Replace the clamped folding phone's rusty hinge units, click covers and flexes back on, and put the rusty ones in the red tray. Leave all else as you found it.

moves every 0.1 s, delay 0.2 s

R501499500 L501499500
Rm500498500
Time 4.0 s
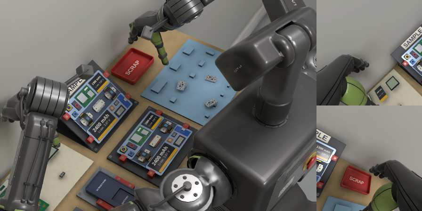C551 R493720474500600500427500569096t515488623i521606624m504606625r487607622l472604602e567681510 L435708404500600501573501432096t515512623i521394624m504394625r487393622l472396602e442698322

Ri498500500m500481499r500489501l500498501
Ri496500500m500456485r500458494l502476507
Ri495500500m502445462r502437467l506446496
Rm502459456r503450448l507439468
Ri498500500m502483469r502477457l505462455
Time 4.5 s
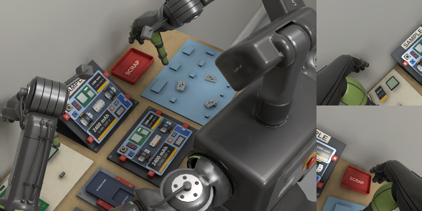C551 R493720474500600500427500569076t515488623i517605624m505552599r488550602l476562605e567681510 L435708404500600501573500432096t515512623i521394624m504394625r487393622l472396602e442698322

Rl501489465
Rm500499494l500500486
Rm500500496r500500498l500502495
Rr500500498l500501497 B496501502
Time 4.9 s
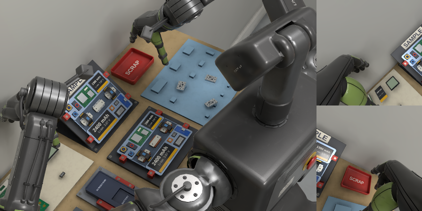C551 R493720474500600500427500569072t515488623i515605624m506543577r490539570l478538563e567681510 L435708404500600501573500432096t515512623i521394624m504394625r487393622l472396602e442698322

Rr500500498 B484505506
Rr500500498 B469510512
Rl501500499 B456514517
B449516520
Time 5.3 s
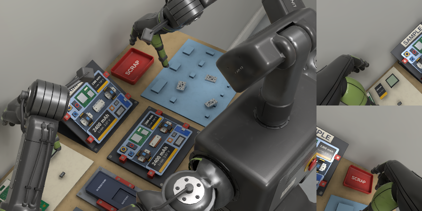C551 R494721468500600499426500567072t515488623i515606624m506544575r490539568l478539560e569681504 L438709398500600500574500433096t515512623i521394624m504394625r487393622l472396602e446698314

Rr500501499 B446517520
B449516519
Rr500501499 B458513516
B471509512
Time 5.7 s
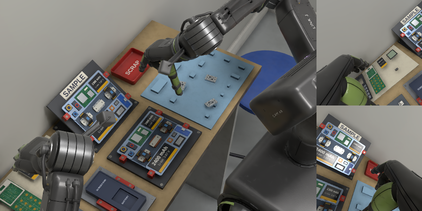C551 R503720439499600501422499562072t515488623i515606624m506544575r490540567l479539560e573681484 L452708365500600501578501438096t515512623i521394624m504394625r487393622l472396602e463698287

B485505506
hold
hold
hold
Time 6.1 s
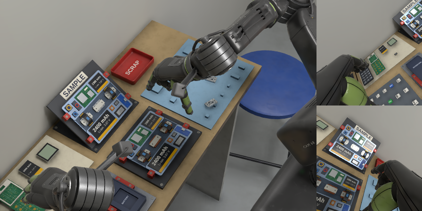C551 R505720434499600500421499561072t515488623i515606624m506544575r490540566l479539560e576682477 L455708359500600501579501439096t515512623i521394624m504394625r487393622l472396602e469698278

hold
hold
hold
hold
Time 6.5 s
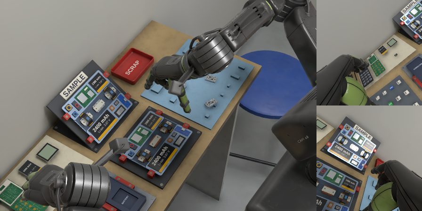C551 R505720434500600500421500561072t515488623i515606624m506544575r490540566l479539560e575681477 L454708359500600501579501439096t515512623i521394624m504394625r487393622l472396602e469698278

hold
R501501500500495500500t500508502i500493502
R501503500500489501500t500512501i500489501
R501505500500485501500t500512501i500488501
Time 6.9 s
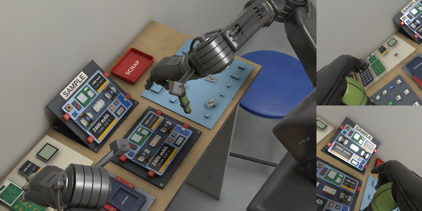C551 R505721434499600500418499557066t515492624i515601625m506544575r490540566l479539560e576682477 L454708359500600501579500439096t515512623i521394624m504394625r487393622l472396602e469698277

R501506500499483501500t500510498i500488495
R501506500499483501500t500509493i500488488
R501506499500482501500t500512485i500487483
R501506499500482501500t501511484i501490487
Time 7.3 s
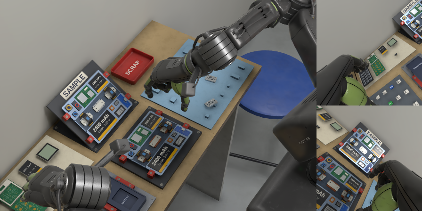C551 R505723434499600499408499538044t515505622i516585620m506544575r490540566l479539560e581687480 L454708359500600501579500439096t515512623i521394624m504394625r487393622l472396602e469698277

R501506499499482501500t501511489i501490494
R500506499499482501500t501512495i501490499
R500506499500482501500i502489500
R501506499500482501500t501510499i501495500e510508503
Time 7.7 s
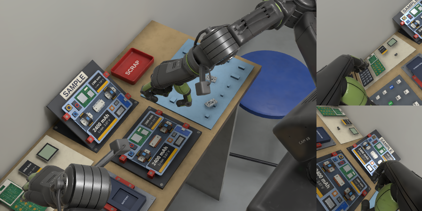C551 R504726433498600499401498512023t517520607i517571608m506544575r490540566l479539560e586692482 L454708359500600501579500439096t515512623i521394624m504394625r487393622l472396602e469698278

R501505499499482501500i501496500e510508503
R500505499499482501500t500501500i500499499e509508503
R500506499500482501500t500501498i501490496m500500498r500500498l500500499
R500507499500482501500t500498500i500499500m500500499r500500499l500499500
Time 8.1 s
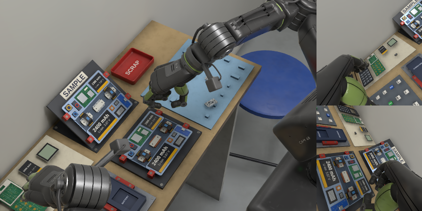C551 R504729433497600498402496481010t517529606i518564607m506544575r490540566l479539560e590696484 L454708359500600501579500439096t515512623i521394624m504394625r487393622l472396602e469698277

R501506499499482501500t501506498i501494498l500500499
R501506499499482501500t500502501i499504502m500500501r500500501l500500501
R500505499500482501500t500501501
R500506498500482501500
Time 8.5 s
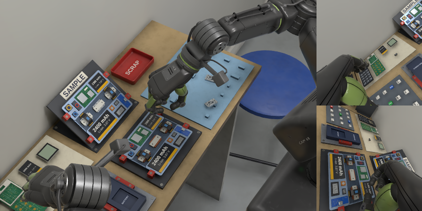C551 R504732432496600496409495459005t518532605i519560606m506544574r490540566l479539559e591700484 L454708359500600501579500439096t515512623i521394624m504394625r487393622l472396602e469698278

R501506498500482501500
R501506499500482501500
R500505499500482501500
R500505498499482501500
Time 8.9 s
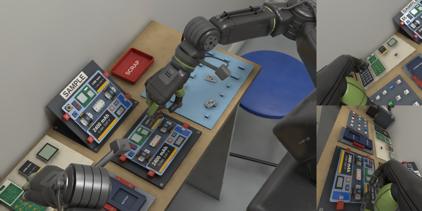C551 R504735431496600495425494434008t517531606i518564608m506544574r490540566l479539560e588704484 L454708359500600501579500439096t515512623i521394624m504394625r487393622l472396602e469698278

R501506498499482501500e492506498
R501505499500484501500
R501504500500487500500
R501502499500493500500
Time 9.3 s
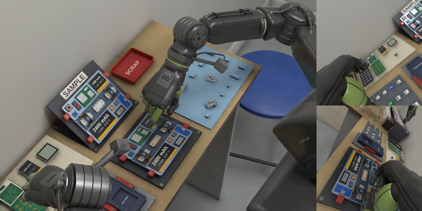C551 R503737431496600494442493419008t517531606i518564608m506544574r490540566l479539560e585707483 L454708359500600501579500439096t515512623i521394624m504394625r487393622l472396602e469698277

hold
R501499500
hold
hold
hold
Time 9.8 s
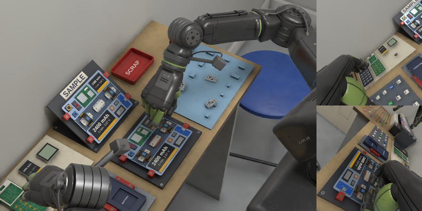C551 R503738431497600494447493416008t517531606i518564608m506544574r490540566l479539560e583708482 L454708359500600501579500439096t515512623i521394624m504394625r487393622l472396602e469698277

hold
hold
R502498500
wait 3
R503504500
R504509500
R503510500
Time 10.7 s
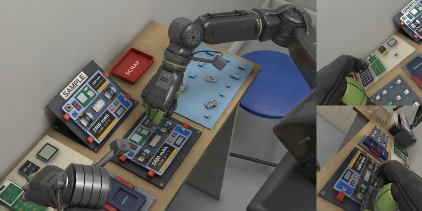C551 R504738431497600494447493416008t517531606i518564608m506544574r490540566l479539560e584708482 L454708359500600501579500439096t515512623i521394624m504394625r487393622l472396602e469698277

R501507500
R501505500
R501504500
R501505500
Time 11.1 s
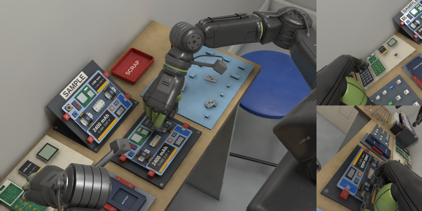C551 R504742431497600494447493416008t517531606i518564608m506544574r490540566l479539560e585710482 L454708359500600501579500439096t515512623i521394624m504394625r487393622l472396602e469698277

R501505500
R501503500
hold
hold
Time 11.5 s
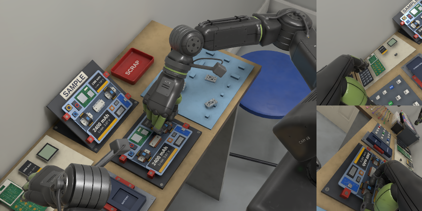C551 R504744431497600494447493416008t517531606i518564608m506544574r490540566l479539560e585711482 L454708359500600501579500439096t515512623i521394624m504394625r487393622l472396602e469698277

R501501500
R501502500
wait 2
R500499499t500499501
R499497499t500504501
R499497499
Rt500504500
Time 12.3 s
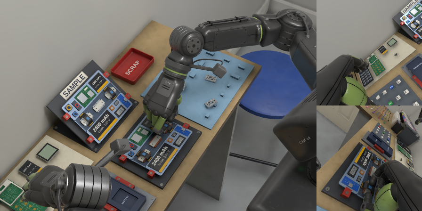C551 R504744431497600494447493416008t517531606i518564608m506544574r490540566l479539560e584711482 L454708359500600501579500439096t515512623i521394624m504394625r487393622l472396602e469698277

Rt500502500
hold
Rt500501500
Rt500498499i500498499r500500499l500500499
Rt501500498i501496498m500500497r500500497l500500497
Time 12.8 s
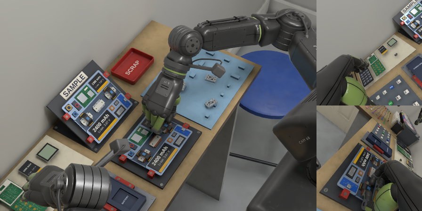C551 R504744430497600494447493416004t517535606i518563607m506544574r490540566l478539559e584711482 L454708359500600501579500439096t515512623i521394624m504394625r487393622l472396602e469698277

Rt500501500i501495500m500500501r500501500l501500500
Rm500500501r500500501
Rt500499501i500501501
Rt500500499i500499499m500500499r500500499l500500499
Rm500500497r500500497l500500497
Rt500502499i500497499
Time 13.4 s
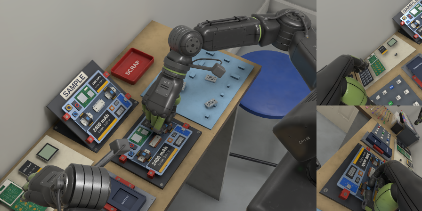C551 R504744430497600494447493416002t518535606i519560608m506544574r490540566l479539559e584711482 L454708359500600501579500439096t515512623i521394624m504394625r487393622l472396602e469698277

Rm500500497r500500497l500500497
Rm500500497r500500497
Rt500501500m500500497l500501498
Rm500500497r500501498
Rl500501498
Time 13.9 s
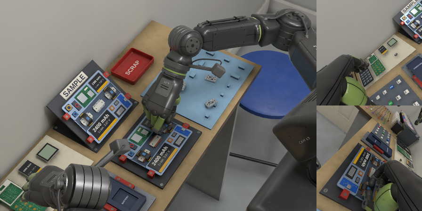C551 R504744430497600494447493416000t518536605i518560608m506544569r490540561l479540555e584711482 L454708359500600501579500439096t515512623i521394624m504394625r487393622l472396602e469698277

Rm500501498r500501498
R501499501
R501497501r500501499
R501494501
R501493501t500502499
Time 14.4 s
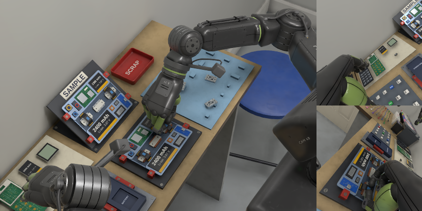C551 R504743431497600494447493416001t518536606i518559607m506545566r490542559l478541553e584711482 L454708359500600501579500439096t515512623i521394624m504394625r487393622l472396602e469698277

R501493500
R501493499
R501492499
hold
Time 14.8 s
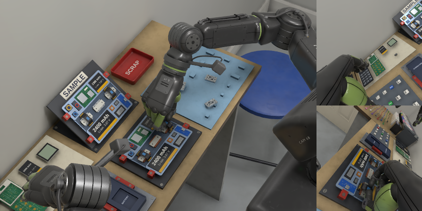C551 R504741431497600494447493416000t518536606i518559607m506545566r490542559l478541553e584710482 L454708359500600501579500439096t515512623i521394624m504394625r487393622l472396602e469698277

hold
hold
R503491504
R507483509
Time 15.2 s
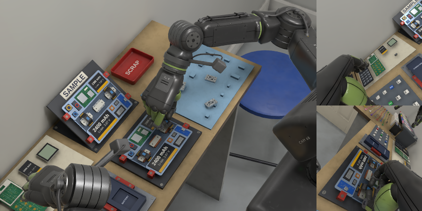C551 R504740430497600494447493416000t518536606i518559607m506545566r490542559l478541553e584709482 L454708359500600501579500439096t515512623i521394624m504394625r487393622l472396602e469698277

R516484519502500500500e518489505
R524490529503500499500
R529495536503500499500
R531498538503500500500
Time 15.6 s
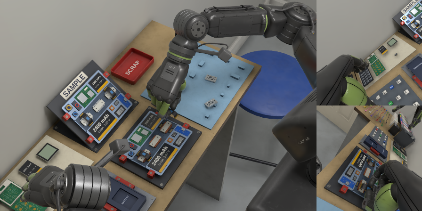C551 R509734438497600496447495416000t518536606i518559607m506545566r490542559l478541553e590706484 L454708359500600501579500439096t515512623i521394624m504394625r487393622l472396602e469699278

R531500539504500499500
R530500538504500499500
R528505535504499499500e529496500
R525511531503500499500 Le500500499
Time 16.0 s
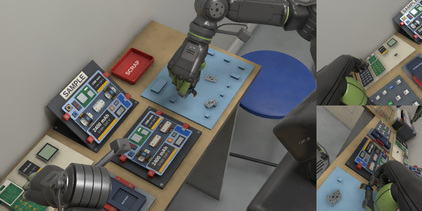C551 R524734457497600502447500415000t518536606i518559607m506545566r490542559l478541553e605706485 L454708359500600501579500439096t515512623i521394624m504394625r487393622l472396602e469699278

R516517519502500499500e518505498
R507519508e507508499
R502514502 Le500501500
hold
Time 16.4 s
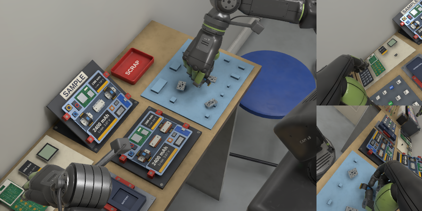C551 R530742465499600505447503415000t518536606i518559607m506545566r490542559l478541553e613707485 L455708359500600500579500439096t515512623i521394624m504394625r487393622l472396602e469699278

hold
hold
hold
hold
R499499499
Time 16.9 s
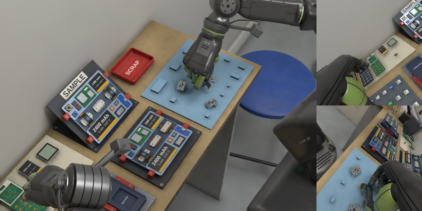C551 R529742465499600505447503415000t518536606i518559607m506545566r490542559l478541553e613706484 L455708359500600501579500439096t515512623i521394624m504394625r487393622l472396602e469699278

hold
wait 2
R501503500500500501500
R501507501499500502500
R501509501
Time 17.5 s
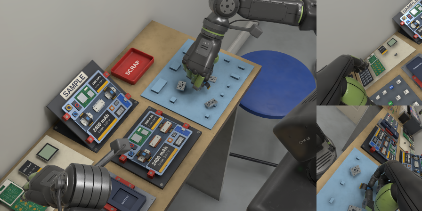C551 R529743465498600505447503415000t518536606i518559607m506545566r490542559l478541553e613707484 L454708359500600501579500439096t515512623i521394624m504394625r487393622l472396602e469699278

R501509500
R500507500
R500504500
Rt500501500i500499500
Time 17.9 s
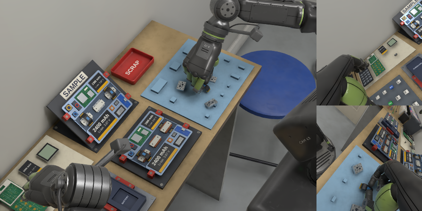C551 R529746465497600504447502415000t518536606i518559607m506545566r490542559l478541553e614708484 L455708359500600501579500439096t515512623i521394624m504394625r487393622l472396602e469699278

Rt500499500i500501500
Rt500496500i500504500
Rt500494500i499506500
Rt500492501i499505500m500499504r500499503l500499502
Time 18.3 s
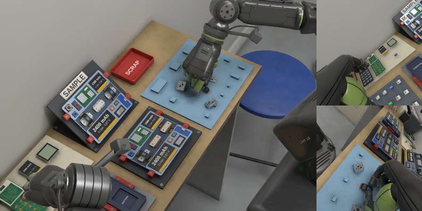C551 R529747465497600504447502415001t518536606i518560607m506545566r490542559l478541553e614708484 L455708359500600501579500439096t515512623i521394624m504394625r487393622l472396602e469699278

Rt500493501m500499505r500499505l501498503
Rt500497500m500500506l501498503
Ri500501500m500500504r500499504l501499503
Rm500500503r500500502
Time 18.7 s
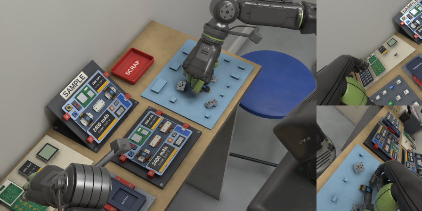C551 R529747465497600504447502415012t517527606i517565607m506543570r490541562l479539556e614708484 L455708359500600501579500439096t515512623i521394624m504394625r487393622l472396602e469699278

Rr500500502
Rl500500501
hold
R501498500
R500488499l500501501
R499476497t500501500
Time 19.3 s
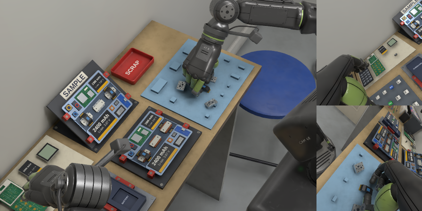C551 R529747465497600504447502415012t518528606i517566608m506543574r490540566l479538559e614708484 L455708359500600501579500439096t515512623i521394624m504394625r487393622l472396602e469699278

R492468488t500502500i500498499m500500499r500500499l500501500
R484467477499500500500i500497500m500500501r499500500l500500501
R476477466498500500500i500498500m500500499l500500499
R471491459498500500500t500502499i500498499m500500497r500500497l500500498
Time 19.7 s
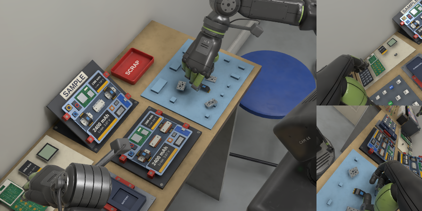C551 R527737462497600504447501415011t518529606i517566607m506543573r490540565l479539559e609705485 L455708359500600501579500439096t515512623i521394624m504394625r487393622l472396602e469699278

R469498456498500500500t499500500i500499500m500500501r501500500l501500500
R469499455497500500500t500502499i500497499m500500499r500500499l501500499e462497497
R469499454t500500501i500500501m500500502r500500502l500500501
R469499455498500501500l500500501
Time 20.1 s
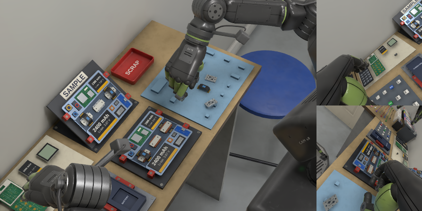C551 R514733444497600500447499415008t517530605i518563607m506543573r490540564l479539558e593704484 L454708359500600501579500439096t515512623i521394624m504394625r487393622l472396602e469699278

R469500455497500501500
R469499456497500501500
R470500456497500501500e460498484
R473502460e465496484
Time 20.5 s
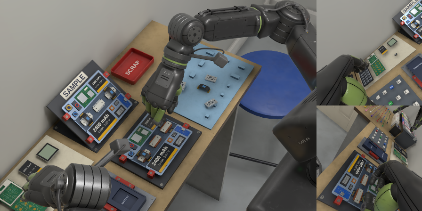C551 R499733421497600496447495415008t518531606i518563608m506543574r490540566l479539559e574704479 L454708359500600501579500439096t515512623i521394624m504394625r487393622l472396602e469699278

R483511474499501501500
R493518488
R499512497499500501500
hold
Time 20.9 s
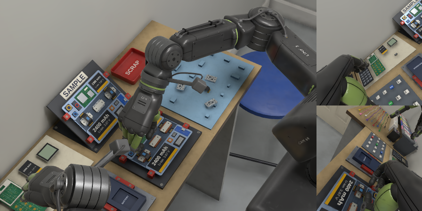C551 R490738409497600494447494416008t518531606i518564608m506543574r490540566l479539559e564705474 L454708359500600501579500439096t515512623i521394624m504394625r487393622l472396602e469699278

hold
hold
hold
hold
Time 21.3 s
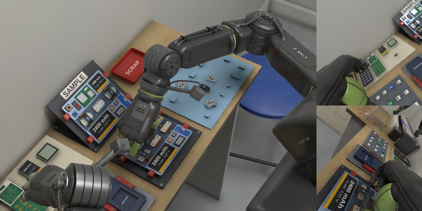C551 R490739409497600494447493415008t518531606i518564608m506543574r490540566l479539559e564706474 L454708359500600501579500439096t515512623i521394624m504394625r487393622l472396602e469699278

R502499502
hold
hold
hold
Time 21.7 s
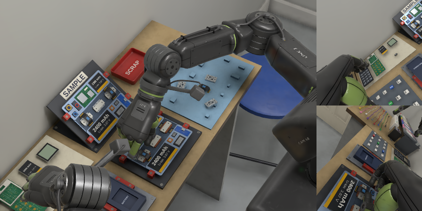C551 R490739409497600494447493415008t518531606i518564608m506543574r490540566l479539559e564706475 L454708359500600501579500439096t515512623i521394624m504394625r487393622l472396602e469699278

R501505500
R501510499
R501510499
R501506500
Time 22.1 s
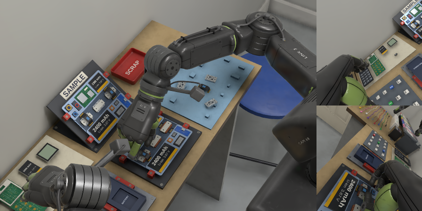C551 R490741409497600494447493415008t518531606i518564608m506543574r490540566l479539559e564707474 L454708359500600501579500439096t515512623i521394624m504394625r487393622l472396602e469699278

R502504500
R502504500
hold
hold
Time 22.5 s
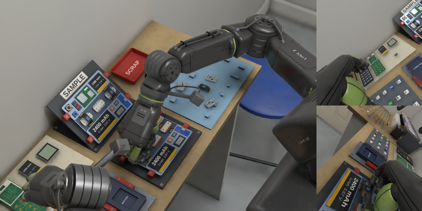C551 R490744409497600494447493415008t518531606i518564608m506543574r490540566l479539559e564709475 L454708359500600501579500439096t515512623i521394624m504394625r487393622l472396602e469699278

Rt500505500i500495500
hold
Ri501495500
Ri500499500
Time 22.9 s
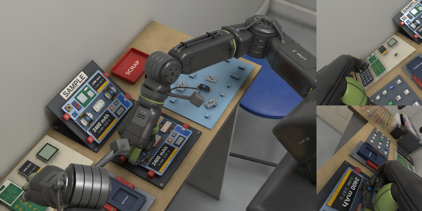C551 R490744409497600494447493415003t518534606i518560608m506543574r490540566l479539559e565709475 L454708359500600501579500439096t515512623i521394624m504394625r487393622l472396602e469699278

R501499501t500497500
Rt500499499i500497498m500500499r500500499l500500499
Rm500500497r500500497l500500497
Rt500502499i501496498
Rm500500497r500500497l501500497
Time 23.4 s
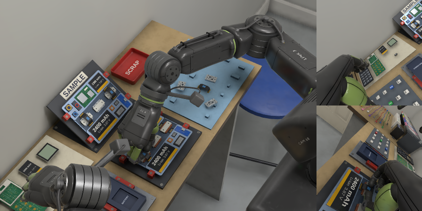C551 R490744409496600494447493415003t517534606i518559608m506543573r490540565l479539559e565709474 L454708359500600501579500439096t515512623i521394624m504394625r487393622l472396602e469699278

R501497501m500500497r500500497l501501498
R502495501i500497499m500500497l501501498
R502493500t500501500i500496499m500500497r500501498l500501498
R501493500m500501498
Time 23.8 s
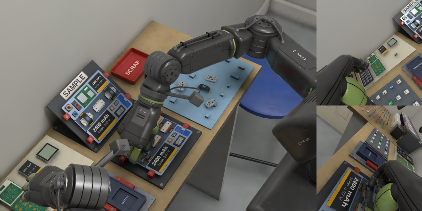C551 R490743409497600494447493415001t517535606i519558607m506543569r490540561l479540555e564709474 L454708359500600501579500439096t515512623i521394624m504394625r487393622l472396602e469699278

R501492500t500503499r499501498
R501493500
R501495500
hold
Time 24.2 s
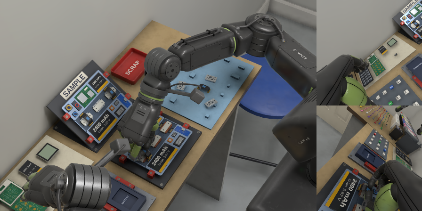C551 R490740409496600494447493415001t517534606i518557608m507544567r490541559l479540554e564707474 L454708359500600501579500439096t515512623i521394624m504394625r487393622l472396602e469699278

hold
hold
R504490504
R508482510
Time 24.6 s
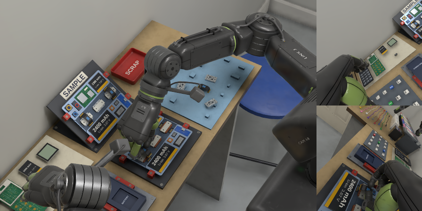C551 R490740409497600494447493415001t517534606i518557608m507544567r490541559l479540554e564707474 L454708359500600501579500439096t515512623i521394624m504394625r487393622l472396602e469699278

R516483522501500499500
R523490534502500499500e527494513
R528496542502500499500e535497515
R530499543502500498500e535498513
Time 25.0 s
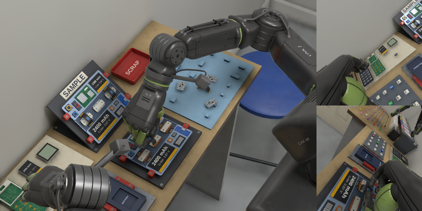C551 R496734418497600495447495415001t517534606i518557608m507544567r490541559l479540554e571705478 L454708359500600501579500439096t515512623i521394624m504394625r487393622l472396602e469698278

R531500543503500497500
R529499543
R528504541502500498500
R525511536502500498500
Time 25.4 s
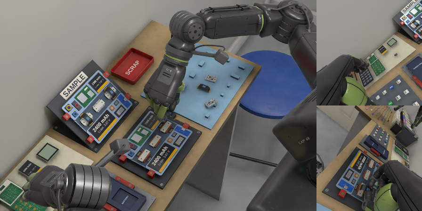C551 R508734437500600499447499415001t517534606i518557608m507544567r490541559l479540554e587705483 L454708359500600501579500439096t515512623i521394624m504394625r487393622l472396602e469699278

R516517523
R508520511
R502513503e503502500
hold
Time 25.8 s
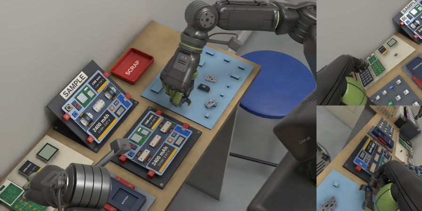C551 R516741448501600500447501415001t517534606i518557608m507544567r490541559l479540554e597708485 L455708359500600501579500439096t515512623i521394624m504394625r487393622l472396602e469699278

R500499499
hold
hold
R501499500
R501501500499500501500
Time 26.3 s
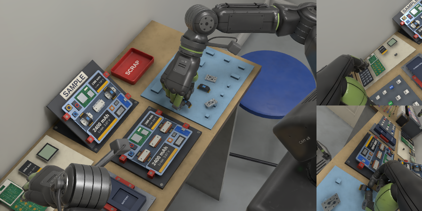C551 R516742448502600501447501415001t517534606i518557608m507544567r490541559l479540554e597708485 L454708359500600501579500439096t515512623i521394624m504394625r487393622l472396602e469698278

R500505499497500503500
R500508499497500503500
R501508500498500501500
R501507500
R501506500
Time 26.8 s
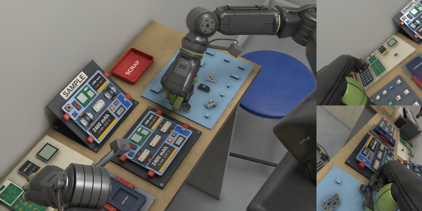C551 R515745448499600497447497415001t517534606i518557608m507544567r490541559l479540554e598710485 L454708359500600501579500439096t515512623i521394624m504394625r487393622l472396602e469698278

R501504500t500502499i500499499
Rt500500501i500499500
Rt500497500i500502500
Rt500495502i499504500
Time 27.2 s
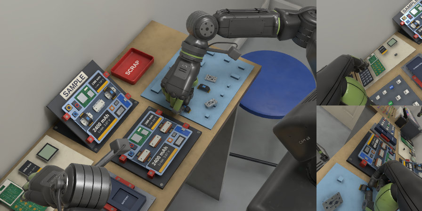C551 R515747448499600497447497415001t517535606i518557608m507544567r490541559l479540554e599711484 L454708359500600501579501439096t515512623i521394624m504394625r487393622l472396602e469698278

Rt500492500i499509500m500500502r500500502l500500501
Rt500495500r500499504l500499504
Rm500499505r500499504
Ri500501500m500499505r500499504l501499504
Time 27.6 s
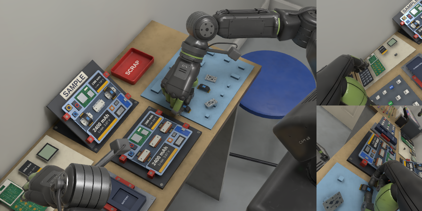C551 R515747448499600497447497415011t517528607i518564608m506544568r490541560l478540554e599711484 L454708359500600501579500439096t515512623i521394624m504394625r487393622l472396602e469698278

Rm500500505
Rr500500502
Rl500500501
Rr500500501
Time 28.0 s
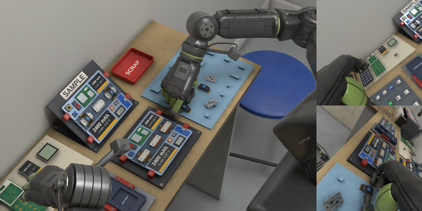C551 R515747448499600497447497415013t517527606i517566608m507544574r490540565l479539559e599711484 L454708359500600501579500439096t515512623i521394624m504394625r487393622l472396602e469698278

hold
hold
hold
R500499499
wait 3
R501488499
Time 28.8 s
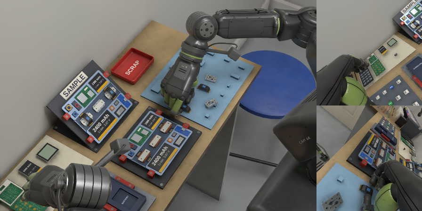C551 R515747447499600497447497415013t517527606i517566608m507544574r490540566l478539560e598711484 L454708359500600501579500439096t515512623i521394624m504394625r487393622l472396602e469698278

R499476497t499495500i499505500
R492470487
R484471475t500496500
R477481465e468489496
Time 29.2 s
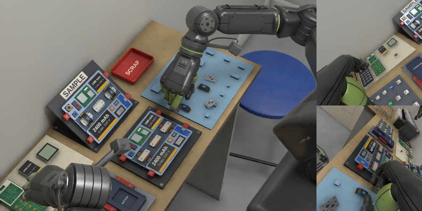C551 R513738444499600497447497415019t516523606i517571608m507544574r490540566l478539560e596708484 L455708359500600501579500439096t515512623i521394624m504394625r487393622l472396602e469698278

R475495463501500500500e467493494
R482509473e477499495
R492516486e490505497
R499512496e498508499
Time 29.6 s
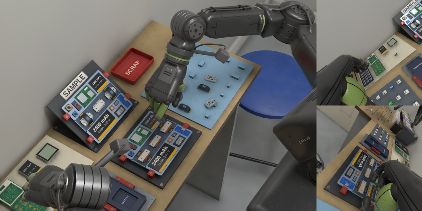C551 R504736431499600498447498415020t517523606i517571608m506544574r490540566l478539560e582705482 L454708359500600501579500439096t515512623i521394624m504394625r487393622l472396602e469698278

Re501505500
hold
hold
R501505500
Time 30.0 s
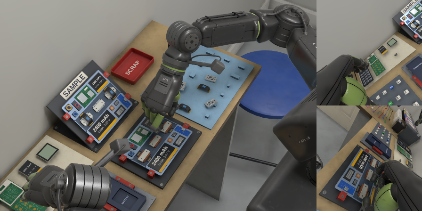C551 R504740430499600498447497415020t517523606i517571608m506544574r490540566l478539560e582707482 L454708359500600501579500439096t515512623i521394624m504394625r487393622l472396602e469698277

R501510500
R501509501
R501506501
R501504500
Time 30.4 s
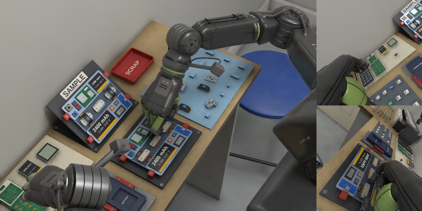C551 R504743430499600498447497415020t517523606i517571608m506544574r490540566l478539560e582709482 L454708359500600501579500439096t515512623i521394624m504394625r487393622l472396602e469698277

R501504500
R501502500
hold
Rt501505500i501495500
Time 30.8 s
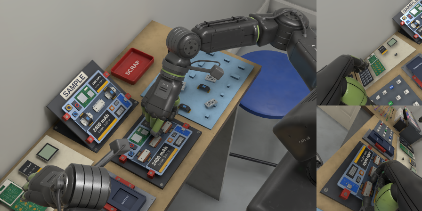C551 R504745430499600498447497415020t517523606i517571608m506544574r490540566l478539560e582710482 L454708359500600501579500439096t515512623i521394624m504394625r487393622l472396602e469698277

hold
Rt500504500i500498500
Rt499502499i500496498
Rt500508497i501491496m500500497r500501498l501500498
Rt501514495i503485493r500500497
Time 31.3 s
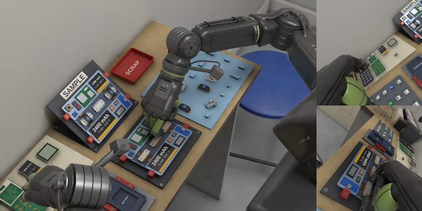C551 R504745430499600498447497415018t517524607i517570608m506544574r490540566l478539560e582710482 L454708359500600501579500439096t515512623i521394624m504394625r487393622l472396602e469698277

Rt501515494i503484492m500500497r500500497l501500497
Rt501516494i503483492m500500497r500500497
Rm500500497r500500497l501500497
Rm500500497r500500497
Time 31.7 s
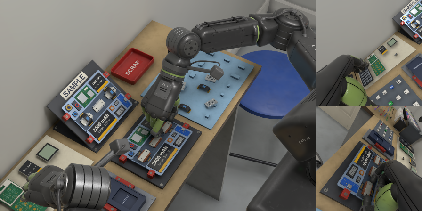C551 R504745430499600498447497415018t517524607i517570608m507544570r490540562l479539556e582710482 L454708359500600501579500439096t515512623i521394624m504394625r487393622l472396602e469698277

Rm500500497r500500497l500500498
Rm500500497r500501497l500500498
hold
Rm500500497r500501498l500501498
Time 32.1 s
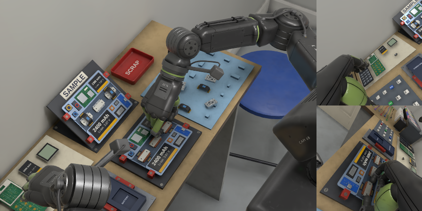C551 R504745430499600498447498415018t517524607i517569608m507544566r490540558l479539553e582710482 L454708359500600501579500439096t515512623i521394624m504394625r487393622l472396602e469698277

R501497500
R501495500
R501492500m500501499r500501499l500501499
R501490500
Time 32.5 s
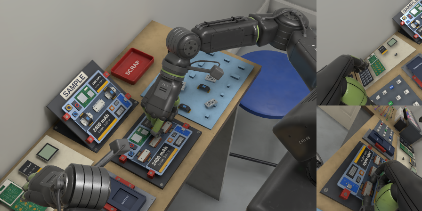C551 R504745430499600498447498415017t517524607i517569609m507544563r490541557l478540552e582710482 L454708359500600501579500439096t515512623i521394624m504394625r487393622l472396602e469698277

R502490500
R502493500t501517493r499502499l500501500
hold
hold
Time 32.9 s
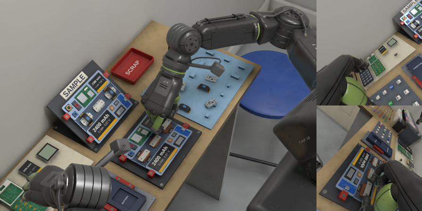C551 R504741430499600498447497415018t517524607i517569609m507545563r490543556l478541551e582708482 L454708359500600501579501439096t515512623i521394624m504394625r487393622l472396602e469698277

hold
R501499500
R501498501t501515494i503485493
R501490503t500512494i502487494
R501483507t501510495i502489495
R500483519499500499500t500509496i501491496e501489501
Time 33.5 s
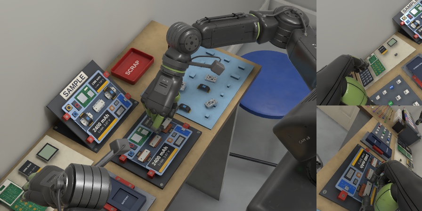C551 R504739431499600498447497415018t517524607i517569609m507545563r490543556l478542551e582708482 L454708359500600501579500439096t515512623i521394624m504394625r487393622l472396602e469698277

R499487532499500497500t500508497i501492496
R498492541499500496500t500507497i501493497
R498498544499500497500
R498507541499499497500t500506498
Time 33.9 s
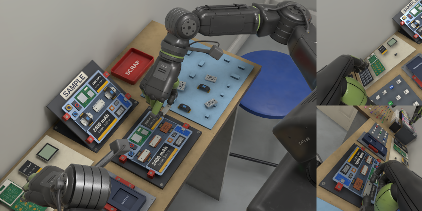C551 R503734443503600496447498415018t517524607i517569608m507545563r490543556l478542551e582704482 L454708359500600501579500439096t515512623i521394624m504394625r487393622l472396602e469699278

R499515534499500497500i501494498
R500519520
R500519508
R501512501
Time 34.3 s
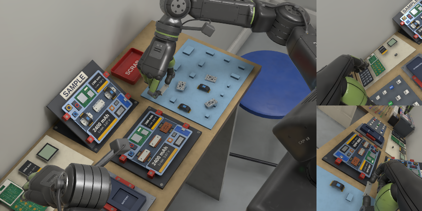C551 R502740457506600495446499416018t517524607i517569608m507545563r490543556l478542551e582707482 L454708359500600501579500439096t515512623i521394624m504394625r487393622l472396602e469699278

Rt500505498
hold
hold
R500503500
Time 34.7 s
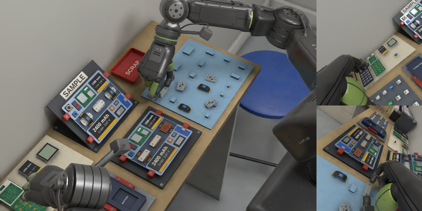C551 R502743458506600495447499415018t517524607i517569608m507545563r490543556l478542551e582709482 L454708359500600501579500439096t515512623i521394624m504394625r487393622l472396602e469699278

R500507499
R501509499
R501508499
R501506500
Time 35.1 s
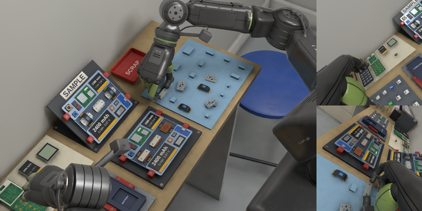C551 R502746457506600495446499416018t517524607i517569608m507545563r490543556l478542551e582710482 L454708359500600501579500439096t515512623i521394624m504394625r487393622l472396602e469699278

R501504500t500504498i501496498
R501502500t500501500i500499500
Rt500499500i500501500
Rt500497500i500502500
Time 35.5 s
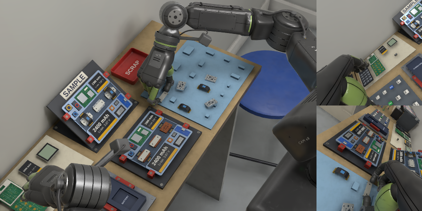C551 R502748457506600495447499415018t517524607i517569608m507545563r490543556l478542551e582711482 L454708359500600501579500439096t515512623i521394624m504394625r487393622l472396602e469699278

hold
Rt500499500i500502500m500499504r500498504l501498502
Rm500499506r500499503l500499503
Ri500500499m500500506r500498507l501498505
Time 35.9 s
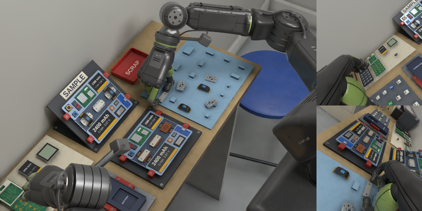C551 R502748457506600495447499416022t517521607i517571608m507545564r490543557l478541552e582711482 L454708359500600501579500439096t515512623i521394624m504394625r487393622l472396602e469699278

Rm500500506r500500504l500500504
Rm500499505r500500504
Rm500499504r500500502l500500502
R501497500r500500502
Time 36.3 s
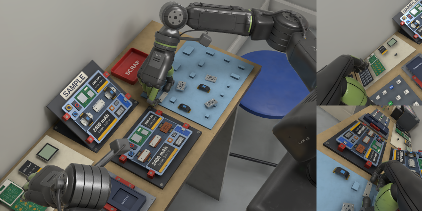C551 R502748457506600495447499415021t517522607i517571607m507543573r490542563l478540557e582711482 L454708359500600501579500439096t515512623i521394624m504394625r487393622l472396602e469699278

R501489500e499491501
R501478498t500501500r500499501l501500501
R500470489r500499501
R498467478500499501500
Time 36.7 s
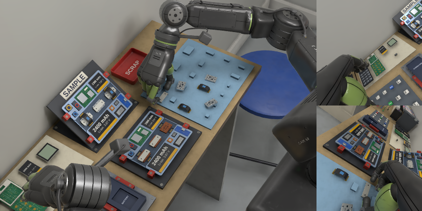C551 R502742457506600495446499416020t517522607i517571607m507543574r490541565l478540558e582708482 L454708359500600501579500439096t515512623i521394624m504394625r487393622l472396602e469699278

R496477465501499502500r500500501l500499501
R495489455501500503500r500500501
R495496450501501503500
R495498451501501503500e488495496
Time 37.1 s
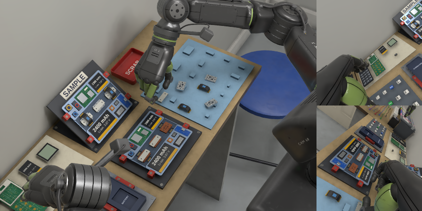C551 R500734443504600496447499415020t517523607i517571607m507543574r490540566l478539559e579705481 L454708359500600501579500439096t515512623i521394624m504394625r487393622l472396602e469699278

R496500452501500503500
R497504457501500503500
R498512473500500502500
R500517488
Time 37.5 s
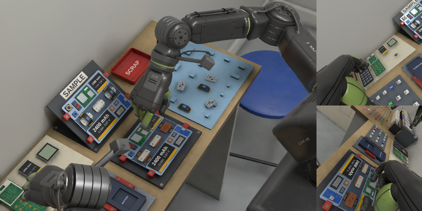C551 R497735421499600498447498415020t517523607i517571607m507543574r490540566l478539560e573703479 L454708359500600501579500439096t515512623i521394624m504394625r487393622l472396602e469699278

R501512497
hold
hold
hold
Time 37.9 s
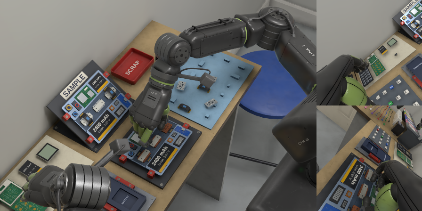C551 R497740420499600498447498415020t517523607i517571607m507543574r490540566l478539560e572706479 L454708359500600501579500439096t515512623i521394624m504394625r487393622l472396602e469699278

R501504500
R501509500
R501510500
R501506500
R502504500
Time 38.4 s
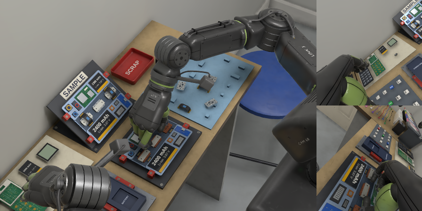C551 R497743420499600498447497415020t517523607i517571607m507543574r490540566l478539560e572708479 L454708359500600501579500439096t515512623i521394624m504394625r487393622l472396602e469699278

R502504500
hold
hold
Rt500505500i500495500
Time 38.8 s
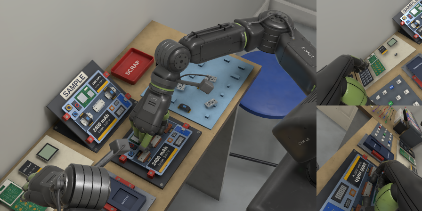C551 R497745419499600498447497415020t517523607i517571607m507543574r490540566l478539560e573709479 L454708359500600501579500439096t515512623i521394624m504394625r487393622l472396602e469699278

hold
hold
Rt500503498i501497498
Rt501509496i502491496m500500498r500500497l501501498
Rt501514494i503486493m500500497
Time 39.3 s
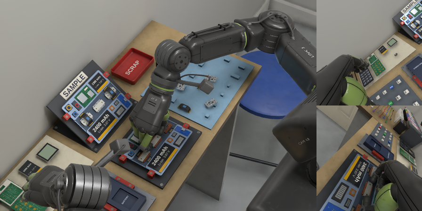C551 R497745420499600498447498415017t517524607i517570608m507543574r490540566l478539560e573709479 L454708359500600501579500439096t515512623i521394624m504394625r487393622l472396602e469699278

Rt501516494i503485493m500500497r500500497l501501497
Ri502484493m500500497r500500497
Rm500500497l501500498
Rm500500497r500500497l500500498
Rt501517493m500500497l500500498
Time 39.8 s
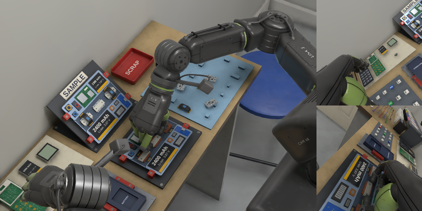C551 R497745419499600498447498415017t517524607i517569608m507543569r490540562l479540556e573709479 L454708359500600501579500439096t515512623i521394624m504394625r487393622l472396602e469699278

Rm500500497r500501497l500500498
hold
Rm500500497r500501497l500501498
R501497501
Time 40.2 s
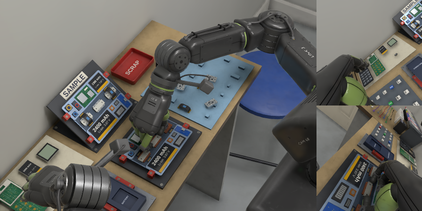C551 R497745419499600498447498415017t517524607i517569608m507543566r490541559l479540554e573709479 L454708359500600501579500439096t515512623i521394624m504394625r487393622l472396602e469699278

R501495501
R501492500m500501499r500501499l500501499
R501490500
R501490500
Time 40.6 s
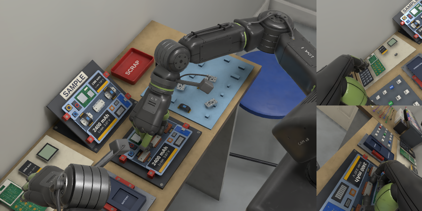C551 R497744420499600498447498415017t517524607i517569608m507544563r490542557l478541552e572709479 L454708359500600501579500439096t515512623i521394624m504394625r487393622l472396602e469699278

R501493500
hold
hold
hold
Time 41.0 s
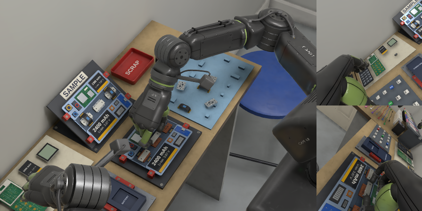C551 R497741420499600498447497415017t517525607i517569608m507544563r490542556l478542551e572707478 L454708359500600501579500439096t515512623i521394624m504394625r487393622l472396602e469699278

R503489504t501513494i503486493m500501500r499501499
R505480511t500511495i502488494e506487503
R509481528t500509496i502490495
R513489543t500508497i501491497
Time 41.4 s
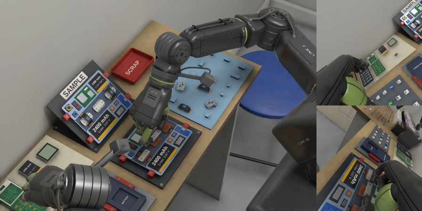C551 R498736423499600498447497415018t517524607i517569608m507545563r489543556l478542551e573705479 L454708359500600501579500439096t515512623i521394624m504394625r487393622l472396602e469699278

R516496551t500508497i501493497
R517498553t500507497
R517499554i501494497
R516499553t500506498e520500504
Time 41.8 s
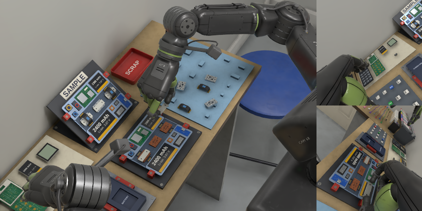C551 R503734442499600498447497415018t517524607i517569608m507545563r489543556l478542551e584705483 L454708359500600501579500439096t515512623i521394624m504394625r487393622l472396602e469698278

R516499553499500499500i501494498e517498503 Le500500501
R516501552e515499502
R516506549i501495498e511503501
R514509544e507501501
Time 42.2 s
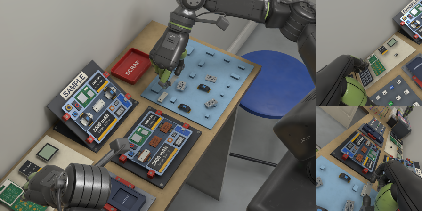C551 R511735468499600496447497416018t517524607i517569608m507545563r489543556l478542551e592706484 L454708359500600501579500439096t515512623i521394624m504394625r487393622l472396602e469698277

R509519529
R504521512
R501514502
hold
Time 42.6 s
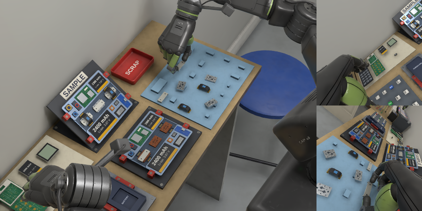C551 R514742478500600496447497415018t517524607i517569608m507545563r489543556l478542551e594708484 L454708359500600501579500439096t515512623i521394624m504394625r487393622l472396602e469698278

hold
hold
R501491500
R502485502
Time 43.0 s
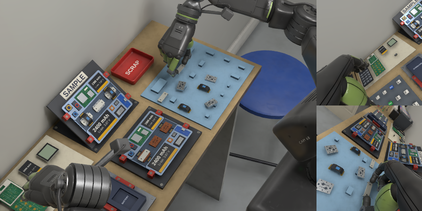C551 R514743478500600497447497415018t517524607i517569608m507545563r489543556l478542551e594708484 L454708359500600501579500439096t515512623i521394624m504394625r487393622l472396602e469698278

R506488507
R510497511
R509506509
R505512504
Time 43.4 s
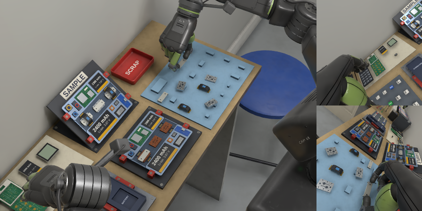C551 R516739481500600497447497415018t517524607i517569608m507545563r489543556l478542551e595707485 L454708359500600501579500439096t515512623i521394624m504394625r487393622l472396602e469698278

R502510501
hold
hold
hold
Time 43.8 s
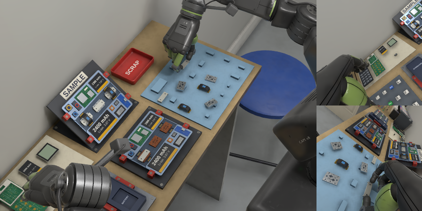C551 R517743482500600497447497415018t517524607i517569608m507545563r489543556l478542551e596709485 L454708359500600501579500439096t515512623i521394624m504394625r487393622l472396602e469698278

R500502499
R499506498
R500509498
R501508499
R501506500
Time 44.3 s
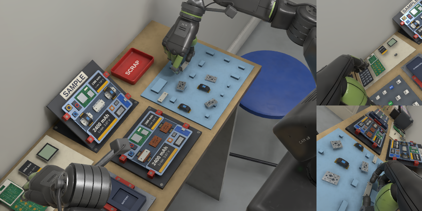C551 R517746482500600497447497415018t517524607i517569608m507545563r489543556l478542551e596710484 L454708359500600501579500439096t515512623i521394624m504394625r487393622l472396602e469698278

R500504500t500504499i500496499
Rt500501500i500499500
R501500499t500499500i500501500
Rt500497500i500503500
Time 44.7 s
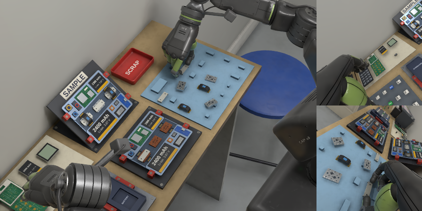C551 R516748482500600497447497415019t517524607i517569608m507545563r489543556l478542551e596711484 L454708359500600501579500439096t515512623i521394624m504394625r487393622l472396602e469698278

hold
Rt500499500m500499505r500499502l500500502
Rm500498507r500498506l501498505
Rm500498508r500499504l500499503
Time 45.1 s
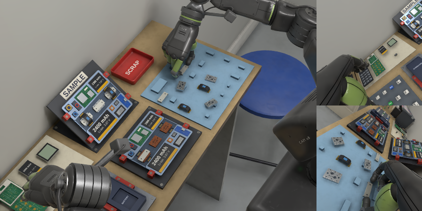C551 R517748482500600497447497415022t517521607i517572608m507544566r489542557l478542552e596711484 L454708359500600501579500439096t515512623i521394624m504394625r487393622l472396602e469698278

Rm500500506r500499503l501498505
Rr501498504l501499504
Rm500500502l501499503
R501497500t500500499l500500502
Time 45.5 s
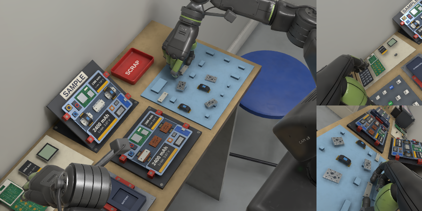C551 R517748482500600497447497415021t517522607i517572608m507544573r490540562l478539558e596711484 L454708359500600501579500439096t515512623i521394624m504394625r487393622l472396602e469698278

R501488499m500500501r500500502l500500501
R500477497t500501499i500499499r499501502e498488501
R495468487i500499500
R491467475r500501501
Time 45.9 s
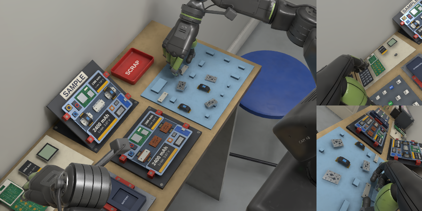C551 R516742481500600497446497416021t517522606i517571607m507544574r490540566l478539559e596708485 L454708359500600501579500439096t515512623i521394624m504394625r487393622l472396602e469698278

R487478461
R484490453
R483497449e487500498
R483499450500500501500e486497498
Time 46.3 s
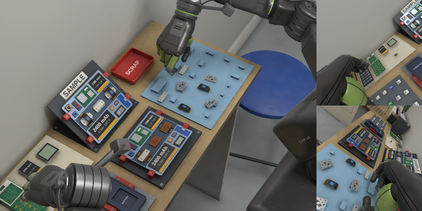C551 R511734467500600497447497415020t517523606i517571608m507544574r490540566l478539559e592706484 L454708359500600501579500439096t515512623i521394624m504394625r487393622l472396602e469698277

R483500449
R483499450
R482498450
R482499450
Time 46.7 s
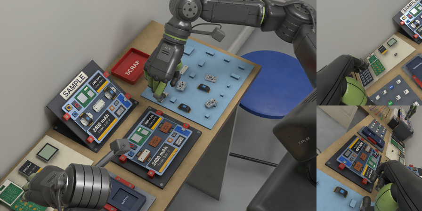C551 R503734445499600497447497415020t517523606i517571608m507544574r490540566l478539559e584705483 L454708359500600501579500439096t515512623i521394624m504394625r487393622l472396602e469699278

R483499450e470494490
R483499450
R484500451501500501500
R485503455
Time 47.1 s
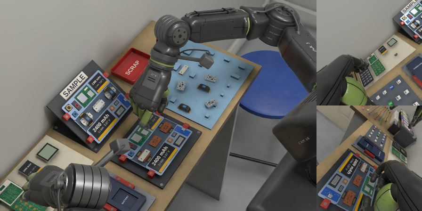C551 R494734420499600497447497415020t517523606i517571608m507544574r490540566l478539559e571703478 L454708359500600501579500439096t515512623i521394624m504394625r487393622l472396602e469699278

R491511470
R497517487
R500512497
R501504500
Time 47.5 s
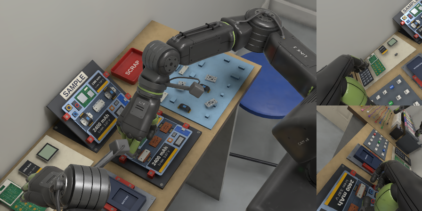C551 R490739409499600498447498415020t517523606i517571608m507544574r490540566l478539559e563704474 L454708359500600501579500439096t515512623i521394624m504394625r487393622l472396602e469699278

hold
hold
R501504500
R501508500
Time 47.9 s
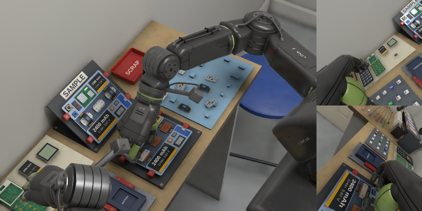C551 R490740409499600498447498415020t517523606i517571608m507544574r490540566l478539559e563705474 L454708359500600501579500439096t515512623i521394624m504394625r487393622l472396602e469699278

R502509500
R502506500
R501504500
R501503500
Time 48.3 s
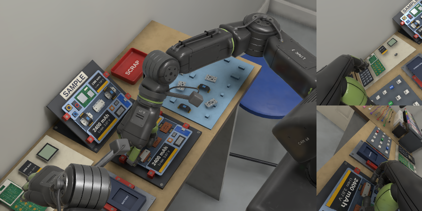C551 R491744409499600498447497415020t517523606i517571608m507544574r490540566l478539559e563707474 L454708359500600501579500439096t515512623i521394624m504394625r487393622l472396602e469699278

R501502500
hold
hold
Rt500504501i500495500
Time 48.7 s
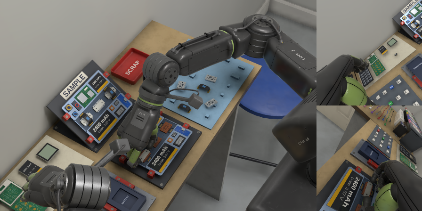C551 R490745409499600498447498415020t517523606i517571608m507544574r490540566l478539559e563708474 L454708359500600501579500439096t515512623i521394624m504394625r487393622l472396602e469699278

hold
Rt500504500i501495500
Rt500502499i501496498
Rt501508496i502491495m500500497r500500497l501500498
Rt501514494i503485492
Rt501516494i503484492m500500497r500500497l501500497
Rt501517494i503483492m500500497r500500497
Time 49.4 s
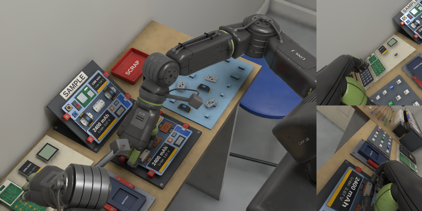C551 R490745409499600498447498415018t518524606i517569608m507544572r490540564l479539558e563708474 L454708359500600501579500439096t515512623i521394624m504394625r487393622l472396602e469699278

Rm500500497r500500497l501500498
Rm500500497r500500497l500500498
Rm500500497r500500497l500500498
hold
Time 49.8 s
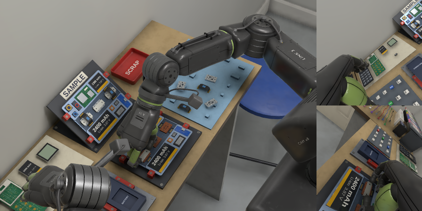C551 R490745409499600498447498415017t518524607i518569608m507544568r490540561l479539555e563708474 L454708359500600501579500439096t515512623i521394624m504394625r487393622l472396602e469699278

Rm500500497r500501497l500501498
Rt500508497i500491496m500500499r500500499l500500499
Rt500500499i500499500m500500501r500500501l500500501
Rt500498500i500502500m500500502
hold
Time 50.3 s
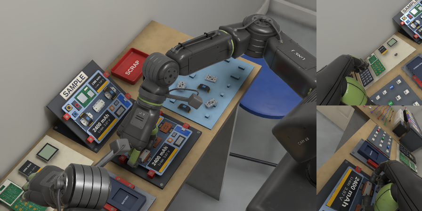C551 R490745409499600498447498415017t517524607i517569608m507544565r491540558l479540553e563708474 L454708359500600501579500439096t515512623i521394624m504394625r487393622l472396602e469699278

hold
Rm500500503r500500502l500500502
Ri499500500m500500505r500499503l501499502
R501500500t499500500m500500505r500500502l501499503
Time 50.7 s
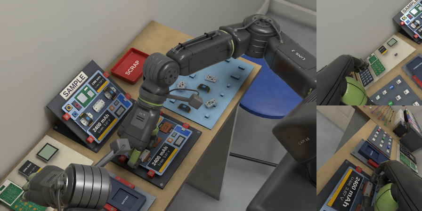C551 R490745409499600498447498415020t518522607i518571608m507544569r491540561l479539555e563708474 L454708359500600501579500439096t515512623i521394624m504394625r487393622l472396602e469699278

Rt500506499i500494499m500500505r499500505l500500504
hold
Ri500499500
Rt500503499i501496498
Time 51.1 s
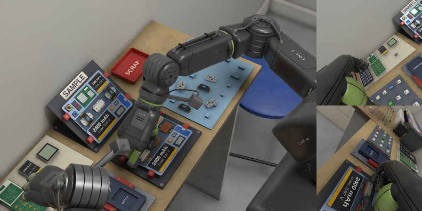C551 R490745409499600498447497415018t517524607i517569608m507544574r490540565l479539559e563708474 L454708359500600501579500439096t515512623i521394624m504394625r487393622l472396602e469699278

Rt500509497i501490496m500500497r500501498l501500498
Rt501514495i503485493r500500497
Rt501516494i503484492m500500497l501500497
Ri503483492m500500497r500500497l501500497
Rm500500497r500500497
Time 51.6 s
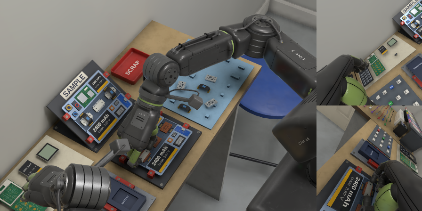C551 R490745409499600498447498415017t517524607i517569608m507544571r490540563l479539557e563708474 L454708359500600501579500439096t515512623i521394624m504394625r487393622l472396602e469699278

Rm500500497r500500497l500500498
Rm500500497r500500497l500500498
hold
Rm500500497r500501497l500501498
R501498500
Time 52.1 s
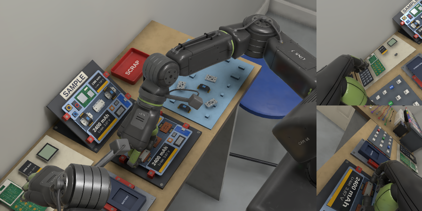C551 R490745409499600498447498415017t517524607i517569608m507544567r490540559l479539554e563708474 L454708359500600501579500439096t515512623i521394624m504394625r487393622l472396602e469699278

R501496500m500500497l500501498e501494501
R501494501e501494501
R501491501t501517493m500501498r500501499l500501499
R501489501
R501488500
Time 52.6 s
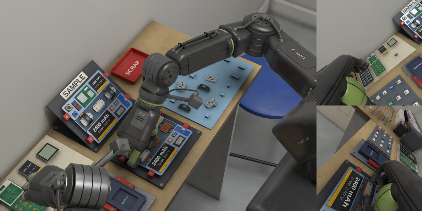C551 R490744409499600498447498415017t517524608i517569609m507544563r490541557l478541552e563707474 L454708359500600501579500439096t515512623i521394624m504394625r487393622l472396602e469699278

R501494500r500501499l500501499
R501497500
hold
hold
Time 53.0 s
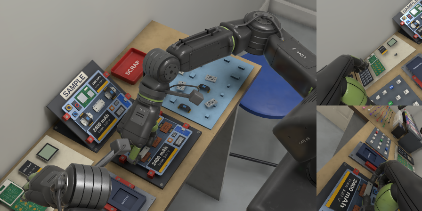C551 R490741409499600498447497415018t517524608i517569609m507545563r490542556l478542551e563705474 L454708359500600501579500439096t515512623i521394624m504394625r487393622l472396602e469698278

hold
hold
R503489503t501513494i503486494r499501500
R506481508t500511495i502488495
R513481521499500499500t500509495i501490495
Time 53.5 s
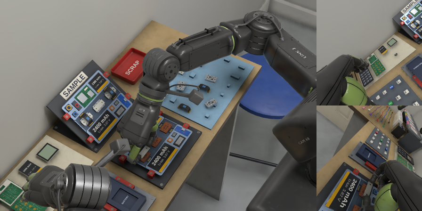C551 R491740409499600498447498415018t517524608i517569609m507545563r490542556l478542551e563705474 L454708359500600501579500439096t515512623i521394624m504394625r487393622l472396602e469698278

R520488534t500508496i501491496
R525494542499500498500i501492497e532499515
R527497544499500498500t500507497i501493497
R527498544499500498500
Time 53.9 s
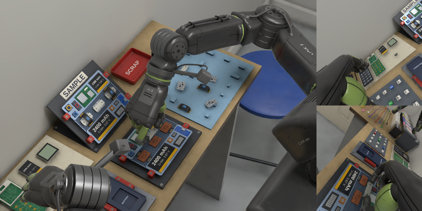C551 R498734422500600497447498415018t517524607i517569609m507545563r489543556l478542551e573703479 L454708359500600501579500439096t515512623i521394624m504394625r487393622l472396602e469698278

R527500544499500498500t500506498
R527499545499500498500i501494497
R527499545e531499506
R526499545500499498500
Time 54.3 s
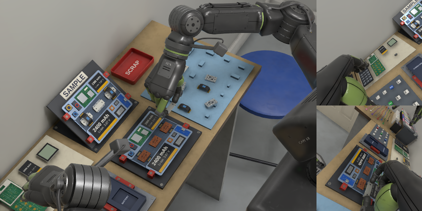C551 R509734442503600495447497416018t517524607i517569608m507545563r489543556l478542551e588706484 L454708359500600501579500439096t515512623i521394624m504394625r487393622l472396602e469698278

R526499544500499498500i501494498
R526499544499500498500
R526499544499500498500
R527500544499500497500t501505498e518498500
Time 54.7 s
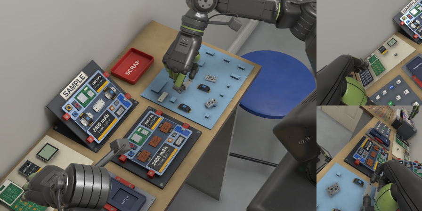C551 R522734464505600494447498415018t517524607i517569608m507545563r489543556l478542551e600706485 L454708359500600501579500439096t515512623i521394624m504394625r487393622l472396602e469699278

R526501544e515496500
R524506541500500498500
R520513534
R513518521500500499500
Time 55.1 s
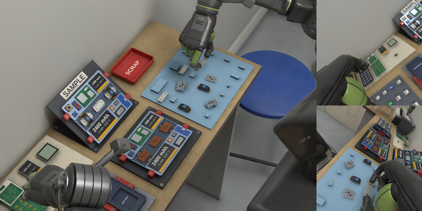C551 R532736482508599493447498415018t517524607i517569608m507545563r489543556l478542551e606705485 L455708359500600501579500439096t515512623i521394624m504394625r487393622l472396602e469698277

R506520509
R502514502
hold
hold
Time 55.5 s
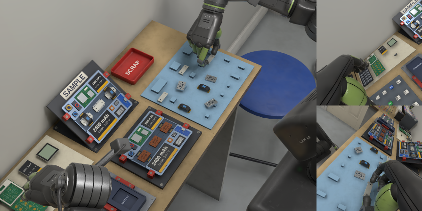C551 R535743486509599493447498415018t517524607i517569608m507545563r489543556l478542551e608708485 L454708359500600501579500439096t515512623i521394624m504394625r487393622l472396602e469698278

hold
hold
R501503500
R501506501
R501508501
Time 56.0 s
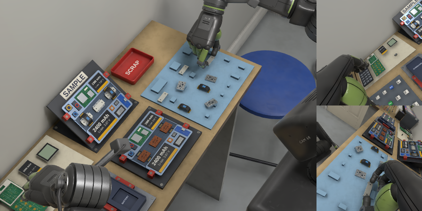C551 R535744486509599493447499415018t517524607i517569608m507545563r489543556l478542551e608708485 L454708359500600501579500439096t515512623i521394624m504394625r487393622l472396602e469698278

R501508500
R501507500
R501504500t500504498i501496498
Rt500501500i500498500
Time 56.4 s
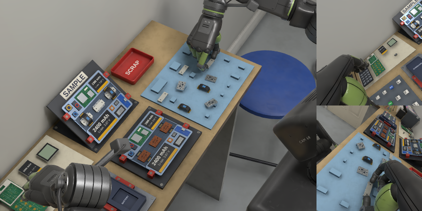C551 R535747487509599493447499415018t517524607i517569608m507545563r489543556l478542551e608709485 L454708359500600501579500439096t515512623i521394624m504394625r487393622l472396602e469698278

Rt500499500i500501500
R500499499t500497500i500503500
Ri500503500
Rt500499500m500499504r500499504l501498503
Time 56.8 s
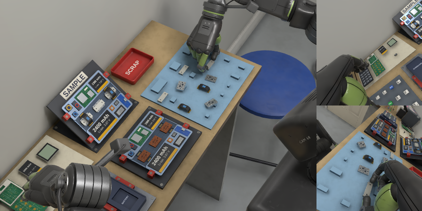C551 R535748487509599493447499415021t517522607i517571608m507545563r489543556l478542551e608710485 L454708359500600501579500439096t515512623i521394624m504394625r487393622l472396602e469698278

Rm500498507l500499503
Ri500500499m500498507r500498507l501497504
Rm500500506l501499505
Rm500501505r500501503l500500503
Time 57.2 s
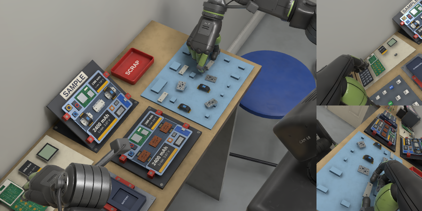C551 R535748487509599493447499415021t517522607i517572608m507543569r490541560l478540554e608710485 L454708359500600501579500439096t515512623i521394624m504394625r487393622l472396602e469698278

Rr500500502l500500503
R501497499t499500500r500500502
R501488499l501499502
R499477497t500502500r500499501
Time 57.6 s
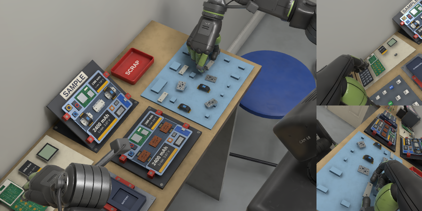C551 R535748487509599493447499415021t517522607i517572607m507544574r490541565l478539558e608709485 L454708359500600501579500439096t515512623i521394624m504394625r487393622l472396602e469698278

R493470487501499500500t500503499i500498499m500500499e495488501
R486469476t500503500i500497500m500500501e491487501
R480479464501500501500t500502500i500498500m499500500
R475491456501500502500t500504499i500496499m500500497r500500497l500501498
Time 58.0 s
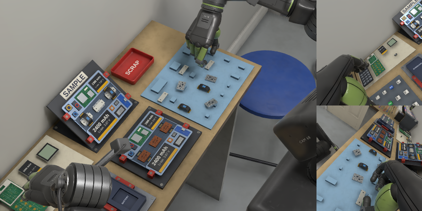C551 R531735479508599494447499415017t517524606i517570607m507544574r490540566l479539559e606705485 L455708359500600501579500439096t515512623i521394624m504394625r487393622l472396602e469698278

R475499453501500502500t500499500i500499500m499500500r501500500l500500501
R474499453t500502499i500497499m500500499r500500499l500500499
R474499453501501502500t500498501i499501501m500500502r500500502l500500501e478498499
R474499453501500502500i500501501e476496498
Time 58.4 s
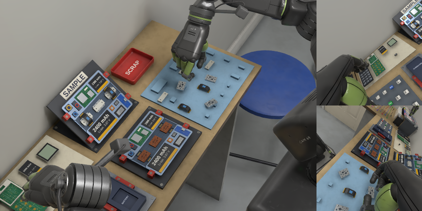C551 R519735459506600495447499415014t517526606i517567607m506544573r490540565l478539559e599706485 L454708359500600500579500439096t515512623i521394624m504394625r487393622l472396602e469698278

R474499454501500502500
R473499453501500502500i500501500
R474499453501500502500
R474499454501500502500
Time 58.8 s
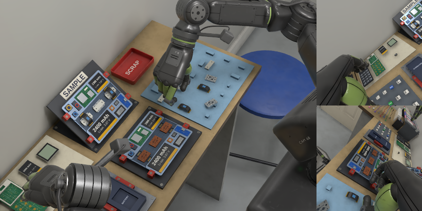C551 R507735439504600497447500415017t517525607i517569608m506544574r490540566l478539559e587705483 L454708359500600501579500439096t515512623i521394624m504394625r487393622l472396602e469698278

R474499453501500502500e465494489
R474500453501501502500e464492486
R475500455501501502500e464494484
R478503459501500502500e467497483
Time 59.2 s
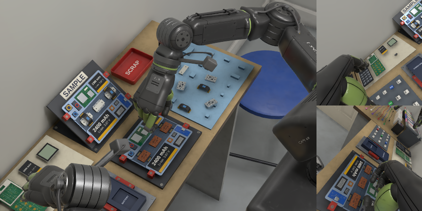C551 R497735421502600499447500415017t517525607i517569608m506544574r490540566l478539559e571703478 L454708359500600501579500439096t515512623i521394624m504394625r487393622l472396602e469698278

R486511473501500502500
R494517488
R499513497
hold
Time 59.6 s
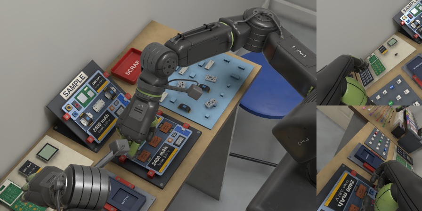C551 R490739409501600500447501415017t517525607i517569608m506544574r490540566l478539559e561703473 L454708359500600501579500439096t515512623i521394624m504394625r487393622l472396602e469698278

hold
hold
R502504501
R503509502
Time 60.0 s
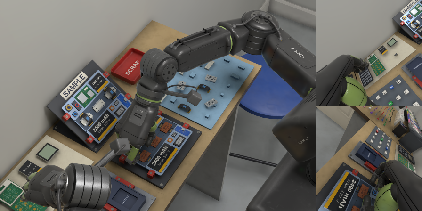C551 R490741409500600500447500415017t517525607i517569608m506544574r490540566l478539559e561704473 L454708359500600501579500439096t515512623i521394624m504394625r487393622l472396602e469698278

R503509502
R502505501
R501504500
R501504500
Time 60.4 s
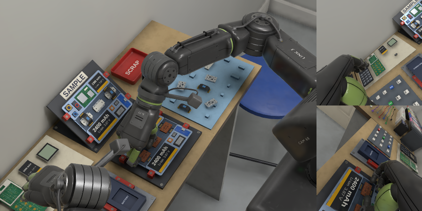C551 R490744409500600500447500415017t517525607i517569608m506544574r490540566l478539559e562706473 L454708359500600501579500439096t515512623i521394624m504394625r487393622l472396602e469698278

R501502500
hold
Rt501505500i500495501
hold
hold
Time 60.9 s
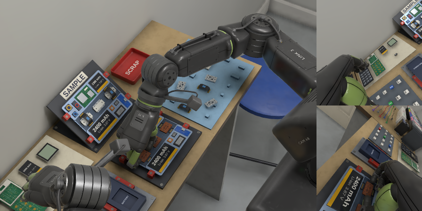C551 R490745409500600500447500415016t517525607i517568608m506544574r490540566l478539559e562707473 L454708359500600501579500439096t515512623i521394624m504394625r487393622l472396602e469698278

Rt500500499i500498499
Rt500503498i501496498m500500498r500500498l501500499
Rt500504497i501495497m500500497r500500497l501500497
Rm500500497
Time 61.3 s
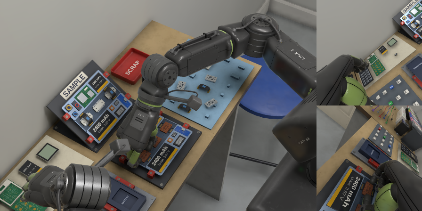C551 R490745409500600500447500415014t517526607i517567608m506544574r490540566l478539559e562707473 L454708359500600501579500439096t515512623i521394624m504394625r487393622l472396602e469698278

Rt500505498i501494498m500500497r500500497l501500497
Rm500500497r500500497
R501496500i501494498m500500497l501501498
R501492500m500500497r500500497l500500498
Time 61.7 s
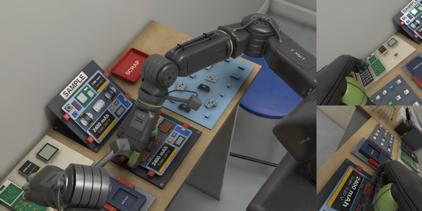C551 R490745409500600500447500415014t517526607i517567608m506544569r490540562l479539555e562707473 L454708359500600501579500439096t515512623i521394624m504394625r487393622l472396602e469698278

R501489500
R501490500m500500497r500501497l500500498
R501493500
Rm500500497r500501498l500501498
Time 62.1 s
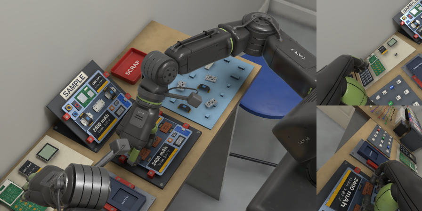C551 R490742409500600500447500415014t517526607i517567608m506544566r490540559l479540553e562705473 L454708359500600501579500439096t515512623i521394624m504394625r487393622l472396602e469698278

hold
hold
R501490503m500501499r499501499l500501499
R501481508
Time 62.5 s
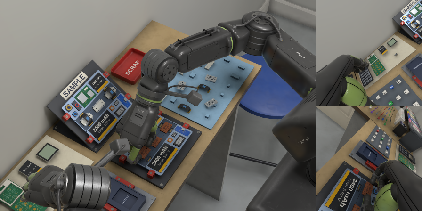C551 R490741409500600500447500415014t517526607i517567608m506544563r490541557l478541551e562705473 L454708359500600501579500439096t515512623i521394624m504394625r487393622l472396602e469698278

R499480521500500502500
R497485535501500503500r500502499e511495507
R496492546e513497508
R495497549501500502500e513500507
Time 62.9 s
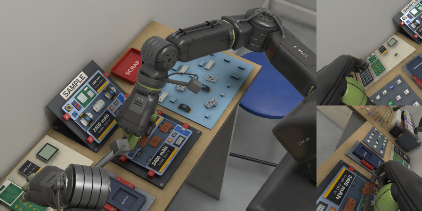C551 R489735418498600501447500415015t517526607i517567608m506545563r490542556l478541551e565703475 L454708359500600501579500439096t515512623i521394624m504394625r487393622l472396602e469698278

R495499550502499503500e512502506
R496499550502499503500e511502505
R496499549501500503500
R495499550501500503500
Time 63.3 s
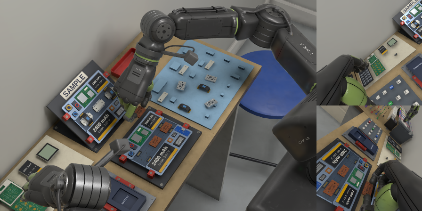C551 R486734442494600503448499415015t517526607i517567608m506545563r490543556l478541551e570703478 L454708359500600501579500439096t515512623i521394624m504394625r487393622l472396602e469698278

R495500550502500502500
R495499549502500502500
R495499549502500503500
R495499548502500503500
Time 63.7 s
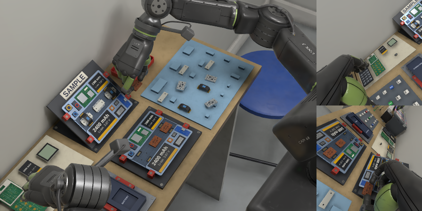C551 R483734464490599505447499415015t517526607i517567608m506545563r490543556l478541551e570704478 L454708359500600501579500439096t515512623i521394624m504394625r487393622l472396602e469698277

R495503547502500503500
R496507542502500503500
R498514528
R499517513
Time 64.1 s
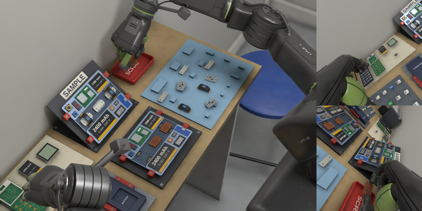C551 R481736483486599507448499415015t517526607i517567608m506545563r490543556l478541551e565703475 L454708359500600501579500439096t515512623i521394624m504394625r487393622l472396602e469698277

R500512505
hold
hold
hold
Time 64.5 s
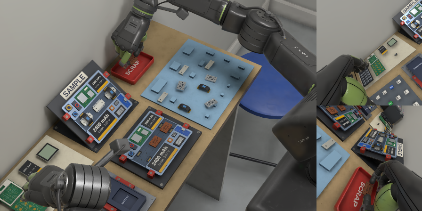C551 R480741485486599507448499415015t517526607i517567608m506545563r490543556l478541551e563704474 L454708359500600501579500439096t515512623i521394624m504394625r487393622l472396602e469698277

R502506500e503501501
R502513500e503505501
R501515500e502506500
R501512500t500504499i501495498
R501506500t500501500i500498500
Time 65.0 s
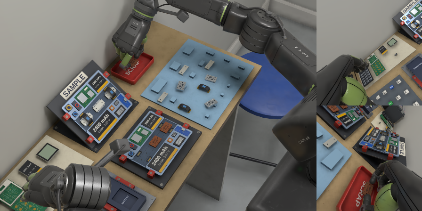C551 R481744485487599508448499415015t517526607i517567608m506545563r490543556l478541551e564706474 L454708359500600501579500439096t515512623i521394624m504394625r487393622l472396602e469698277

R501501500t500499500i500501500
Rt500497500i500503500
hold
Rt500499500m500499504r500498504l500499503
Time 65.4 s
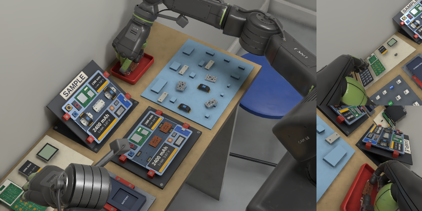C551 R481747485487599508448499415016t517525607i517568608m506545563r490543556l478541551e564707475 L454708359500600501579500439096t515512623i521394624m504394625r487393622l472396602e469698277

Rm500499506
Rm500500506r500498507l501498506
Rm500500506l501499503
Rm500500506r500500504
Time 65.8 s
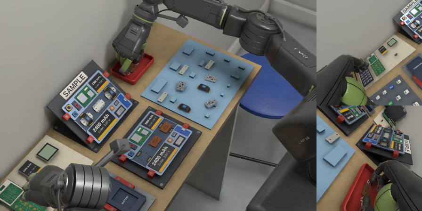C551 R481747485486599508448499415018t517524607i517570608m506544567r490541559l478540553e564707475 L454708359500600501579500439096t515512623i521394624m504394625r487393622l472396602e469698277

Rr500500502l500500502
R501497500r500500502
R501489500r500500502
R502479499t499499500i499501500l500500502
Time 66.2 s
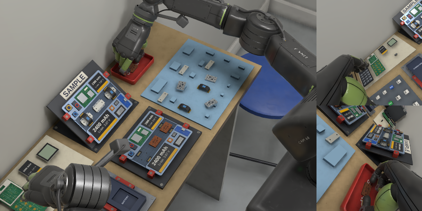C551 R481747485487599508448499415018t517524607i517570608m506544574r490541564l478539557e564707475 L454708359500600501579500439096t515512623i521394624m504394625r487393622l472396602e469698277

R510471495500498500500
R521469491499496498500
R533479487498493496500
R541491482497490495500
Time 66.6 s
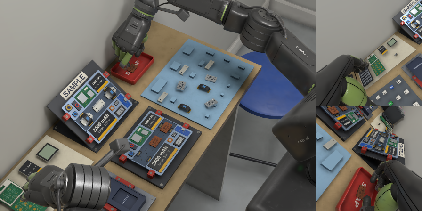C551 R485736483487599507450499413019t516523607i517570608m506544574r490541566l478539559e568703476 L454708359500600501579500439096t515512623i521394624m504394625r487393622l472396602e469698277

R545499480497489495500l501500500e534504513
R546500480497490495500
R545501480497490495500
R540503481497490495500
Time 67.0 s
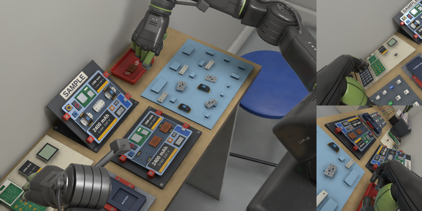C551 R503735475494600502463500407019t516523607i517570608m506544574r490541566l479539559e582704482 L454708359500600501579500439096t515512623i521394624m504394625r487393622l472396602e469699278

R526510488
R513516494499497498500
R505512498499499499500
hold
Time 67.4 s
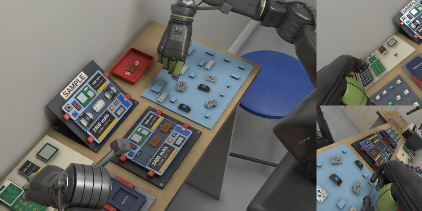C551 R514738469498600500471499404019t516523607i517570608m506544574r490541566l479539559e590708484 L454708359500600501579501439096t515512623i521394624m504394625r487393622l472396602e469699278

hold
hold
R499508494
R497516489499500501500
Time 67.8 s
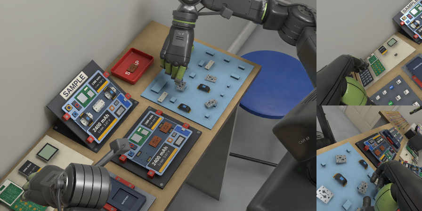C551 R515740469498600499472498404019t516523607i517570608m506544574r490541566l479539559e590708484 L454708359500600501579500439096t515512623i521394624m504394625r487393622l472396602e469699278

R497515491
R500510497e503502500
R501506499
R501504500
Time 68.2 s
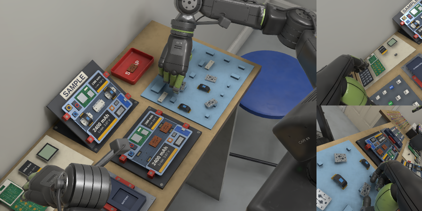C551 R514746466498600498472497404019t516523607i517570608m506544574r490541566l479539559e591711484 L454708359500600501579500439096t515512623i521394624m504394625r487393622l472396602e469698278

hold
hold
Rt501505500i501494500
hold
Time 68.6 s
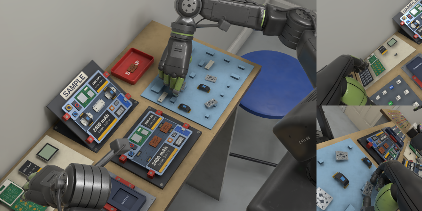C551 R514747466498600498472497404019t516523607i517570608m506544574r490541566l479539559e591711484 L454708359500600501579500439096t515512623i521394624m504394625r487393622l472396602e469698278

Ri501494500
Rt500499499i500499499
Rt500502498i500496498m500500499r500500499l500500499
Rt500503498m500500497r500500497l500500497
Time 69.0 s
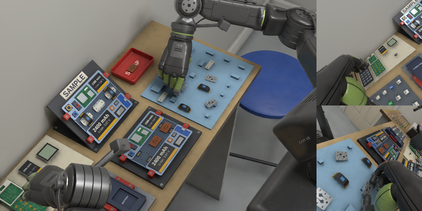C551 R514747466498600498472497404015t517525607i517566608m506544574r490541566l479539559e591711484 L454708359500600501579500439096t515512623i521394624m504394625r487393622l472396602e469698278

Rt501505498i501495498
Rt500505498m500500497r500500497l501500497
R501499500i501494498m500500497r500500497l501501498
R501495500m500500497l501501498
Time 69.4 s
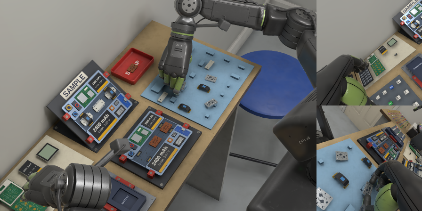C551 R514747466498600498472497404014t518526607i517566608m506544571r490541563l479539556e591711484 L454708359500600501579500439096t515512623i521394624m504394625r487393622l472396602e469698278

R501490500m500500497r500500497l500500498
R501488499
R501488499m500500497r500501497l500500498
hold
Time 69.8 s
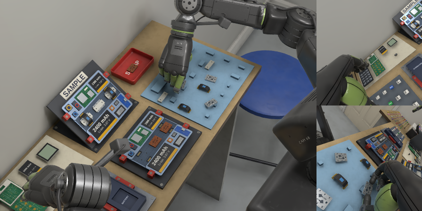C551 R514744466498600498472497404014t517526607i517567608m506544567r490540559l479540553e591710484 L454708359500600501579500439096t515512623i521394624m504394625r487393622l472396602e469698278

R501497500m500500497r500501498l500501498
hold
Rm500501498r499501499l500501499
R500497499
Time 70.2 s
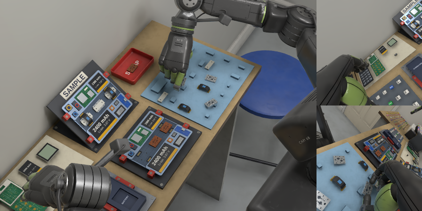C551 R514743466498600498472497404014t517526607i517567608m506544564r490541557l479541551e590709484 L454708359500600501579500439096t515512623i521394624m504394625r487393622l472396602e469698278

R500489498
R499481494
R493480482500503500500
R487484468500505499500
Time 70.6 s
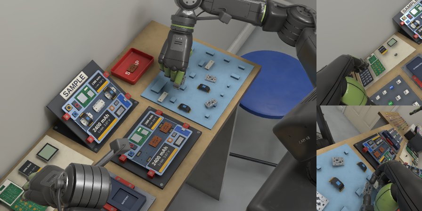C551 R513738464498600498471497404015t517526607i517567608m506545563r490542557l478541551e590708484 L454708359500600501579500439096t515512623i521394624m504394625r487393622l472396602e469698278

R483490459499505499500e485496497
R482496455499505499500e483496496
R482499453499506499500e483496496
R482500453499506499500
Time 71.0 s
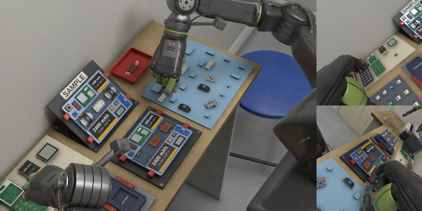C551 R506734446499600497464497407015t517526607i517567608m506545563r490542557l478541551e583706482 L454708359500600501579500439096t515512623i521394624m504394625r487393622l472396602e469698277

R482499454499506499500
R481497454499506500500
R482500454499506500500
R482501455499506500500
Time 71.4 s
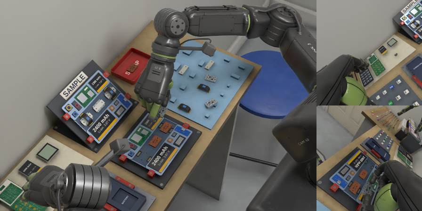C551 R498734429501600496457497410015t517526607i517567608m506545563r490542557l478541551e573705479 L454708359500600501579500439096t515512623i521394624m504394625r487393622l472396602e469699278

R484505459499506500500e478498489
R487511465499505500500e482500490
R493517480499503500500
R498518493
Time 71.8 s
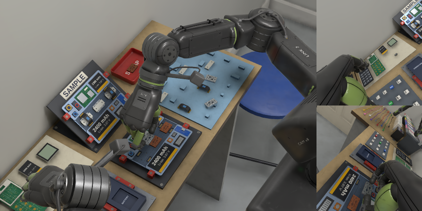C551 R491738410501600495449496414015t517526607i517567608m506545563r490542557l478541551e563704474 L454708359500600501579500439096t515512623i521394624m504394625r487393622l472396602e469698278

R501512499
hold
hold
hold
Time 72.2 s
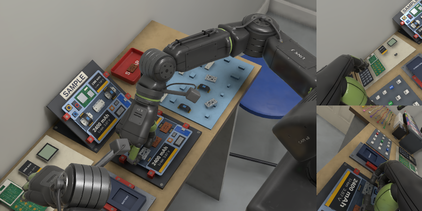C551 R490742409501600494449496414015t517526607i517567608m506545563r490542557l478541551e562707473 L454708359500600501579500439096t515512623i521394624m504394625r487393622l472396602e469698278

R501502501
R501504502
R501505501
R501504500
R501504500
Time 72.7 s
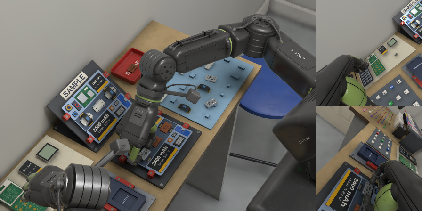C551 R490744409501600494449495414015t517526607i517567608m506545563r490542557l478541551e563708473 L454708359500600501579500439096t515512623i521394624m504394625r487393622l472396602e469698277

R501503500
hold
hold
Rt500502499i501496498
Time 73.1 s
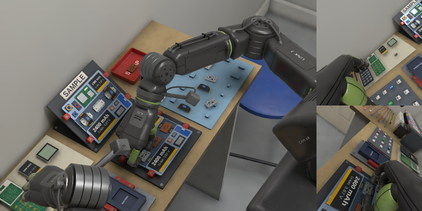C551 R490745409501600494449496414015t517526607i517567608m506545563r490542557l478541551e563709473 L454708359500600501579500439096t515512623i521394624m504394625r487393622l472396602e469698277

Rt501500500i500499500
Rt500498500i500502500
Rt499497500i499503500
Rt499497500
hold
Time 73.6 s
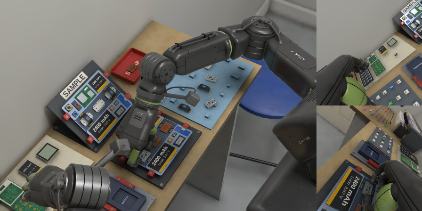C551 R490745409501600494449496414016t518526606i517567608m506545563r490542557l478541551e562709473 L454708359500600501579500439096t515512623i521394624m504394625r487393622l472396602e469698278

R501496501
R501489501
R504481505500501500500t500501501m500500502r500499501l500499501
R509476511502501500500t500501500m500499506r500499504l501498503
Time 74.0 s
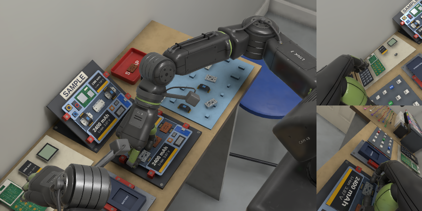C551 R490745409501600494449496414019t517523606i517570609m506545563r490542557l478541551e562708473 L454708359500600501579500439096t515512623i521394624m504394625r487393622l472396602e469698278

R514480518503501501500i500500499m500498507l501498505
R518491523504501502500m500499507r500499507e522491512
R516502521503501501500m500500505
R509510512502500500500m500500504r500500504l500500502
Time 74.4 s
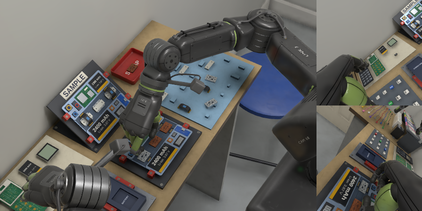C551 R494737415500600497447498415017t517524607i517570608m506543569r490541560l479539555e569704477 L454708359500600501579500439096t515512623i521394624m504394625r487393622l472396602e469698278

R504512504m500500502r500500502l500500502
hold
Rl500500502
Ri500499500
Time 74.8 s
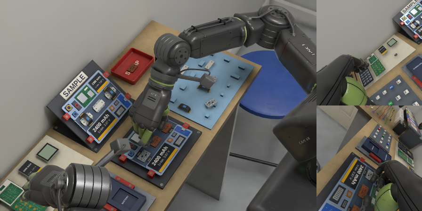C551 R497741420500600500447500415017t517524606i517570608m506543574r490540566l478539558e572705478 L454708359500600501579500439096t515512623i521394624m504394625r487393622l472396602e469699278

hold
R500502500
R500507500
R500509500
R501507500l501500500
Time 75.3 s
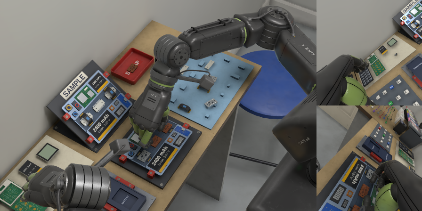C551 R497741420500600500447500415017t517524606i517569608m506543574r490540566l478539559e571706478 L454708359500600501579500439096t515512623i521394624m504394625r487393622l472396602e469699278

R501505500
R501504500
R502503501
hold
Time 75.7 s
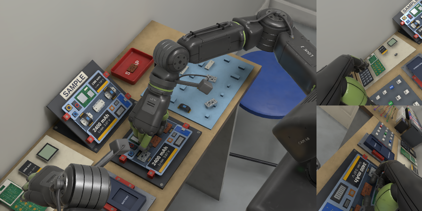C551 R497745419500600500447500415017t517524606i517569608m506543574r490540566l479539559e572707478 L454708359500600501579500439096t515512623i521394624m504394625r487393622l472396602e469699278

R501500500
Rt500505500i500495500
hold
Ri500495500
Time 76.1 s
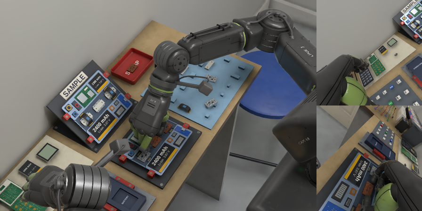C551 R497746420500600500447500415017t517524606i517569608m506543574r490540566l479539559e572708478 L454708359500600501579500439096t515512623i521394624m504394625r487393622l472396602e469699278

Rt500501499i500498499
Rt501503498i501496498m500500498r500500498l500500498
Rt501504498m500500497r500500497
Rt500506498i501495498m500500497l501500497
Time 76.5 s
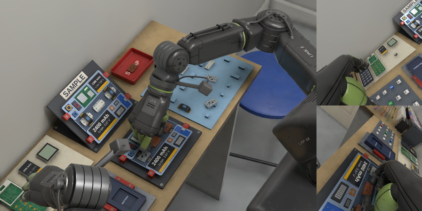C551 R497746419500600500447500415014t517526607i517566608m506543574r490540566l479539559e572708478 L454708359500600501579500439096t515512623i521394624m504394625r487393622l472396602e469699278

Rm500500497r500500497
R502499500m500500497r500500497l501501498
R502495500t500505498i501494498m500500497l500500498
R502492500m500500497r500500497l500500498
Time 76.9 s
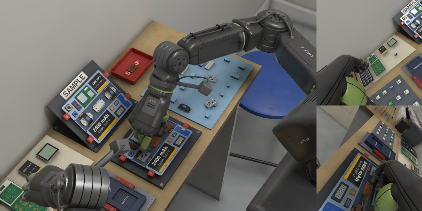C551 R497746419500600500447500415014t517526607i517567608m506543569r490540562l479539556e572708478 L454708359500600501579500439096t515512623i521394624m504394625r487393622l472396602e469699278

R501489500
R501490500m500500497r500501497l500501498
R501493500
hold
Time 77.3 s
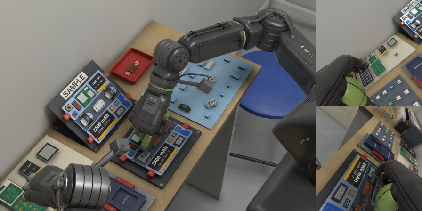C551 R497742419500600500447500415014t517526607i518566608m506543566r490540559l479540553e571706478 L454708359500600501579500439096t515512623i521394624m504394625r487393622l472396602e469699278

Rm500501498r500501498l500501499
R501499501
R501497501
R501490502m500501499r500502499l500501499
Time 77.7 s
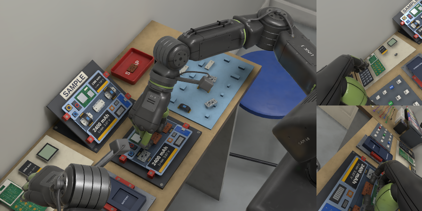C551 R497742419500600500447500415014t517526607i518566608m506544563r490541557l478541552e571706478 L454708359500600501579500439096t515512623i521394624m504394625r487393622l472396602e469699278

R500482507
R498481520500500501500e506490503
R495484534501500502500
R493491543501500502500
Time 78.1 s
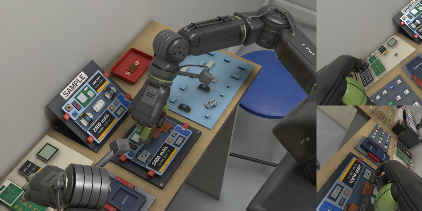C551 R496736423499600500447500415015t517526607i518566608m506545562r490543556l478542551e572703479 L454708359500600501579500439096t515512623i521394624m504394625r487393622l472396602e469698278

R493497547501500502500
R493500549501500502500
R492499549501500503500
R492499548501500503500
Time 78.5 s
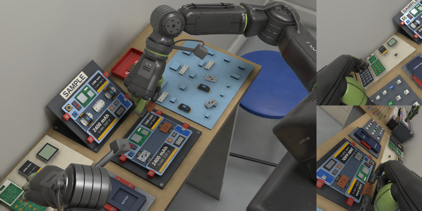C551 R492734443496600502447499415015t517526607i518566608m506545562r490543556l478542551e575704480 L454708359500600501579500439096t515512623i521394624m504394625r487393622l472396602e469698278

R492499548501500502500e497496499
R492499548501500502500
R492499547501500503500
R493503544502500503500
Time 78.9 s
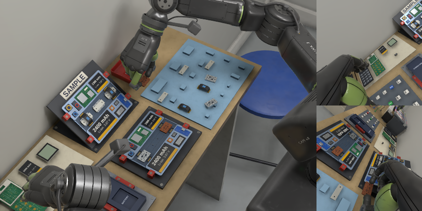C551 R488734467492600502447498415015t517526607i518566608m506545562r490543556l478542551e573703479 L454708359500600501579500439096t515512623i521394624m504394625r487393622l472396602e469699278

R494508540
R496514527501500501500
R498517513
R500512504
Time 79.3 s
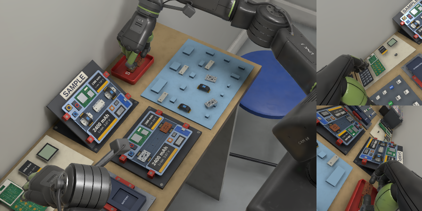C551 R485739481490599504447498415015t517526607i518566608m506545562r490543556l478542551e568703477 L454708359500600501579500439096t515512623i521394624m504394625r487393622l472396602e469699278

R501503501
hold
hold
R501506500
R501512500
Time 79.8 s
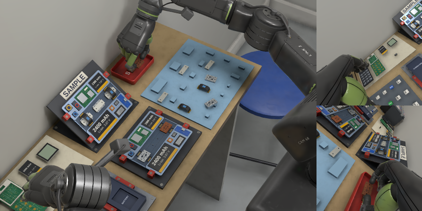C551 R485741482490599504447498415015t517526607i518566608m506545562r490543556l478542551e568705476 L454708359500600501579500439096t515512623i521394624m504394625r487393622l472396602e469699278

R501515500
R501512500t501504498i501496498
R501507499t500501499i500498499
Rt500499500i500501500
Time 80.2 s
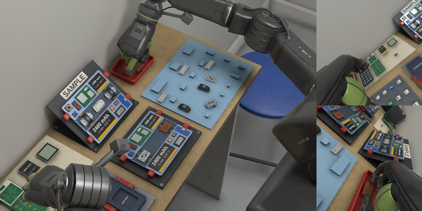C551 R485746482490599504447498415015t517526607i518566608m506545562r490543556l478542551e568708476 L454708359500600501579500439096t515512623i521394624m504394625r487393622l472396602e469699278

Rt499497500i499503500
Ri500503500
Rt500499500m500499504r500498504l500499503
Ri500501500m500498507
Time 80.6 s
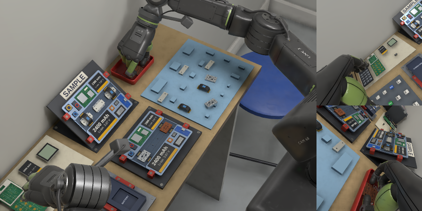C551 R485747482490599504447498415018t517524607i517568608m506545562r490543556l478542551e568708476 L454708359500600501579500439096t515512623i521394624m504394625r487393622l472396602e469699278

Rm500499508r500498507l501498506
Rm500500506l500499503
Rm500500505l500500503
Rr500500502l500500502
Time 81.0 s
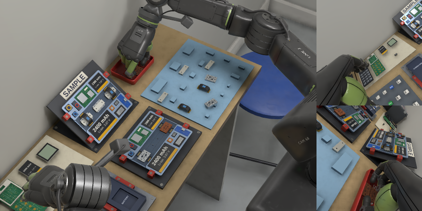C551 R485747482490599504447498415018t517524607i517570608m506544571r490541562l478540556e568708476 L454708359500600501579500439096t515512623i521394624m504394625r487393622l472396602e469699278

R501497500m500500502r500500503l501499503
R501489500
R503480500t500499500e502488501
R509473496499502499500e509484505
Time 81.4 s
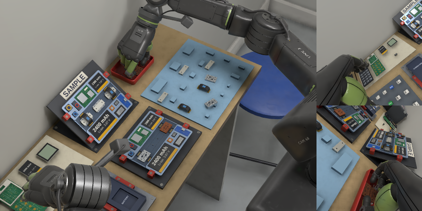C551 R485746482490599504447498415018t517524607i517570608m506543574r490540566l479539559e568708476 L454708359500600501579500439096t515512623i521394624m504394625r487393622l472396602e469699278

R518472490498504496500e518487508
R530481484497508494500
R539492479495511492500
R544499477494511490500
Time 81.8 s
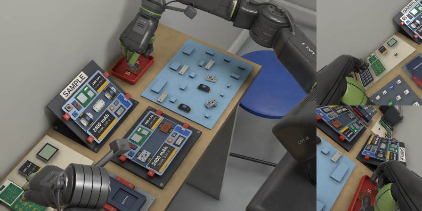C551 R492736478495600502442499419019t517523607i517570608m506544574r490540566l479539559e576703480 L454708359500600501579500439096t515512623i521394624m504394625r487393622l472396602e469699278

R544500476494511490500
R543499476494512491500
R543499476494512491500e540497505
R543500476494511490500
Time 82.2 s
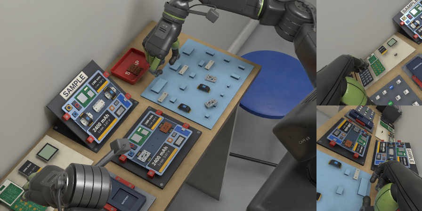C551 R509735469507600495430501428019t517523607i517570608m506544574r490540566l479539559e594705485 L454708359500600501579500439096t515512623i521394624m504394625r487393622l472396602e469699278

R543500476494511490500
R541501478495511490500
R537503480495511491500
R524510487497507495500
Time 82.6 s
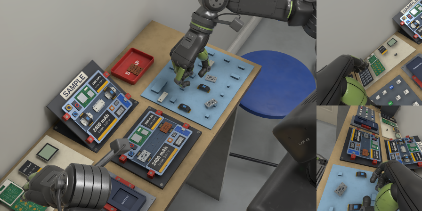C551 R530736457520596483418507443019t517523607i517570608m506544574r490540566l479539559e611704485 L454708359500600501579500439096t515512623i521394624m504394625r487393622l472396602e469699278

R511515494498502498500
R503511498499500499500
hold
R500500500
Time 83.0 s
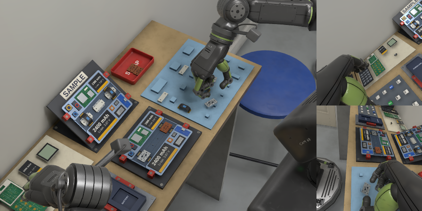C551 R536741453524595479415509448019t517523607i517570608m506544574r490540566l479539559e618705484 L455708359500600501579500439096t515512623i521394624m504394625r487393622l472396602e469699278

hold
R500501499
R496508497503500501500
R492515495505500502500
R493514496
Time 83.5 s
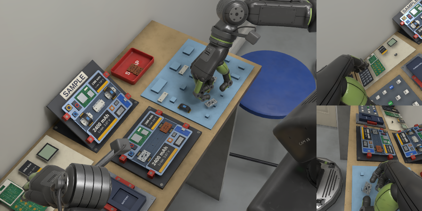C551 R536741453524595479415510448019t517523607i517570608m506544574r490540566l479539559e617706484 L455708359500600501579500439096t515512623i521394624m504394625r487393622l472396602e469699278

R498510498
R500507500501500500500
R501504500
hold
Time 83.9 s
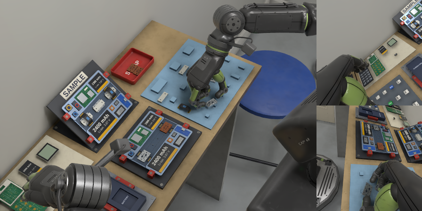C551 R534747452522596483415511448019t517523607i517570608m506544574r490540566l479539559e616707484 L454708359500600501579500439096t515512623i521394624m504394625r487393622l472396602e469699278

R500500500
Rt500505500i500494500
hold
Ri500494500
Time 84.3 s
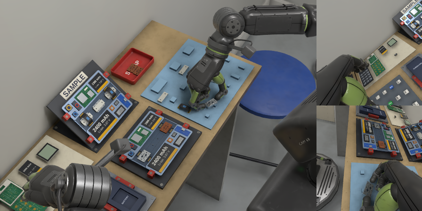C551 R534748452523596484415511448015t517525607i517567608m506544574r490540566l479539559e616707484 L455708359500600501579500439096t515512623i521394624m504394625r487393622l472396602e469699278

Rt500500499i500498499
Rt500502498i501496497m500500498r500500498l500500499
R501500500t500503498m500500497r500500497l501500497
Rt501505498i501495498m500500497
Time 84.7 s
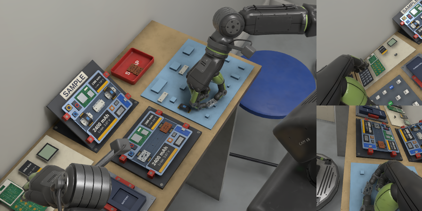C551 R534748452522596484415511448015t517525607i517566608m506544574r490540566l479539559e616707484 L455708359500600501579500439096t515512623i521394624m504394625r487393622l472396602e469699278

Rt500505498m500500497r500500497l501500497
R501499500m500500497r500500497
R501495500m500500497l500500498
R500491499m500500497r499500497l500500498e499495500
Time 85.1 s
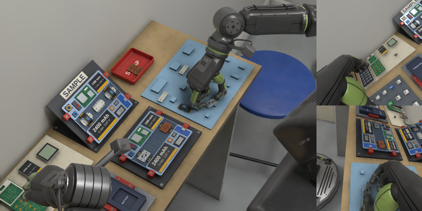C551 R534748452522596484415511448014t517526606i517567608m506544569r491540562l479539556e616707484 L455708359500600501579500439096t515512623i521394624m504394625r487393622l472396602e469699278

R500488499e499493500
R500489500m500500497r500501497l500501498
R501494500
hold
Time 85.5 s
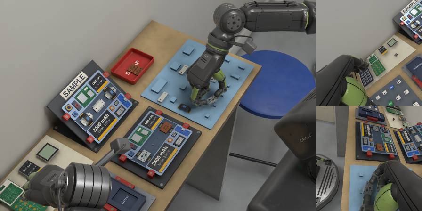C551 R534744452522596484415511448014t517526607i517567608m506544566r490540559l479539553e616705484 L454708359500600501579500439096t515512623i521394624m504394625r487393622l472396602e469697277

Rm500501498r499501498l500501499
hold
R500497500
R500489499r500502499l500501499
R497481497
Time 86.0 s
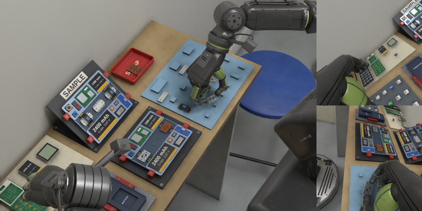C551 R534744452523596484415511448015t517526607i517567608m506545563r490542556l478541552e616705484 L454708359500600501579500439096t515512623i521394624m504394625r487393622l472396602e469698277

R488478489501496502500
R479481480502491505500
R470489472503488507500
R465496468503487508500
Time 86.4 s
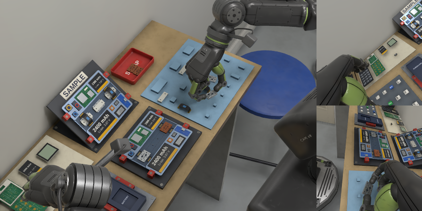C551 R530736449521597485417510445015t517526607i517567608m506545563r490543556l478542551e609703485 L455708359500600501579501439096t515512623i521394624m504394625r487393622l472396602e469697277

R463499466503486508500e456499498
R463499466503486508500
R464498466503486508500
R465500467503487508500
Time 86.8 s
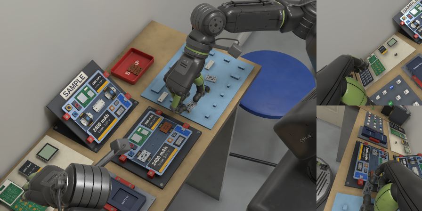C551 R515735435512599493429504430015t517526607i517567608m506545563r490543556l478542551e589703484 L454708359500600500579500439096t515512623i521394624m504394625r487393622l472396602e469698277

R469506471502488508500
R475512477502490507500
R487517487501494504500
R496518495e497508498
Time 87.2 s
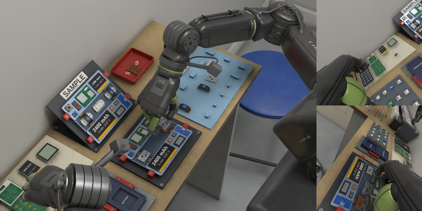C551 R498737421501600499445500416015t517526607i517567608m506545563r490543556l478542551e573705479 L454708359500600501579500439096t515512623i521394624m504394625r487393622l472396602e469698277

R501512499e503504501
hold
hold
hold
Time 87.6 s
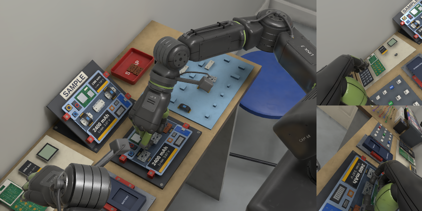C551 R497743419500600499447500415015t517526607i517567608m506545563r490543556l478542551e572708478 L454708359500600501579500439096t515512623i521394624m504394625r487393622l472396602e469697277

hold
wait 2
R502498501
hold
hold
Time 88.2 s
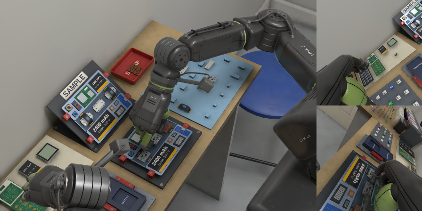C551 R497742420500600499446500416015t517526607i517567608m506545563r490543556l478542551e572707478 L454708359500600501579500439096t515512623i521394624m504394625r487393622l472396602e469698277

R501499500
hold
R501501500500501501500
R500504500501501502500
R500505500
R501504500
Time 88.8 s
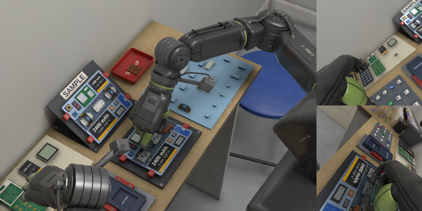C551 R497744420499600500446500416015t517526607i517567608m506545563r490543556l478542551e572708478 L454708359500600501579500439096t515512623i521394624m504394625r487393622l472396602e469698277

R501504500
R501504500
R501502500
hold
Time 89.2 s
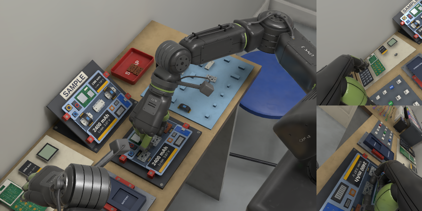C551 R497745420499600500446499416015t517526607i517567608m506545563r490543556l478542551e572709478 L454708359500600501579500439096t515512623i521394624m504394625r487393622l472396602e469698277

hold
Rt500502499i500497499
Rt500499500i500499500
Rt500498500i500502500
Rt500497500i500503500
Rt500499500
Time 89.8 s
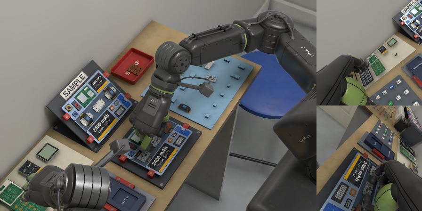C551 R497746420498600500446499416015t517526607i517567608m506545563r490543556l478542551e572709478 L454708359500600501579500439096t515512623i521394624m504394625r487393622l472396602e469698277

Rm500499502r500499502l500499501
R502495501
R502488501m500500502
R504481504m500500504r500498503l501499503
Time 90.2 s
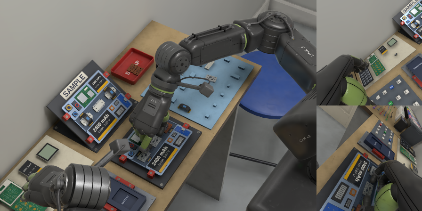C551 R497746420499600500446500416018t517524607i517569608m506544564r490543557l478541551e572709478 L454708359500600501579500439096t515512623i521394624m504394625r487393622l472396602e469698277

R508476511m500500506r500498504l501499503
R514480519500499499500m500500506r500497504
R518491525m500500505r500498503l501498503
R516503522499499499500r500500502l501498503
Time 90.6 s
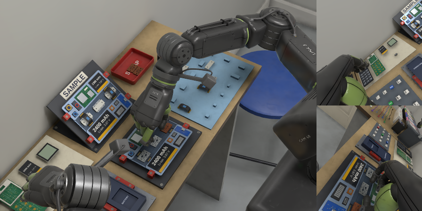C551 R499737423498600500446500416017t517524607i517570608m506544570r490540561l478540554e576705480 L454708359500600501579500439096t515512623i521394624m504394625r487393622l472396602e469698277

R509511512m500500502r500500502
R503511504r500500502l500500502e504501501
Rm500500501r500500502e503500501
hold
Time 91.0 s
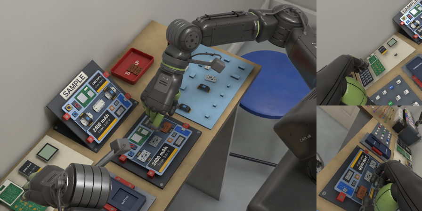C551 R504740430500600499447499415018t517524607i517570608m506544574r490539564l479538557e581707482 L454708359500600501579500439096t515512623i521394624m504394625r487393622l472396602e469698277

Rr500501501l500501501
Rr500501501
R501503499
R500509499
R500511499
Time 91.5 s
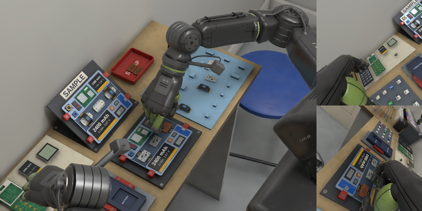C551 R504741430500600500447500415017t517524607i517570608m506544574r490540566l478539559e581707482 L454708359500600501579500439096t515512623i521394624m504394625r487393622l472396602e469698277

R501507500
R501504500
R501504500
R501503500
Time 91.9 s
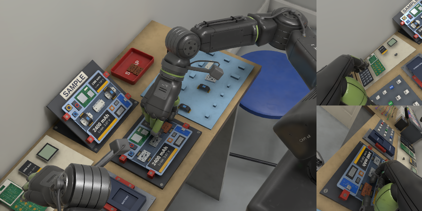C551 R504744430500600500447500415017t517524607i517570608m506544574r490540566l478539559e582709482 L454708359500600501579500439096t515512623i521394624m504394625r487393622l472396602e469698277

hold
Rt500505500i500494500
R501500500
Ri500494499
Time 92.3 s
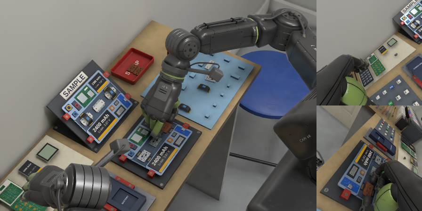C551 R504746430500600500447500415016t517525606i517568608m506544574r490540566l478539559e582710481 L454708359500600501579500439096t515512623i521394624m504394625r487393622l472396602e469698277

Rt500500499i501498498
Rt500503498i501496497m500500498r500500498l501500499
Rt500504498i501495497m500500497r500500497l501500497
Rm500500497r500500497
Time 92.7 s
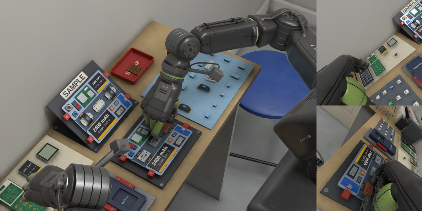C551 R504746430500600500447500415014t517526607i517566608m506544574r490540566l478539559e582710481 L454708359500600501579500439096t515512623i521394624m504394625r487393622l472396602e469698277

Rm500500497r500500497l501500497
Rm500500497r500500497
R501496500m500500497r500500497l500500498
R501492500
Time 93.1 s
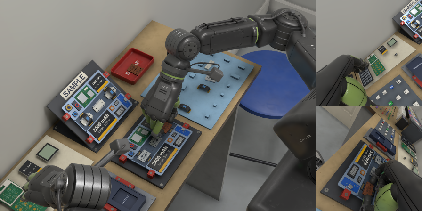C551 R504746430500600500447500415014t517526606i517567608m506544570r490540562l479539556e582710481 L454708359500600501579500439096t515512623i521394624m504394625r487393622l472396602e469698277

R501490500m500500497r500500497l500500498
R501490500
R501493500
Rm500500497r500501498l500501499
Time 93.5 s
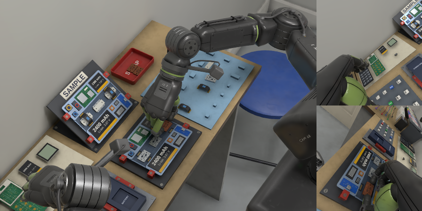C551 R504742430500600500447500415014t517526607i517567608m506544566r491540559l479539553e581709482 L454708359500600501579500439096t515512623i521394624m504394625r487393622l472396602e469698277

hold
hold
R500489503m500501499r499501499l500501499
R499480507
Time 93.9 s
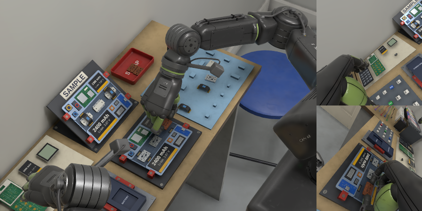C551 R504742430500600500447500415014t517526607i517567608m506544563r491541557l479540552e581708482 L454708359500600501579500439096t515512623i521394624m504394625r487393622l472396602e469698277

R494479520501500501500
R488485534502500502500i500495499r500502499l500501499e498490500
R484492545502500503500e499493500
R484497548502499503500
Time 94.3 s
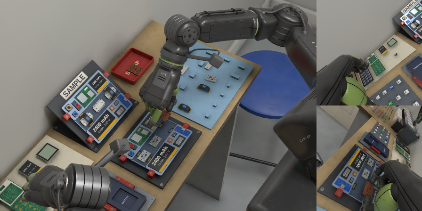C551 R501735436499600501447500415015t517526607i517567608m506545563r490542556l478541551e580705482 L454708359500600501579500439096t515512623i521394624m504394625r487393622l472396602e469697277

R483499549502499503500
R483499548503500503500
R483499548503500503500
R483499547503500503500
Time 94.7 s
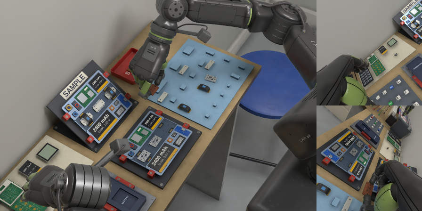C551 R493734457495600503447500415015t517526607i517567608m506545563r490543556l478542551e577704480 L454708359500600501579500439096t515512623i521394624m504394625r487393622l472396602e469698277

R483502546502500503500
R485506542502500503500
R490513529
R495517515
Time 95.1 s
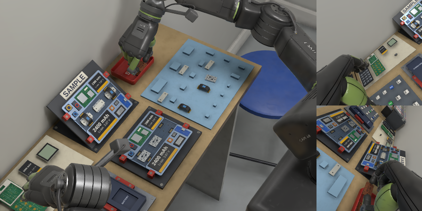C551 R485735479490599507448501415015t517526607i517567608m506545563r490543556l478542551e568703477 L454708359500600501579500439096t515512623i521394624m504394625r487393622l472396602e469697277

R499512506
Re501499500
hold
R501499499501500500500
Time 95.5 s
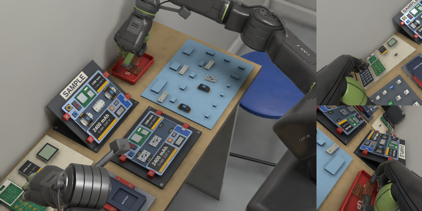C551 R483740484490599507448501415015t517526607i517567608m506545563r490543556l478542551e565704475 L454708359500600501579500439096t515512623i521394624m504394625r487393622l472396602e469698277

R501499499
hold
R501500500
R501506500
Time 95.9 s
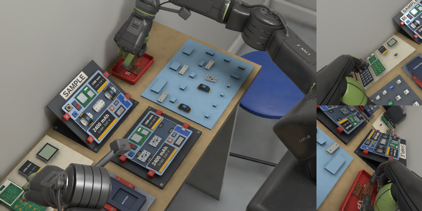C551 R483740483490599508448502415015t517526607i517567608m506545563r490543556l478542551e566703475 L454708359500600501579500439096t515512623i521394624m504394625r487393622l472396602e469698277

R501512500
R502514500
R501512500t500503499i500496499
R501507500t500501500i500499500
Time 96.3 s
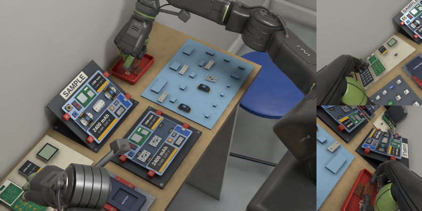C551 R483745483490599508448502415015t517526607i517567608m506545563r490543556l478542551e566706475 L454708359500600501579500439096t515512623i521394624m504394625r487393622l472396602e469698277

Rt500499500i500501500
Rt500497500i500503500
hold
Rt500499500m500499505r500499502l500499501
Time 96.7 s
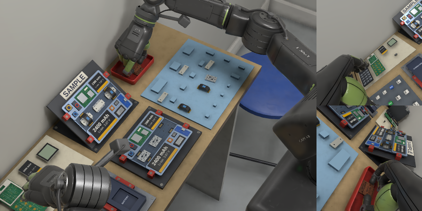C551 R483747483490599508448502415015t517526607i517567609m506545563r490543556l478542551e566707475 L454708359500600501579500439096t515512623i521394624m504394625r487393622l472396602e469698277

Ri500501499m500499506r500498506l501498505
Ri500500499m500500506r500498504l500498504
Rm500500506r500497504l501499506
Rm500500505r500498504
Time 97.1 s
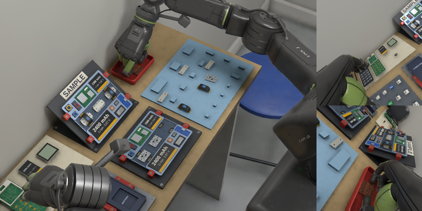C551 R483747483490599508448502415018t517524607i517570608m506544569r490541560l478540554e566707475 L454708359500600501579500439096t515512623i521394624m504394625r487393622l472396602e469698277

Rl501500504
R501497500m500500502
R501488500r500501502
R502478500500501500500t500499500i500501500
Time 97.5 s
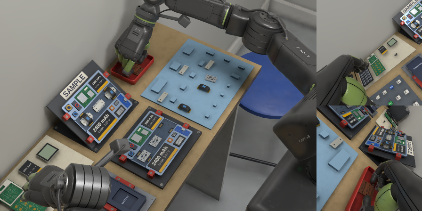C551 R483747483490599508448502415018t517524607i517570608m506544573r490539564l479539559e566707475 L454708359500600501579500439096t515512623i521394624m504394625r487393622l472396602e469698277

R507474499499504500500
R514476498499508500500
R519484498499513500500r500500501e532496514
R522492497498516500500e538500514
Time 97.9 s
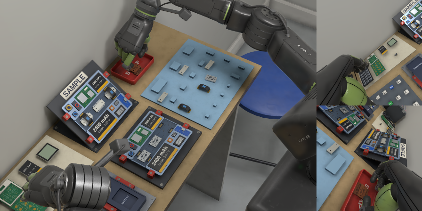C551 R486737483491599508443501418019t517523607i517571608m506544574r490540565l479539559e570704478 L454708359500600501579500439096t515512623i521394624m504394625r487393622l472396602e469698277

R524497496498518500500e540502513
R525500496498518500500
R525500496498518500500
R525498496498518501500
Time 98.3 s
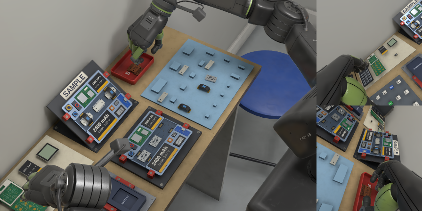C551 R494735482492599508426500433019t517523607i517571608m506544574r490540566l479539559e587704483 L454708359500600501579500439096t515512623i521394624m504394625r487393622l472396602e469698277

R525499496498518500500
R525499496497518500500
R525500496497518500500
R526500495498518500500
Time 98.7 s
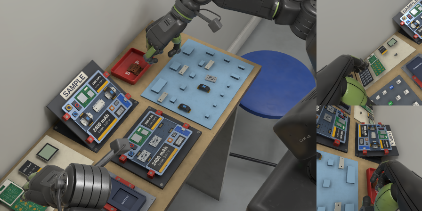C551 R505735480493600507411497455019t517523607i517571608m506544574r490540566l479539559e603704485 L454708359500600501579500439096t515512623i521394624m504394625r487393622l472396602e469698277

R525499495498518500500
R525498496498518500500
R525499496498518500500
R524499496498518500500
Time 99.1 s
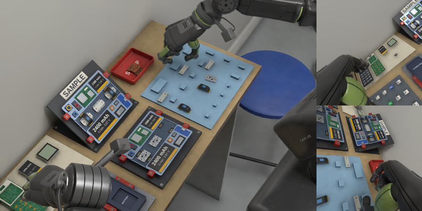C551 R515735478494600505402495480019t517523607i517571608m506544574r490540566l479539559e617703484 L454708359500600501579500439096t515512623i521394624m504394625r487393622l472396602e469698277

R525499495498518500500
R525499495498518500500
R524499496498518500500
R524500496498518500500
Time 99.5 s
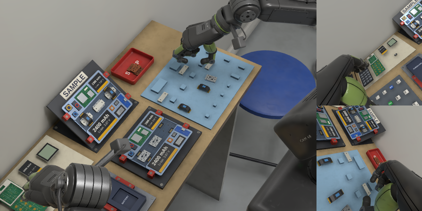C551 R527735476495600503401495511019t517523607i517571608m506544574r490540566l479539559e628702481 L455708359500600501579500439096t515512623i521394624m504394625r487393622l472396602e469698277

R522501496498518500500
R519504497498516500500
R513511498498510499500
R508517499499504499500
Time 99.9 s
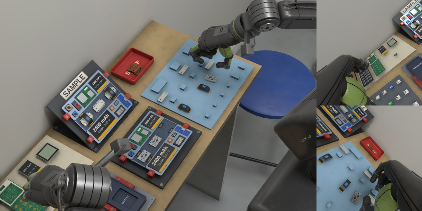C551 R536736475495600502406495533019t517523607i517571608m506544574r490540566l479539559e637702478 L455708359500600501579501439096t515512623i521394624m504394625r487393622l472396602e469698277

R503513499
hold
hold
hold
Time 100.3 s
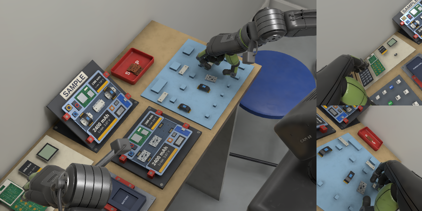C551 R539741474496600501408496539019t517523607i517571608m506544574r490540566l479539559e639702477 L455708359500600501579501439096t515512623i521394624m504394625r487393622l472396602e469698277

hold
hold
R499500500
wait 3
R495508503501500499500
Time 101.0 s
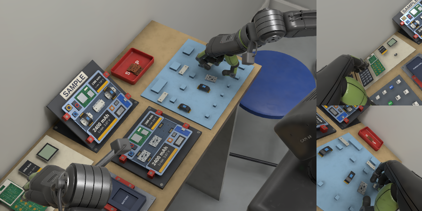C551 R539741474496600501408496539019t517523607i517571608m506544574r490540566l479539559e638702477 L455708359500600501579501439096t515512623i521394624m504394625r487393622l472396602e469698277

R491516505e490501505
R493516503501499499500
R498510501
R500507500
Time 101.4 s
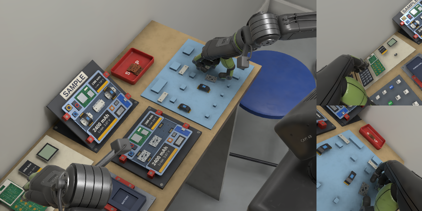C551 R536746475497600502408497538019t517523607i517571608m506544574r490540566l479539559e636703478 L455708359500600501579501439096t515512623i521394624m504394625r487393622l472396602e469697277

R500504500
hold
R500500500
Rt500505500i500495500
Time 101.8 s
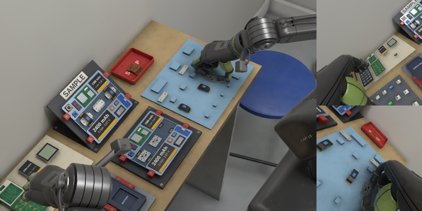C551 R536749476497600502408496538019t517523607i517571608m506544574r490540566l479539559e636703478 L455708359500600501579501439096t515512623i521394624m504394625r487393622l472396602e469697277

hold
Ri500495500
Rt500499500i500499500
Rt500501499i501497499m500500499r500500499l500500499
Rt500503498i501495498m500500497r500500497l500500497
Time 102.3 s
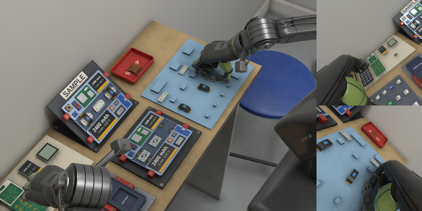C551 R536749476497600502408496538014t517526607i517567608m506544574r490540566l479539559e636703478 L455708359500600501579501439096t515512623i521394624m504394625r487393622l472396602e469697277

Rt500503498i501496498
Rt500505498i500494498m500500497r500500497
R500499500m500500497r500500497l501501498
R500495500i501494498m500500497r500500497l501501498
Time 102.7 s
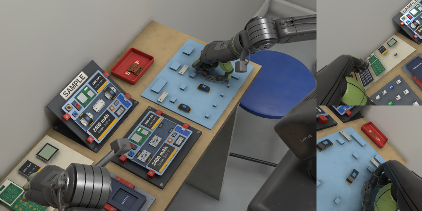C551 R536749476497600502408496538014t517526607i518567608m506544571r490540563l479540557e636703478 L455708359500600501579501439096t515512623i521394624m504394625r487393622l472396602e469697277

R500490500m500500497r500500497l501501498
R500488500m500500497r500500497l500500498
R500489499
R500493499m500500497r500501498l500500498
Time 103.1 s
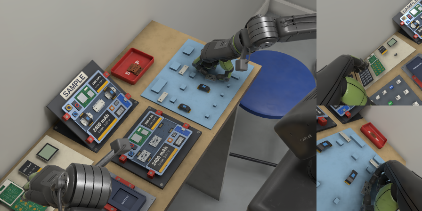C551 R536746476497600502408496538014t517526607i517567608m506544568r490540560l479541554e636703478 L455708359500600501579501439096t515512623i521394624m504394625r487393622l472396602e469697277

hold
hold
Rm500501498r499501499l500501499
R500497500
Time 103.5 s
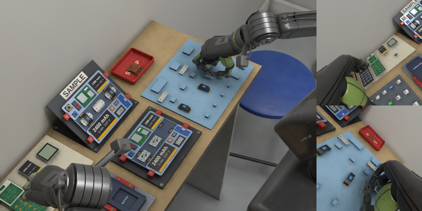C551 R536744475497600502408496538014t517526607i517567608m506544564r491541558l479541552e635702478 L455708359500600501579501439096t515512623i521394624m504394625r487393622l472396602e469697277

R500488499
R498478497500499500500r500501499
R494477492500494500500
R490482487499488500500
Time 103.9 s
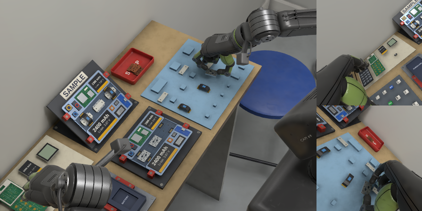C551 R536739475497600502407496538015t517526607i517567608m506545563r490541557l478542552e635702479 L455708359500600501579501439096t515512623i521394624m504394625r487393622l472396602e469697277

R487490484499484500500
R485495481499482500500
R484498480499481500500
R484499479499480500500
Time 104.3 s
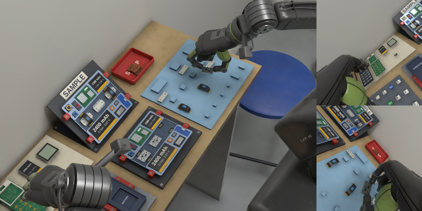C551 R530734468497600500401497517015t517526607i517567608m506545563r490542556l478542551e629701481 L455708359500600501579501439096t515512623i521394624m504394625r487393622l472396602e469697277

R484500478499480500500e479499506
R484500478499481500500
R485499479499481500500
R485499479499481499500
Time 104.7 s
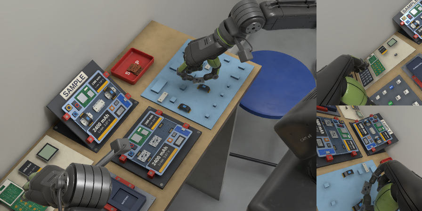C551 R523734459497600499401497488015t517526607i517567608m506545563r490542556l478542551e620701483 L455708359500600501579501439096t515512623i521394624m504394625r487393622l472396602e469697277

R484499479499481500500
R484499478499481500500
R484499478499481500500
R484499478498481500500
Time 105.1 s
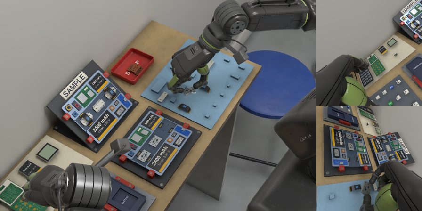C551 R516734449499600497408498460015t517526607i517567608m506545563r490542556l478542551e608703485 L454708359500600501579500439096t515512623i521394624m504394625r487393622l472396602e469697277

R485499479498481500500
R485499479499481500500e469499498
R485500478499480500500e467501496
R485500479499481500500e466504494
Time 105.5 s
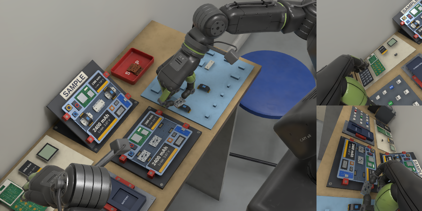C551 R509734439501600495426498433015t517526607i517567608m506545563r490542556l478542551e595704485 L454708359500600501579500439096t515512623i521394624m504394625r487393622l472396602e469698277

R487504481499483500500e471504494
R490510485499485500500e477508494
R494516490500491500500e487510496
R497519495
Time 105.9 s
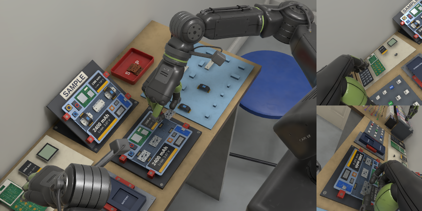C551 R503738431503600494444497417015t517526607i517567608m506545563r490542556l478542551e582706482 L454708359500600501579500439096t515512623i521394624m504394625r487393622l472396602e469698277

R500514499
R502504500
hold
hold
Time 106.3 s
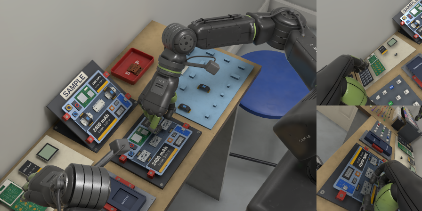C551 R503743431503600495445497416015t517526607i517567608m506545563r490542556l478542551e581709481 L454708359500600501579500439096t515512623i521394624m504394625r487393622l472396602e469698277

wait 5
R502501500499499500500
R502504500498499500500
R501505501
R501504500
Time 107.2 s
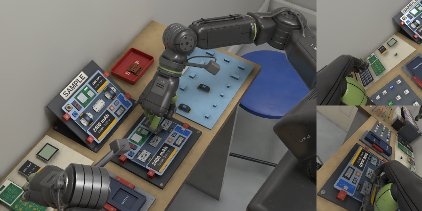C551 R503743431503600494446497416015t517526607i517567608m506545563r490542556l478542551e581710481 L454708359500600501579500439096t515512623i521394624m504394625r487393622l472396602e469698277

R501503500
R501503500
hold
hold
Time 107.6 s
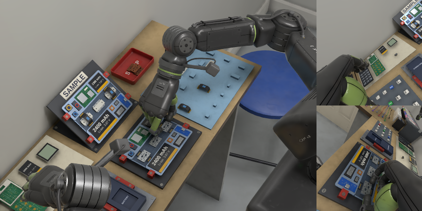C551 R503745431503600493446496416015t517526607i517567608m506545563r490542556l478542551e581711481 L454708359500600501579500439096t515512623i521394624m504394625r487393622l472396602e469698277

Rt501503499i501495498r500501499
Rt500501500i500498499r500501500
Rt500499500i500501500r500499500
Rt500497500i500503500r500499500
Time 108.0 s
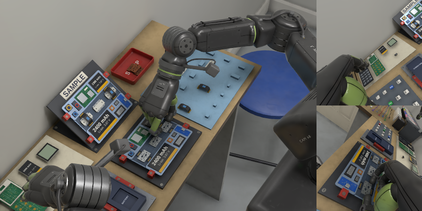C551 R503745431503600493446496416015t518526606i517567609m506545563r490543556l478542551e581711481 L454708359500600501579500439096t515512623i521394624m504394625r487393622l472396602e469698277

hold
hold
R502498500
R502489500t499498501
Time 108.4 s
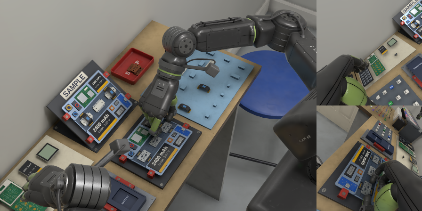C551 R503745431503600493446496416018t517524606i517570609m506545563r490542556l478542551e581711481 L454708359500600501579500439096t515512623i521394624m504394625r487393622l472396602e469698277

R503478503t499495501i499504500m500500502r500500502l500499501
R509474515t499497500i499504499m500499506r500499504l500499504
R517478529501500501500m500498507l500499503
R524487539i500500499m500499507r500499506l501499506e530494507
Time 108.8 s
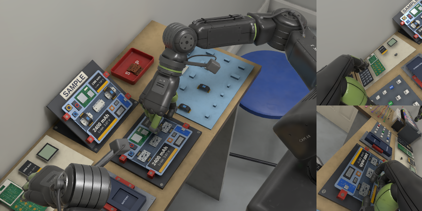C551 R504738433503600494446496416023t517520607i517573608m506544565r490541558l478541553e583708482 L454708359500600501579500439096t515512623i521394624m504394625r487393622l472396602e469698277

R528495544501500501500m500500505e534497506
R528499547501500501500m500500504r500500504e536498505
R528500547501500501500
R528499546501500501500m500500501r500500502l500499501
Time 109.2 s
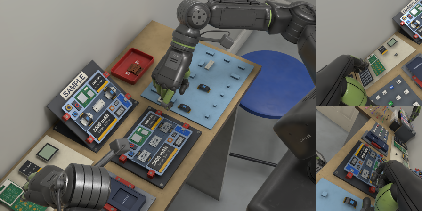C551 R515735452501600495445496416023t516520606i517573607m506543573r490540564l479540558e597706485 L454708359500600501579501439096t515512623i521394624m504394625r487393622l472396602e469698277

R527498545501500501500
R527500545501500501500
R527500546502500501500e519495499
R526501545
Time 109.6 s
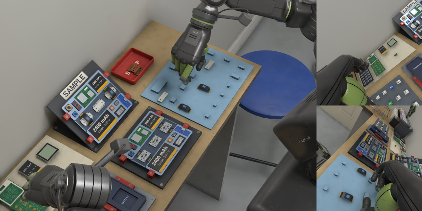C551 R525735469499600496445496416023t516520606i517573607m506543574r490540566l479539560e608707485 L454708359500600501579501439096t515512623i521394624m504394625r487393622l472396602e469698278

R524504541501500501500
R517513526
R508518511501500500500
R502513503
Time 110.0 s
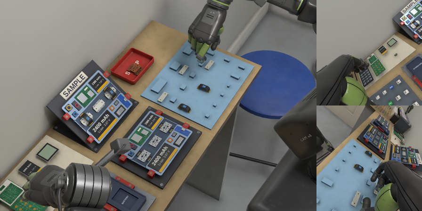C551 R535737488497600497445496416023t516520606i517573607m506543574r490540566l479539560e614706484 L455708359500600501579500439096t515512623i521394624m504394625r487393622l472396602e469697277

hold
R500499499
hold
hold
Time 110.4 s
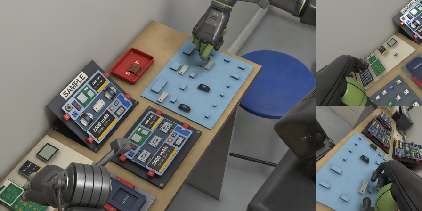C551 R536742490497600498445497416023t516520606i517573607m506543574r490540566l479539560e614707484 L454708359500600501579500439096t515512623i521394624m504394625r487393622l472396602e469697277

hold
R500499499
hold
R500499499
R500499499
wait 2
R497507495500501500500
R495514491
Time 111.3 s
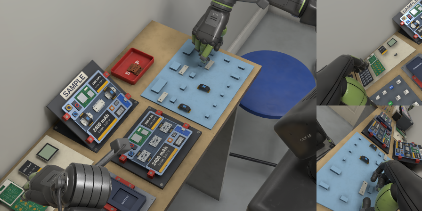C551 R536742489497600498445497416023t516520606i517573607m506543574r490540566l479539560e614707484 L455708359500600501579500439096t515512623i521394624m504394625r487393622l472396602e469697277

R496515493
R499510497
R500507499
R501504500
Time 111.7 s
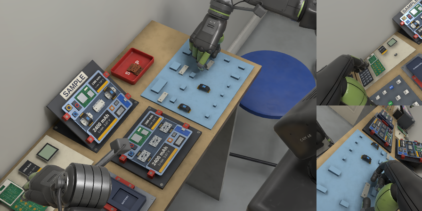C551 R534748487498600498445497417023t516520606i517573607m506543574r490540566l479539560e614709484 L454708359500600501579500439096t515512623i521394624m504394625r487393622l472396602e469697277

hold
hold
Rt501505500i501495500
hold
Ri500495500
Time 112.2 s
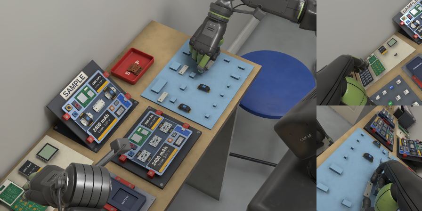C551 R535749487498600498445497417022t516521606i517573607m506543574r490540566l479539560e615710484 L455708359500600501579500439096t515512623i521394624m504394625r487393622l472396602e469697277

Rt500499500i499500500
Rt500501499i500498499m500500499r500500499l500501499
Rt500503499i501497499m500500497r500500497l501500497
Rt500504499i501496499l501500497
Rt500504499i501495499m500500497r500500497l501500497
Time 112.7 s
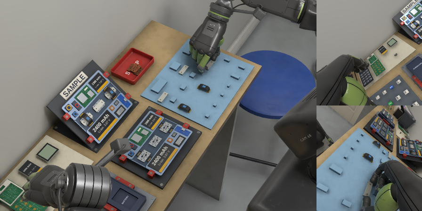C551 R535749487497600498445497417018t517523606i517569607m506543573r490540565l479539559e615710484 L454708359500600501579500439096t515512623i521394624m504394625r487393622l472396602e469697277

Rt500505499m500500497r500500497l500500497
R500495500m500500497
R500491500m500500497r500500497l500501498
R500488499
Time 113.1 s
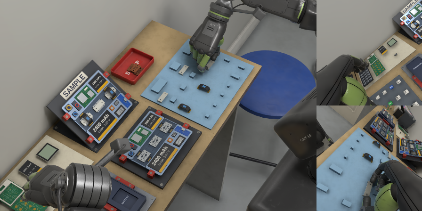C551 R535748487498600498445497417018t517523607i517569608m506543569r491540561l479539555e615710484 L454708359500600501579500439096t515512623i521394624m504394625r487393622l472396602e469697277

R501488499t500505498m500500497r500501497l500501498
R501492499
hold
Rm500501498r499501499l500501499
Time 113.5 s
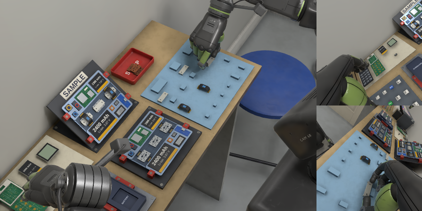C551 R535744487497600498445497417018t517524607i517569608m506543566r491540558l479540553e614709484 L454708359500600501579500439096t515512623i521394624m504394625r487393622l472396602e469697277

hold
R500497500
R500488499m500501499r500501499l500501499
R498479495
R491477483e493490502
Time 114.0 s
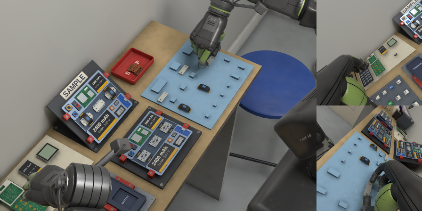C551 R534742487497600498445497417018t517524607i517569608m506545563r490542557l478541551e614708484 L454708359500600501579500439096t515512623i521394624m504394625r487393622l472396602e469697277

R483480469500500499500
R477488459
R474495455
R474499454499499500500
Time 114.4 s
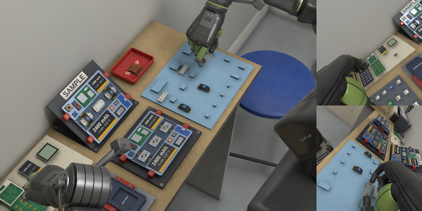C551 R528734475498600498445498417018t517524607i517569608m506545563r490542556l478542551e609705485 L455708359500600501579500439096t515512623i521394624m504394625r487393622l472396602e469698277

R474499453498499500500
R474499453e472500499
R474500454499500499500e470497498
R474499454e469497497
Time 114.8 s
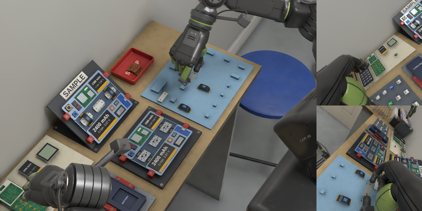C551 R518734458499600497445497416018t517524607i517569608m506545563r490542556l478542551e599706485 L454708359500600501579500439096t515512623i521394624m504394625r487393622l472396602e469697277

R475500454499499500500e466498495
R475499454
R474498453499499500500
R474499453
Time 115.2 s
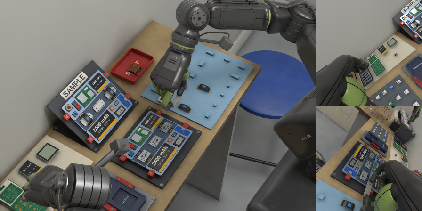C551 R506734438500600496446496416018t517524607i517569608m506545563r490542556l478542551e584705483 L454708359500600501579500439096t515512623i521394624m504394625r487393622l472396602e469698277

R475500454499500500500
R476503457499500500500
R479507462e469500484
R488514476e483505490
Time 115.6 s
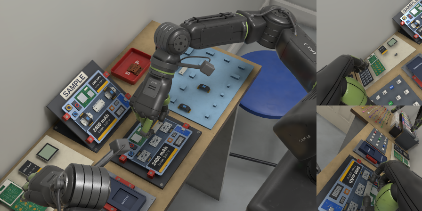C551 R495735417501600494447496415018t517524607i517569608m506545563r490542556l478542551e567705476 L454708359500600501579500439096t515512623i521394624m504394625r487393622l472396602e469698277

R496517491499500501500e496508497
R501513499
hold
hold
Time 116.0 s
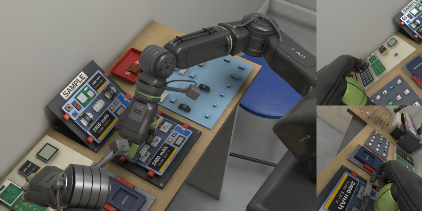C551 R490741408502600494447495415018t517524607i517569608m506545563r490542556l478542551e562707473 L454708359500600501579500439096t515512623i521394624m504394625r487393622l472396602e469698277

hold
hold
hold
R502499501
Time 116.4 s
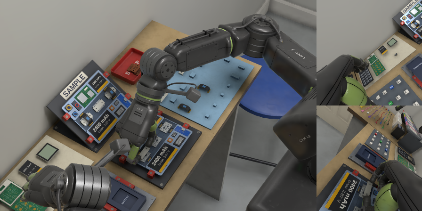C551 R490741408501600493447495415018t517524607i517569608m506545563r490542556l478542551e562707473 L454708359500600501579500439096t515512623i521394624m504394625r487393622l472396602e469697277

R502499502
hold
hold
hold
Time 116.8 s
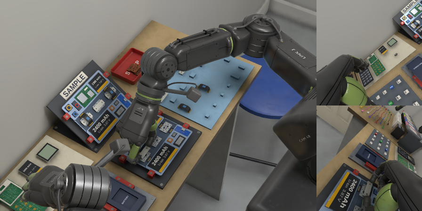C551 R490741409501600493447495415018t517524607i517569608m506545563r490542556l478542551e563708473 L454708359500600501579500439096t515512623i521394624m504394625r487393622l472396602e469697277

R501502500499500498500
R500505500498500497500i500494497r500501499
R500506500
R501504500500500499500
R502503500
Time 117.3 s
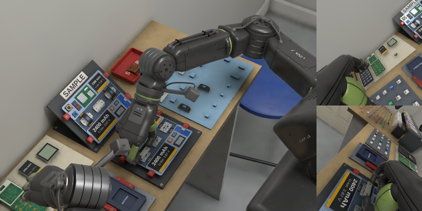C551 R490743409504600492447495415019t517524607i517569608m506545563r490543556l478542551e562709473 L454708359500600501579500439096t515512623i521394624m504394625r487393622l472396602e469697277

R502502500
R501501500
R501500500
hold
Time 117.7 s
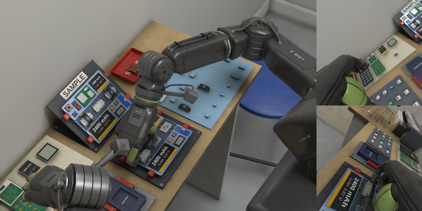C551 R490745409505600492447496415019t517524607i517569608m506545563r490543556l478542551e562709473 L454708359500600501579500439096t515512623i521394624m504394625r487393622l472396602e469697277

hold
Rt500502499i500497499
Rt500499500i500499500
Rt500498500i500502500
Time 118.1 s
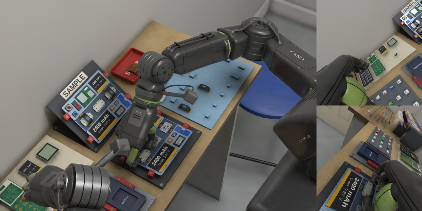C551 R490745409505600492447496415019t517524607i517569608m506545563r490543556l478542551e562710473 L454708359500600501579500439096t515512623i521394624m504394625r487393622l472396602e469697277

Rt500497500i500503500
hold
Rt500499500m500499505r500498504l500498504
R501497500t500501500m500499506r500499503l500499503
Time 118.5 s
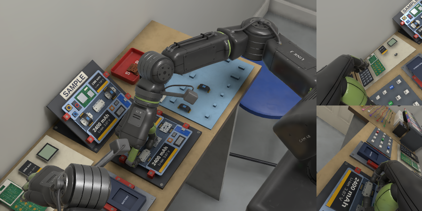C551 R490745409505600492447496415023t517521607i517572608m506545563r490543556l478542551e562710473 L454708359500600501579500439096t515512623i521394624m504394625r487393622l472396602e469697277

R501493500m500500506r500498507l501498506
R501492500501500502500t500505500i500495500m500499508r500499508l501498506
R502496500505500505500t500505500
R503498500506500506500i500495500
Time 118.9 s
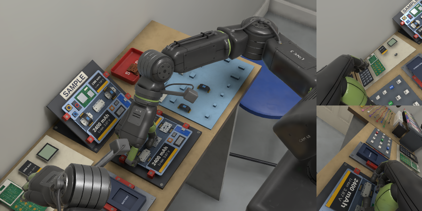C551 R490743409503600493447496415018t517524607i517570608m506543572r490540564l479539558e562709473 L454708359500600501579500439096t515512623i521394624m504394625r487393622l472396602e469697277

Ri500496500
R501501500t500502500
R501506500t500502500i500498500
R501509500t500499499
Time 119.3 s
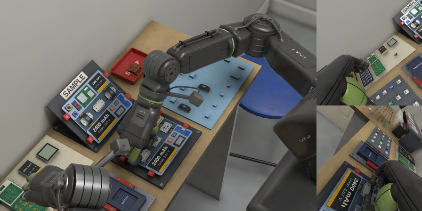C551 R490743409498600498447497415012t517527607i517565608m506543575r490540566l479539559e563707474 L454708359500600501579500439096t515512623i521394624m504394625r487393622l472396602e469697277

R501510500t500501499i500497499m500501498r500500498l500501499
R502513500t501503499i501495499m500500497r500500497l501500497
R502517501m500500497l501501497
R502518501m500500497r500500497
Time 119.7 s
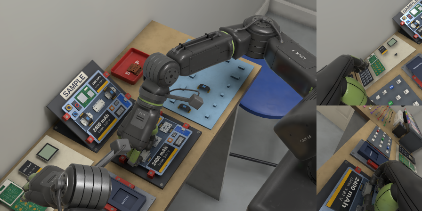C551 R490745409497600497447496415008t517530604i518561605m507543572r490540564l479539557e563709474 L455708359500600501579501439096t515512623i521394624m504394625r487393622l472396602e469697277

Rm500500497r500500497l501500498
R501511501i500499501r500500498
R501500500t501499503i500501502m500500501r500500501l500500501
R501489500t501497503i499503502m500500504l500500503e498490500
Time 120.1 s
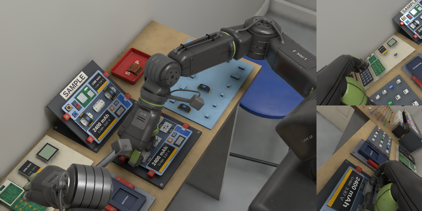C551 R490745409498600498447497415007t517531604i518562605m507543569r490540561l480539555e563709474 L455708359500600501579501439096t515512623i521394624m504394625r487393622l472396602e469698277

R501479500i499505502m500500505r500499503l500500503
R502478501t500498501r500500502
Rr500500502l500500502
hold
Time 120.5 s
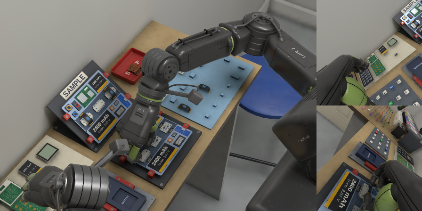C551 R490738409498600498447497415012t518528607i517567608m507543574r491540564l479539558e562705473 L454708359500600501579500439096t515512623i521394624m504394625r487393622l472396602e469698277

R501499500r500500501
hold
R503495503t499493501i499506500
R505489510
R509488522t499495500
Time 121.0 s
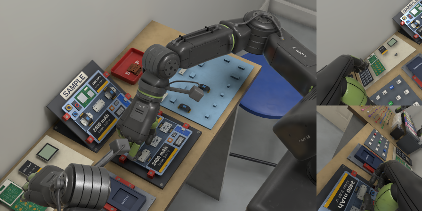C551 R491738409499600498447497415015t517526607i517568608m507543574r491540566l479539560e563704474 L454708359500600501579500439096t515512623i521394624m504394625r487393622l472396602e469698277

R513492534t500498499
R517497544
R519499548e531502513
R519499548e532499512
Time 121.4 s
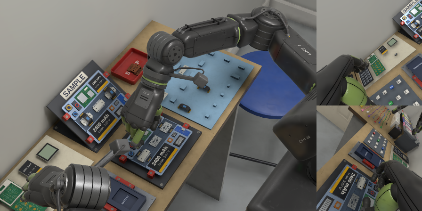C551 R494734420498600498447497415022t517521607i516573608m507543574r491540566l479539560e572705478 L454708359500600501579500439096t515512623i521394624m504394625r487393622l472396602e469698277

R519499548
R519499548501500500500
R519498548
R519500548
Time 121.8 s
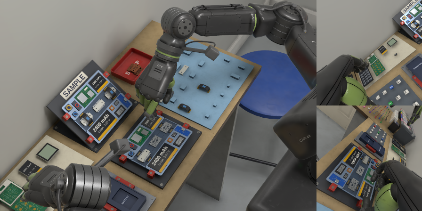C551 R502735441498600498447497415023t517521606i516573608m507543574r491540566l479539560e585705483 L454708359500600501579500439096t515512623i521394624m504394625r487393622l472396602e469698277

R518500549500499500500
R518499548e517498502
R519499548e515496502 Le500499500
R518501546501500500500e513497501
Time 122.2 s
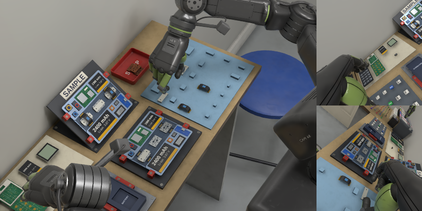C551 R510734462498600498448497415023t517521606i516573608m507543574r491540566l479539560e593706484 L454708359500600501579500439096t515512623i521394624m504394625r487393622l472396602e469697277

R517506543
R513510533
R507518517500500500500
R502516506
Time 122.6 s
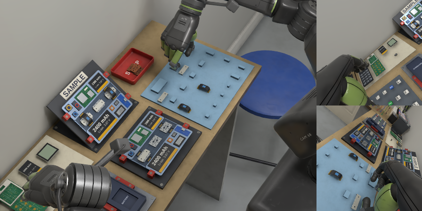C551 R517736482498600498448497415023t517521606i516573608m507543574r491540566l479539560e597706485 L454708359500600501579501439096t515512623i521394624m504394625r487393622l472396602e469697277

R501508501
hold
hold
hold
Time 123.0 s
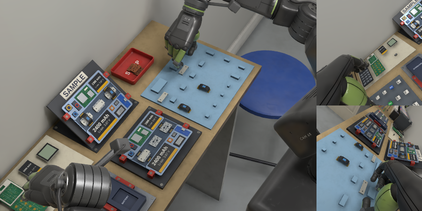C551 R518742485498600498448497415023t517521606i516573608m507543574r491540566l479539560e597708485 L454708359500600501579500439096t515512623i521394624m504394625r487393622l472396602e469697277

hold
R500499498
hold
hold
hold
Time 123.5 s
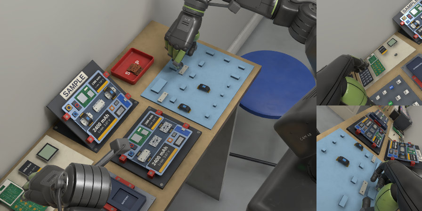C551 R518742485498600499448497415023t517521606i516573608m507543574r491540566l479539560e597708485 L454708359500600501579500439096t515512623i521394624m504394625r487393622l472396602e469697277

R498506495e498508500 Le498506503
R495513491
R497514493
R499508498
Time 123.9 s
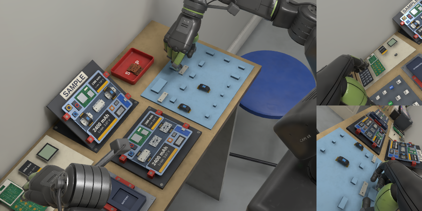C551 R516746482498600498448497415023t517521606i516573608m507543574r491540566l479539560e597711484 L454708359500600501579500439096t515512623i521394624m504394625r487393622l472396602e469699278

R501507500
R501504500
R501502499
hold
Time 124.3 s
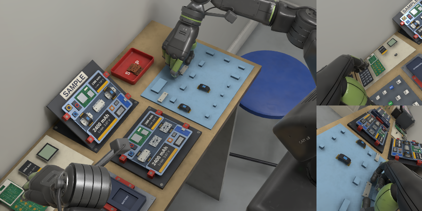C551 R516748482498600498448497415023t517521606i516573608m507543574r491540566l479539560e597712484 L454708359500600501579500439096t515512623i521394624m504394625r487393622l472396602e469698278

hold
Rt500505500i501495500
hold
Ri500495500
Rt500499500i500499500
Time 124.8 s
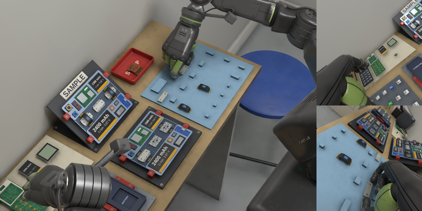C551 R516749482498600498448497415018t517523607i517570608m507543574r491540566l479539560e597712484 L454708359500600501579500439096t515512623i521394624m504394625r487393622l472396602e469698278

R501499500t500501499i500497499m500500498r500500499l500500499
Rt500503498i501496498m500500497r500500497l500500497
Rt500504498i501495498m500500497
Rt500505499m500500497r500500497l501500497
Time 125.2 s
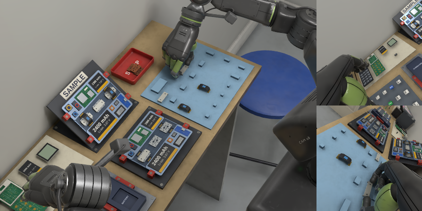C551 R516748482498600498448497415018t517523606i517569608m507543572r491540564l479539558e597712484 L454708359500600501579500439096t515512623i521394624m504394625r487393622l472396602e469698278

Ri501494498m500500497r500500497l501501498
R501495499m500500497l501501498
R501490499m500500497r499500497l500500498
R500487500
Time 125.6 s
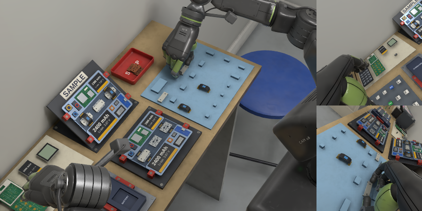C551 R516747482498600498448497415018t517523607i517569608m507543568r491540560l479540555e597712484 L454708359500600501579500439096t515512623i521394624m504394625r487393622l472396602e469698278

R500488500m500500497r500501497l500500498
hold
R501497499m500500497r500501498l500501498
hold
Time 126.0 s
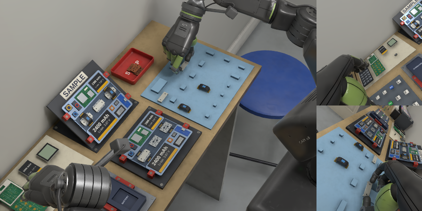C551 R516744482498600498448497415018t517523607i517569608m507543565r491541557l479540553e596710484 L454708359500600501579500439096t515512623i521394624m504394625r487393622l472396602e469698278

hold
R501488499m500501499r500502499l500501499
R499478495
R495476481500500499500
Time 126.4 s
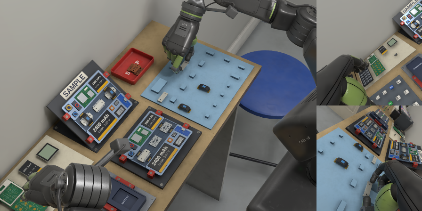C551 R516741482498600498448497415018t517523607i517569608m507544563r490542556l478541551e596710484 L454708359500600500579500439096t515512623i521394624m504394625r487393622l472396602e469698278

R490481466e493491500
R487488456500501499500
R485495451
R485499449499500499500
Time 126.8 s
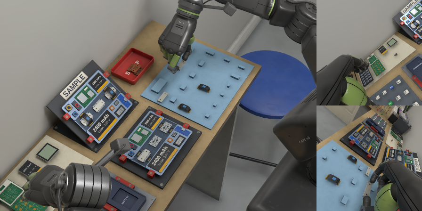C551 R511734467499600499447498415018t517523607i517569608m507544563r490543556l478542551e593706484 L454708359500600501579500439096t515512623i521394624m504394625r487393622l472396602e469698278

R485500450
R485500449e480499496
R485499449500501499500e478497495
R485498450e476495494
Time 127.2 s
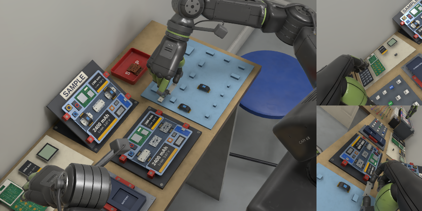C551 R504735445500600498447498415018t517523607i517569608m507544563r490543556l478542551e586707483 L454708359500600501579500439096t515512623i521394624m504394625r487393622l472396602e469698278

R485500450
R487503454
R489508459499500500500
R493514474
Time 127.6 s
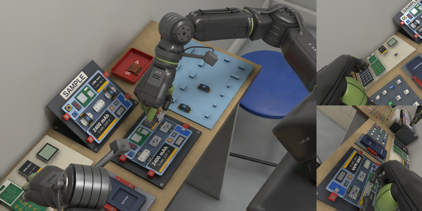C551 R499735426501600498447499415018t517523607i517569608m507544563r490543556l478542551e574706479 L454708359500600501579500439096t515512623i521394624m504394625r487393622l472396602e469699278

R498518490
R501513499
R502504501500500500500
hold
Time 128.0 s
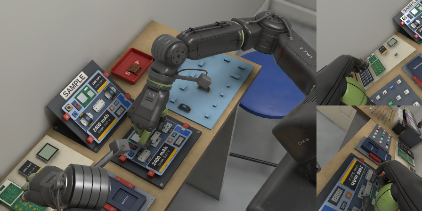C551 R497742419502600497447498416018t517523607i517569608m507544563r490543556l478542551e571709478 L454708359500600501579500439096t515512623i521394624m504394625r487393622l472396602e469699278

hold
hold
hold
hold
hold
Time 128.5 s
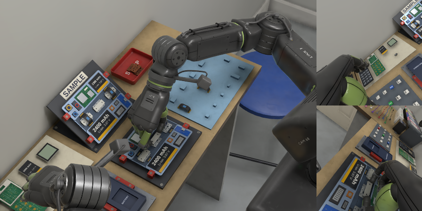C551 R497742419502600497447499416018t517523607i517569608m507544563r490543556l478542551e571709478 L454708359500600501579500439096t515512623i521394624m504394625r487393622l472396602e469699278

R502499501
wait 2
R501499500
R501501500499500499500
R500503500498501498500
R500504501498501497500
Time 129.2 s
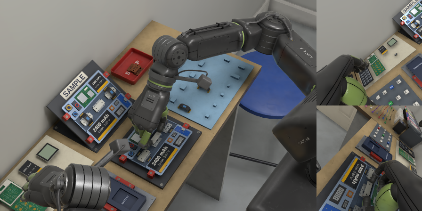C551 R497742419503600497446499416018t517523607i517569608m507544563r490543556l478542551e571709478 L454708359500600501579500439096t515512623i521394624m504394625r487393622l472396602e469699278

R501504501
R502503500
R502503500
R501502500
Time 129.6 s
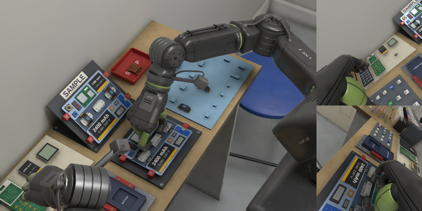C551 R497744419505600495446499416018t517523607i517569608m507544563r490543556l478542551e570711477 L454708359500600501579500439096t515512623i521394624m504394625r487393622l472396602e469699278

hold
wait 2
Rt500503499i500497500
Rt501500500i500499500
Rt500498500i500502500
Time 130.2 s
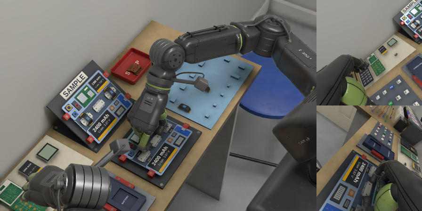C551 R497745419505600495446499416018t517523607i517569608m507544563r490543556l478542551e570711477 L454708359500600501579500439096t515512623i521394624m504394625r487393622l472396602e469699278

Rt500497500i500503500
hold
Rt499500500m500499504r500500503l500499503
R502497500m500500506r500499504
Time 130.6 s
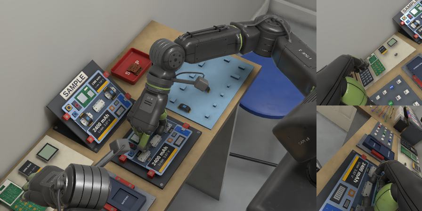C551 R497745419505600495446499416022t517521607i517571608m507544563r490543556l478542551e570711477 L454708359500600501579500439096t515512623i521394624m504394625r487393622l472396602e469699278

R502493500m500500507r500498507l501498506
R502492500501499502500t501506499i500495499m500500508r500498508l501498506
R502495500502499506500
R503498500502499506500i501495500
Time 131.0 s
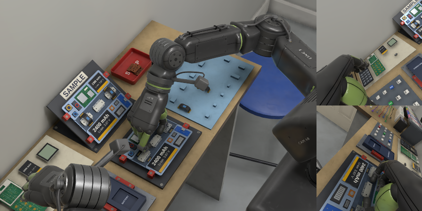C551 R497743419505600495446499416021t516522607i517572608m507544570r491541562l479540556e570710477 L454708359500600501579500439096t515512623i521394624m504394625r487393622l472396602e469699278

Ri500497500
R501502500501500501500
R501506500t500501500
R501509500t499499500i500498500e503502501
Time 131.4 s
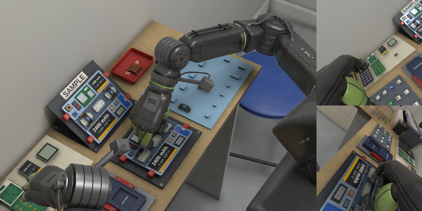C551 R497743419499600498447498415012t517527606i517566608m507544574r491540566l479539559e572711478 L454708359500600501579500439096t515512623i521394624m504394625r487393622l472396602e469699278

R501509501t500502499i501496498m500500498r499500498l500501499e503502501
R502513501t500503499i501495499m500500497r500500497l501500497e502506500
R502516501m500500497r500500497l501500497e502508500
R501517500m500500497r500500497l501500497e502508500
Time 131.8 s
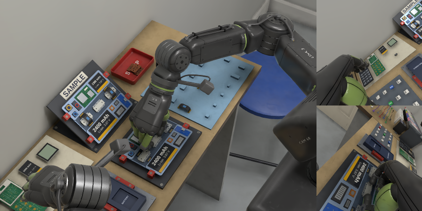C551 R497745420498600498447497415010t517529604i518563605m507544572r490540565l479539558e573711478 L455708359500600501579501439096t515512623i521394624m504394625r487393622l472396602e469698278

Rm500500497r500500497e500507499
R502511500t500500502r500500498
R502500500t500499503i499500502m500500501r500500501l500500501
R501489500t500497503i499503503m500500505r500501504l500500503
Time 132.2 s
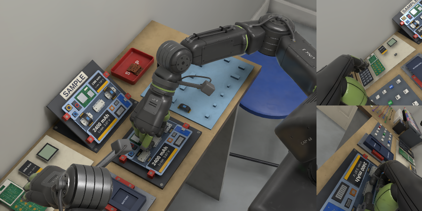C551 R497745419497600498447497416008t517530603i518563605m507544569r490540561l479539555e573711478 L455708359500600501579501439096t515512623i521394624m504394625r487393622l472396602e469698278

R501479501i499505502l500500503
R502478501r500500502l500500503
R502488500r500500502
hold
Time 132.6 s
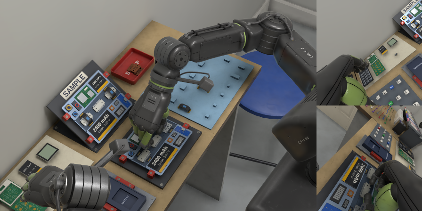C551 R497740420499600498447498415012t517528606i517566608m507544573r491541565l479539558e572708478 L454708359500600501579500439096t515512623i521394624m504394625r487393622l472396602e469698278

hold
R502493506t499494500i499506500
R503487513t499493501
R505488525t499495500
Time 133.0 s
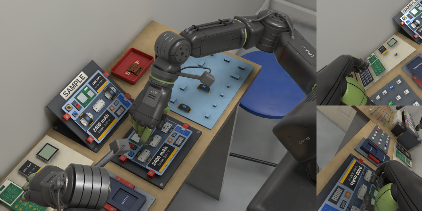C551 R497738420499600498447498415013t517527606i517567608m507544574r491541566l479539559e572707478 L454708359500600501579500439096t515512623i521394624m504394625r487393622l472396602e469698278

R507494536t500498500e517496507
R508498544
R509499546500499501500
R509499546
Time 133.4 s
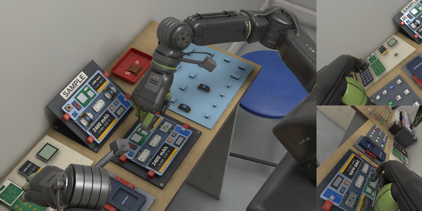C551 R499734432499600498447498415022t516521606i516573608m507544574r491541566l479539559e578706481 L454708359500600501579500439096t515512623i521394624m504394625r487393622l472396602e469699278

R508500546
R507505541
R507510535
R505515522
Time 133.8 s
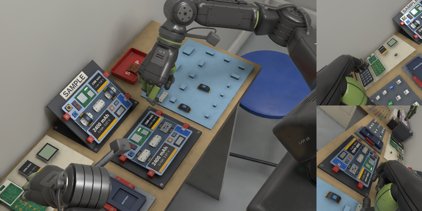C551 R502735452498600498448497415022t516521606i516573608m507544574r491541566l479539559e584708483 L454708359500600501579500439096t515512623i521394624m504394625r487393622l472396602e469699278

R503518509e506503501
R501511501e502503500
Re501500500
hold
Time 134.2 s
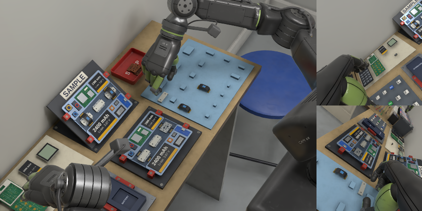C551 R503742460498600498448498415022t516521606i516573608m507544574r491541566l479539559e587710483 L454708359500600501579500439096t515512623i521394624m504394625r487393622l472396602e469699278

hold
R501500500
hold
hold
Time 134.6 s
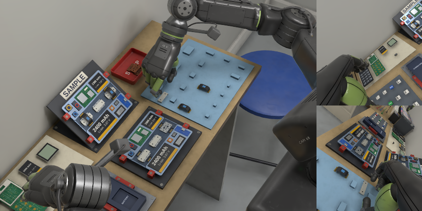C551 R503742460498600499448498415022t516521606i516573608m507544574r491541566l479539559e587709483 L454708359500600501579500439096t515512623i521394624m504394625r487393622l472396602e469698278

R501500499
hold
hold
hold
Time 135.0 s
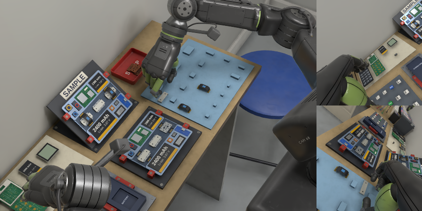C551 R503742460498600499448498415022t516521606i516573608m507544574r491541566l479539559e587710483 L454708359500600501579500439096t515512623i521394624m504394625r487393622l472396602e469698278

R497506495499500500500
R495512491499499500500
R497513493
R499509498
R501506500
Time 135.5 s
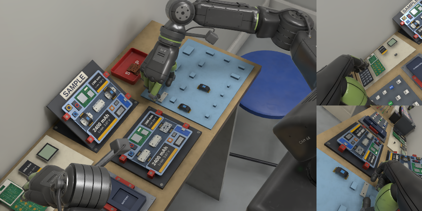C551 R502746457498600498448497414022t516521606i516573608m507544574r491541566l479539559e585712482 L454708359500600501579500439096t515512623i521394624m504394625r487393622l472396602e469698278

R501504500
hold
hold
hold
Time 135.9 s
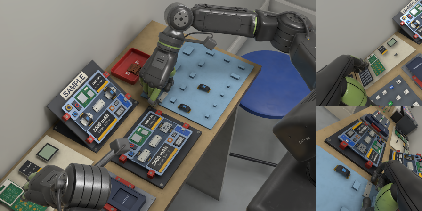C551 R501749457498600498448497414022t516521606i516573608m507544574r491541566l479539559e585713482 L454708359500600501579500439096t515512623i521394624m504394625r487393622l472396602e469698278

Rt501505500i501495500
hold
Ri501495500
Rt500499500i500499500
Rt499501499i500497499m500500499r499500498l500500499
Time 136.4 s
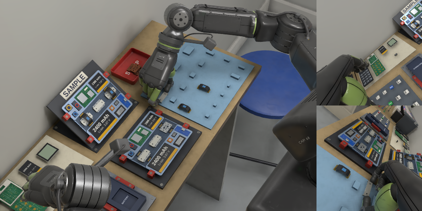C551 R501748457498600498448497414018t517524607i517569608m507544574r491541566l479539559e585713482 L454708359500600501579500439096t515512623i521394624m504394625r487393622l472396602e469698278

Rt499502498i500496498m500500497r499500497l500500497
Rt500504499
Rt501505499i501495499m500500497r500500497l501500497
R501497500i501494498m500500497r500500497
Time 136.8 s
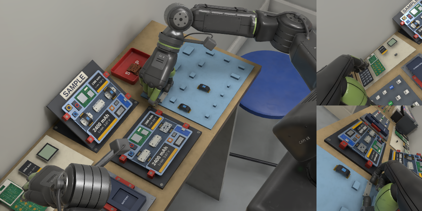C551 R501748457498600498448497414018t517524606i517569608m507544571r490540564l479539557e585713482 L454708359500600501579500439096t515512623i521394624m504394625r487393622l472396602e469698278

R501493500m500500497l501501498
R501489499m500500497r500500497l500501498
R501488499
R501491500t500505498m500500497r500501497l500500498
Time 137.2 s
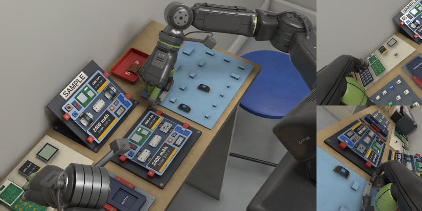C551 R501746457498600498448497414018t517524607i517569608m507544568r490540561l479540554e585712482 L454708359500600501579500439096t515512623i521394624m504394625r487393622l472396602e469698278

R501495500
Rm500500497r500501498l500501498
hold
hold
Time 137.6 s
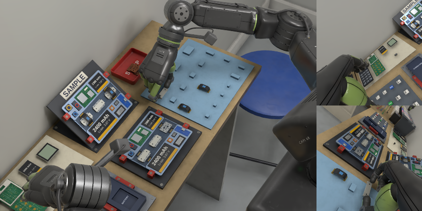C551 R501744457498600498448497414018t517524607i517569608m507544565r490541558l478540552e585711482 L454708359500600501579500439096t515512623i521394624m504394625r487393622l472396602e469698278

Rm500501499r500501499l500501499
hold
R501498500
hold
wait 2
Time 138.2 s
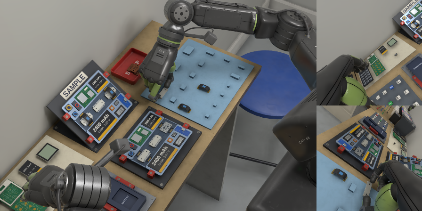C551 R501744457498600498448497414018t517524607i517569608m507545563r490542556l478542551e585711482 L454708359500600501579500439096t515512623i521394624m504394625r487393622l472396602e469698278

R501489498
R502480495
R502477483499500499500
R502480470499501498500
R503487460499501498500e494493499
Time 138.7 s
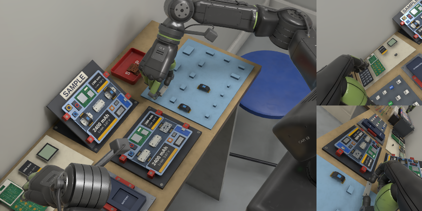C551 R502738456498600497448497415018t517524607i517569608m507545563r490542556l478542551e584709482 L454708359500600501579500439096t515512623i521394624m504394625r487393622l472396602e469698278

R504496455499502498500e495495499
R504505456499501498500
R503510463499501498500
R502515478
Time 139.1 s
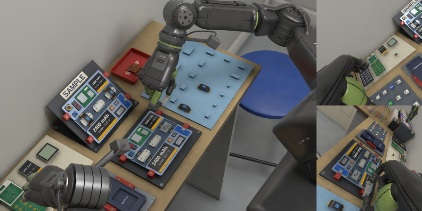C551 R503735436502600496447498416018t517524607i517569608m507545563r490542556l478542551e581707482 L454708359500600501579500439096t515512623i521394624m504394625r487393622l472396602e469699278

R502517492
R502512499499500500500
hold
R501499500
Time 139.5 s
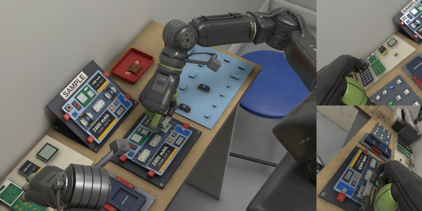C551 R503741430503600495446498416018t517524607i517569608m507545563r490542556l478542551e580710481 L454708359500600501579500439096t515512623i521394624m504394625r487393622l472396602e469699278

hold
hold
R500501501499500498500
R500503501499500497500
R500504500499500497500
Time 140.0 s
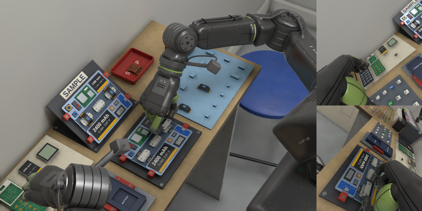C551 R503742430504600494446497416018t517524607i517569608m507545563r490542556l478542551e580710481 L454708359500600501579500439096t515512623i521394624m504394625r487393622l472396602e469699278

R501504500
R501503500
R501503501
hold
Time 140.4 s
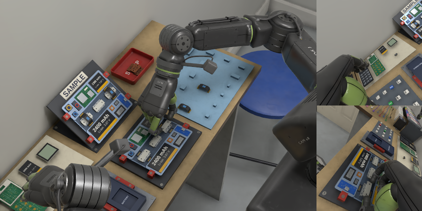C551 R503744430507600493446498416018t517524607i517569608m507545563r490542556l478542551e579711481 L454708359500600501579500439096t515512623i521394624m504394625r487393622l472396602e469699278

hold
hold
Rt499502499i500497499
Rt500501500i500499500
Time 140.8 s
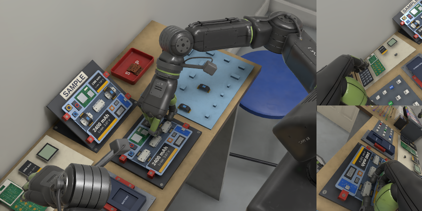C551 R503745430507600493446498416018t517524607i517569608m507545563r490542556l478542551e579712481 L454708359500600501579500439096t515512623i521394624m504394625r487393622l472396602e469699278

Rt500498500i500502500
Rt500497500i500503500
hold
Rt500499500m500499505r500499502l501498504
R502497500m500498507r500498506l500499503
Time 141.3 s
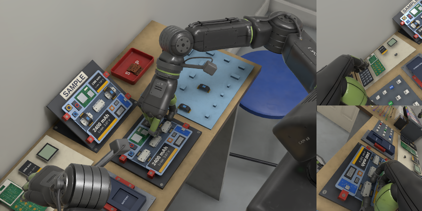C551 R503745430507600493446498416022t517521607i517571608m507545563r490542556l478542551e579712481 L454708359500600501579500439096t515512623i521394624m504394625r487393622l472396602e469699278

R502494500m500498508r500500505l501498506
R502493500502500503500t500505500i500495500m499500507r500499507l501499506
R503496499504499507500l501499505
R504498499504499508500t500505500i501495500
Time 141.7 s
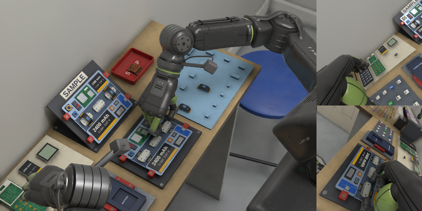C551 R503743430504600495446498416018t517523607i517569608m506543573r490540564l479539558e580711481 L454708359500600501579500439096t515512623i521394624m504394625r487393622l472396602e469699278

Ri500496500
R502501500
R501506500t500502500
R501509500t500499499i500499499
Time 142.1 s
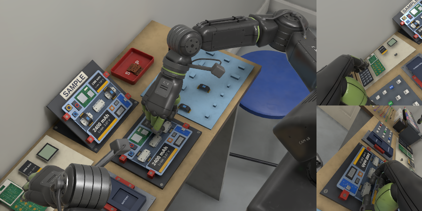C551 R504743430499600498447498415012t517527607i517565608m506543574r490540566l479539559e582711482 L454708359500600501579500439096t515512623i521394624m504394625r487393622l472396602e469699278

R501510500t500501499i501497499m500500499r500500499l500500499
R501513500t501503499i501495499m501500497r500500497l500500497
R502516501t501503500e502504500
R502518501m500500497r500500497l501500497
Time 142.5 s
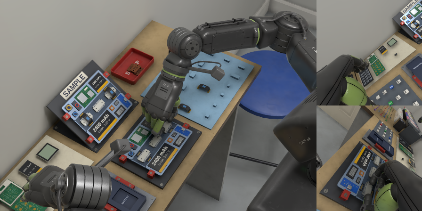C551 R504745430498600498447497416009t517529604i518562606m506543572r490540565l479539558e582712482 L455708359500600501579501439096t515512623i521394624m504394625r487393622l472396602e469698278

Rm500500497r500500497l501501498
R501511501i500498501m500500498r500500498l500500499
R501500500t500499503i499500502m500500501r500500501l500500501
R501489500t500497503i499503503m500500505l500499503
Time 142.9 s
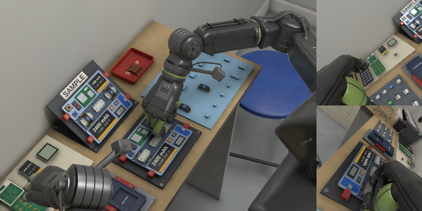C551 R504745430498600498447497415008t517530604i518562605m506543569r490540561l479540555e583712482 L455708359500600501579501439096t515512623i521394624m504394625r487393622l472396602e469699278

R501479500i499504502m500500505r500500502l500499503
R502478500m500500502r500500502l500500502
R502488500m500500501r500500502l500500502
Rr500500502
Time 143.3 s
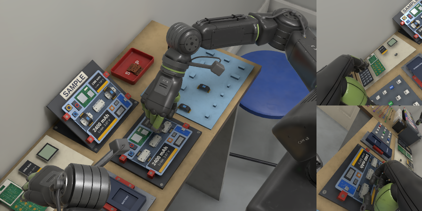C551 R504738430499600498447498415012t517527606i517566608m506543573r490540564l479539558e581709482 L454708359500600501579500439096t515512623i521394624m504394625r487393622l472396602e469699278

hold
Rr500500501
R501499500
R501498500t500497500i500503500
R504494503500501500500
R506490506500504500500
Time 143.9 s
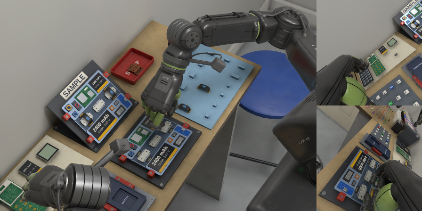C551 R504738430499600498447498415013t517527606i517567608m506543574r490540566l479539560e581709482 L454708359500600501579500439096t515512623i521394624m504394625r487393622l472396602e469699278

R507492506500510501500
R506495505500516501500
R505497505500518500500e516493504
R505498505500519500500e515492503
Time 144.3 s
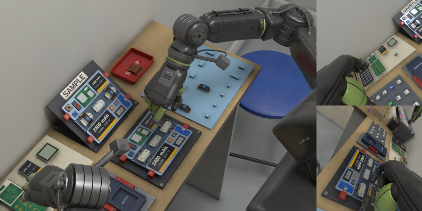C551 R506735432498600498436497424017t517524606i517569608m506543574r490540566l479539560e586707483 L454708359500600501579500439096t515512623i521394624m504394625r487393622l472396602e469699278

R506499505500519500500e517492503
R507499506500519500500e515494502
R507499507501519500500
R507500506501519500500
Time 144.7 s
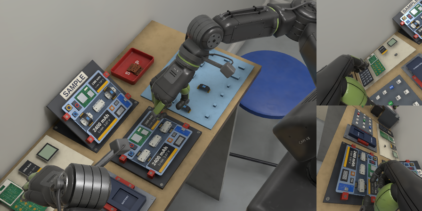C551 R508735435498600498417497444017t517524606i517569608m506543574r490540566l479539560e593704484 L454708359500600501579501439096t515512623i521394624m504394625r487393622l472396602e469698277

R507498506500518500500
R507499507500518500500
R507499507500519500500
R507499507500519500500
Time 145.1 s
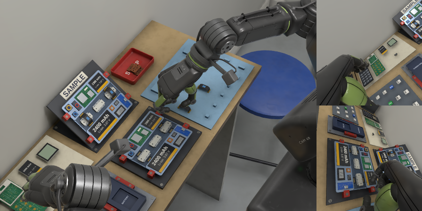C551 R511735438497600500405497469017t517524606i517569608m506543574r490540566l479539560e598702485 L454708359500600501579500439096t515512623i521394624m504394625r487393622l472396602e469698278

R508500507500519500500
R507500506501519500500
R507499506501519500500
R507499506500519500500
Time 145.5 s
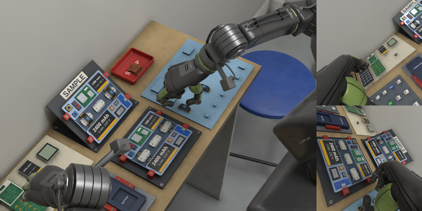C551 R514735441497600501400497501017t517524606i517569608m506543574r490540566l479539560e601701485 L454708359500600501579500439096t515512623i521394624m504394625r487393622l472396602e469698278

R507499507500519500500
R507499507500518500500
R506500505500518500500e496493500
R506501505501519500500e493493500
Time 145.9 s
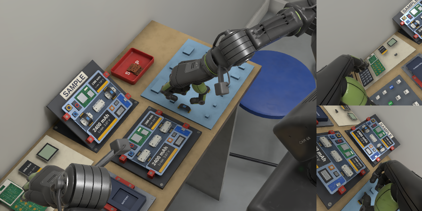C551 R517735444497600501404497528017t517524606i517569608m506543574r490540566l479539560e601700485 L454708359500600501579500439096t515512623i521394624m504394625r487393622l472396602e469698278

R505502504501519500500
R504504504500517500500
R504512504500510500500
R505518503
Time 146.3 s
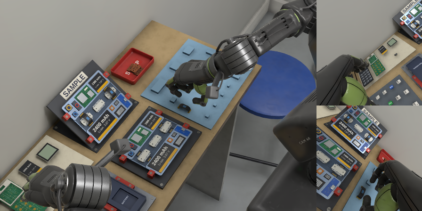C551 R518736445497600502413497550017t517524606i517569608m506543574r490540566l479539560e597699485 L454708359500600501579500439096t515512623i521394624m504394625r487393622l472396602e469699278

R504513502
hold
hold
hold
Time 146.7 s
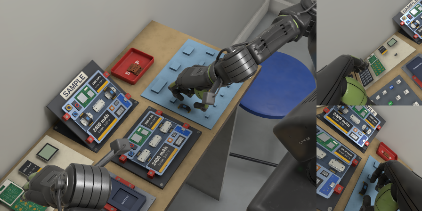C551 R519741446497600502415497552017t517524606i517569608m506543574r490540566l479539560e598701485 L454708359500600501579500439096t515512623i521394624m504394625r487393622l472396602e469699278

hold
hold
R500500501
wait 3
R496506503500498501500
R493513506500496502500
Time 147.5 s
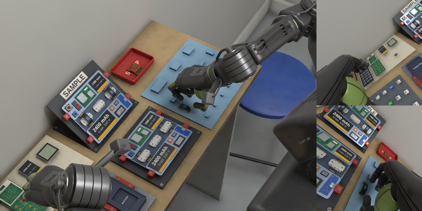C551 R519742447497600502415497552017t517524606i517569608m506543574r490540566l479539560e598701485 L454708359500600501579500439096t515512623i521394624m504394625r487393622l472396602e469699278

R495513505500497501500
R499510502
R500506500
R500504499
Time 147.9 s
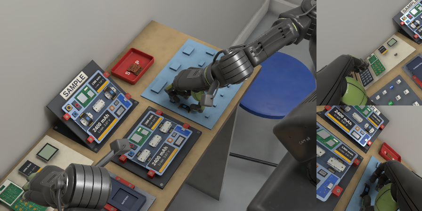C551 R517747448496600502413496549017t517524606i517569608m506543574r490540566l479539560e599705485 L454708359500600501579500439096t515512623i521394624m504394625r487393622l472396602e469699278

R500502500
hold
R501499500
Rt500505500i500495500
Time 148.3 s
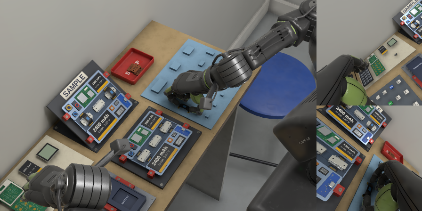C551 R517748448496600502413496549017t517524606i517569608m506543574r490540566l479539560e599705485 L454708359500600501579500439096t515512623i521394624m504394625r487393622l472396602e469699278

hold
Ri500495500
Rt500500499i500498498
Rt500501499i501497498m500500498r500501498l500501498
Rm500500497r500500497l501500497
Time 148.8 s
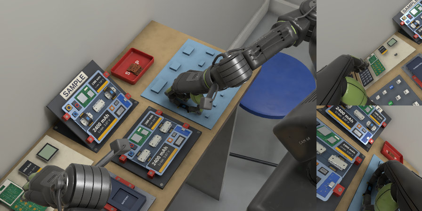C551 R517748448496600502413496549014t517526607i517567609m506543574r490540566l479539560e599705485 L454708359500600501579500439096t515512623i521394624m504394625r487393622l472396602e469699278

R501499500t500503499m500500497
R501495500m500500497r500500497l500500498
R501490500
R501488500
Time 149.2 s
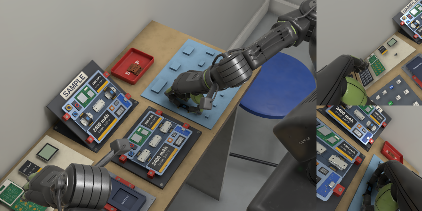C551 R517748448496600502413496549014t517526607i518567608m506543571r491540563l479539557e599705485 L454708359500600501579500439096t515512623i521394624m504394625r487393622l472396602e469699278

R501489500m500501499r499501499l500501499
R500493500500499500500
hold
hold
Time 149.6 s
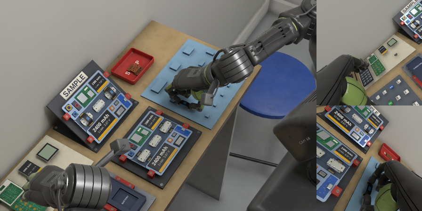C551 R517743448496600502413495549014t517526607i518567608m506544569r490541561l478540556e599703485 L454708359500600501579500439096t515512623i521394624m504394625r487393622l472396602e469699278

hold
R500490500
R499481497
R492478487500501500500e481485499
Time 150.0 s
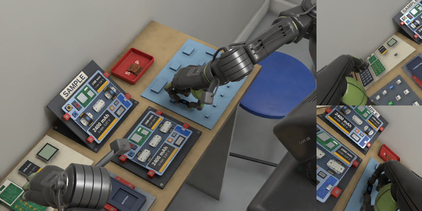C551 R516741448496600502413496548014t517526607i518567608m506544568r490541561l478540555e599703485 L454708359500600501579500439096t515512623i521394624m504394625r487393622l472396602e469699278

R485480476500502500500
R478488467500502499500
R475495462499502499500
R474499460499502499500
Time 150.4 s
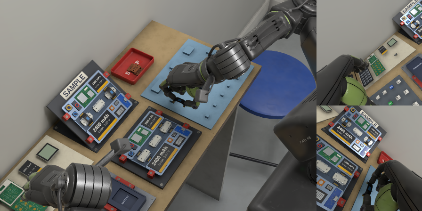C551 R509734437497600502414497550014t517526607i518567608m506544568r490541561l478540555e585697483 L454708359500600501579500439096t515512623i521394624m504394625r487393622l472396602e469698278

R475499460500502500500e448491477
R475499460500502500500
R476500461500502500500
R478505465
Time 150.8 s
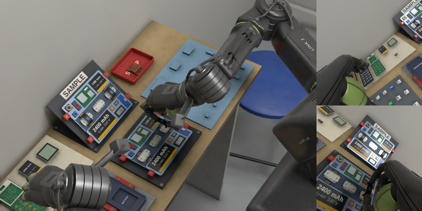C551 R499734422498600501415498553014t517526607i518567608m506544568r490541561l478540555e562694473 L454708359500600501579500439096t515512623i521394624m504394625r487393622l472396602e469698278

R482510471500501500500
R490515483
R497517494499501500500
R501511499
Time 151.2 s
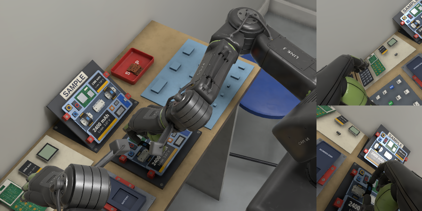C551 R491739409499600502416498554014t517526607i518567608m506544568r490541561l478540555e549696463 L454708359500600501579500439096t515512623i521394624m504394625r487393622l472396602e469698278

hold
hold
hold
hold
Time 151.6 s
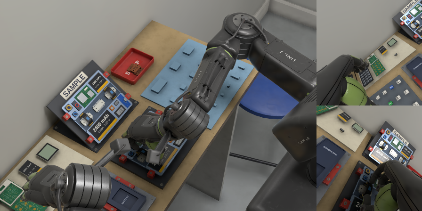C551 R491742409499600501416499555014t517526607i518567608m506544568r490541561l478540555e549698463 L454708359500600501579500439096t515512623i521394624m504394625r487393622l472396602e469698278

hold
R502499501
hold
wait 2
R502500500500497500500
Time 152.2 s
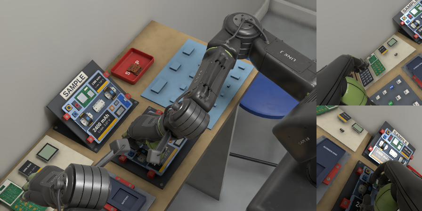C551 R491742409499600501416499555014t517526607i518567608m506544568r490541561l478540555e549698463 L454708359500600501579500439096t515512623i521394624m504394625r487393622l472396602e469698278

R502502500500495500500
R502503501500496500500
R501503501
R501503500
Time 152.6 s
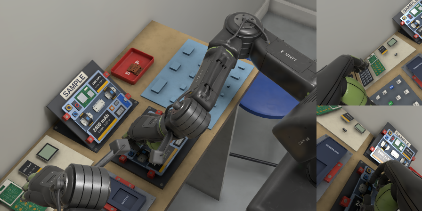C551 R492743409499600501414499550014t517526607i518567608m506544568r490541561l478540555e550699464 L454708359500600501579500439096t515512623i521394624m504394625r487393622l472396602e469698278

R501503500t501502499i500498500
Rt500501500i500499500
Rt500499500i500501500
Rt499497500i500503500
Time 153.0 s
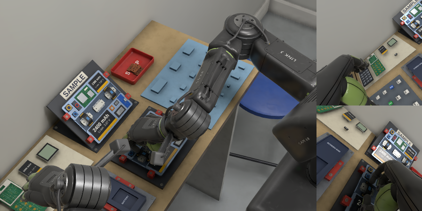C551 R492744409499600501414499550014t517527607i518566608m506544568r490541561l478540555e550699464 L454708359500600501579500439096t515512623i521394624m504394625r487393622l472396602e469698278

Rt500498500
Rt500499500m500500503r500500502l500500502
Rm500500504l500499503
R501496500m500500504r500500502l501499503
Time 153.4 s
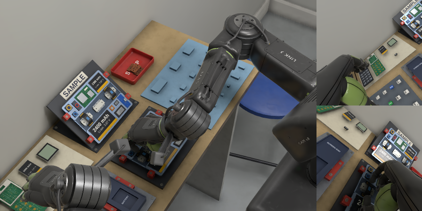C551 R492744409499600501414499550017t517524607i518569608m506544569r490541561l478540556e550699464 L454708359500600501579500439096t515512623i521394624m504394625r487393622l472396602e469698278

R501492500t500505500i500495500m500500503r500499504l501499503
R501493500501501501500
R501497500501502501500i500495500l500500501
hold
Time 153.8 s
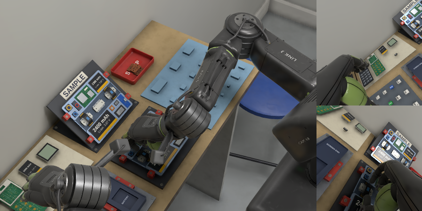C551 R492742409499600501414498551012t517528607i518566608m506544574r490540565l479539560e550698464 L454708359500600501579500439096t515512623i521394624m504394625r487393622l472396602e469698278

Rt500501500
R501500500500499500500t500498499i500499499
R501501500t500500499i500497499m500500499r500501498l500500498
R502503500500506501500t500501500i500499500m500500501r500501500l501500500e496497496
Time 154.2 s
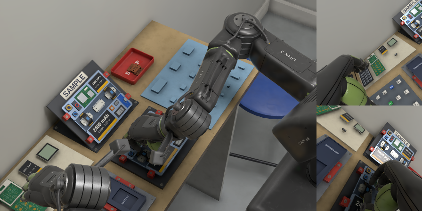C551 R492742409498600502414498551009t517529606i518564608m506544574r490540566l478539560e550698464 L454708359500600501579500439096t515512623i521394624m504394625r487393622l472396602e469698278

R502504500500512501500t500502500i500498500m500500499r500500499l501500499e491491490
R501504500500507500500i500501500m500500501r500500501l500500501e495490494
R501506500500498499500t501501500e501493500
R502508501500494499500r500500501
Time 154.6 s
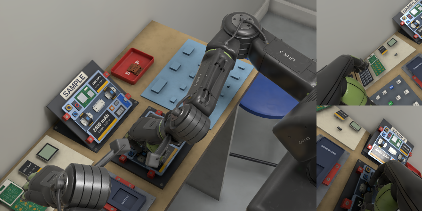C551 R491744409497600502419497559008t516531605i518562607m507544574r490540565l479539559e548696462 L454708359500600501579500439096t515512623i521394624m504394625r487393622l472396602e469698278

R501508501500493499500t501498501i499503501
R501503501t501497502i499503502
R501495501
R501486501500499500500i499503503
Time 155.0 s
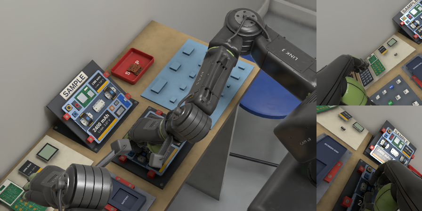C551 R492744409498600502415497553009t518530605i518564606m507544574r490540566l478539560e549695463 L455708359500600501579501439096t515512623i521394624m504394625r487393622l472396602e469699278

R501480500i500501500
R502486500500499500500i500499500
R501494500i500498499
Rt499501499
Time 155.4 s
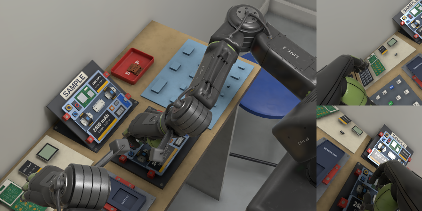C551 R492738409498600502415497552012t518528607i517566608m507544574r490540566l478539560e550692463 L454708359500600501579500439096t515512623i521394624m504394625r487393622l472396602e469699278

hold
R502498501t499496500i499504500
R506493505
R511488512
R519489524500499500500e526494520
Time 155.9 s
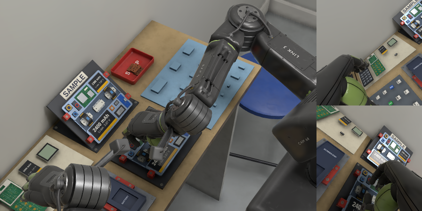C551 R492738409498600502415497552014t517527606i517567608m507544574r490540566l478539560e551691464 L454708359500600501579500439096t515512623i521394624m504394625r487393622l472396602e469699278

R526494534e539498529
R531498540500499501500e547503530
R533499541500499501500e553506529
R533499541500499500500e556508525
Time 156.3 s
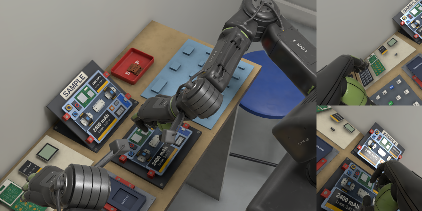C551 R502734423497600502414497551017t517524607i517569608m507544574r490540566l478539560e566690475 L454708359500600501579500439096t515512623i521394624m504394625r487393622l472396602e469698278

R532500541500499500500e560506520
R532500541500498500500
R532499541
R532499541500499500500
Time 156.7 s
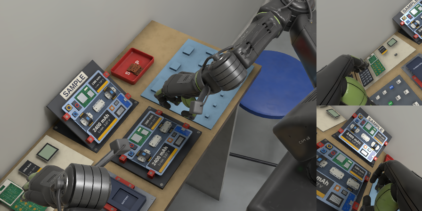C551 R514735439497600502413496550017t517524607i517569608m507544574r490540566l478539560e592694484 L454708359500600501579500439096t515512623i521394624m504394625r487393622l472396602e469698277

R532500541500499500500
R530503539500499500500
R526507534500499500500
R517515522
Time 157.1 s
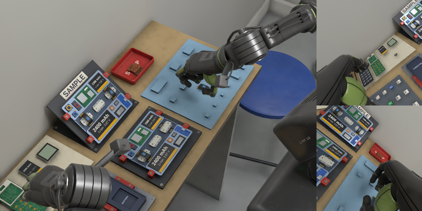C551 R529735458496600501412496548017t517524607i517569608m507544574r490540566l478539560e619698484 L455708359500600501579500439096t515512623i521394624m504394625r487393622l472396602e469698277

R508519510
R502513502
hold
hold
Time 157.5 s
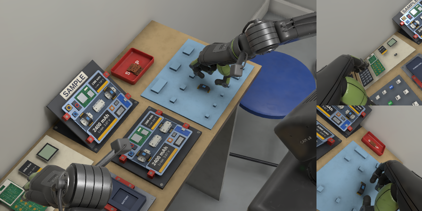C551 R534741465496600501412496547017t517524607i517569608m507544574r490540566l478539560e628701481 L455708359500600501579501439096t515512623i521394624m504394625r487393622l472396602e469698278

hold
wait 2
R499500500
hold
hold
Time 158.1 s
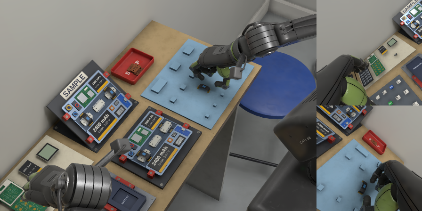C551 R533741464496600502412496547017t517524607i517569608m507544574r490540566l478539560e628701481 L455708359500600501579501439096t515512623i521394624m504394625r487393622l472396602e469698278

hold
R495506502500498500500
R490512504501497500500
R492513503
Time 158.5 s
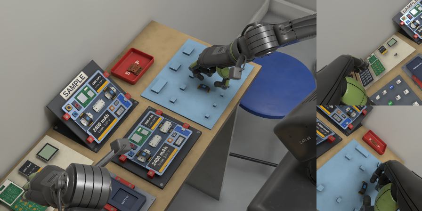C551 R532742465496600502411496546017t517524607i517569608m507544574r490540566l478539560e627701482 L455708359500600501579501439096t515512623i521394624m504394625r487393622l472396602e469698278

R497509501500499500500
R500506499
R501504500
R501502500
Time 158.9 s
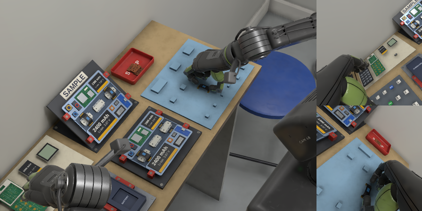C551 R530747465497600502410496544017t517524607i517569608m507544574r490540566l478539560e626703482 L455708359500600501579501439096t515512623i521394624m504394625r487393622l472396602e469698278

hold
hold
Rt501505500i501495500
hold
Ri501494500
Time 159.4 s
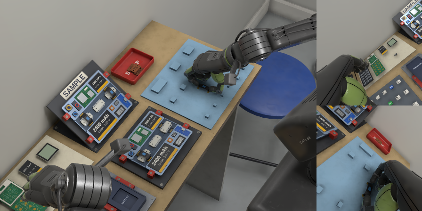C551 R530748465497600502410496544014t517526607i517567608m507544574r490540566l478539560e626703482 L455708359500600501579501439096t515512623i521394624m504394625r487393622l472396602e469698278

Rt500500499i500498499
Rt499501498i500497498m500500497r500500498l501500498
Rr500500497
R500499500t500504499m500500497l501500497
R500495500t500503499m500500497r500500497
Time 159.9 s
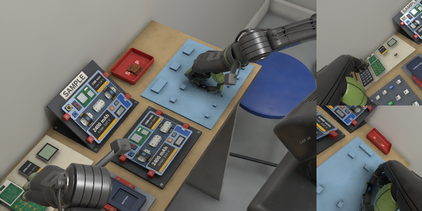C551 R530748465497600502411496544014t517526607i517566608m507544573r490540565l479539559e626703482 L455708359500600501579501439096t515512623i521394624m504394625r487393622l472396602e469698278

R500490500
R500488500i501496499m500500498r500501498l500501498
R501489500
R501493499
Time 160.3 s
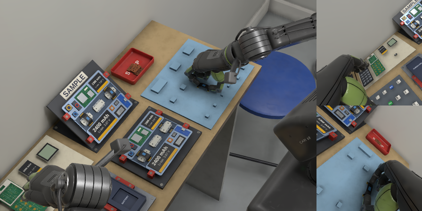C551 R530745465497600502411496544014t517526607i517567608m507544569r490540562l479539556e626702482 L455708359500600501579501439096t515512623i521394624m504394625r487393622l472396602e469698278

hold
R500499500
hold
R500497500e499495500 Le500501500
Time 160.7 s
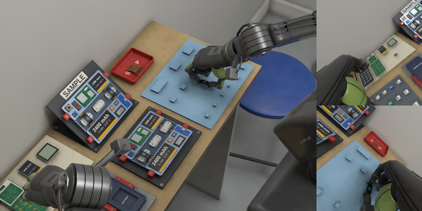C551 R530743465497600502411496544014t517526607i518566609m507544569r490541561l479540555e626702482 L455708359500600501579501439096t515512623i521394624m504394625r487393622l472396602e469698278

R499489498
R496480495
R488479483500502500500
R478483471500503499500
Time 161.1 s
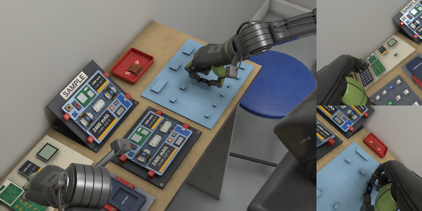C551 R530739464496600502411496544014t517526607i518566609m507544569r490541561l479540555e624700482 L455708359500600501579501439096t515512623i521394624m504394625r487393622l472396602e469699278

R471491462499504499500
R469497458499505500500e436490502
R469499457499505500500e434489496
R470499458500504500500e434491490
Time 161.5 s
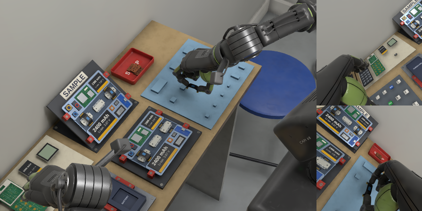C551 R518735449497600501413497550014t517526607i518566609m507544569r490541561l479540555e601696485 L454708359500600500579500439096t515512623i521394624m504394625r487393622l472396602e469699278

R471503460499504500500e439495486
R475508465499504500500e448499484
R485515478e468504489
R495518492
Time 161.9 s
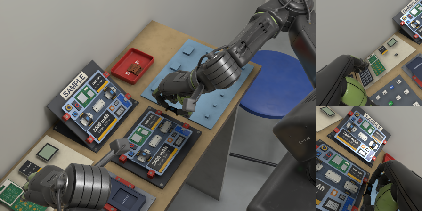C551 R506736432498600500417498555014t517526607i518566609m507544569r490541561l479540555e575693479 L454708359500600501579500439096t515512623i521394624m504394625r487393622l472396602e469699278

R501512499
R502504500
hold
hold
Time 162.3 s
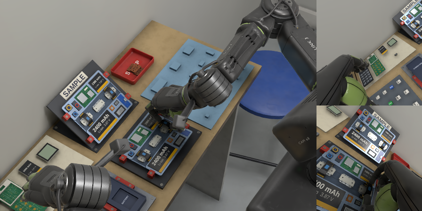C551 R505742430498600500417498556014t517526607i518566609m507544569r490541561l479540555e572695478 L454708359500600501579500439096t515512623i521394624m504394625r487393622l472396602e469699278

hold
hold
R502499501
hold
R502499501t501502499
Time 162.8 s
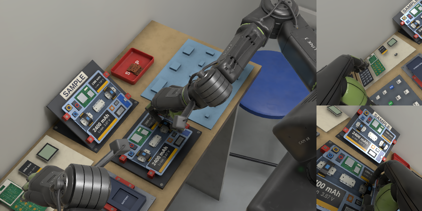C551 R505742430498600500417498556014t517526607i518566609m507544569r490541561l479540555e572696478 L454708359500600501579500439096t515512623i521394624m504394625r487393622l472396602e469699278

hold
hold
hold
R501500500500499500500
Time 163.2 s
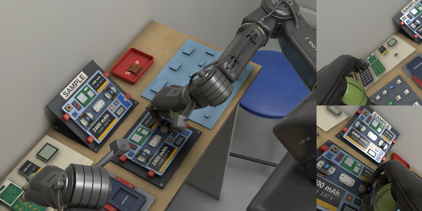C551 R505742430498600500417498555014t518526607i518566608m507544569r490541561l479540555e573696478 L454708359500600501579500439096t515512623i521394624m504394625r487393622l472396602e469699278

R501502501501498499500
R501503501
R501503500
R501503500
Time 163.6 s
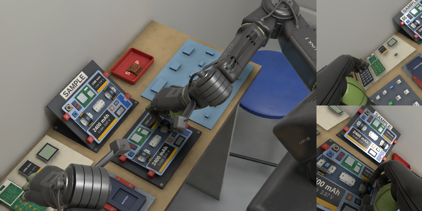C551 R505743430499600501416499554014t518526607i518566608m507544569r490541561l479540555e572696478 L454708359500600501579500439096t515512623i521394624m504394625r487393622l472396602e469699278

R501502500i500497498
R501501501t500501500i500499500
Rt500499500i500501500
Rt500498500i500503500
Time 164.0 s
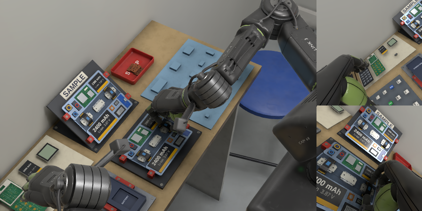C551 R505744430499600501416499554013t518526607i517566608m507544569r490541561l479540555e572697478 L454708359500600501579500439096t515512623i521394624m504394625r487393622l472396602e469699278

Ri500504500
Ri500502500m500500503r500500502l500500502
Rt499500500m500500504l500499503
R502496500t499501500m500500504r500500502
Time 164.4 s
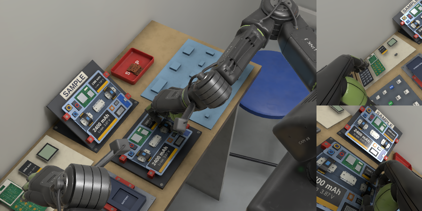C551 R505744430499600501416499554017t518525607i518569608m507544569r490541561l479540555e572697479 L454708359500600501579500439096t515512623i521394624m504394625r487393622l472396602e469699278

R502493500t499505500i500494500m500500503r500499504l500499503
R501494500500499501500t500505500
R500497500501498501500
hold
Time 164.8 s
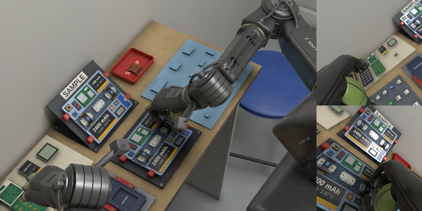C551 R505742430498600501415498553010t517529607i518564608m507544574r490540566l478539559e573696479 L454708359500600501579500439096t515512623i521394624m504394625r487393622l472396602e469699278

R501499500500499501500t500501500
R501500500t500498499i501498499r500500499
R501502500t500499499i501497499m500500498r500500497l501501498
R501503500500506500500t500500499i500499499m499500500r500501500l501500500
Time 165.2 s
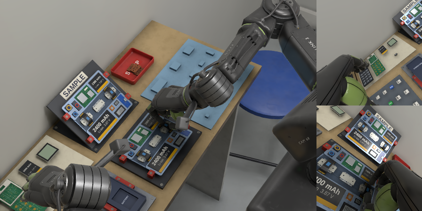C551 R505743430498600502415497552009t517529606i518562608m507544574r490540566l478539560e573696479 L454708359500600501579500439096t515512623i521394624m504394625r487393622l472396602e469699278

R501504500500511500500t500502499i500499499m500500498r500501499l501500499
R501504500500506500500t500502501i499502501m500500501r500500502l500500501
R502505500500498500500r500500501
R502508501500494499500i499502501m500500502l500500501
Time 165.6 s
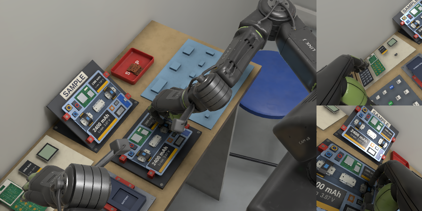C551 R505744430498600502420497559008t517530605i518562607m506544573r490541565l479539559e570697478 L454708359500600501579501439096t515512623i521394624m504394625r487393622l472396602e469699278

R501508501500493499500t501498501i499504502
R501503501i499504502
R501496501i499504502
R501487501500499499500t500498501
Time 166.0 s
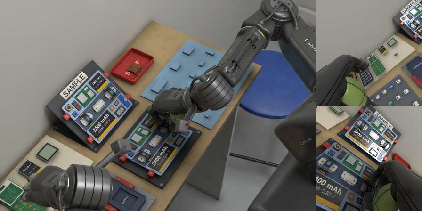C551 R505744430498600502415497553010t518529606i517565607m506544574r490540566l479539560e572697479 L455708359500600501579501439096t515512623i521394624m504394625r487393622l472396602e469699278

R501481501i500501500e502488500
R501485500i500498500e502488500
R501494500t499500500e501494500
Re501499501
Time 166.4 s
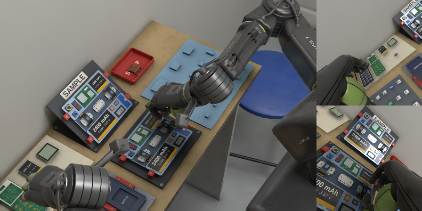C551 R505738430498600502415497553012t518528607i517566608m506544574r490540566l479539560e573693478 L454708359500600501579500439096t515512623i521394624m504394625r487393622l472396602e469699278

Ri500499499
hold
hold
R503489500t499490501i498512500
R507479501t498482509i498522513
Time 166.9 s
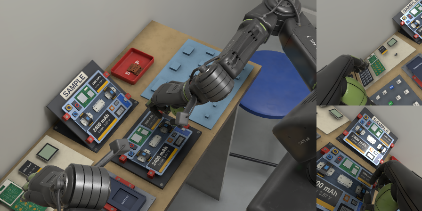C551 R505738430498600502415498553011t517528607i517565608m506544574r490540566l479539560e573693478 L454708359500600501579500439096t515512623i521394624m504394625r487393622l472396602e469699278

R519471501t499480514i498521516
R532469502t499485514
R538468503i500504504
R538469503500499500500
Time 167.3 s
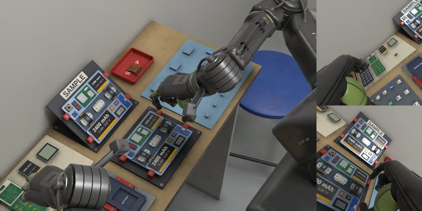C551 R512728430498600502415497553044t515507621i515589623m506544574r490540566l479539560e579688480 L454708359500600501579500439096t515512623i521394624m504394625r487393622l472396602e469699278

R532474502
R525481501
R514490501
hold
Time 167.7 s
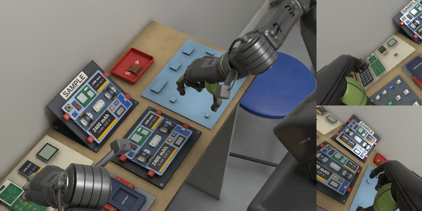C551 R526717431497600502415497552047t515505624i515590624m506544574r490540566l479539560e590683481 L455708359500600501579500439096t515512623i521394624m504394625r487393622l472396602e469699278

hold
hold
R501499500
hold
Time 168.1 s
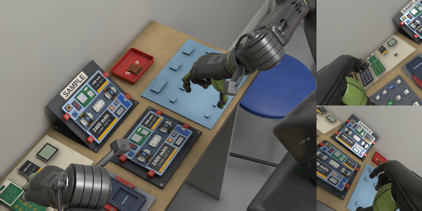C551 R527716431498600502415497552047t515505624i515590624m506544574r490540566l479539560e590682481 L454708359500600501579500439096t515512623i521394624m504394625r487393622l472396602e469699278

hold
hold
hold
hold
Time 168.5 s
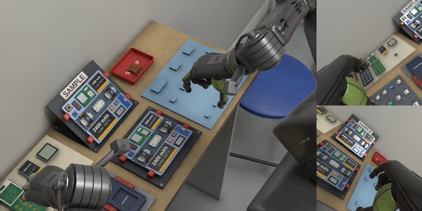C551 R527716431498600502415497552047t515505624i515590624m506544574r490540566l479539560e590682481 L454708359500600501579500439096t515512623i521394624m504394625r487393622l472396602e469699278

hold
hold
hold
hold
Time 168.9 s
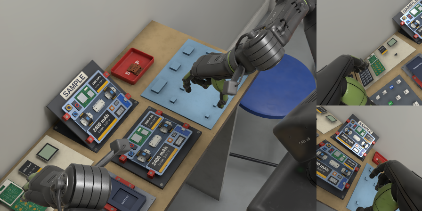C551 R527716431498600502415497552047t515505624i515590624m506544574r490540566l479539560e590682481 L454708359500600501579500439096t515512623i521394624m504394625r487393622l472396602e469699278

done
